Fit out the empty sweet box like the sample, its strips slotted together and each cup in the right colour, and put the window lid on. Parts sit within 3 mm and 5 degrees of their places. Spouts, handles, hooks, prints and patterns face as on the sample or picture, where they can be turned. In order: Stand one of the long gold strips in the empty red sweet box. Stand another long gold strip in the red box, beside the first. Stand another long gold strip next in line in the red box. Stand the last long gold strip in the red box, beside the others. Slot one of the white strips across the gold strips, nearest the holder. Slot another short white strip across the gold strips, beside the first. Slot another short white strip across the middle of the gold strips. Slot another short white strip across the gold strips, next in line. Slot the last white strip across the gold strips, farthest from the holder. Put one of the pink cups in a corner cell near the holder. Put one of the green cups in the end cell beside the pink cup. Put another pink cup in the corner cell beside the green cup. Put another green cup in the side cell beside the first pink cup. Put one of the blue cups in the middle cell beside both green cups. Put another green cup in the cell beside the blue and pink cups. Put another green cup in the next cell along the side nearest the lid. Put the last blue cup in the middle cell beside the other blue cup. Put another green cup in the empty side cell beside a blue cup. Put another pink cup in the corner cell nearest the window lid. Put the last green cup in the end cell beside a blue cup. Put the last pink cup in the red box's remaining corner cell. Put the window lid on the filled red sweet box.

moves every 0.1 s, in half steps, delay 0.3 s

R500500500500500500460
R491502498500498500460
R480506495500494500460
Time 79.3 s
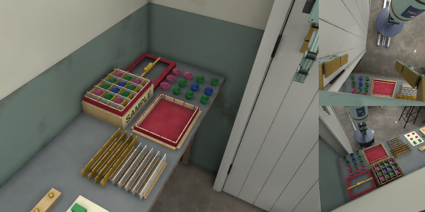C542 R618613431500600500453500412176e654434370

R455512490500488500460
R431516485500480500460
R409520480500476500460
R400524477501472502460
R395526476499470502460
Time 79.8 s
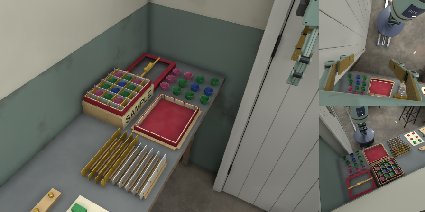C542 R611615429500600500459500409136e651435371

R395524474499470504460
R393526475499470504460
R395526474497470505460
R393526477497470505460
R396524478497470505464
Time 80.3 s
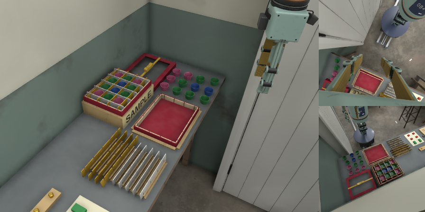C542 R584622423502600501484501401070e633441374

R395524474499470504500
R393526477499472504500
R393526477500472506500
R393526477498470507500
R395524474497470505500
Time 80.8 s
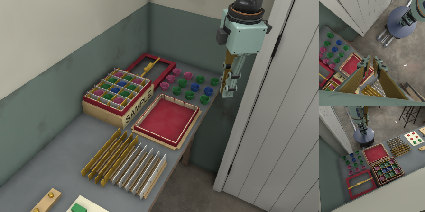C542 R555628417503600500512500401012e613449375

R393526477499470504500
R393526477499470504500
R395526476499470504500
R393526477500470506500
R393526477500470506500
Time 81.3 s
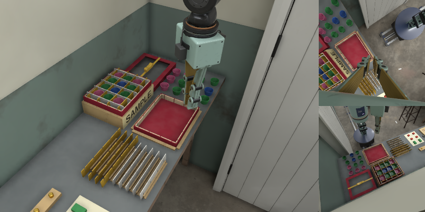C542 R527635410502600500539499408012e594460373

R394524479499470504500
R394526479499470504500
R394526479499470504500
R393526477500470506500
R395528476500472506500
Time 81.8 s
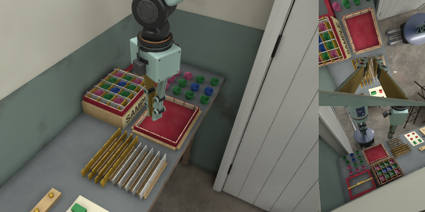C542 R498642404502600500563498423012e576474371

R395528476502472506500
R400534479502472506500
R410540482499474504500
R435546490499482504500
R465552494500490506500
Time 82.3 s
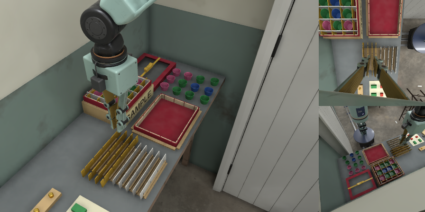C542 R470649397502600500582498443012e558491367

R487548498
R499542502
R501526502
hold
hold
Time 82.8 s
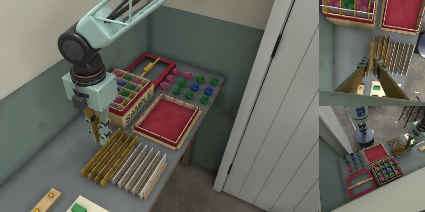C542 R458662394501600500588499453012e547506366

R501500502
hold
hold
R498510501
R496522501
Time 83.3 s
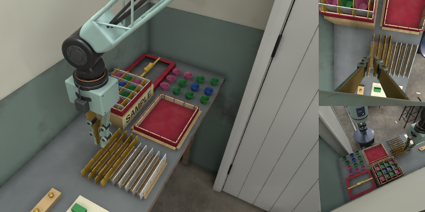C542 R458664395500600500588500453012e547507367

R497536503
R497538503
R497532503
R498524501
R500514500
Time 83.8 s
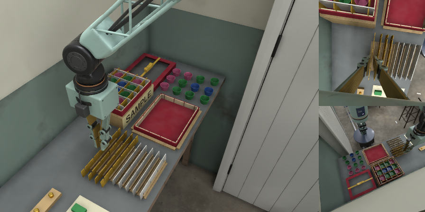C542 R458670395500600500588500452012e545510367

hold
hold
R500500500500500500488
hold
R500500500
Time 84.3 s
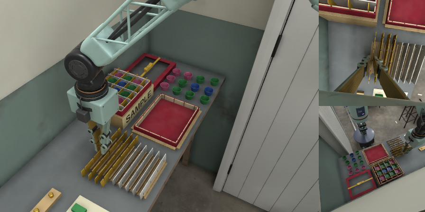C542 R457674395500600500588500452012e544514368

hold
hold
hold
R498496501
R498484501
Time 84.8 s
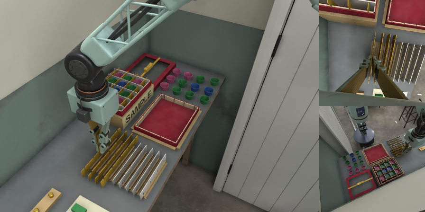C542 R457674395500600500588500452001e544514368

R498472501
R500476500
hold
hold
hold
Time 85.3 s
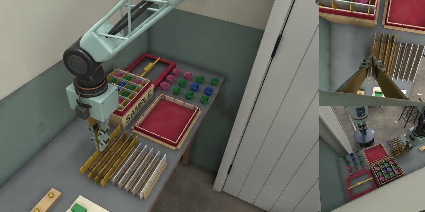C542 R457670395500600500588500452001e544512368

R501484502
R509468504
R538460508
R565470517
R587484529
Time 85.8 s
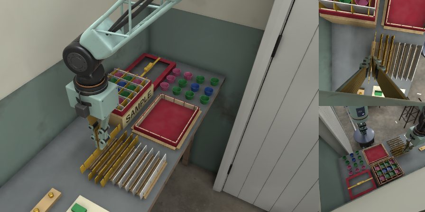C542 R458668395500600500588500452001e545511368

R595494541
R589500562
R575500580
R562500592
R553500597
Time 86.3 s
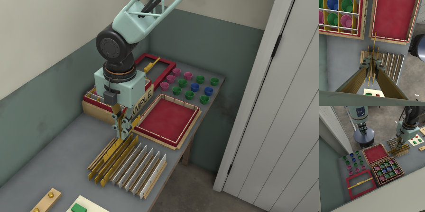C542 R477663403498600500588502453001e556496371

R546500603
R542502602
R540502597
R536504588
R524508562
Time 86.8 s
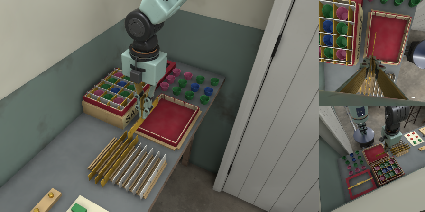C542 R493663429499600499588500453001e565494387

R514514533
R505512511
R501506502
R499502498
hold
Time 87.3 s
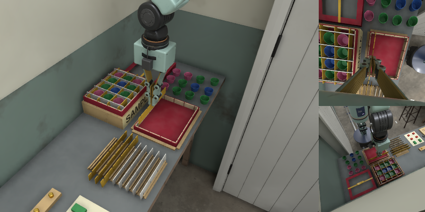C542 R500665446500600499588500452001e570497400

hold
R499506502
R497512503
R497516503
R499516502
R499516502
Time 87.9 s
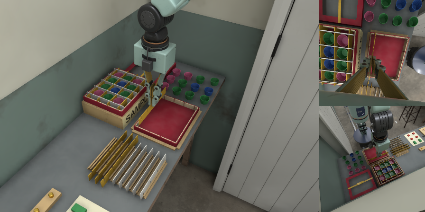C542 R500666446500600500588500453001e569498399

R500516500
R500518500
R500522500
R498522501
R500518500
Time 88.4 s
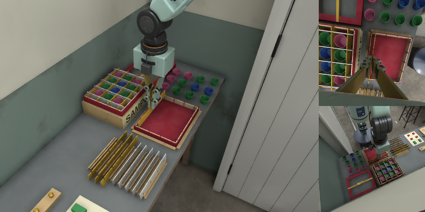C542 R500670446500600500588500452001e568501401

R500510500
hold
hold
hold
R500502500500500500510
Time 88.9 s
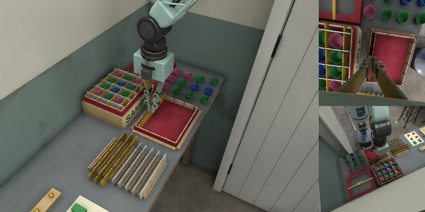C542 R499675446500600500588500452001e566504402

R500502500500500500506
hold
hold
R500498500
R500484500
R497468497
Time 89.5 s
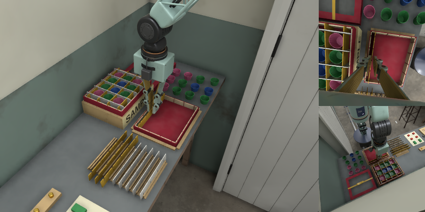C542 R500675446500600500588500452011e566504402

R490458480
R478458459
R464472431
R454492413
R447502403
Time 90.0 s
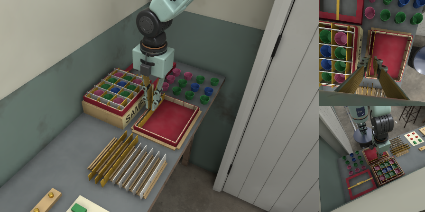C542 R498668443499600500588500452012e568500399

R445500403
R442500408
R440500409
R437500412
R436500414
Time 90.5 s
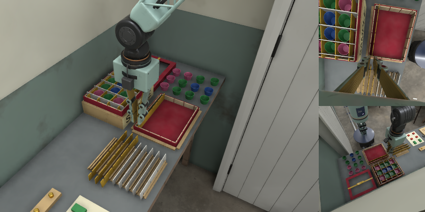C542 R485666420500600501588500452012e561497384

R439504420
R446504430
R462508455
R481516476
R494514493
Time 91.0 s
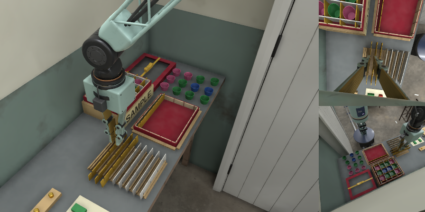C542 R468666396501600501588500452012e551502369

hold
hold
hold
R496512501
R494522502
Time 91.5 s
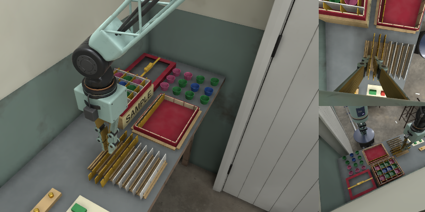C542 R464668392500600500588500452012e548505365

R496528501
R498524501
R500516500
hold
hold
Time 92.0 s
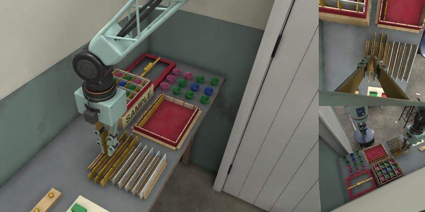C542 R463673392500600500588500452012e547508366

R500500500500500500488
hold
hold
hold
hold
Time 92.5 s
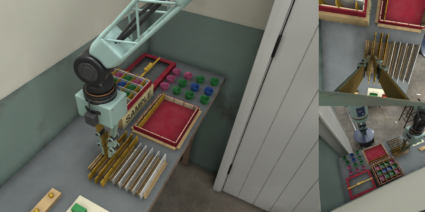C542 R463674392500600500588500452012e546509366

hold
R500496500
R500484500
R500472500
R500478500
hold
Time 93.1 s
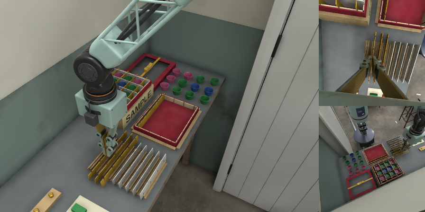C542 R463674392500600500588500453001e546509366

hold
hold
R502484501
R509468508
R527462528
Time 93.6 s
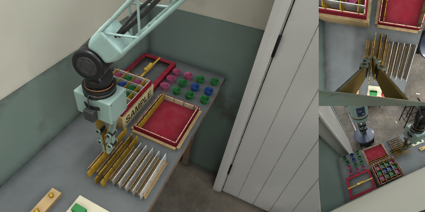C542 R463670392500600500588500452001e547507366

R547472549
R564486569
R573494579
R575500580
R575498580
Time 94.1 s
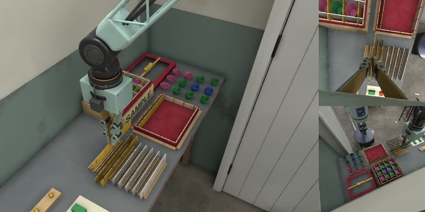C542 R469664398500600500588500453001e552500369

R577498580
R577502580
R575500580
R575500578
R566504570
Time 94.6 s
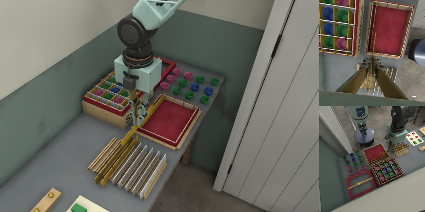C542 R489663419499600499588501453001e563493383

R554510557
R533516534
R515522515
R503518503
R500510500
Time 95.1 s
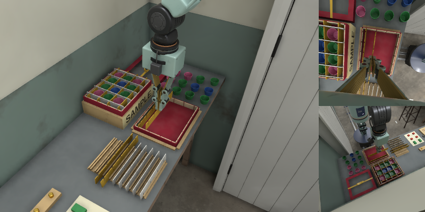C542 R508664439499600499588500452001e573490397

hold
hold
hold
R498504501
R496510501
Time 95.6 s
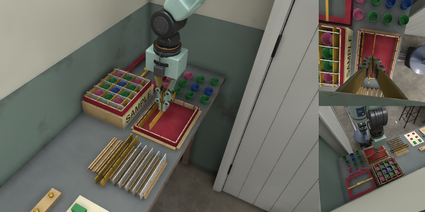C542 R510667441500600500588500453001e573492398

R496514501
R498514501
R500518500
R500524500
R500524500
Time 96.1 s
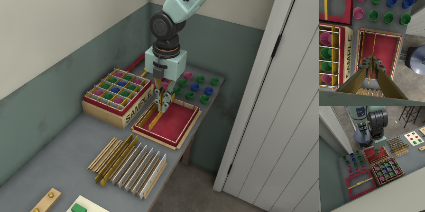C542 R509669441500600500588499452001e572494399

R500518500
hold
hold
R500502500500500500510
R500502500500500500506
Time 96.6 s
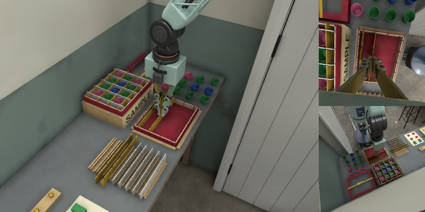C542 R509674441500600500588500452001e570497400

hold
hold
hold
hold
hold
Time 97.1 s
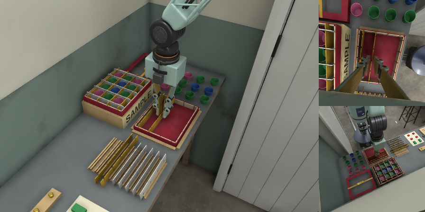C542 R509675441500600500588500452016e570497400

hold
R500496500
R500482500
R498468499
R486460481
R470462461
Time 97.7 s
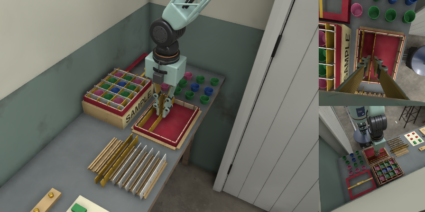C542 R509674441500600500588500452012e570497400

R453476437
R438490422
R431502414
R433502411
R433500413
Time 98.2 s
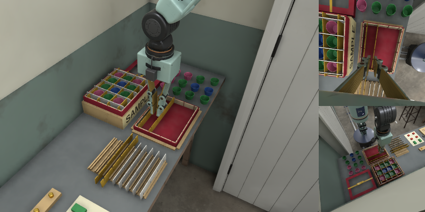C542 R502665431500600500588500452012e570492393

R433500413
R433502413
R433502413
R439502420
R447502432
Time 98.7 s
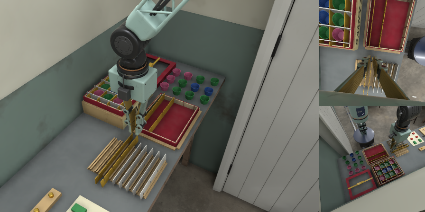C542 R483666407501600501588499452012e559495377

R462510455
R481518476
R493512492
hold
hold
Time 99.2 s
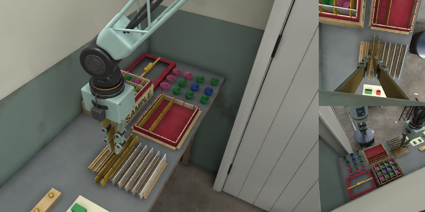C542 R469667390501600501588499453012e551500364

hold
R500512500
R498524501
R498530501
R500524500
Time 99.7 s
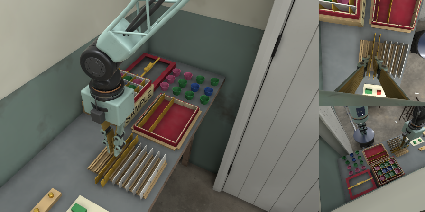C542 R469668389500600500588500452012e550501364

R502514499
R500506500
hold
R500500500500500500488
hold
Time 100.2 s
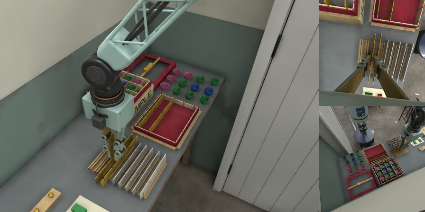C542 R469674389500600500588500452012e548505365

hold
hold
hold
hold
R500498500
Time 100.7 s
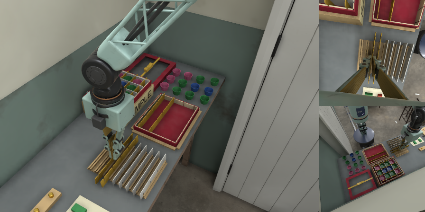C542 R469674389500600500588500453001e548505365

R500484500
R500472500
R500478500
R500494500
hold
hold
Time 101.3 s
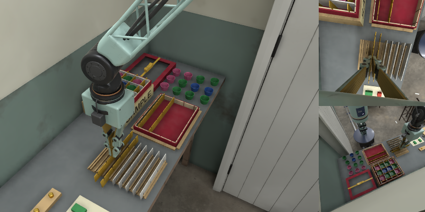C542 R469670389500600500588500452001e549503365

R503484503
R509468508
R529462527
R551472548
R571486565
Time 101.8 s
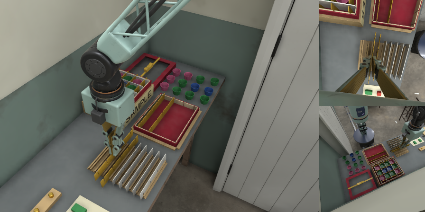C542 R469668389500600500588500452001e550502365

R579494573
R582502576
R584500576
R584498576
R582500574
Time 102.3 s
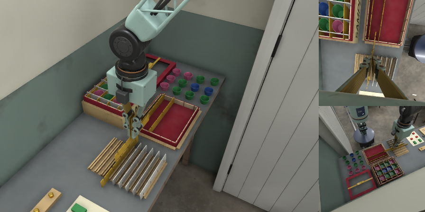C542 R486663405499600499588501453001e560492373

R580500577
R580502575
R573504566
R559506554
R537514533
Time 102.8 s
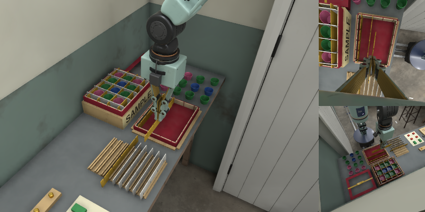C542 R508663425499600499588501452001e571486387

R517522516
R504518505
R501508502
R500502500
hold
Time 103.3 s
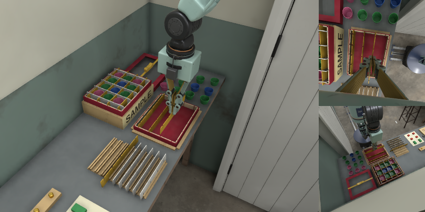C542 R520667435500600499588500452001e577486397

hold
hold
R500506500
R499512498
R499514498
R500512500
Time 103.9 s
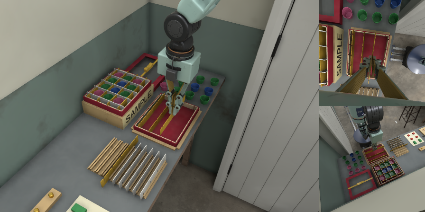C542 R520667436500600500588500452001e577487397

R500518500
R500524500
R500522500
R500516500
hold
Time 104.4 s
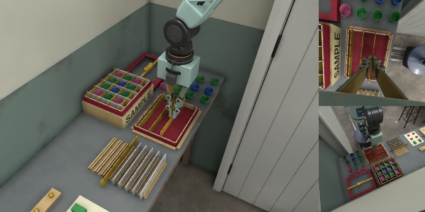C542 R520672435500600500588500453001e575489398

R500502500
R500502500
hold
R500502500500500500510
R500502500500500500506
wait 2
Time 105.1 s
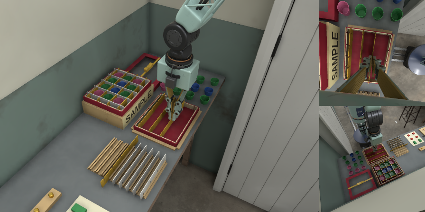C542 R520674435500600500588500452001e574492399

R500498500
R500482500
R497466497
R482458482
R464462462
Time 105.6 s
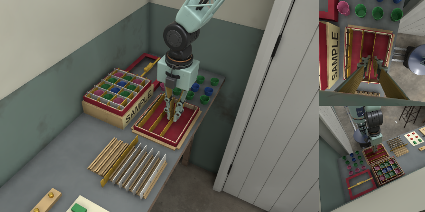C542 R520674435500600500588500452012e574492399

R444476441
R431492426
R422502418
R422502418
R425500420
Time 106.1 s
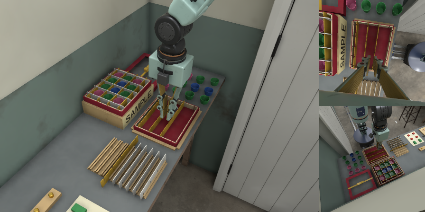C542 R511665426500600500588500452012e573487391

R424500418
R422500418
R425502420
R429502427
R437502435
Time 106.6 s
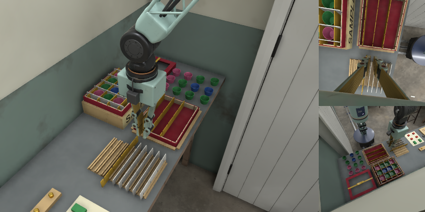C542 R490665404501600500588499452012e561491375

R458510456
R479518477
R492512494
R498504499
hold
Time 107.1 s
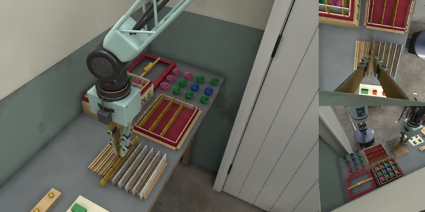C542 R474667387502600501588499452012e552498363

hold
R502512499
R502524499
R502528499
R500524500
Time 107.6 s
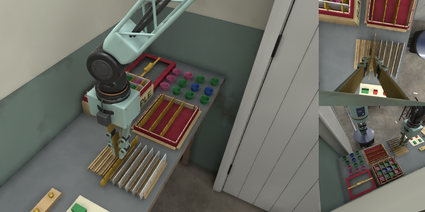C542 R473668387500600500588500452012e552499363

R500514500
hold
hold
R500500500500500500488
hold
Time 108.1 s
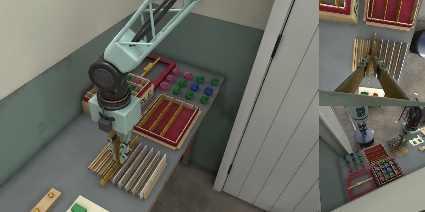C542 R474674386500600500588499452012e549502364

hold
hold
hold
hold
R498496501
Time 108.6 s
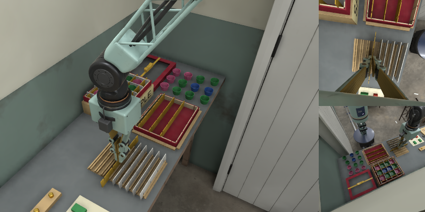C542 R474674386500600500588499452001e549502364

R498484501
R500472500
R500478500
R500492500
hold
hold
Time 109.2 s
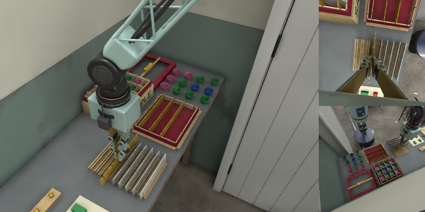C542 R474671386501600499588499452001e550500364

R502486501
R508472506
R525464520
R544468535
R564482548
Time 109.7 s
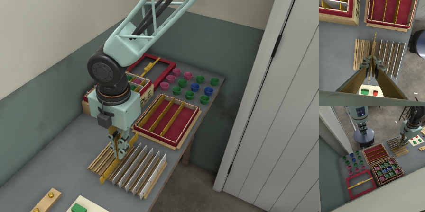C542 R474669387500600500588500452001e551499363

R575494557
R579500565
R581500564
R580498562501500498500
R578500563
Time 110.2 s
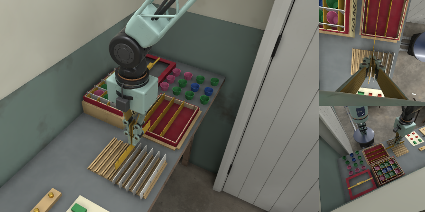C542 R487663397499600499588501452001e560490370

R578500563
R578500563
R580500562
R578500561
R567504551
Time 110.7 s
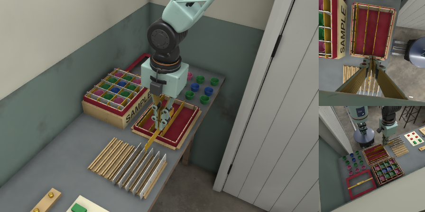C542 R509663414499600499588501453001e572483382

R551510539
R530516525
R513520511
R503516503
R500508500
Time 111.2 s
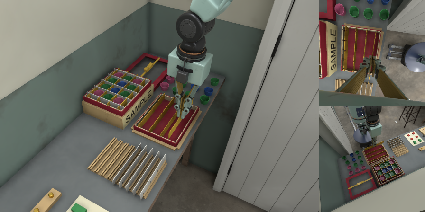C542 R528664429499600499588501452001e581480393

hold
hold
hold
R500506500
R500512500
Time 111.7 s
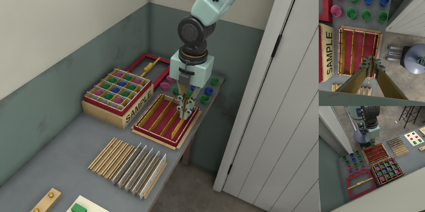C542 R530667430500600500588500452001e580482395

R500514500
R502514499
R500520500
R500524500
R500522500
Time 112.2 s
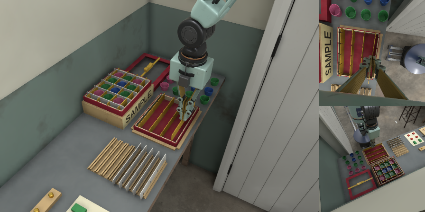C542 R530669430500600500588500452001e580483395

R500516500
hold
hold
R500502500
hold
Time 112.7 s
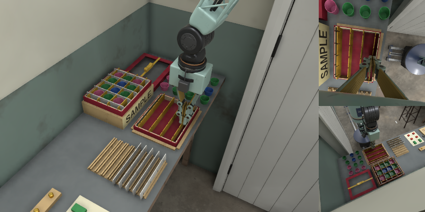C542 R530674430500600500588500452001e577487397

R500502500500500500510
R500502500500500500506
hold
hold
R502498499
R502482499
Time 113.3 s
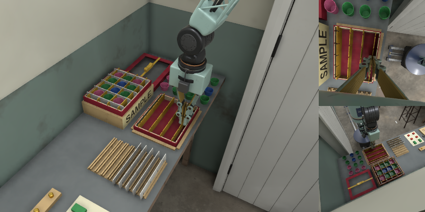C542 R530675430500600500588500452010e577487397

R497466497
R480458483
R460462464
R440476442
R425492428
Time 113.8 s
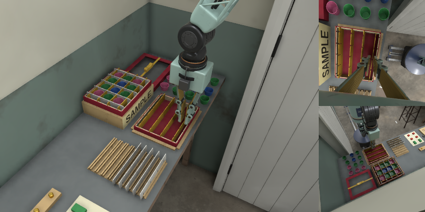C542 R530671430500600500588500452012e579485396

R417502422
R417502422
R417500422
R417500422
R419500421
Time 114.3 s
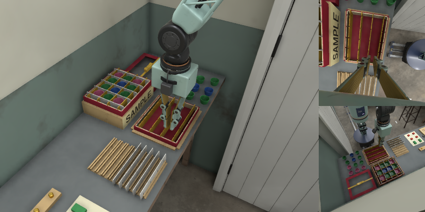C542 R513666414501600500588499452012e571484383

R420502423
R423502429
R432502438
R454510457
R476516476
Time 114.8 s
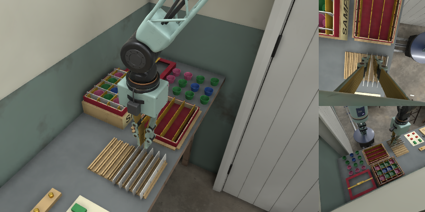C542 R491666393502600501588499452012e560490368

R491512492
hold
hold
hold
hold
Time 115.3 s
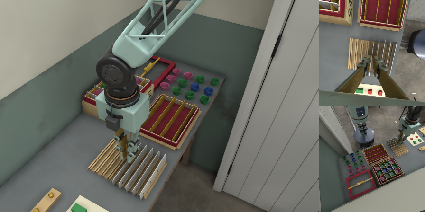C542 R480668383501600500588499452012e554494361

R501512502
R501524502
R499530502
R500524500
R500514500
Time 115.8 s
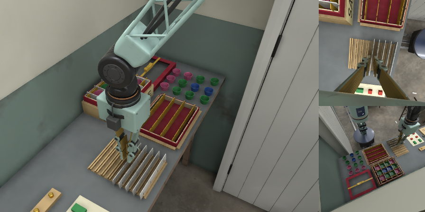C542 R480669383500600500588500452012e554495362

hold
R500500500
R500500500500500500488
hold
hold
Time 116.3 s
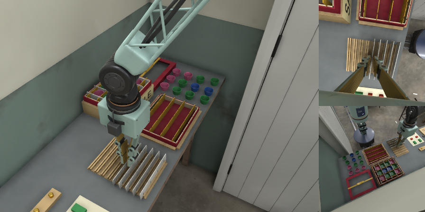C542 R480674383500600500588500452012e552498362

hold
R500498500
R500484500
R502472499
R502478499
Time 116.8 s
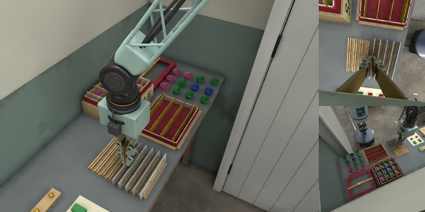C542 R480674383500600500588500453001e552498362

hold
R498502501
hold
hold
hold
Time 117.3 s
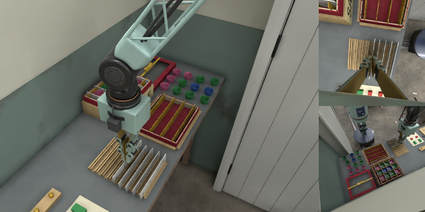C542 R480670383500600500588500452001e553495362

R502486501500502500500
R503472503500506500500
R508466512500516500500
R514472521500526500500
R518480528499532498500
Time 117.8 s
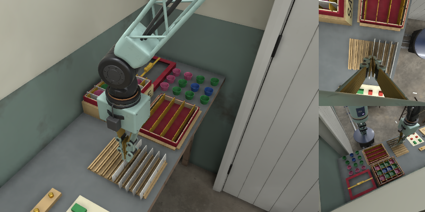C542 R480668383500600500587500451001e554495362

R518490528499536498500
R518498528499536498500
R518500528500536500500
R519500530502536499500
R518500528502536499500
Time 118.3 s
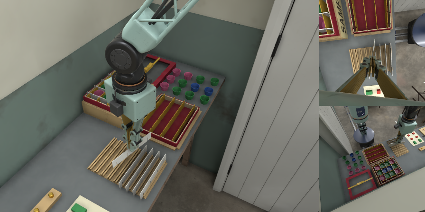C542 R484663390500600499571499429001e558490365

R518500528502536499500
R520500527500536500500
R519500530500536500500
R518498528500536500500
R518500528501536498500
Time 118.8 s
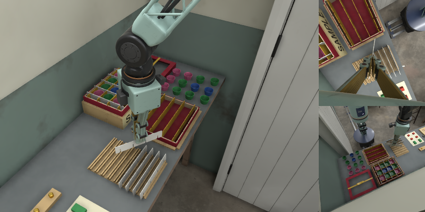C542 R490663397500600500542500409001e561489370

R521502529501536498500
R518502528502538499500
R518500528500536500500
R520498527500536500500
R521500529500536500500
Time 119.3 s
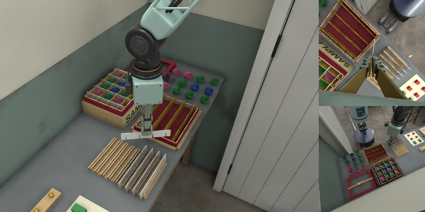C542 R495663405500600500509500400001e564488375

R518500528500536500500
R518500528501536498500
R518502528501536498500
R517504524502532499500
R511510518500522500500
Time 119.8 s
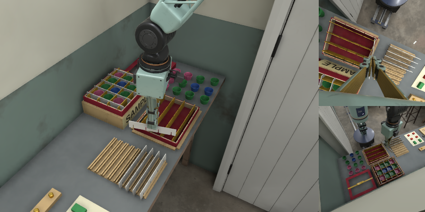C542 R500663413500600500474500403001e567487380

R507512510500514500500
R504510505
R501506502502502499500
hold
hold
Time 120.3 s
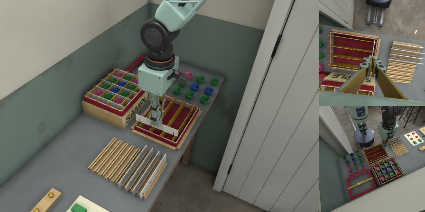C542 R503664418500600500454500411001e568488384

hold
R504502499
R508506498
R506510498
R502512499498500501500
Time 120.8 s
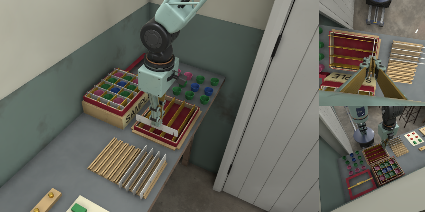C542 R504665418500600500453501412001e568488384

R500518500
R500522500
R499528498
R499530498
R500526500
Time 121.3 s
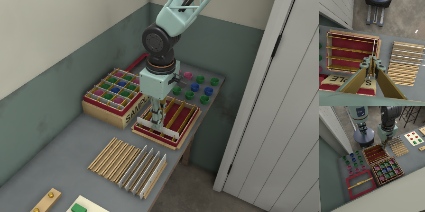C542 R504669418500600500453500412001e567489385

R502520499
hold
R500504500
hold
hold
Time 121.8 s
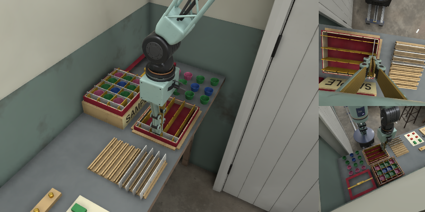C542 R504674418500600500453500412001e565493386

R500502500500500500510
R500502500500500500506
hold
hold
hold
hold
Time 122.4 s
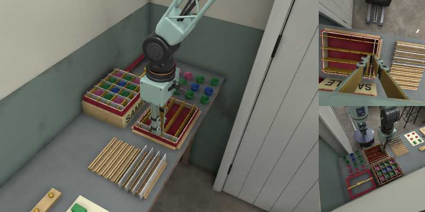C542 R505675418500600500453500412015e565494386

R499492498
R500476500
R497464497500496500500
R495462489500488500500
R490472480500476500500
R486482473500468500500
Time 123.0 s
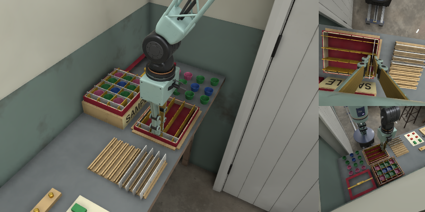C542 R504673417500600500453500412012e565492385

R483492470499464498500
R482498468499462498500
R483500470500462500500
R483500470500462500500
R484500467500462500500
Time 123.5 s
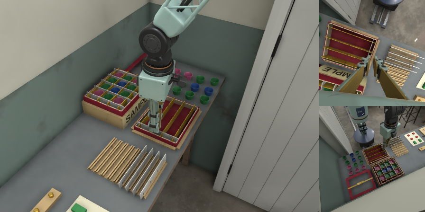C542 R501666412500600500474500403012e566488380

R484500467498462501500
R485500469498462501500
R483500470500462500500
R482500468500462500500
R483500470498462501500
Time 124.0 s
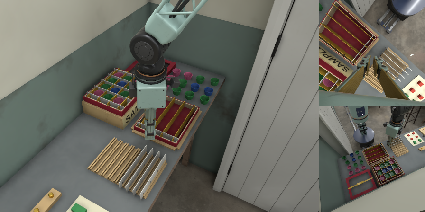C542 R497666403500600500511500401012e564488375

R483500470498462501500
R483500470500462500500
R483498470501462502500
R483500470499462502500
R484500467498464501500
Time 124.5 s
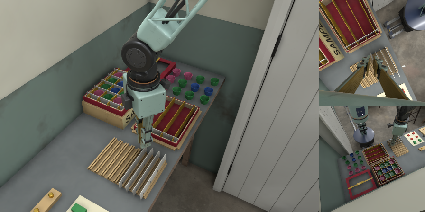C542 R492666395501600500546500411012e561489369

R482500468500464500500
R483502470500462500500
R485504471498464501500
R489510476498472501500
R493512483500480500500
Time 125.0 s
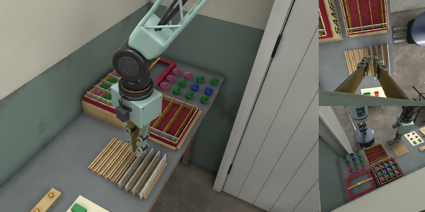C542 R488666386500600500574500433012e558489363

R495512491500490500500
hold
R500502500
hold
hold
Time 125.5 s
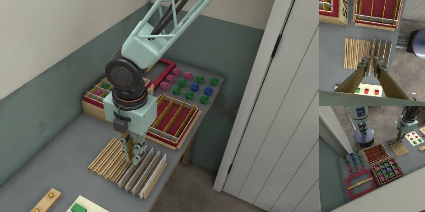C542 R485668381501600500588500452012e556491360

R500512500
R500522500
R500528500
R500522500
R500514500
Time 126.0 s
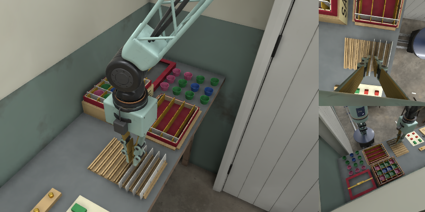C542 R485670381500600500588500452012e555492360

R500506500
hold
R500500500500498500488
hold
hold
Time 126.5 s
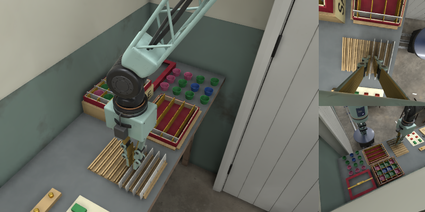C542 R485674381500600500588500452012e553495361

hold
R500498500
R500486500
R500472500
R500478500
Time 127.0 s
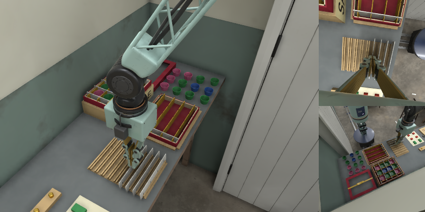C542 R485674381500600500588500453001e553495361

R500492500
hold
hold
R499486502500502500500
R502472506500506500500
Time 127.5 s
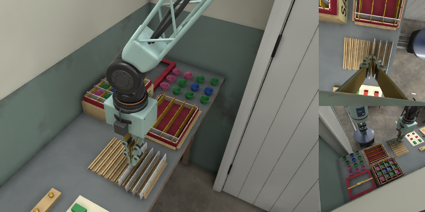C542 R485670381500600500588500453001e555493360

R509464516500516500500
R516470527500526500500
R521482536498532501500
R522492539500536500500
R520500540499538498500
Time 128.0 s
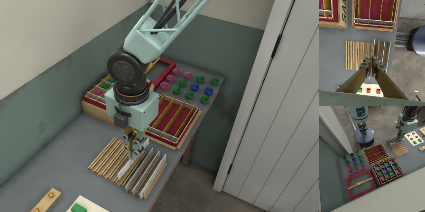C542 R486664383500600500584500445001e558489361

R519500538499538498500
R520500540502536499500
R522500539502536499500
R522500539502536499500
R521500538502536499500
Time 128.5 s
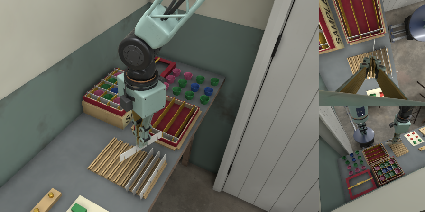C542 R492663393500600499560499420001e562487368

R519500538501536498500
R520500540499536498500
R520500540500536500500
R521500538502536499500
R521500538502536499500
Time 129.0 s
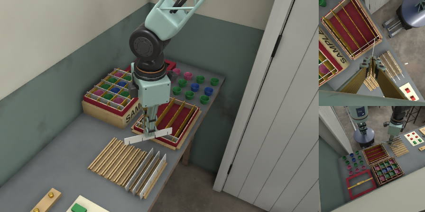C542 R497663404500600500529500404001e565486374

R521502538502538499500
R522500539500538500500
R520500540500536500500
R520500540502536499500
R519500538502536499500
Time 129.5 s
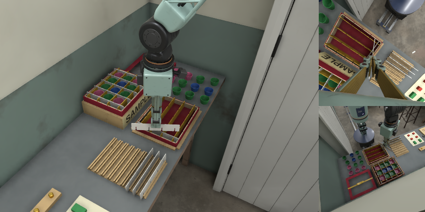C542 R503663415500600500494500400001e568486381

R521500536502534499500
R518504534502532499500
R514508525500524500500
R506512515500514500500
R504510505
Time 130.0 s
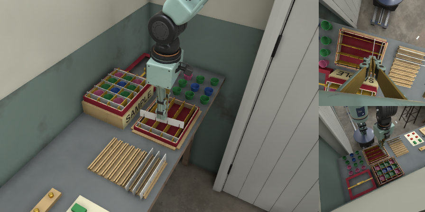C542 R509663425500600500461500408001e572486387

R501508502
hold
hold
hold
R499504498
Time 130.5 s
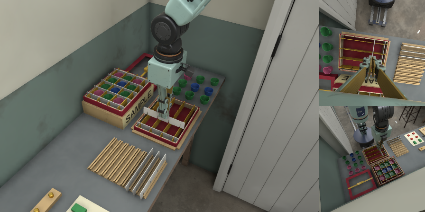C542 R510665428500600500453500412001e572487390

R499508496
R499510496
R499512498
R500518500
R500522500
R500526500
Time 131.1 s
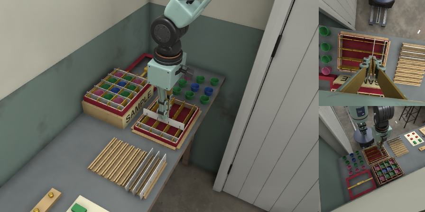C542 R510667427500600500453500412001e571488390

R500530500
R500526500
R502520499
hold
hold
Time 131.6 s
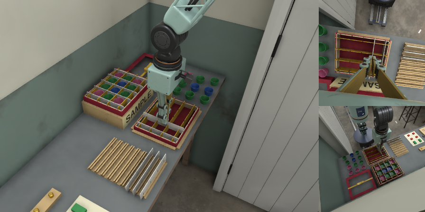C542 R510672427500600500453500412001e569492392

hold
R500502500500500500510
R500502500500500500506
hold
hold
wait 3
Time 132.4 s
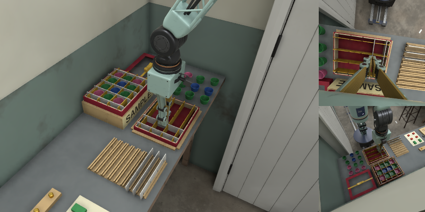C542 R510674427500600500453500412001e568493392

R500500500
R500492500
R500476500
R498464494500496500500
R494462485500488500500
R490470474499476498500
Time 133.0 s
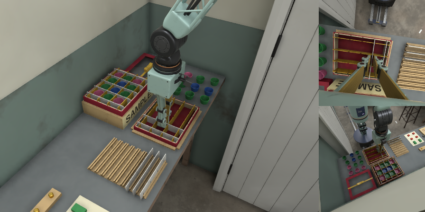C542 R510674427500600500453500412012e568493392

R486480465499468498500
R482492459500464500500
R483500457500462500500
R483502457500460500500
R483502457498462501500
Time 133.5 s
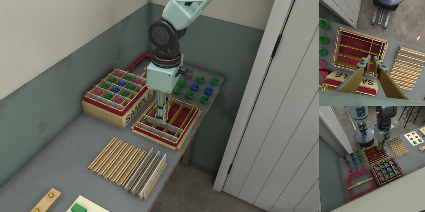C542 R508666422500600500468500405012e570487387

R484500459498462501500
R483500457498462501500
R483500457500462500500
R484500459500462500500
R483498457498462501500
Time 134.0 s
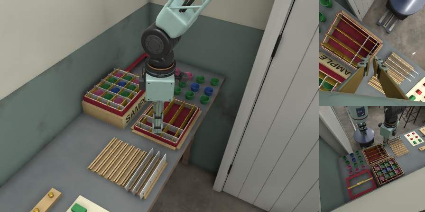C542 R503666411500600500504500400012e567487380

R484500459498462501500
R483500457498462501500
R483500457500464500500
R484500459500464500500
R483500457498462501500
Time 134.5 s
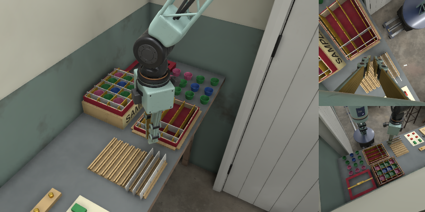C542 R499666399500600500540500408012e564486372

R484500459498462501500
R483500457500462500500
R483502457500464500500
R484504459498464501500
R487508468498470501500
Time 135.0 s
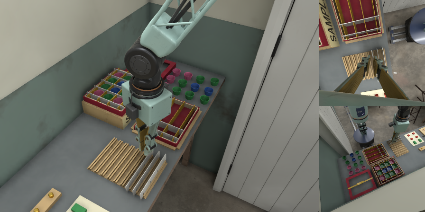C542 R494666388500600500570500428012e561486365

R492512479498482501500
R497514488498490501500
hold
hold
hold
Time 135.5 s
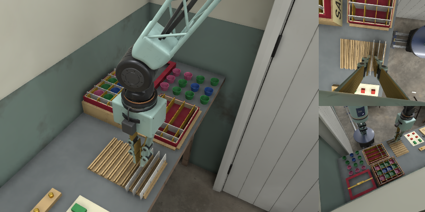C542 R491667378500600500587500451012e558488359

hold
R500512500
R498522501
R498528501
R500524500
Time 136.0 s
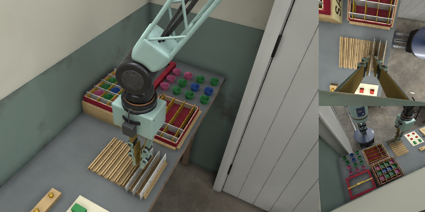C542 R490668378500600500588500453012e558488359

R500516500
R500506500
hold
R500500500500500500488
R500500500
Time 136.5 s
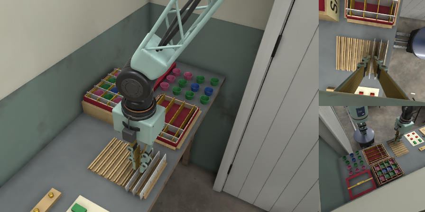C542 R490674378500600499588500453012e555492360

hold
hold
hold
hold
R500498500
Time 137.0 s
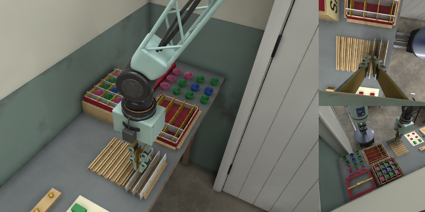C542 R490674378500600499588500453002e555492360

R500484500
R498472501
R500478500
hold
R500502500
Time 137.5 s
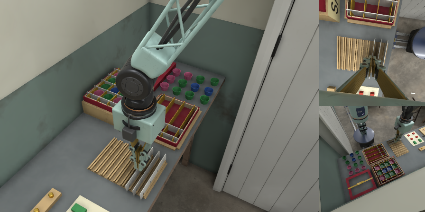C542 R490672378500600500588500453001e556492360

hold
R500498500
R501486502500502500500
R504472505500506500500
R510464520500514500500
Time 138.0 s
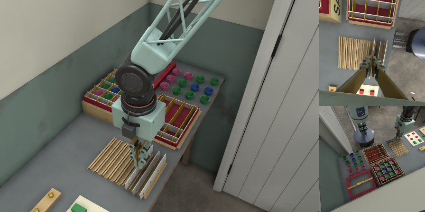C542 R490670378500600499588500453001e557490359

R514468535500524500500
R517482545499532498500
R518494549499536498500
R521500550501538498500
R521500552502538499500
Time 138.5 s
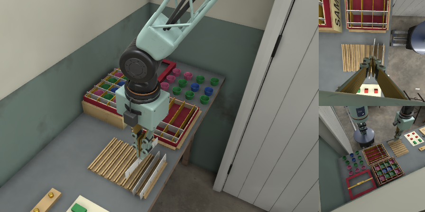C542 R493663383499600500581500441001e561485361

R521500550502536499500
R521500550502536499500
R520500548502536499500
R521500550502538499500
R521500550500538500500
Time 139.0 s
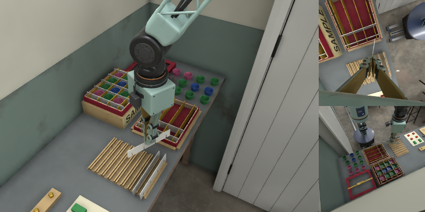C542 R498663397500600499555499416001e565485370

R520500548500536500500
R521500550502536499500
R521500550502536499500
R521500550502536499500
R520500548502536499500
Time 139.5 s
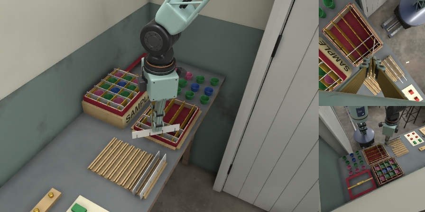C542 R504663410500600499522499403001e568485379

R521500550502536499500
R521500550502538499500
R521500550502538499500
R520500548502536499500
R518502549500534500500
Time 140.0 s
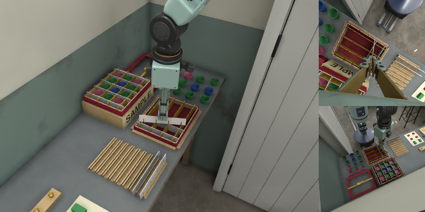C542 R509663424500600500487500401001e572485387

R517504543500532500500
R513508532502524499500
R509512516502512499500
R504512505502504499500
R501508502
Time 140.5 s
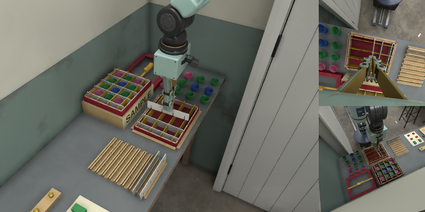C542 R514663436500600499456499410001e576487395

hold
hold
R499504498
R499508498
R500512500
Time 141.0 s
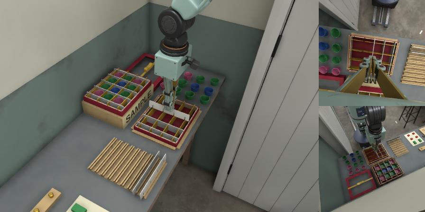C542 R515665438500600500453500412001e576488397

R500512500
R500518500
R500524500
R500526500
R500528500
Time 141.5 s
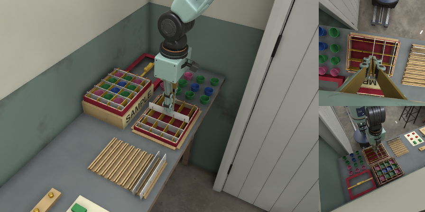C542 R515667438500600500453500412001e575489397

R500524500
R500516500
R500508500
hold
hold
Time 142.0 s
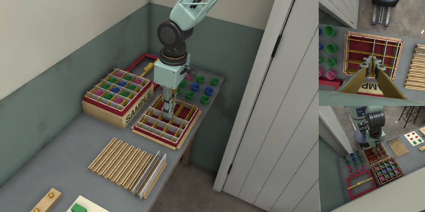C542 R515674438500600500453500412001e572493399

R500502500500500500510
R500502500500500500506
hold
hold
R500498500
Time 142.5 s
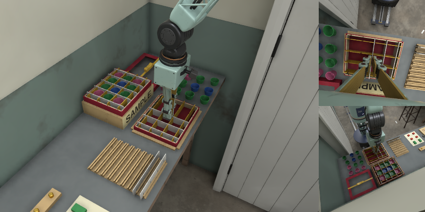C542 R515674438500600500453500412013e572494399

R500484500
R499468498
R496460487500492500500
R492464473500482500500
R488478460499472498500
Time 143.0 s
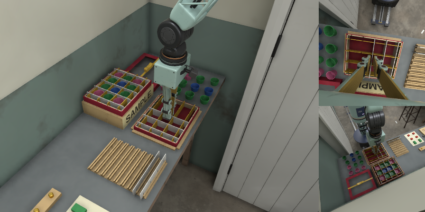C542 R515672438500600500453500412012e572493399

R484488453499464498500
R483498447500462500500
R484500444500462500500
R484500446500462500500
R483500447498462499500
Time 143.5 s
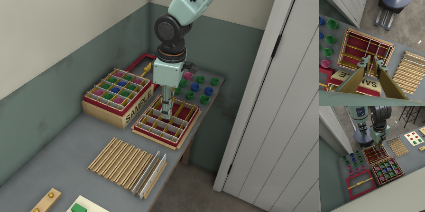C542 R512666428500600500475500403012e573487392

R484498446498462499500
R483500447498462501500
R484500446498462501500
R484500446498462501500
R484500446498462501500
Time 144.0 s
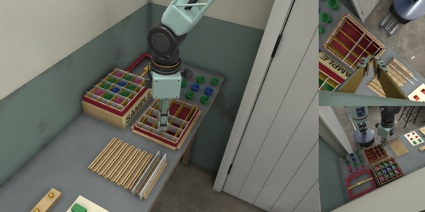C542 R508666413500600501511500401012e569486382

R483500447498462501500
R483500447498462501500
R483500447500462500500
R484500446500462500500
R484500444498462501500
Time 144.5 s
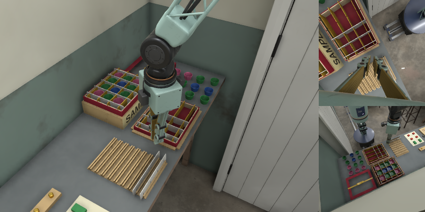C542 R503666399500600500546500411012e566485373

R484500446498462501500
R484500446498462501500
R485502448498464501500
R487504454498468501500
R491510467498476501500
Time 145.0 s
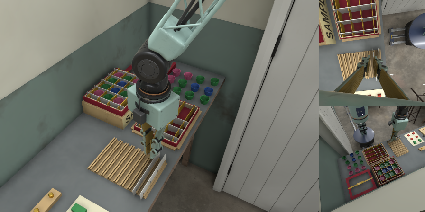C542 R499666384500600501575500434012e563484364

R494514481498486501500
R498510492
R499504498
R500500500
hold
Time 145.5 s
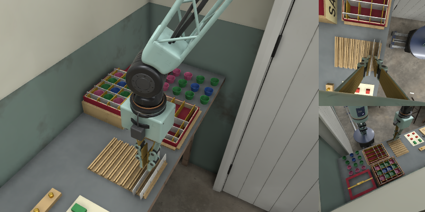C542 R496668375500600500588500453012e560485357

R500502500
R500512500
R498522501
R498528501
R501524502
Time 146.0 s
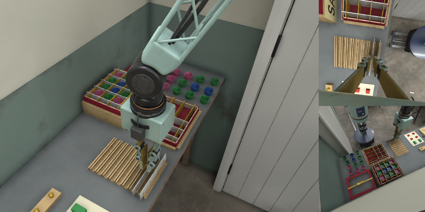C542 R496668375500600500588500452012e560486357

R500514500
R500504500
hold
R500500500500500500488
R500500500
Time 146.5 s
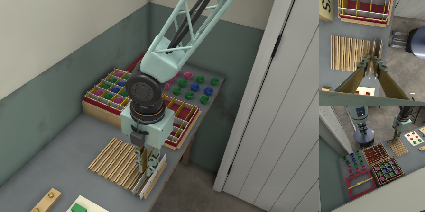C542 R496674375500600500588500452012e557490358

hold
hold
hold
hold
R500498500
R500486500
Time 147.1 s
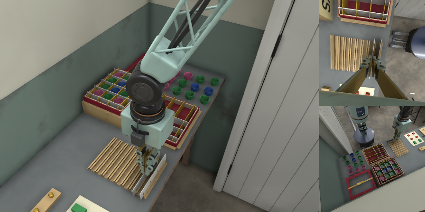C542 R496674375500600500588500452001e557490358

R500472500
R498476501
hold
hold
hold
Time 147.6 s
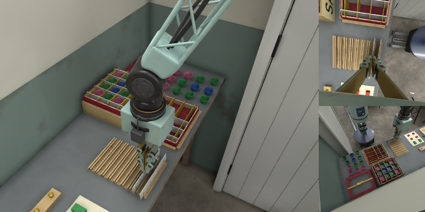C542 R496670375499600500588500452001e558487358

R502484501
R504470507500504500500
R509464524500514500500
R512470540499524498500
R517482553499532498500
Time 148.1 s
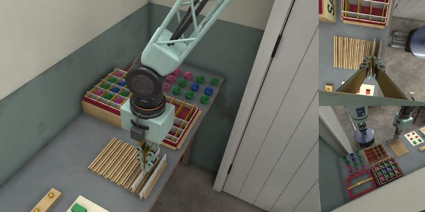C542 R496668375499600500588500452001e559486358

R519494559499536498500
R522500562500538500500
R522500562502538499500
R522500560502538499500
R520502561502536499500
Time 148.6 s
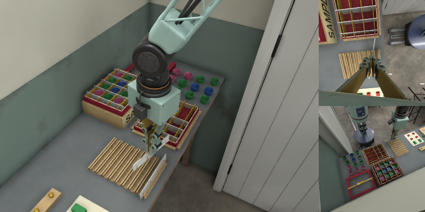C542 R500663388500600499572499430001e565482364

R520500561502536499500
R520500561502536499500
R522500560502538499500
R522500560502538499500
R520500561502536499500
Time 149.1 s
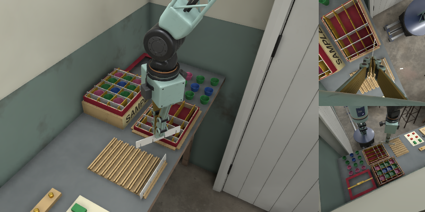C542 R506663404500600499543499410001e569482375

R520500561502536499500
R522500560501538498500
R522500562502538499500
R520500563502536499500
R520500561502536499500
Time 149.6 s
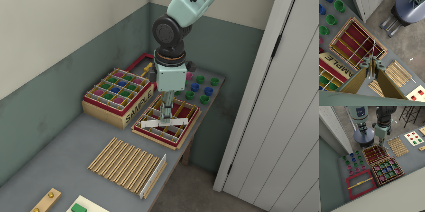C542 R511663421500600499508499400001e573484385

R519500559502536499500
R520500561502538499500
R519500559502536499500
R519504553502532499500
R514510535502522499500
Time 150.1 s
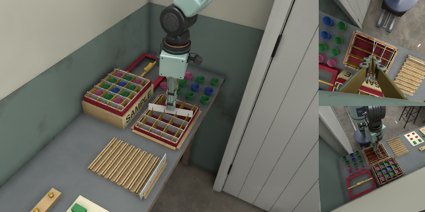C542 R517663438500600499473499404001e577486395

R508512521502512499500
R502512508
R501506502
hold
hold
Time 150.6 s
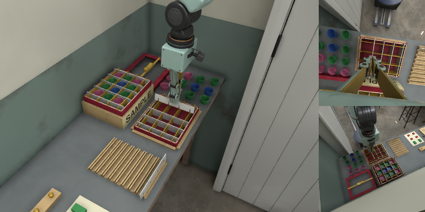C542 R521665448500600499453499412001e580488403

R498504499
R498510499
R498512501
R500512500
R500518500
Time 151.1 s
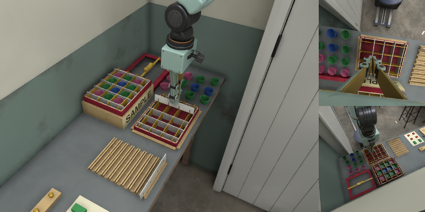C542 R521666448500600500453500412001e579489403

R500524500
R500528500
R500528500
R500524500
R500516500
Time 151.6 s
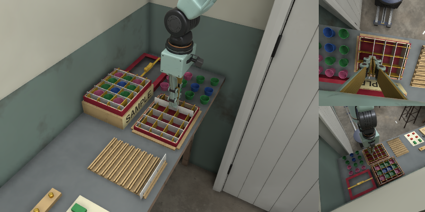C542 R521670448500600500453500412001e578492404

R502510499
hold
hold
R500504500500500500510
R500504500500500500506
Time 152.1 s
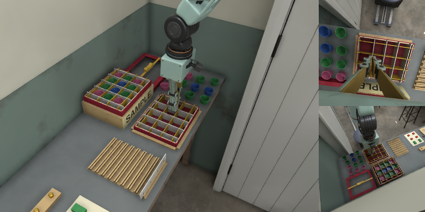C542 R520674448500600500453500412001e576495405

hold
hold
R500496500
R500482500
R499468496
R496458485500492500500
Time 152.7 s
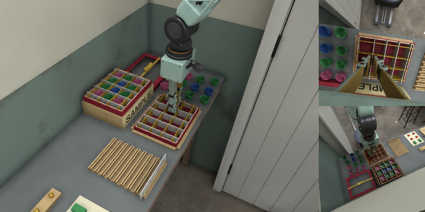C542 R521675448500600500453500412012e576495406

R492462471500482500500
R489476453499472498500
R485490440499466498500
R483498434499462498500
R483500434500460500500
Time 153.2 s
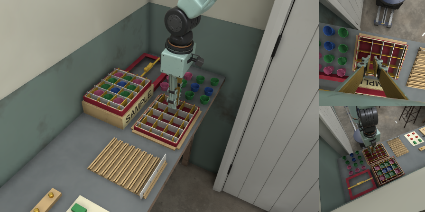C542 R520667445499600500459500409012e578489401

R483502434498460501500
R483500434498462501500
R484498436498462499500
R486500435498462499500
R484500436498462501500
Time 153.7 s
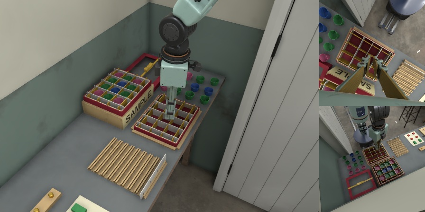C542 R515666427500600501493501400012e574486391

R483500434498462501500
R483500434498462501500
R483502434498462501500
R486500435498462501500
R485500434498462501500
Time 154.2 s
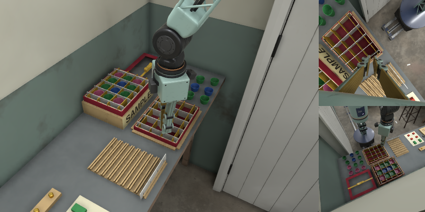C542 R511666410500600501529501404012e570483380

R483500434498462499500
R484500436498462499500
R484500436498462501500
R484500436498462501500
R484500436498464501500
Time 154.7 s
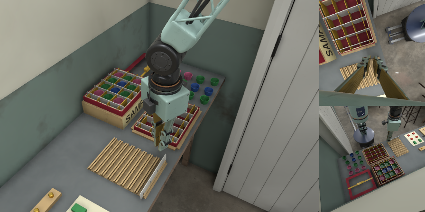C542 R506666392500600501562500421012e566482368

R486504444498468501500
R491510461498476501500
R493516477498486501500
R497512490
hold
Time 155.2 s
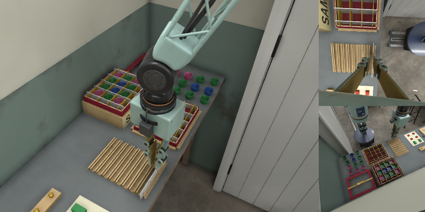C542 R502666375500600501585500447012e563482357

hold
R501512502
R500522500
R500528500
R500522500
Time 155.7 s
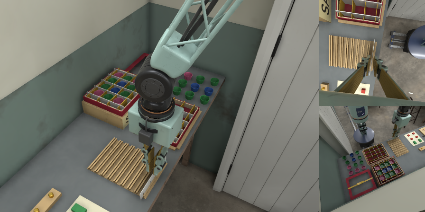C542 R501668372500600500588500453012e561483356

R500514500
hold
hold
R500500500500500500488
hold
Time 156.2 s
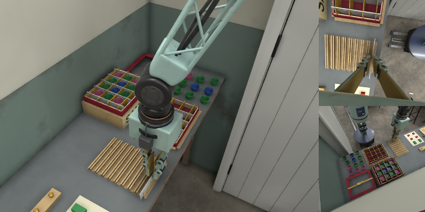C542 R501674372500600500588500452012e558487357

hold
hold
hold
hold
R500498500
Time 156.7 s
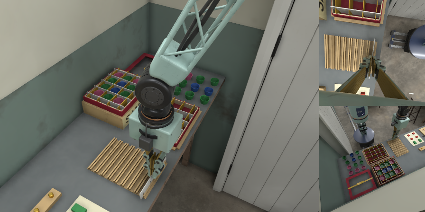C542 R501674372500600500588500452001e558487357

R500486500
R500472500
R500478500
R500492500
hold
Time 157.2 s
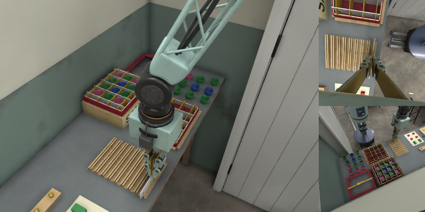C542 R501672372500600500588500452001e559486357

hold
R501484504
R503470510500504500500
R508462527500514500500
R513470544499524498500
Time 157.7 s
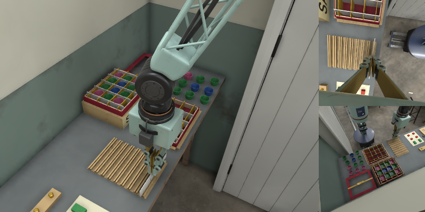C542 R501670372500600500588500452001e560484356

R518482561499532498500
R518496570500536500500
R519502574500536500500
R521500573502536499500
R521500573502538499500
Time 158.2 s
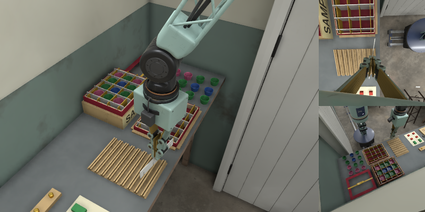C542 R504662381500600500579500439001e566480361

R521502571502538499500
R521500573502538499500
R521500573504538499500
R521500573504536499500
R521500571502536499500
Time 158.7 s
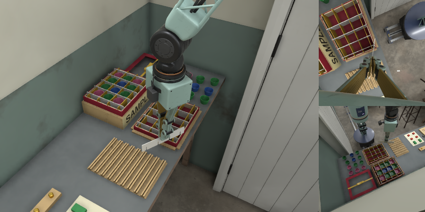C542 R510663403500600498549499413001e570481374

R521498573502538499500
R521500571502538499500
R521502571502536499500
R521502573502538499500
R521500573502538499500
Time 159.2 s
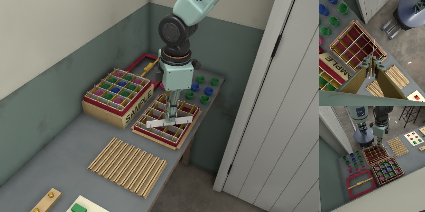C542 R516662422500600499515499401001e575482386

R521500573502536499500
R521500573504536499500
R519500572504538499500
R519500567502536499500
R517504560502530499500
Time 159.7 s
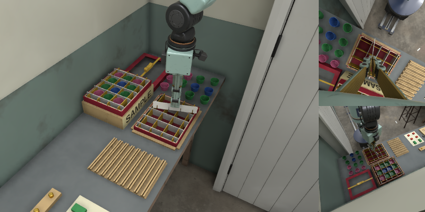C542 R522663442500600498480499402001e580485399

R512510542502522501500
R507512523502512499500
R503510510
R499506502502502499500
hold
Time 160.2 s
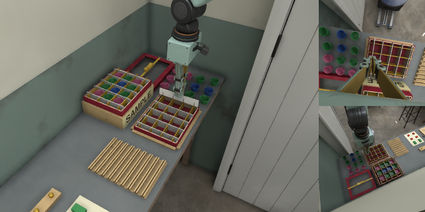C542 R526664457500600499454499411001e584489408

R500500500
hold
hold
R500506500
R500510500
R500512500
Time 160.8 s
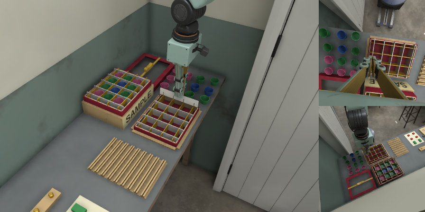C542 R526665458500600500452500412001e583490409

R500512500
R500518500
R500524500
R499528498
R500528500
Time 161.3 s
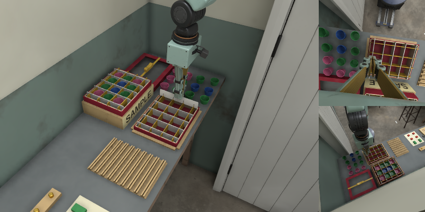C542 R526667458500600499452500412001e582492410

R500522500
R502518499
hold
R500506500
hold
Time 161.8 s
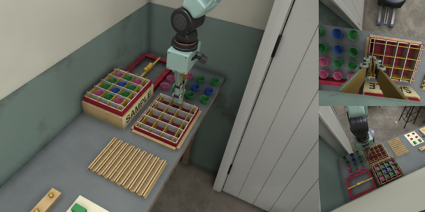C542 R526673458500600500452500412001e580495411

hold
R500504500502498501510
R500504500502498501506
R500504500501500502500
hold
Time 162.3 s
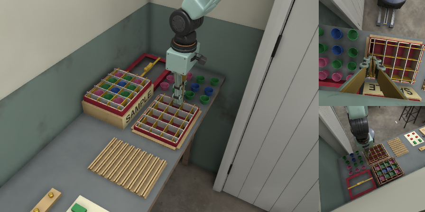C542 R526674458501600499452500412001e580496412

R502492499
R500480500
R498470509
R494470523
R489478547500500500536
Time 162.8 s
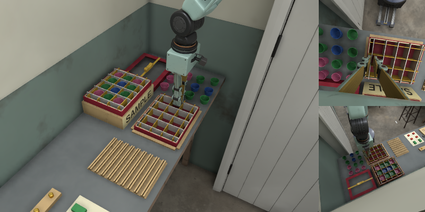C542 R526674458500600500453500412012e580496412

R481488570
R471498586
R463502588
R458502579
R459504566
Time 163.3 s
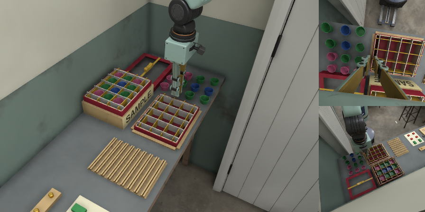C542 R523668467500600500453500412021e582496414

R468510549
R481516528
R491516511
R497508503
hold
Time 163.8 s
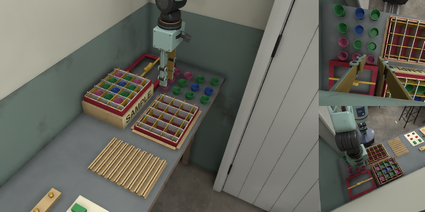C542 R514669487501600498453499412048e579510424

hold
hold
R502510499
R501520498
R501524498
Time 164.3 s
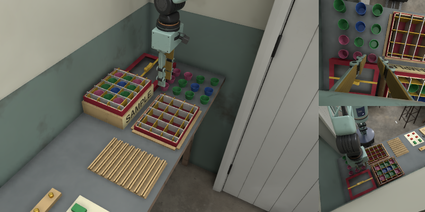C542 R513671488500600500453500412048e579512424

R501520498
R500512500
hold
hold
R500500500500500500486
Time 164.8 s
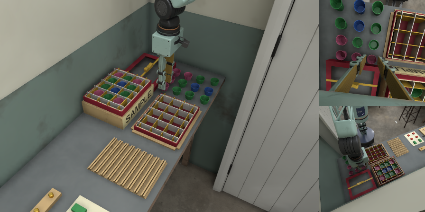C542 R513675488500600500453500412048e578514425

R500500500
hold
hold
hold
hold
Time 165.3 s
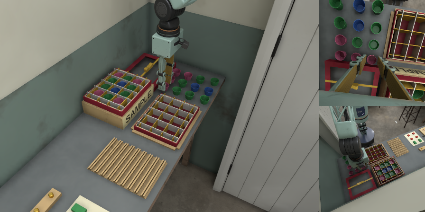C542 R513676488500600500453500412046e577515425

R500498500
R500486500500500500497
R500472500
R500464500
R500468500
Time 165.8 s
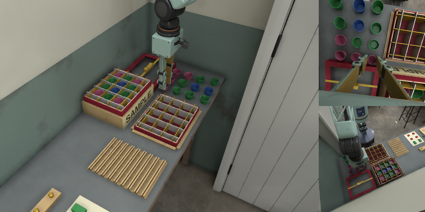C542 R513676488500600500453500412036e577515425

R500482500
hold
hold
R500500500
R500496500
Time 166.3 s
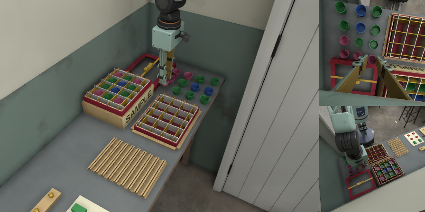C542 R513668488500600500453500412035e579510424

R502484499
R505472494
R516464475
R525468451
R535478427
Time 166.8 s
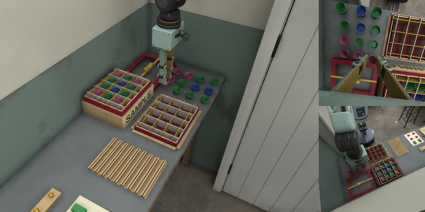C542 R513667488500600500453500412035e580509423

R535490413
R518500403
R493500398
R470500403
R454500407
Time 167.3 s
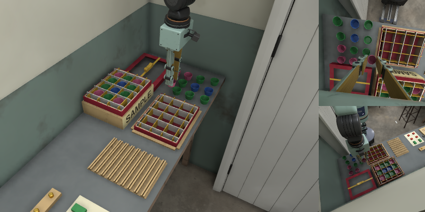C542 R520660473499600501453500412035e584494414

R443500412
R440500413
R439500418
R440504422
R451516437
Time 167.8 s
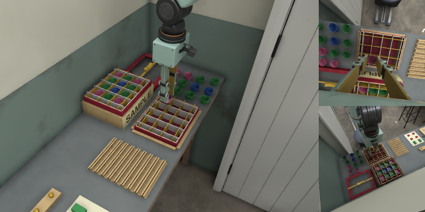C542 R512660447500600501453501412035e577489400

R464528454
R483540476
R496542493
R501536502
R501526502
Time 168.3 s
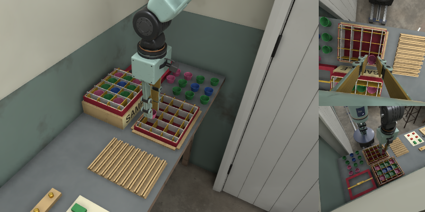C542 R498663429501600501453501412035e567492389

R500514500
hold
R500500500
hold
hold
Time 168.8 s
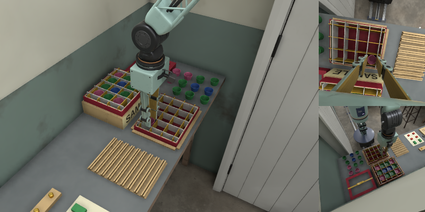C542 R497671428500600500453500412035e564497390

R501500504
R502500506
hold
hold
hold
R500500500500500500513
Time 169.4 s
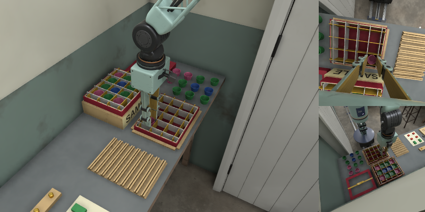C542 R497671428500600500453500412035e564497391

hold
hold
hold
hold
hold
R503494503
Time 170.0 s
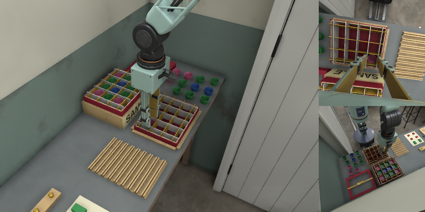C542 R497671429500600500453500412049e564497391

R510482512
R527478530
R551486554
R569496572
R575500580
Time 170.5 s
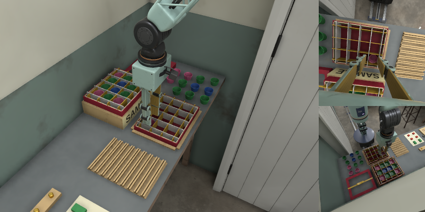C542 R499669430500600500453500412048e565496391

R575500580
R575500580
R577500580
R577500580
R572500577
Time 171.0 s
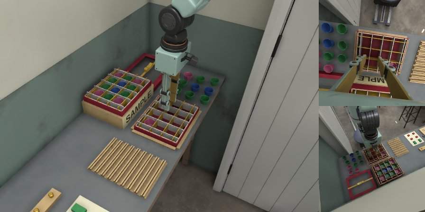C542 R517668450499600499453499412048e576493403

R567502572
R551508554
R530516531
R512514513
hold
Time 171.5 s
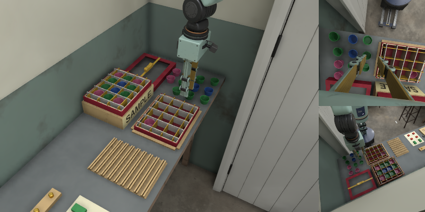C542 R537668471499600499453498412048e589492417

R498500501
R498500501
hold
R500506500
R499514498
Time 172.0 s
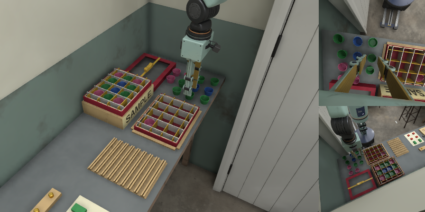C542 R540670474500600500453499412048e591494421

R500522500
R500524500
R500518500
hold
R500500500
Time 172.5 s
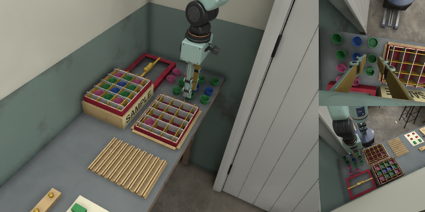C542 R540674474500600500453500412048e590495421

R500500500500500500485
hold
hold
hold
hold
hold
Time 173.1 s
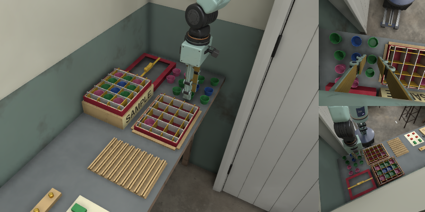C542 R540676474500600500453500412048e589497422

R500498500
R500486500
R500472500
R500464500
R500468500
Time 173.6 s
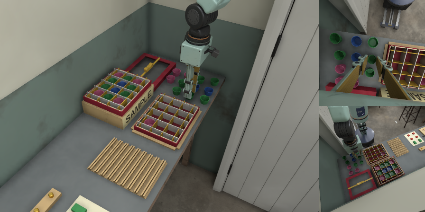C542 R540675474500600500453500412035e589497422

R500482500
hold
hold
hold
R499484498
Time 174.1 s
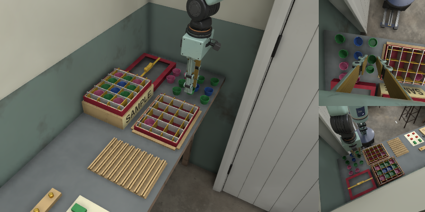C542 R540668474500600500453500412036e591492419

R496470493
R484462473
R467468451
R455480430
R447492417
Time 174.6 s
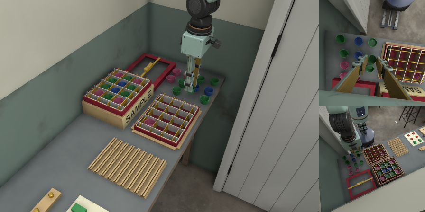C542 R539665473500600500453500412036e592490418

R443502412
R443500410
R443500410
R443500410
R443500410
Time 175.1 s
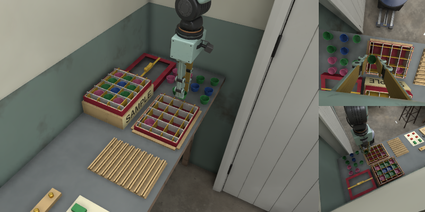C542 R527660454500600500453501412036e585485405

R446502416
R455512430
R467526449
R482538474
R495544491
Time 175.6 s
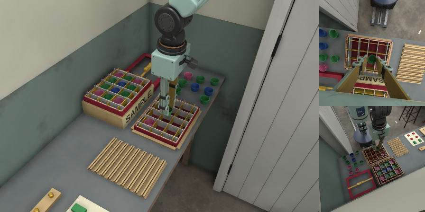C542 R512661430501600501453501412036e575485390

R500538500
R501526502
R502514501
hold
hold
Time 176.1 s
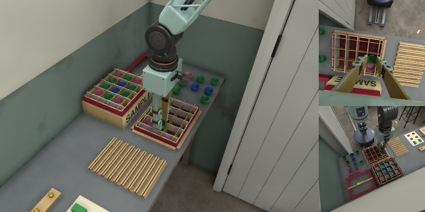C542 R507670423501600500453500412036e568491388

hold
R500500500500500500512
hold
hold
hold
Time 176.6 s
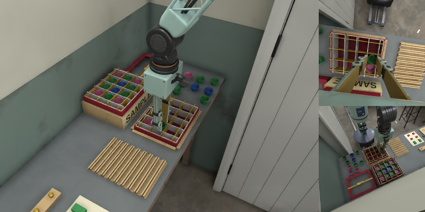C542 R507672423500600500453500412036e568492389

R500500500
R500490508
R502480522
R509482552
R513490580
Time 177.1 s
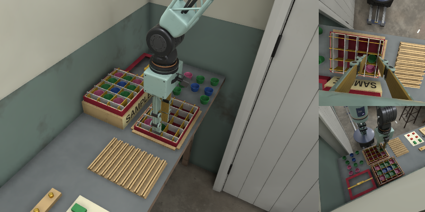C542 R507671423500600500453500412048e568492389

R516498597
R517500601
R517500603
R518500605
R518500605
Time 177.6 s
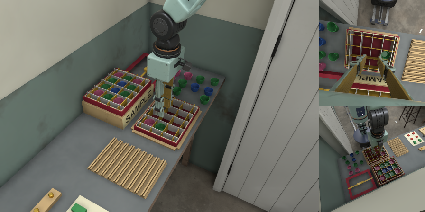C542 R510668442500600499453499412048e572493398

R517500603
R517500603
R517502603
R517502603
R517500601
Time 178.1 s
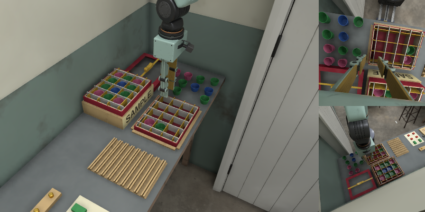C542 R515668470500600498453499412048e578500414

R515502594
R513506582
R509512554
R503518526
R500512508
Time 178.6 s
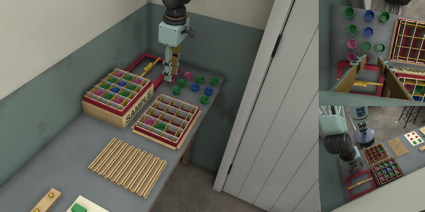C542 R520668497500600498453498412048e583511428

hold
hold
hold
hold
hold
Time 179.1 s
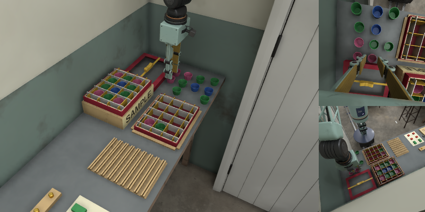C542 R520671502500600499453499412048e584516433

R500510500
R500520500
R499524498
R499520498
R500512500
hold
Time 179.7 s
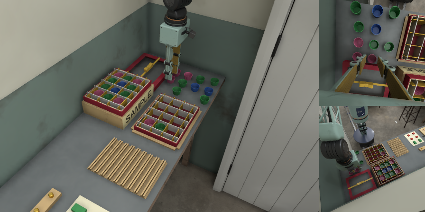C542 R520673502500600500453500412048e584517433

R500500500
R500500500500500500486
hold
hold
hold
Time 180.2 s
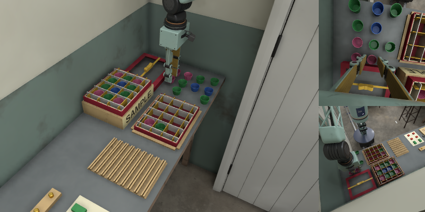C542 R520675502500600500453500412048e583518433

hold
hold
R500492500
R500478500
R500468500
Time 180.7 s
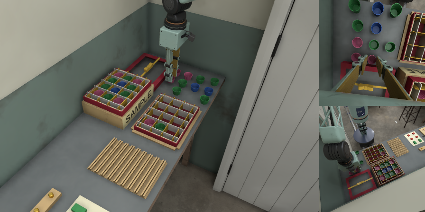C542 R520676502500600500453500412036e583519433

R500466500
R500474500500500500497
hold
R500498500
hold
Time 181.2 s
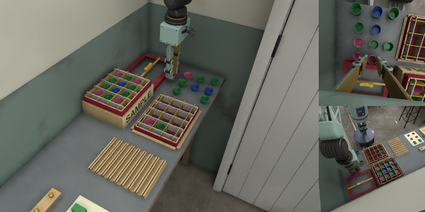C542 R520670502500600500453500412036e584515432

hold
hold
hold
R499484498
R500470492
R499462467
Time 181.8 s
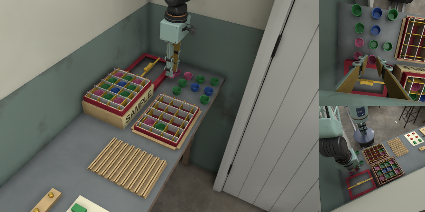C542 R520668502500600500453500412035e584514431

R497468440
R496478414
R496492399
R496500393
R496500393
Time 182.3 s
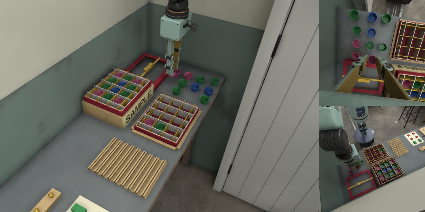C542 R520661495500600500453500412035e585506426

R496500393
R496500393
R496498393
R496500393
R496500393
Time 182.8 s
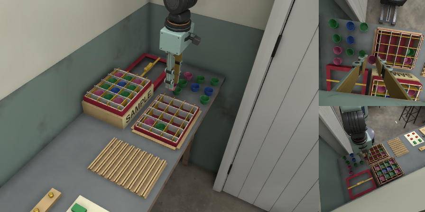C542 R519661467499600501453501412035e583492411

R496500393
R497500395
R495502397
R496512414
R496524437
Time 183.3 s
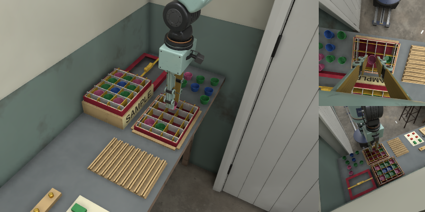C542 R518660437499600502453501412035e579483395

R499540467
R499546488
R500538500
R501526502
R501512502
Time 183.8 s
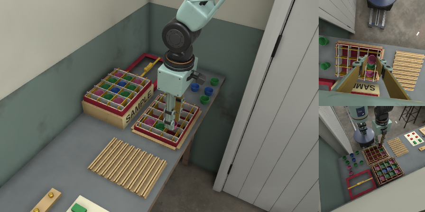C542 R517665417500600501453501412035e574482385

hold
hold
hold
R500502500500500500513
hold
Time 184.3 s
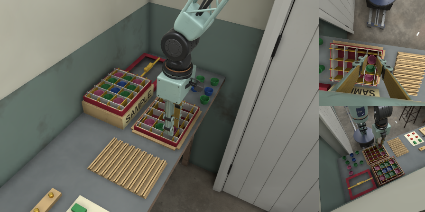C542 R517671417500600500453500412035e571486387

R500500500
hold
R500498500
R502490506
R503482518
R507482546
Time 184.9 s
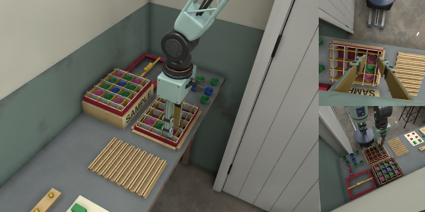C542 R517671417500600500453500412048e571486387

R509488574
R510496593
R514500598
R514502598
R514500598
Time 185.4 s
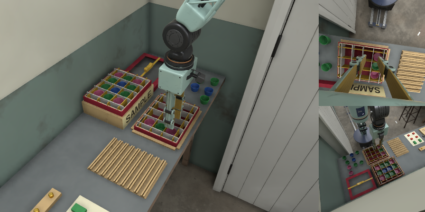C542 R519668427500600500453500412048e575486392

R514500598
R514500600
R514502598
R513500596
R510502587
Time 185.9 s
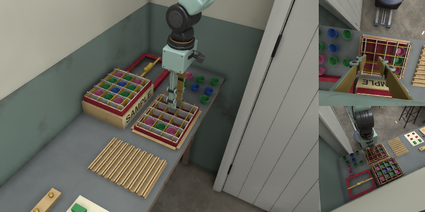C542 R522668453500600498453499412048e580492407

R508506573
R506512548
R503516524
R500512506
R501502502
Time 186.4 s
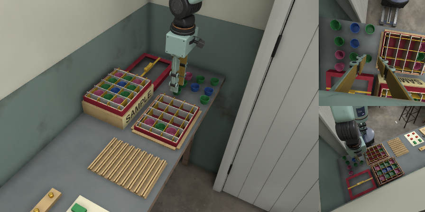C542 R526668478500600498453499412048e585500420

hold
hold
R499510498
R500520500
R500524500
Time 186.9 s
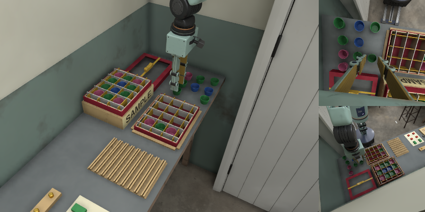C542 R526670481500600500453500412048e585502422

R502520499
R500514500
R500506500
hold
R500500500500500500485
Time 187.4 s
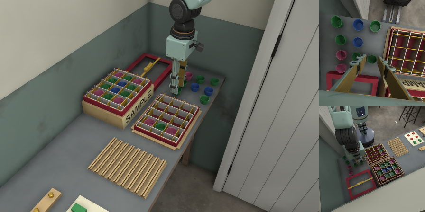C542 R526675481500600500453500412048e583504423

hold
R500500500
hold
hold
hold
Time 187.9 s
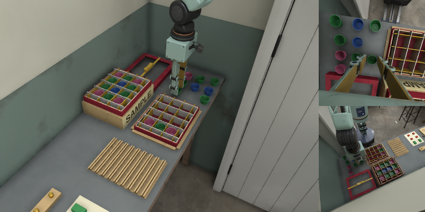C542 R526676481500600500453500412043e583505424

R500498500
R500486500
R500472500
R500464500
R500468500
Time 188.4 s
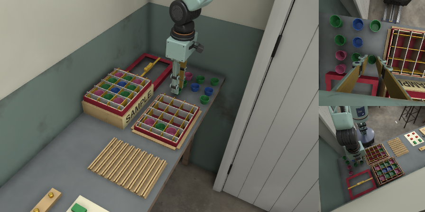C542 R526675481500600500453500412035e583505424

R500482500
R500494500
hold
hold
R499484498
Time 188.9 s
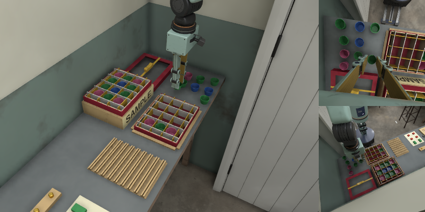C542 R526668481500600500453500412035e585500421

R496470493
R485462471
R471468450
R458478427
R452492414
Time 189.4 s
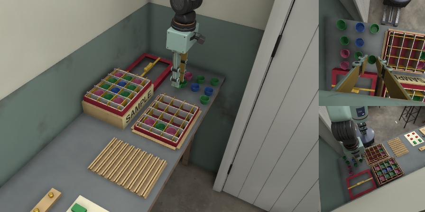C542 R526665480500600500453500412035e586498420

R448502407
R446500407
R449500409
R452502412
R461512428
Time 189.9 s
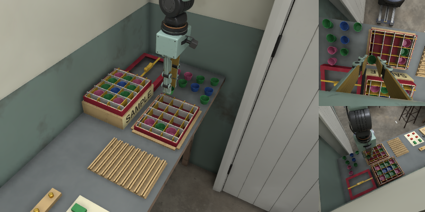C542 R515660461500600501453501412035e580492407

R470526446
R483542471
R495544491
R500536500
R500526500
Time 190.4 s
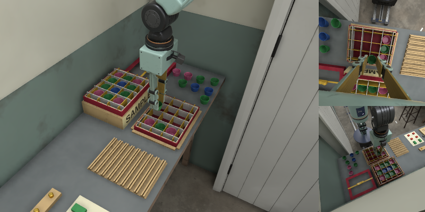C542 R503663440501600501453501412035e571493395

R501514502
hold
hold
hold
R500500500500500500512
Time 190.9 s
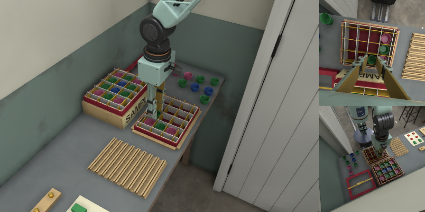C542 R502672438501600500453500412035e567498397

hold
hold
hold
hold
hold
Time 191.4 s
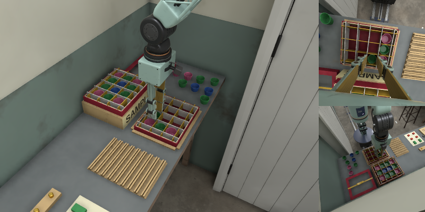C542 R502671439500600500453500412046e568498397

R502494501
R509484508
R524480524
R543484548
R559494566
R567498574
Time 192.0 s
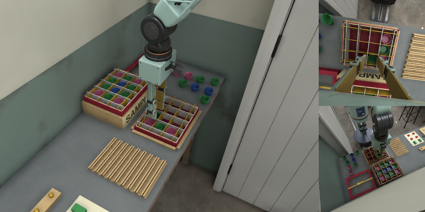C542 R503670439500600500453500412048e568497397

R568500576
R568500576
R570500576
R570500576
R570500576
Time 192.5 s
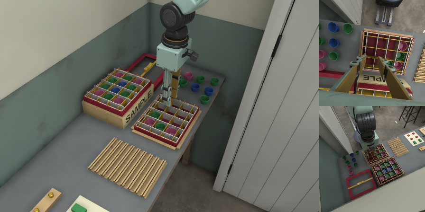C542 R519668456500600499453499412048e579494408

R567500574
R564502571
R558502564
R543508548
R525514528
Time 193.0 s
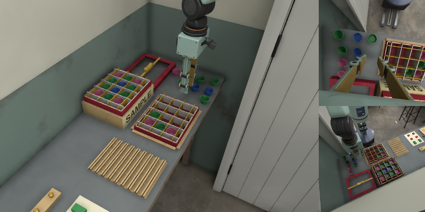C542 R537668477499600499453499412048e591494421

R510516512
hold
hold
hold
hold
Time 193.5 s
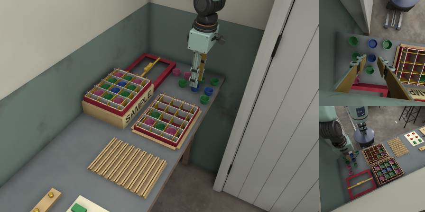C542 R547671488500600499453499412048e597497429

R500510500
R498520501
R498524501
R499520498
R499512498
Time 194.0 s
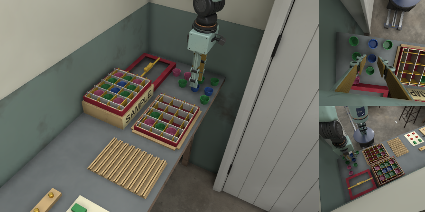C542 R547671488500600500453500412048e596497428

R500506500
hold
R500500500500500500486
hold
hold
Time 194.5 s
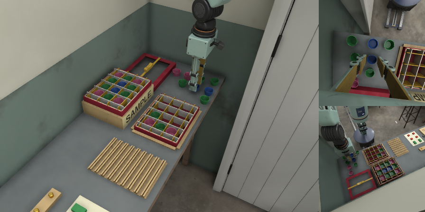C542 R547675488500600500453500412048e595500430

hold
R500498500
R500486500
R500472500
R500466500
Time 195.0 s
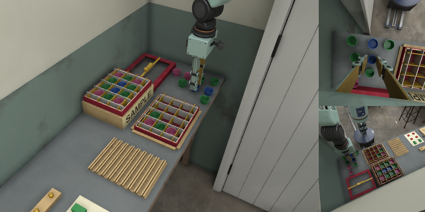C542 R547675488500600500453500412036e595500430

R500468500
R500480500
hold
hold
hold
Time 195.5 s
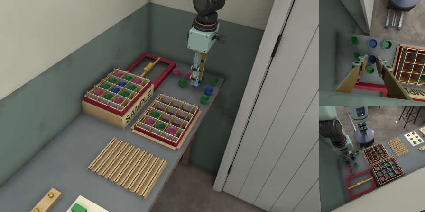C542 R547668488500600500453500412036e597495427

R499482498
R496468493
R481462470
R464468446
R451482423
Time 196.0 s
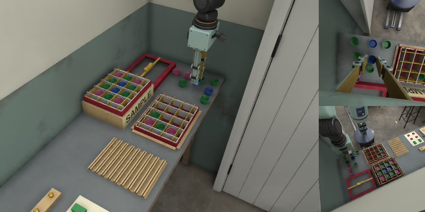C542 R547666487500600500453500412036e597494427

R445494412
R440500409
R442500406
R442500406
R442502406
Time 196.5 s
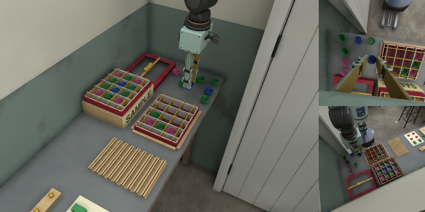C542 R535660469500600501453501412036e592487415

R440500407
R441502411
R450510421
R461522438
R480536466
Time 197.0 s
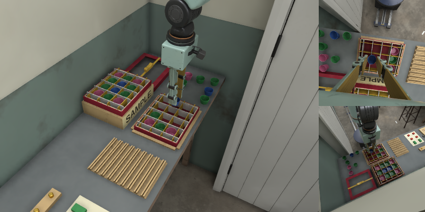C542 R519660444501600501453501412036e581485400

R493546490
R500542500
R500528500499500502500
R502514499
hold
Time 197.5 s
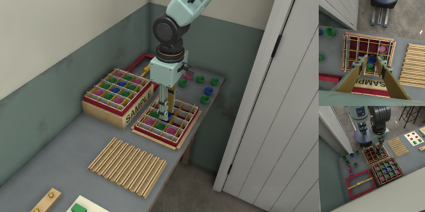C542 R512669433501600500453501412036e572490394

R501500502
hold
hold
hold
R500500500500500500512
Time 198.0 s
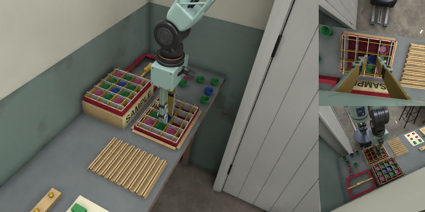C542 R513671433500600500453500412036e571492395

hold
hold
hold
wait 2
R502494501
R508484506
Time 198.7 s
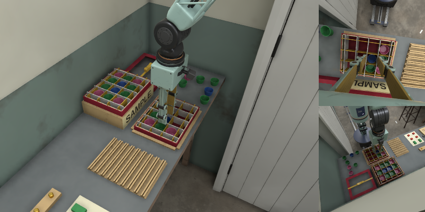C542 R513671433500600500453500412048e571492395

R526480519
R551486539
R568494555
R576496561
R578498561
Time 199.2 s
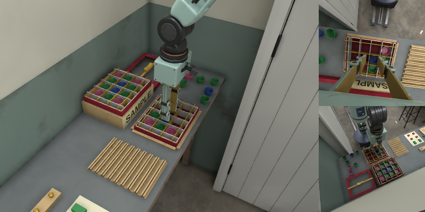C542 R517669436500600500453500412048e574490396

R578500563
R578502563
R580500562
R575500557
R567502551
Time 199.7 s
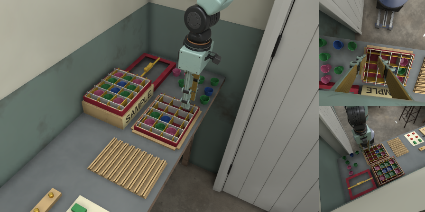C542 R537668453499600500453499412048e586486407

R549508540
R528514523
R511514509
hold
hold
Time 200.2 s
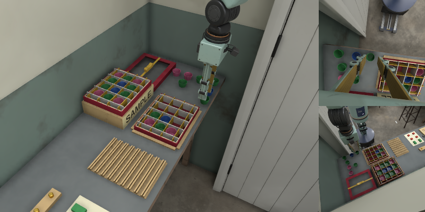C542 R555669466499600499453499412048e598485418

hold
hold
R500510500
R500520500
R500526500
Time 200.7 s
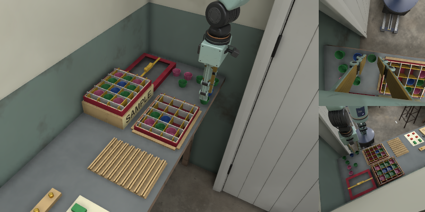C542 R555670467500600500453500412048e597486419

R500520500
R498512501
hold
hold
R500500500500500500486
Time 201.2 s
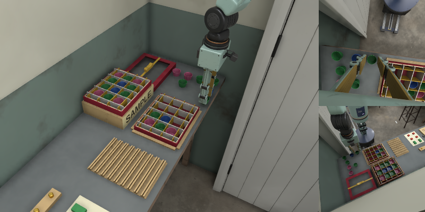C542 R555675467500600500453500412048e596489421

hold
hold
hold
hold
hold
R500498500
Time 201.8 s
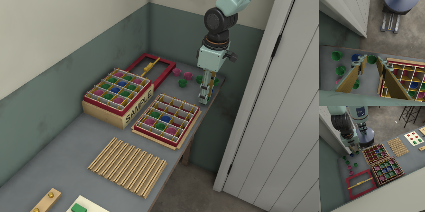C542 R555676467500600500453500412039e595490421

R500486500
R500472500
R500464500
R500468500
R502482499
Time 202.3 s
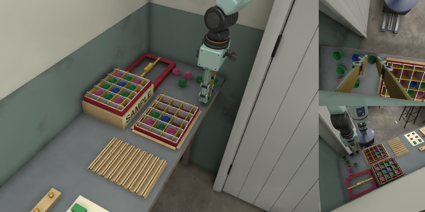C542 R555674467500600500453500412036e596489421

R500494500
R501500502500500500497
hold
R500500500
hold
hold
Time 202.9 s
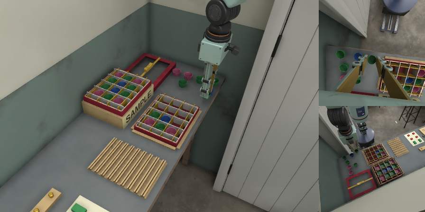C542 R555668467500600500453500412036e598485418

hold
R498484499
R494468493
R480460475
R461468453
R443482433
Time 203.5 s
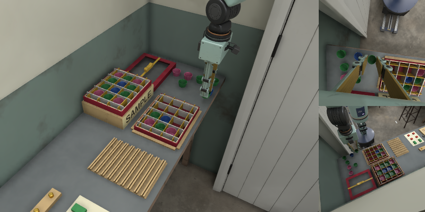C542 R555666466500600500453500412035e598484418

R434494421
R430502416
R432502416
R432500416
R433502419
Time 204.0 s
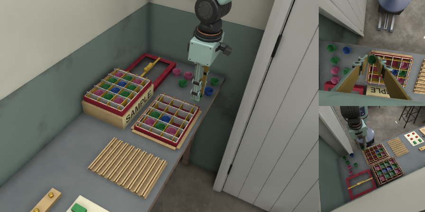C542 R542660451500600501453501412035e593479406

R443512431
R456526448
R475540472
R491544492
R501538502
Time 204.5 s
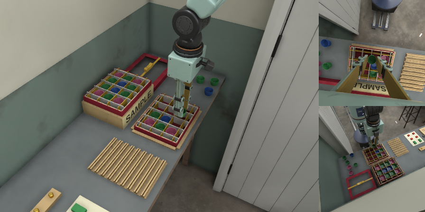C542 R525662430501600501453502412035e581480392

R502528501
R500512500
hold
R502500499
hold
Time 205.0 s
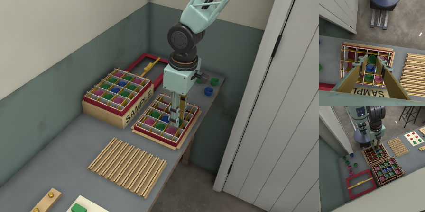C542 R523671427501600500453500412035e575486393

hold
hold
R500500500500500500513
hold
hold
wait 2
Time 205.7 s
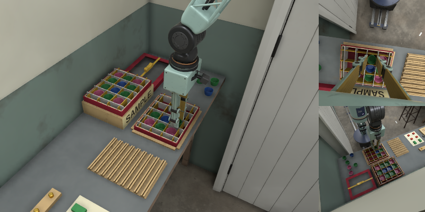C542 R523671427500600500453500412035e575487393

hold
R500494506
R501484512
R506480534
R511486566
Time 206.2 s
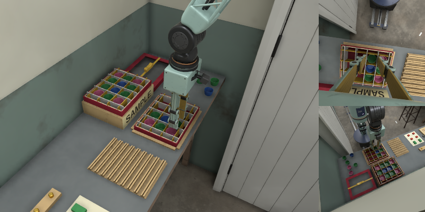C542 R523671428500600500453500412048e575487393

R514494592
R517498601
R517500601
R517502603
R517500603
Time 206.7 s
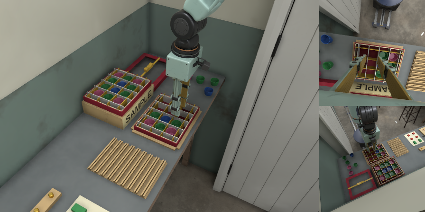C542 R525668443500600500453500412048e579487400

R517500603
R517502603
R517500601
R515502596
R513502588
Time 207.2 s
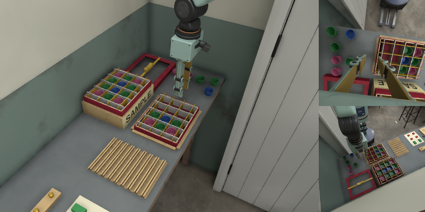C542 R530668471500600498453499412048e585494416

R511510568
R507516540
R503514516
R499508504
hold
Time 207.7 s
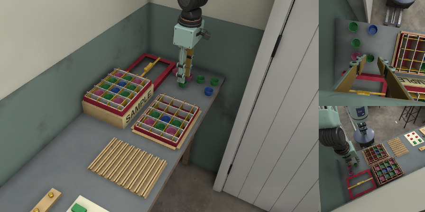C542 R534669494500600498453499412048e590504429

hold
hold
R499510498
R499520498
R500524500
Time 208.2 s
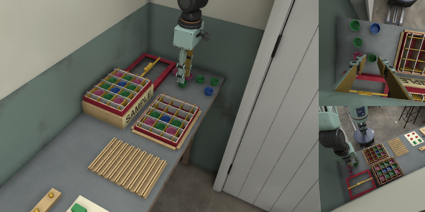C542 R534671495500600500453500412048e590505430

R500520500
R500512500
R500506500
hold
R500500500500500500485
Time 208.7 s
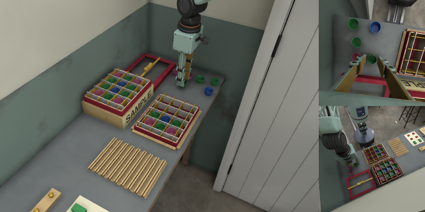C542 R534675495500600500453500412048e589508431

hold
hold
hold
hold
hold
R500494500
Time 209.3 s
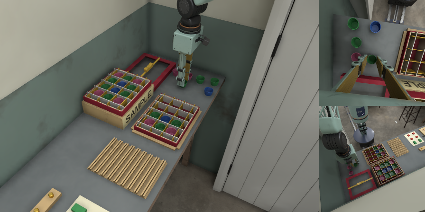C542 R534675495500600500453500412038e589508431

R500480500
R500468500
R500464500
R500472500
hold
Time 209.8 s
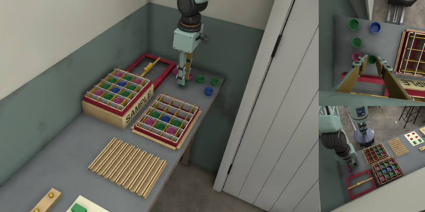C542 R534673495500600500453500412035e589507431

hold
R500502500
hold
R500490500
R499476496
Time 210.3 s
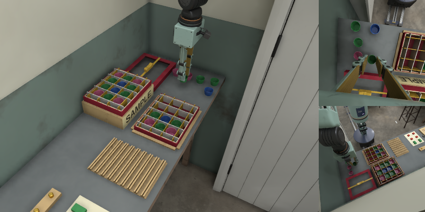C542 R534668495500600500453500412035e591503429

R490464480
R475464457
R460474433
R450488413
R446498405
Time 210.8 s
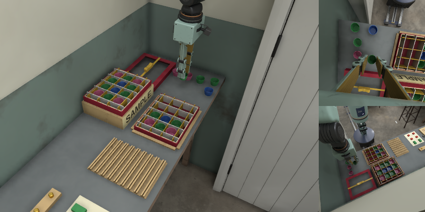C542 R532663492500600500453500412035e591500427

R447500403
R447502403
R445500403
R450504413
R460516426
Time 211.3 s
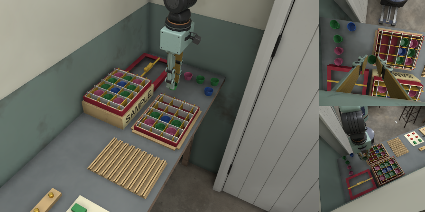C542 R519660468500600501453501412035e583494413

R473530451
R486544479
R496544495
R500536500
R501520502
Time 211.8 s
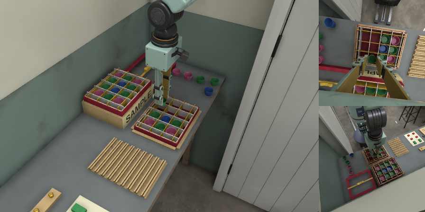C542 R508665449501600501453502412035e574494401

R501508502
hold
hold
R500500500500500500512
hold
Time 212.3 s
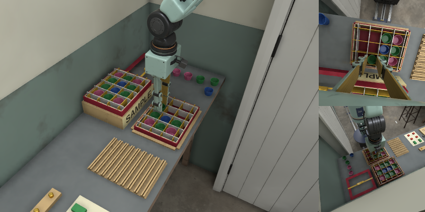C542 R508672449500600500453500412035e571499403

hold
hold
hold
hold
R505494503
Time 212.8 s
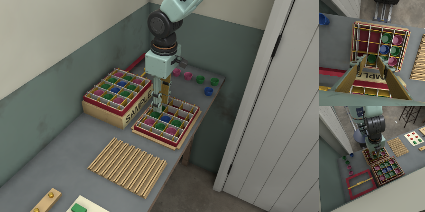C542 R508671449500600500453500412048e571498403

R513482509
R535478521
R566486539
R588496552
R596498558
R596498558
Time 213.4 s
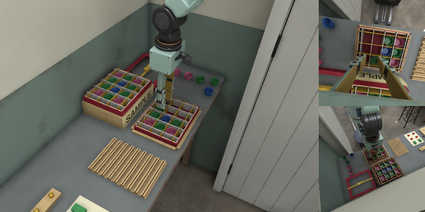C542 R513668452500600500453501412048e574496404

R596500558
R596502558
R596500560
R593500556
R585500550
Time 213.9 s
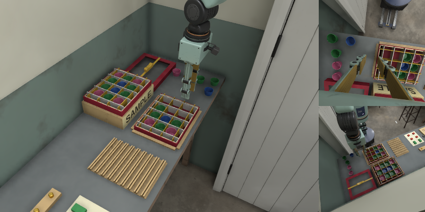C542 R539668467499600500453499412048e589490415

R566506539
R538514524
R515516510
R505508503
R500502500
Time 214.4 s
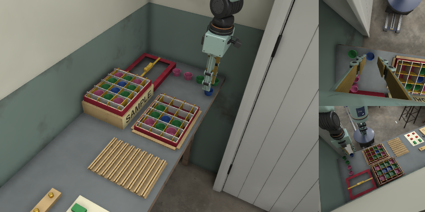C542 R561669480499600499453499412048e603488426

hold
hold
hold
R500510500
R500518500
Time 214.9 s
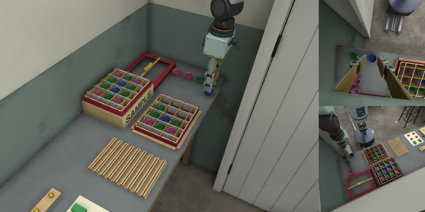C542 R562671481500600500453500412048e603489427

R500524500
R500520500
R500514500
hold
hold
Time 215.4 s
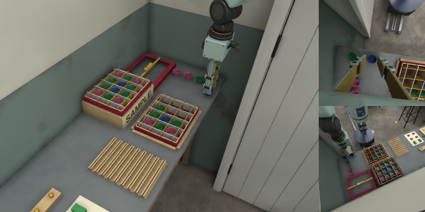C542 R562674481500600500453500412048e602492428

R500500500500500500486
hold
hold
hold
R500498500
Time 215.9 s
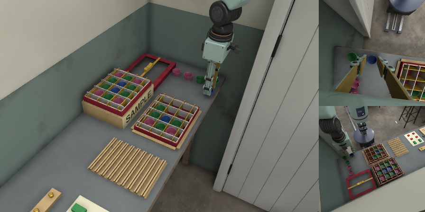C542 R562676481500600500453500412041e601493429

R500484500
R500472500
R499464498
R500470500
R500480500
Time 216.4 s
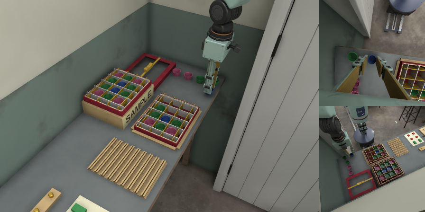C542 R562673481500600500453500412035e602492428

hold
hold
hold
R500486500
R494472495
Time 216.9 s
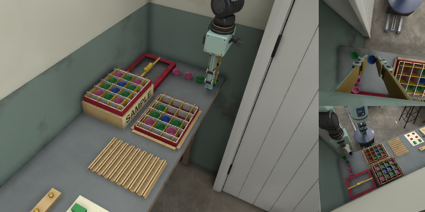C542 R562668481500600500453500412035e604488426

R477462479
R456466465
R439480447
R428494438
R422502433
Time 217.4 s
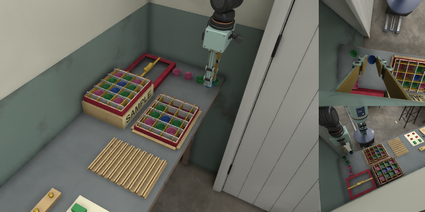C542 R559662478500600500453500412035e604484423

R422500431
R420500432
R420502432
R422500433
R425502436
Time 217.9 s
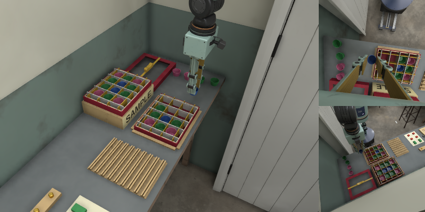C542 R539660461501600501453501412035e592483411

R441514448
R458530462
R478538481
R493542496
R501536502
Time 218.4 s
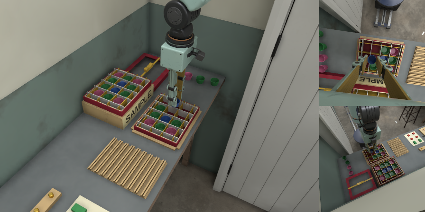C542 R520662445502600501453502412035e580486400

R500526500
R500512500
hold
hold
hold
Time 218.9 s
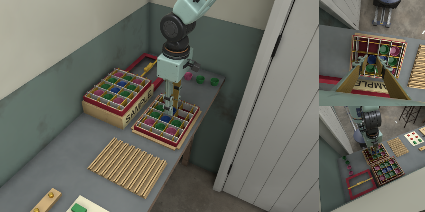C542 R518671443501600500453500412035e575492401

R500500500501500502512
hold
hold
hold
hold
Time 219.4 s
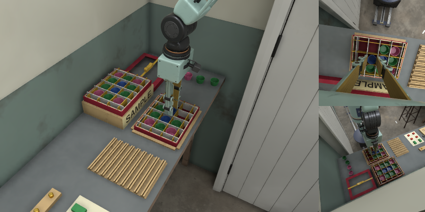C542 R518671443500600500453500412036e575492401

hold
R503494503
R507484510
R520480532
R536486560
R551494581
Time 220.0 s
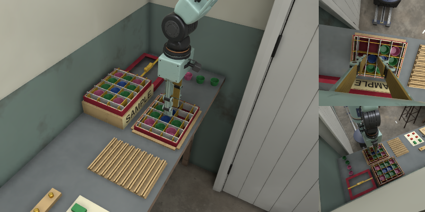C542 R518671444500600500453500412048e576492401

R557498588
R557500590
R558502592
R555502590
R555500590
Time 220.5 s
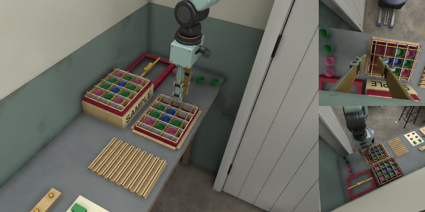C542 R530668462499600500453499412048e584491411

R556500592
R558500592
R554502584
R547502576
R536506558
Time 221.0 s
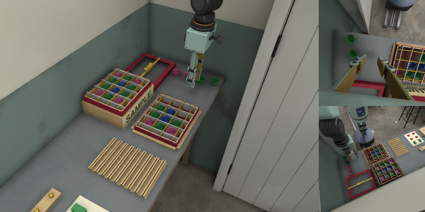C542 R545668487499600499453499412048e595495426

R523514537
R510516514
R501510504
hold
hold
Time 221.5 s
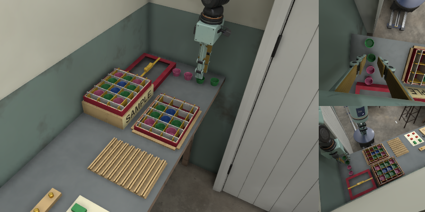C542 R555670503499600499453499412048e603500436

hold
R500510500
R500520500
R499524498
R499518498
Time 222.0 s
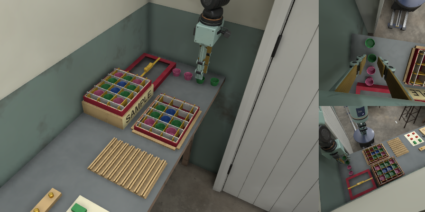C542 R555671503500600500453500412048e603501436

R500512500
hold
hold
R500500500500500500486
hold
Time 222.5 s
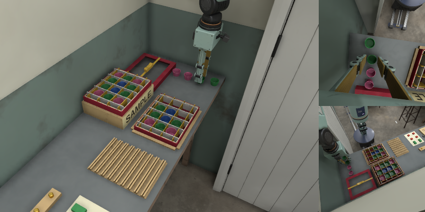C542 R555676503500600500453500412048e601504438

hold
hold
R500498500
R500486500
R500472500
R500464500
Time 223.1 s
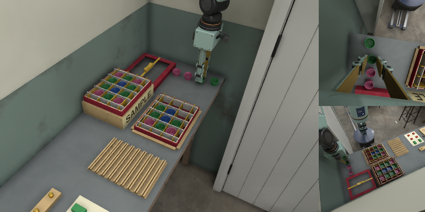C542 R555676503500600500453500412036e601504438

R500466500
R500480500
hold
R500502500
hold
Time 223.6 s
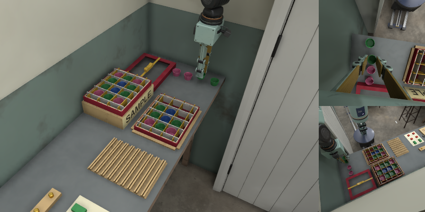C542 R555669503500600500453500412036e603499436

R500498500
R499486498
R498472492
R488462472
R479466448
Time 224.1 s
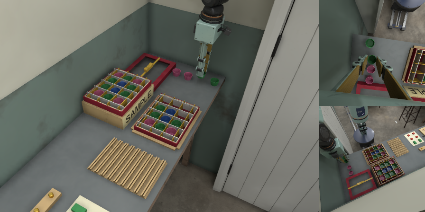C542 R555668503500600500453500412036e603499435

R468478424
R461492409
R460502403
R460500403
R460498403
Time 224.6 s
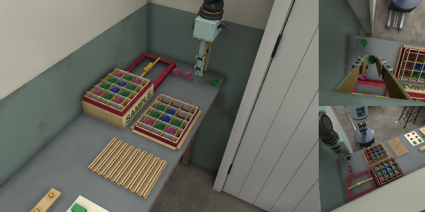C542 R551660492499600501453500412036e602491427

R460500403
R460500403
R460500403
R462500403
R461504409
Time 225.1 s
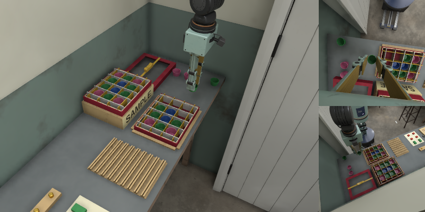C542 R540660466500600502453501412036e593484412

R468514426
R478526446
R490538472
R495542491
R500538500
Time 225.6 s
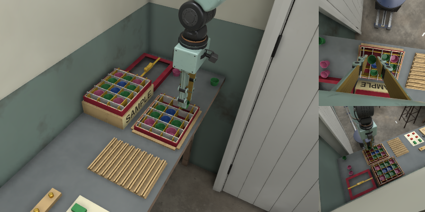C542 R530661441500600502453502412036e584481398

R501526502
R501512502
hold
hold
hold
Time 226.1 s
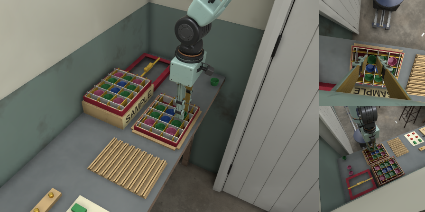C542 R528671438500600500453500412036e579487400

R500500500500500500512
hold
hold
hold
hold
hold
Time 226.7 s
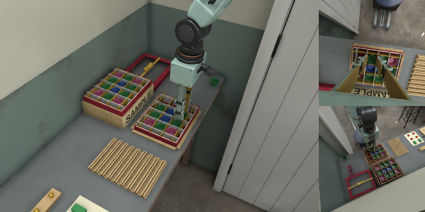C542 R528671438500600500453500412036e579487400

R500498500
R502490508
R505480524
R510482555
R514490585
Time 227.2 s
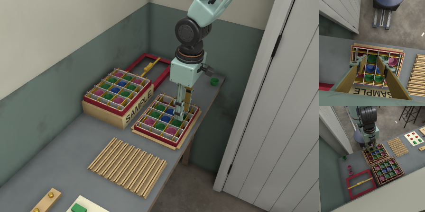C542 R528671438500600500453500412048e579487400

R519498603
R520500607
R520500607
R520500607
R521502608
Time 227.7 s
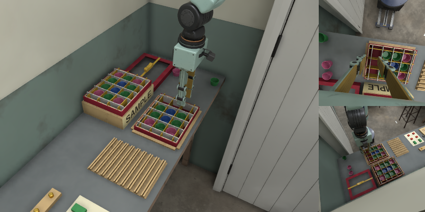C542 R532668458500600499453499412048e584489409

R519502609
R521500608
R520500605
R518502599
R514506585
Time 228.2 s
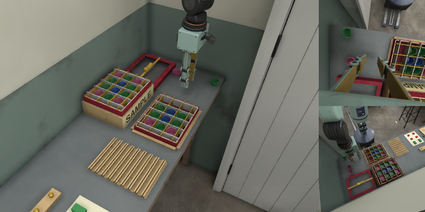C542 R537668487500600498453499412048e591498425

R510512557
R504516530
R501512510
hold
R500500500
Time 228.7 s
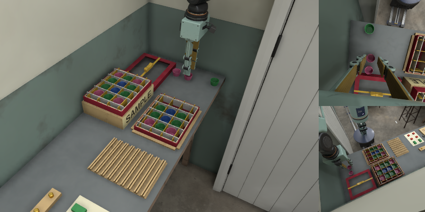C542 R541669508500600498453498412048e596508437

hold
R500502500
R499510498
R499518498
R500524500
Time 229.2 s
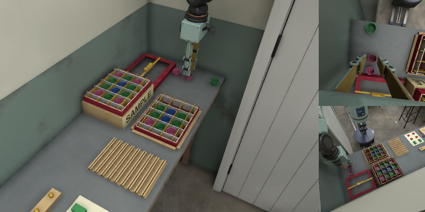C542 R542671509500600500453500412048e596509438

R500520500
R500512500
R500506500
hold
R500502500500500500486
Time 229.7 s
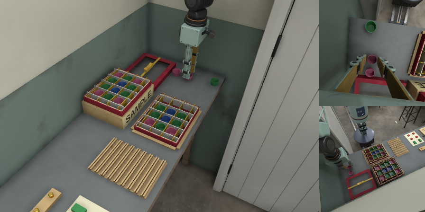C542 R541675509500600500453500412048e595512439

hold
hold
hold
hold
hold
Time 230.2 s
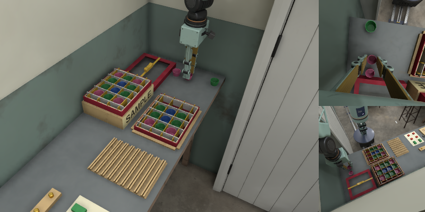C542 R541676509500600500453500412040e595512439

R500492500
R500478500
R500466500
R500464500500500500497
R500474500
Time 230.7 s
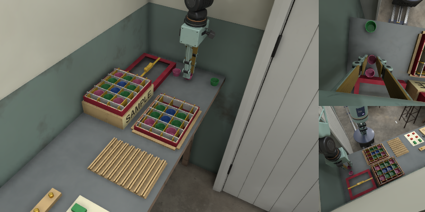C542 R541675509500600500453500412036e595512439

R500488500
hold
hold
hold
hold
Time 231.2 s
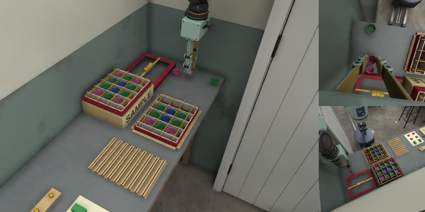C542 R541668509500600500453500412035e596507437

R499486498
R496470493
R486462475
R473466451
R461480430
R453492416
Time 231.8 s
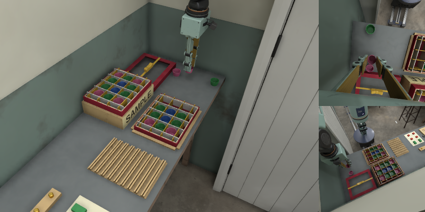C542 R541664508499600500453500412035e597505436

R449500411
R449500409
R449498409
R449500411
R451502410
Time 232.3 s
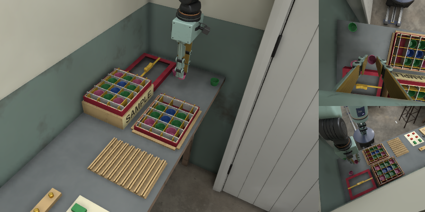C542 R529660487500600501453501412035e590497424

R453502416
R462514432
R473528451
R486540475
R496540493
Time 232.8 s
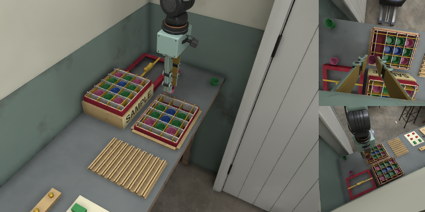C542 R516661463500600502453501412035e581493410

R501536502
R501526502
R500512500
hold
hold
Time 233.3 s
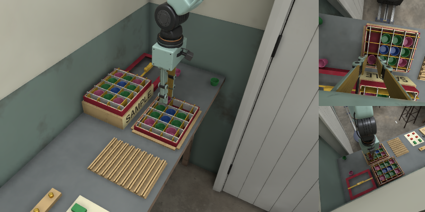C542 R513671459500600500453500412035e576498409

hold
R500500500500500500513
hold
hold
hold
hold
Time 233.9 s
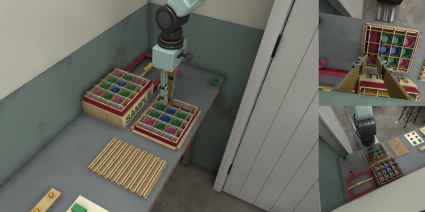C542 R513671459500600500453500412035e575499409

hold
R505494503
R510484507
R529480521499496498500
R553486539499492496500
R574492554496490495500
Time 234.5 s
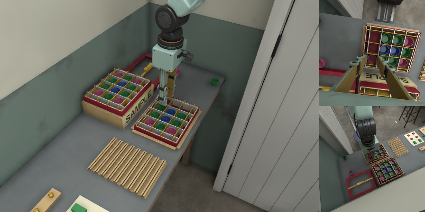C542 R514671459500600500453500412048e576499409

R584496561496490493500
R587500562498490492500
R587502562498488492500
R587500562498488492500
R587500562500488492500
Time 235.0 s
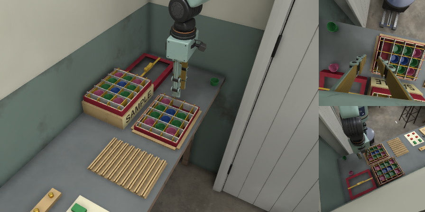C542 R529668470503600498459500409048e584496416

R586500560500490492500
R586500560500490492500
R582502560500490492500
R572502554500490494500
R555506540500492494500
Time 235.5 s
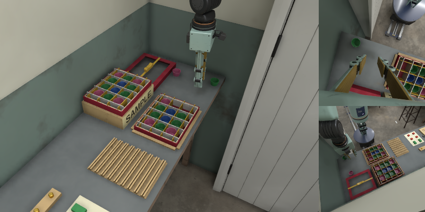C542 R553668487508600497469499405048e596496428

R534514524
R513516511503498495500
hold
hold
hold
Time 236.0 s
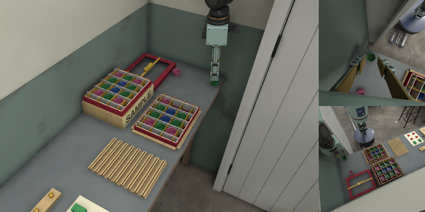C542 R570669499512599496476499403048e605499436

hold
R502510499
R504520499
R504526499
R502522499
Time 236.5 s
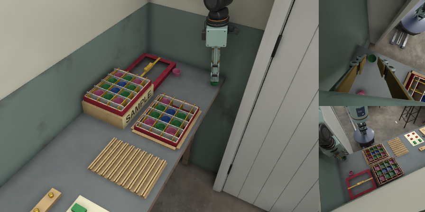C542 R570670499514599497477500403048e604500436

R501512502
R500504500
R500500500
R500500500500500500485
hold
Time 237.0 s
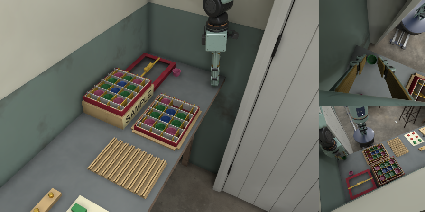C542 R571676499514599497477500403048e603503438

hold
hold
hold
hold
R500494500
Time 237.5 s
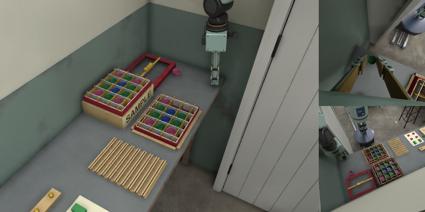C542 R571676499514599497477500403039e603503438

R500480500
R500468500
R500464500
R500472500
hold
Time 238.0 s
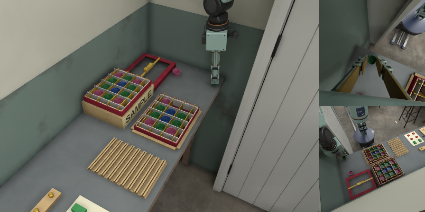C542 R571674499514599497477500403035e603501438

hold
hold
hold
R498482499
R494466493
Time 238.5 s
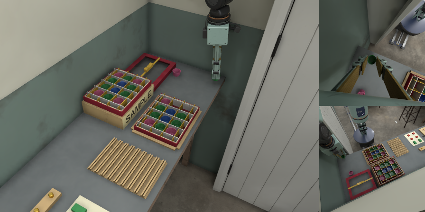C542 R571668499514599497477500403035e605498436

R474460474
R454470455
R434484436
R423494427
R418500424
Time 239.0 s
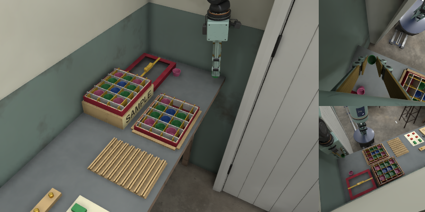C542 R568662497513599497477500403035e605494432

R420500423498500501500
R421500423
R420502423
R420502423
R422502425
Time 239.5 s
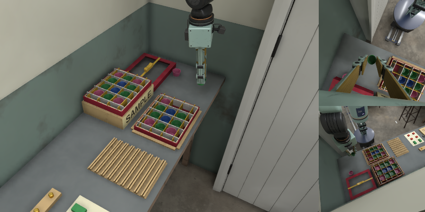C542 R548660478514599498477501403035e592492420

R431508435
R445518447
R468534470
R488544489
R498542499
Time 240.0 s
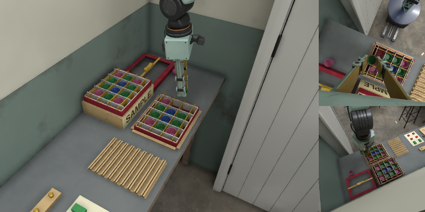C542 R527661458515599498477501403035e579493407

R500530500
R502514499
hold
R500500500
hold
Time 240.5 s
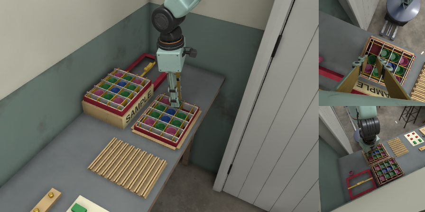C542 R523670453514599497477500403035e574499407

R500500500500500500512
hold
hold
hold
R501500502
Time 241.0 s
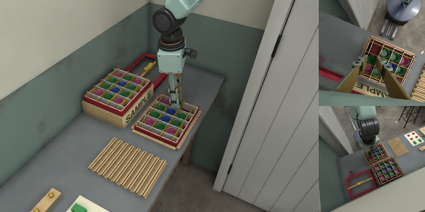C542 R523671453514599497477500403036e574500408

R501490512501500502500
R502482529
R505484561501500504500
R507494590502500506500
R510498607500500506500
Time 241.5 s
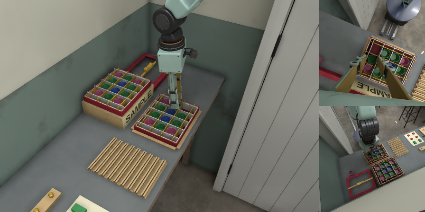C542 R523670454513599497477500403048e574499408

R509500612502500508500
R507500612505500509500
R509500612505500509500
R510500614505500509500
R509502612504500507500
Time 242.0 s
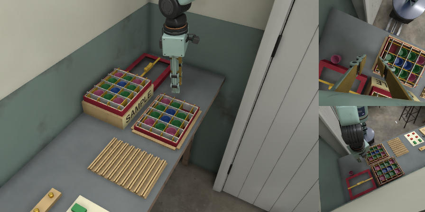C542 R525668478509600497477499403048e581504420

R507502604504500507500
R507504590506500507500
R505510561506500507500
R501518531
R499514513
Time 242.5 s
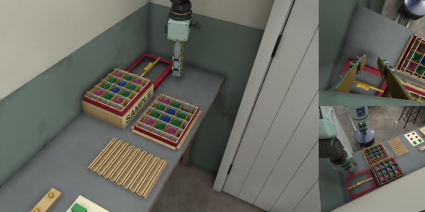C542 R527668507503600497477498403048e587516436

R499504502
hold
hold
R500510500
R500518500
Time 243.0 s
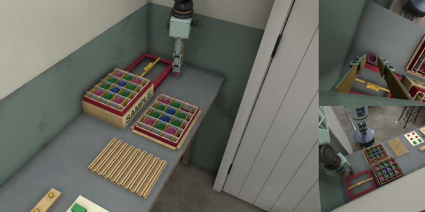C542 R528671516500600499477499403048e589521440

R500524500
R500520500
R500514500
hold
hold
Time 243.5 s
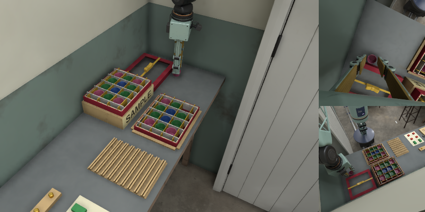C542 R528674516500600500477500403048e589522440

R498498501500500500486
hold
hold
hold
R502498499
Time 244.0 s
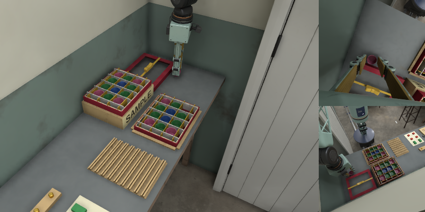C542 R528675516500600500477500403047e588523441

R502486499
R500472500
R500464500
R500470500
R500482500
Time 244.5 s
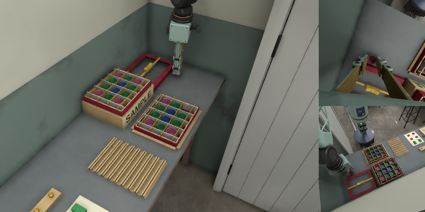C542 R528674516500600500477500403035e589523440

hold
hold
R499486498
R500470494
R502460472
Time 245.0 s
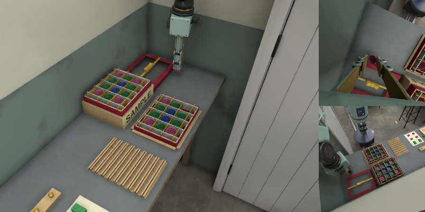C542 R528668516500600500477500403035e590519439

R505466446
R506478419
R508492404
R507502396
R507500396
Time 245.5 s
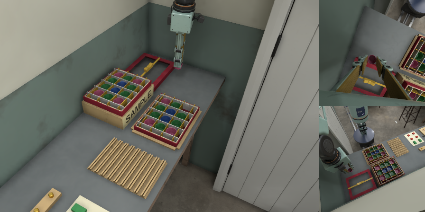C542 R528661510500600500477500403035e591510435

R507498396
R508500398
R508500398
R508500398
R508500398
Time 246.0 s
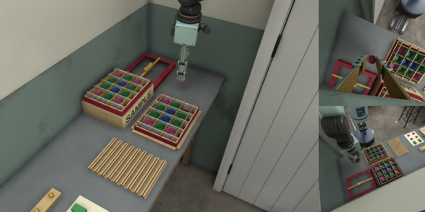C542 R531660483499600502477501403035e590494420

R507502402
R506514421
R505528446
R503542474
R500544492
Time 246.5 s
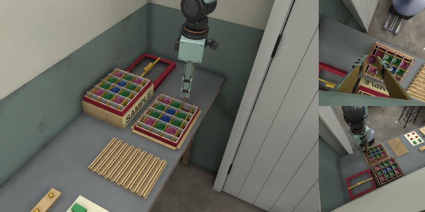C542 R533660458499600502477501403035e588483406

R499536498
R500524500
R500512500
hold
hold
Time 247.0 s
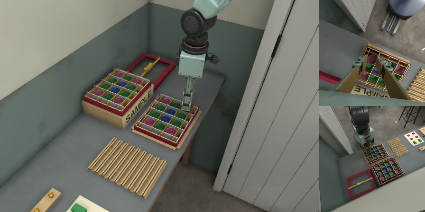C542 R533670448500600500477500403035e583487406

R501500502500500500513
hold
hold
hold
R498492501
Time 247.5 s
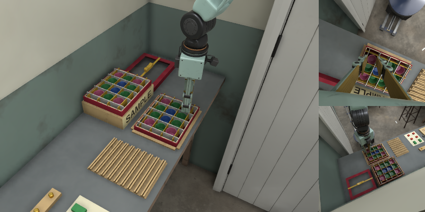C542 R533671448500600500477500403042e583488406

R499476502
R491464513500492500492
R480464533500482500500
R469476553500472500500
R465488566500466500500
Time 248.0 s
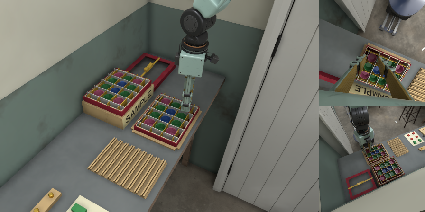C542 R533668448500600500478500402048e584487406

R460498572500462500500
R458502572501460502500
R458502572502462501500
R459502574502462501500
R458502572503462503500
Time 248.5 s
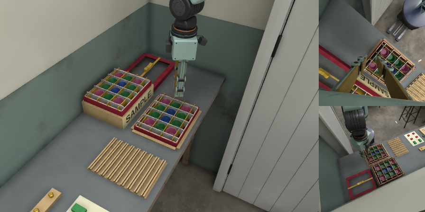C542 R524663464501600499508499400040e584491411

R460502572503462503500
R460502570503462503500
R458502572503462503500
R458500572503462503500
R459502574503460503500
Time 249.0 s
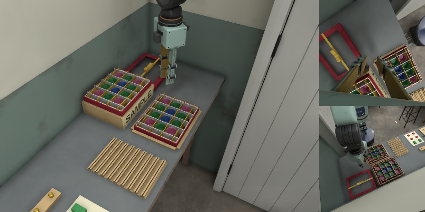C542 R513663484501600498543498410040e580505420

R458504572503460503500
R458502572505462503500
R460502570505464503500
R463506565503466503500
R471512552503474503500
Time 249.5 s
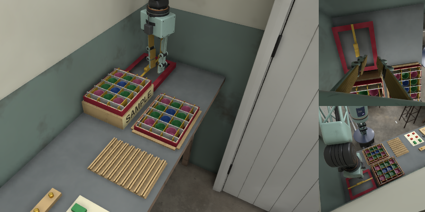C542 R502663504501600498573498432040e576523430

R480518533503484503500
R490516517503492503500
R496508507
R498500501502500501500
hold
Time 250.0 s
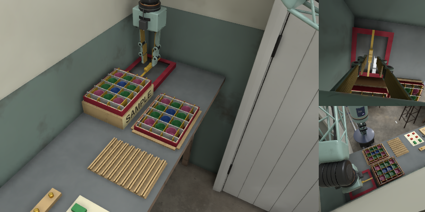C542 R495665517501600499588499452040e573545437

R500502500
hold
hold
R500508506
R499516511
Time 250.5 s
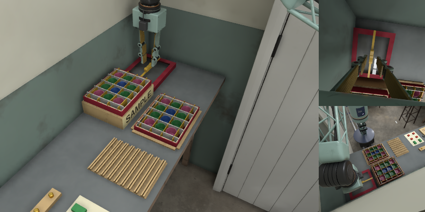C542 R494666517500600500588500452040e573545437

R498526509
R499528504
R499524502
R498520501
R500512500
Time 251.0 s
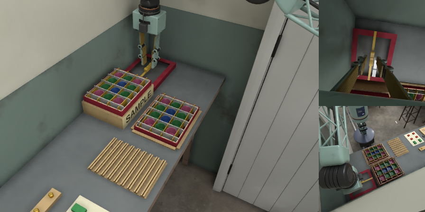C542 R494670519500600499588500452040e572549438

R500506500
hold
R500500500500500500471
hold
hold
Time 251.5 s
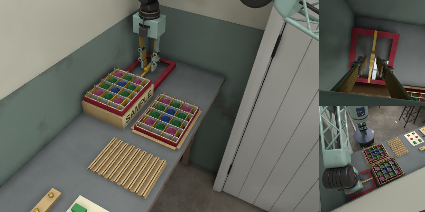C542 R494674519500600500588500452040e572552439

hold
hold
hold
R500498500
R500486500500500500492
R500472500
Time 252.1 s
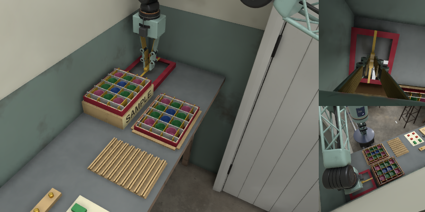C542 R494674519500600500588500452017e572552439

R500462500
R500466500
R500478500
hold
hold
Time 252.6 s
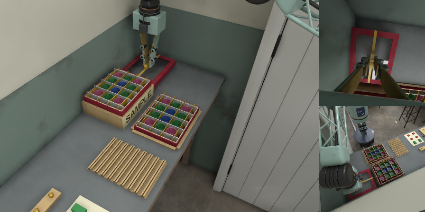C542 R494669519500600500588500452017e572548438

hold
hold
R499484498
R501466498
R509446495
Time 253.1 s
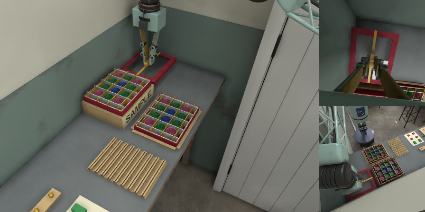C542 R494666519500600500588500452017e573548438

R522440489
R549454475
R571476465
R588494458
R593496454
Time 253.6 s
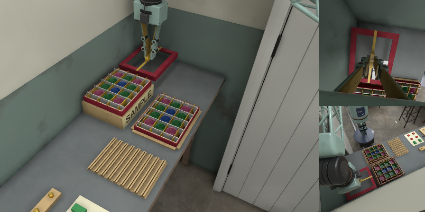C542 R496657518500600500588500452017e575538436

R595498454
R595498454
R592498452
R589498447
R575498435
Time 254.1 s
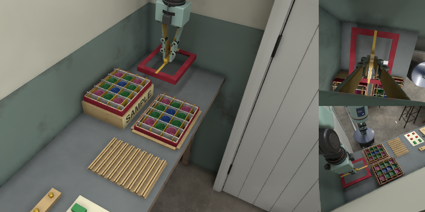C542 R519654507498600501588503452017e588508430

R558498421
R528500409
R498500401
R470500403
R450500406
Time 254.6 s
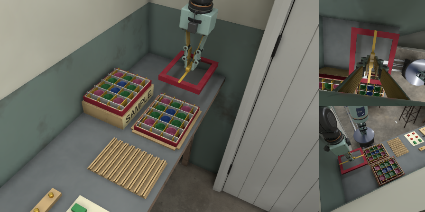C542 R541653490498600501588503452017e599489423

R441502411
R439500411
R440500413
R440500413
R442500421
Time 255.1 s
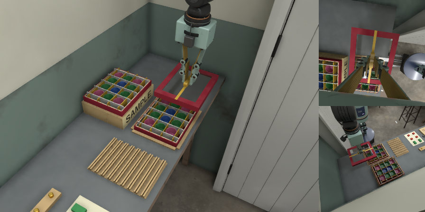C542 R533654464500600501588500452017e592482409

R448500430
R465508450
R480514473
R491512492
R498506499
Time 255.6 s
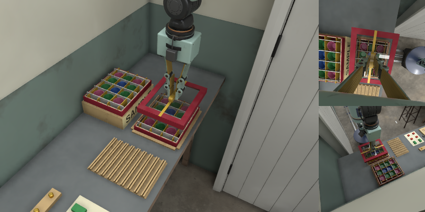C542 R518654442501600501588500452017e582481396

hold
hold
R500512500
R500526500
R499540502
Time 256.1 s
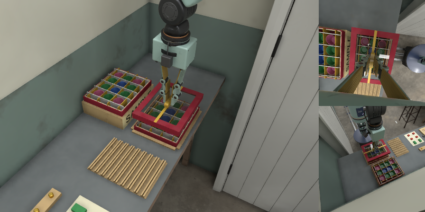C542 R515656438500600500588500452017e580483395

R499542502
R499536502
R500528500
R500520500
R500518500
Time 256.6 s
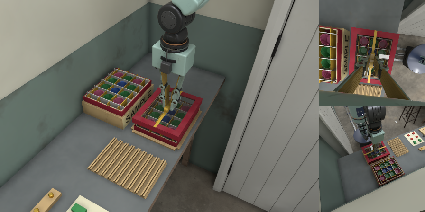C542 R515664439500600499588499452017e576487397

R500516500
R500514500
R500508500
hold
hold
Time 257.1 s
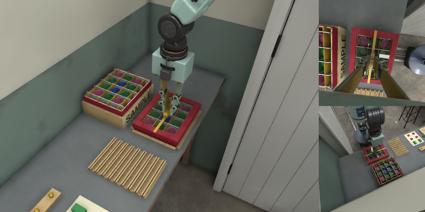C542 R515670439500600500588500452017e574491398

R500502500
R500500500500500500523
hold
hold
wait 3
R500498500
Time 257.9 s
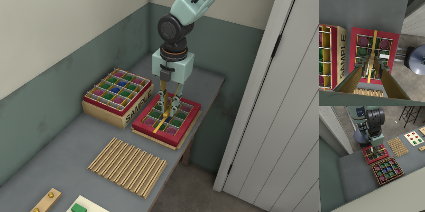C542 R515670439500600500588500452029e574492399

R500488500
R502472499
R503448497
R508428493500500500540
R521418486
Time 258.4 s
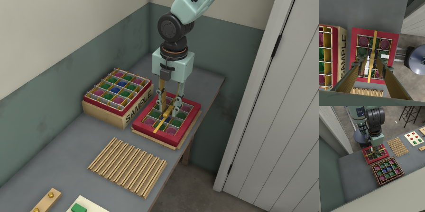C542 R515668439500600500588500452040e574491398

R535422475
R544430471
R546440470
R537458477
R522476483
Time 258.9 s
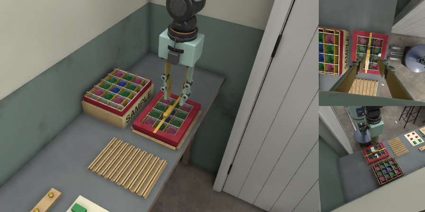C542 R521649435499600500588501452056e584477392

R508492493
hold
hold
R500500500
hold
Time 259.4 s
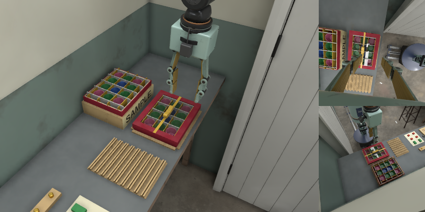C542 R528641430499600500588501452080e592467386

hold
hold
hold
hold
hold
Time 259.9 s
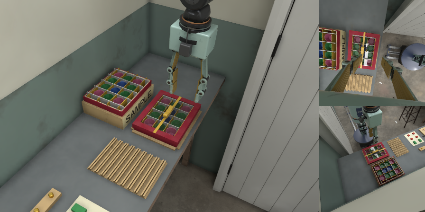C542 R528641430500600500588500452080e592467386

hold
hold
hold
hold
hold
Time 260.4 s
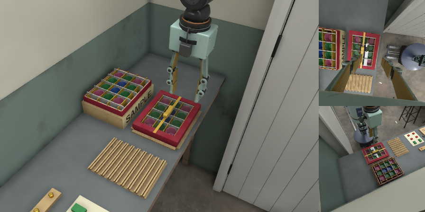C542 R528641430500600500588500452080e592468386

done
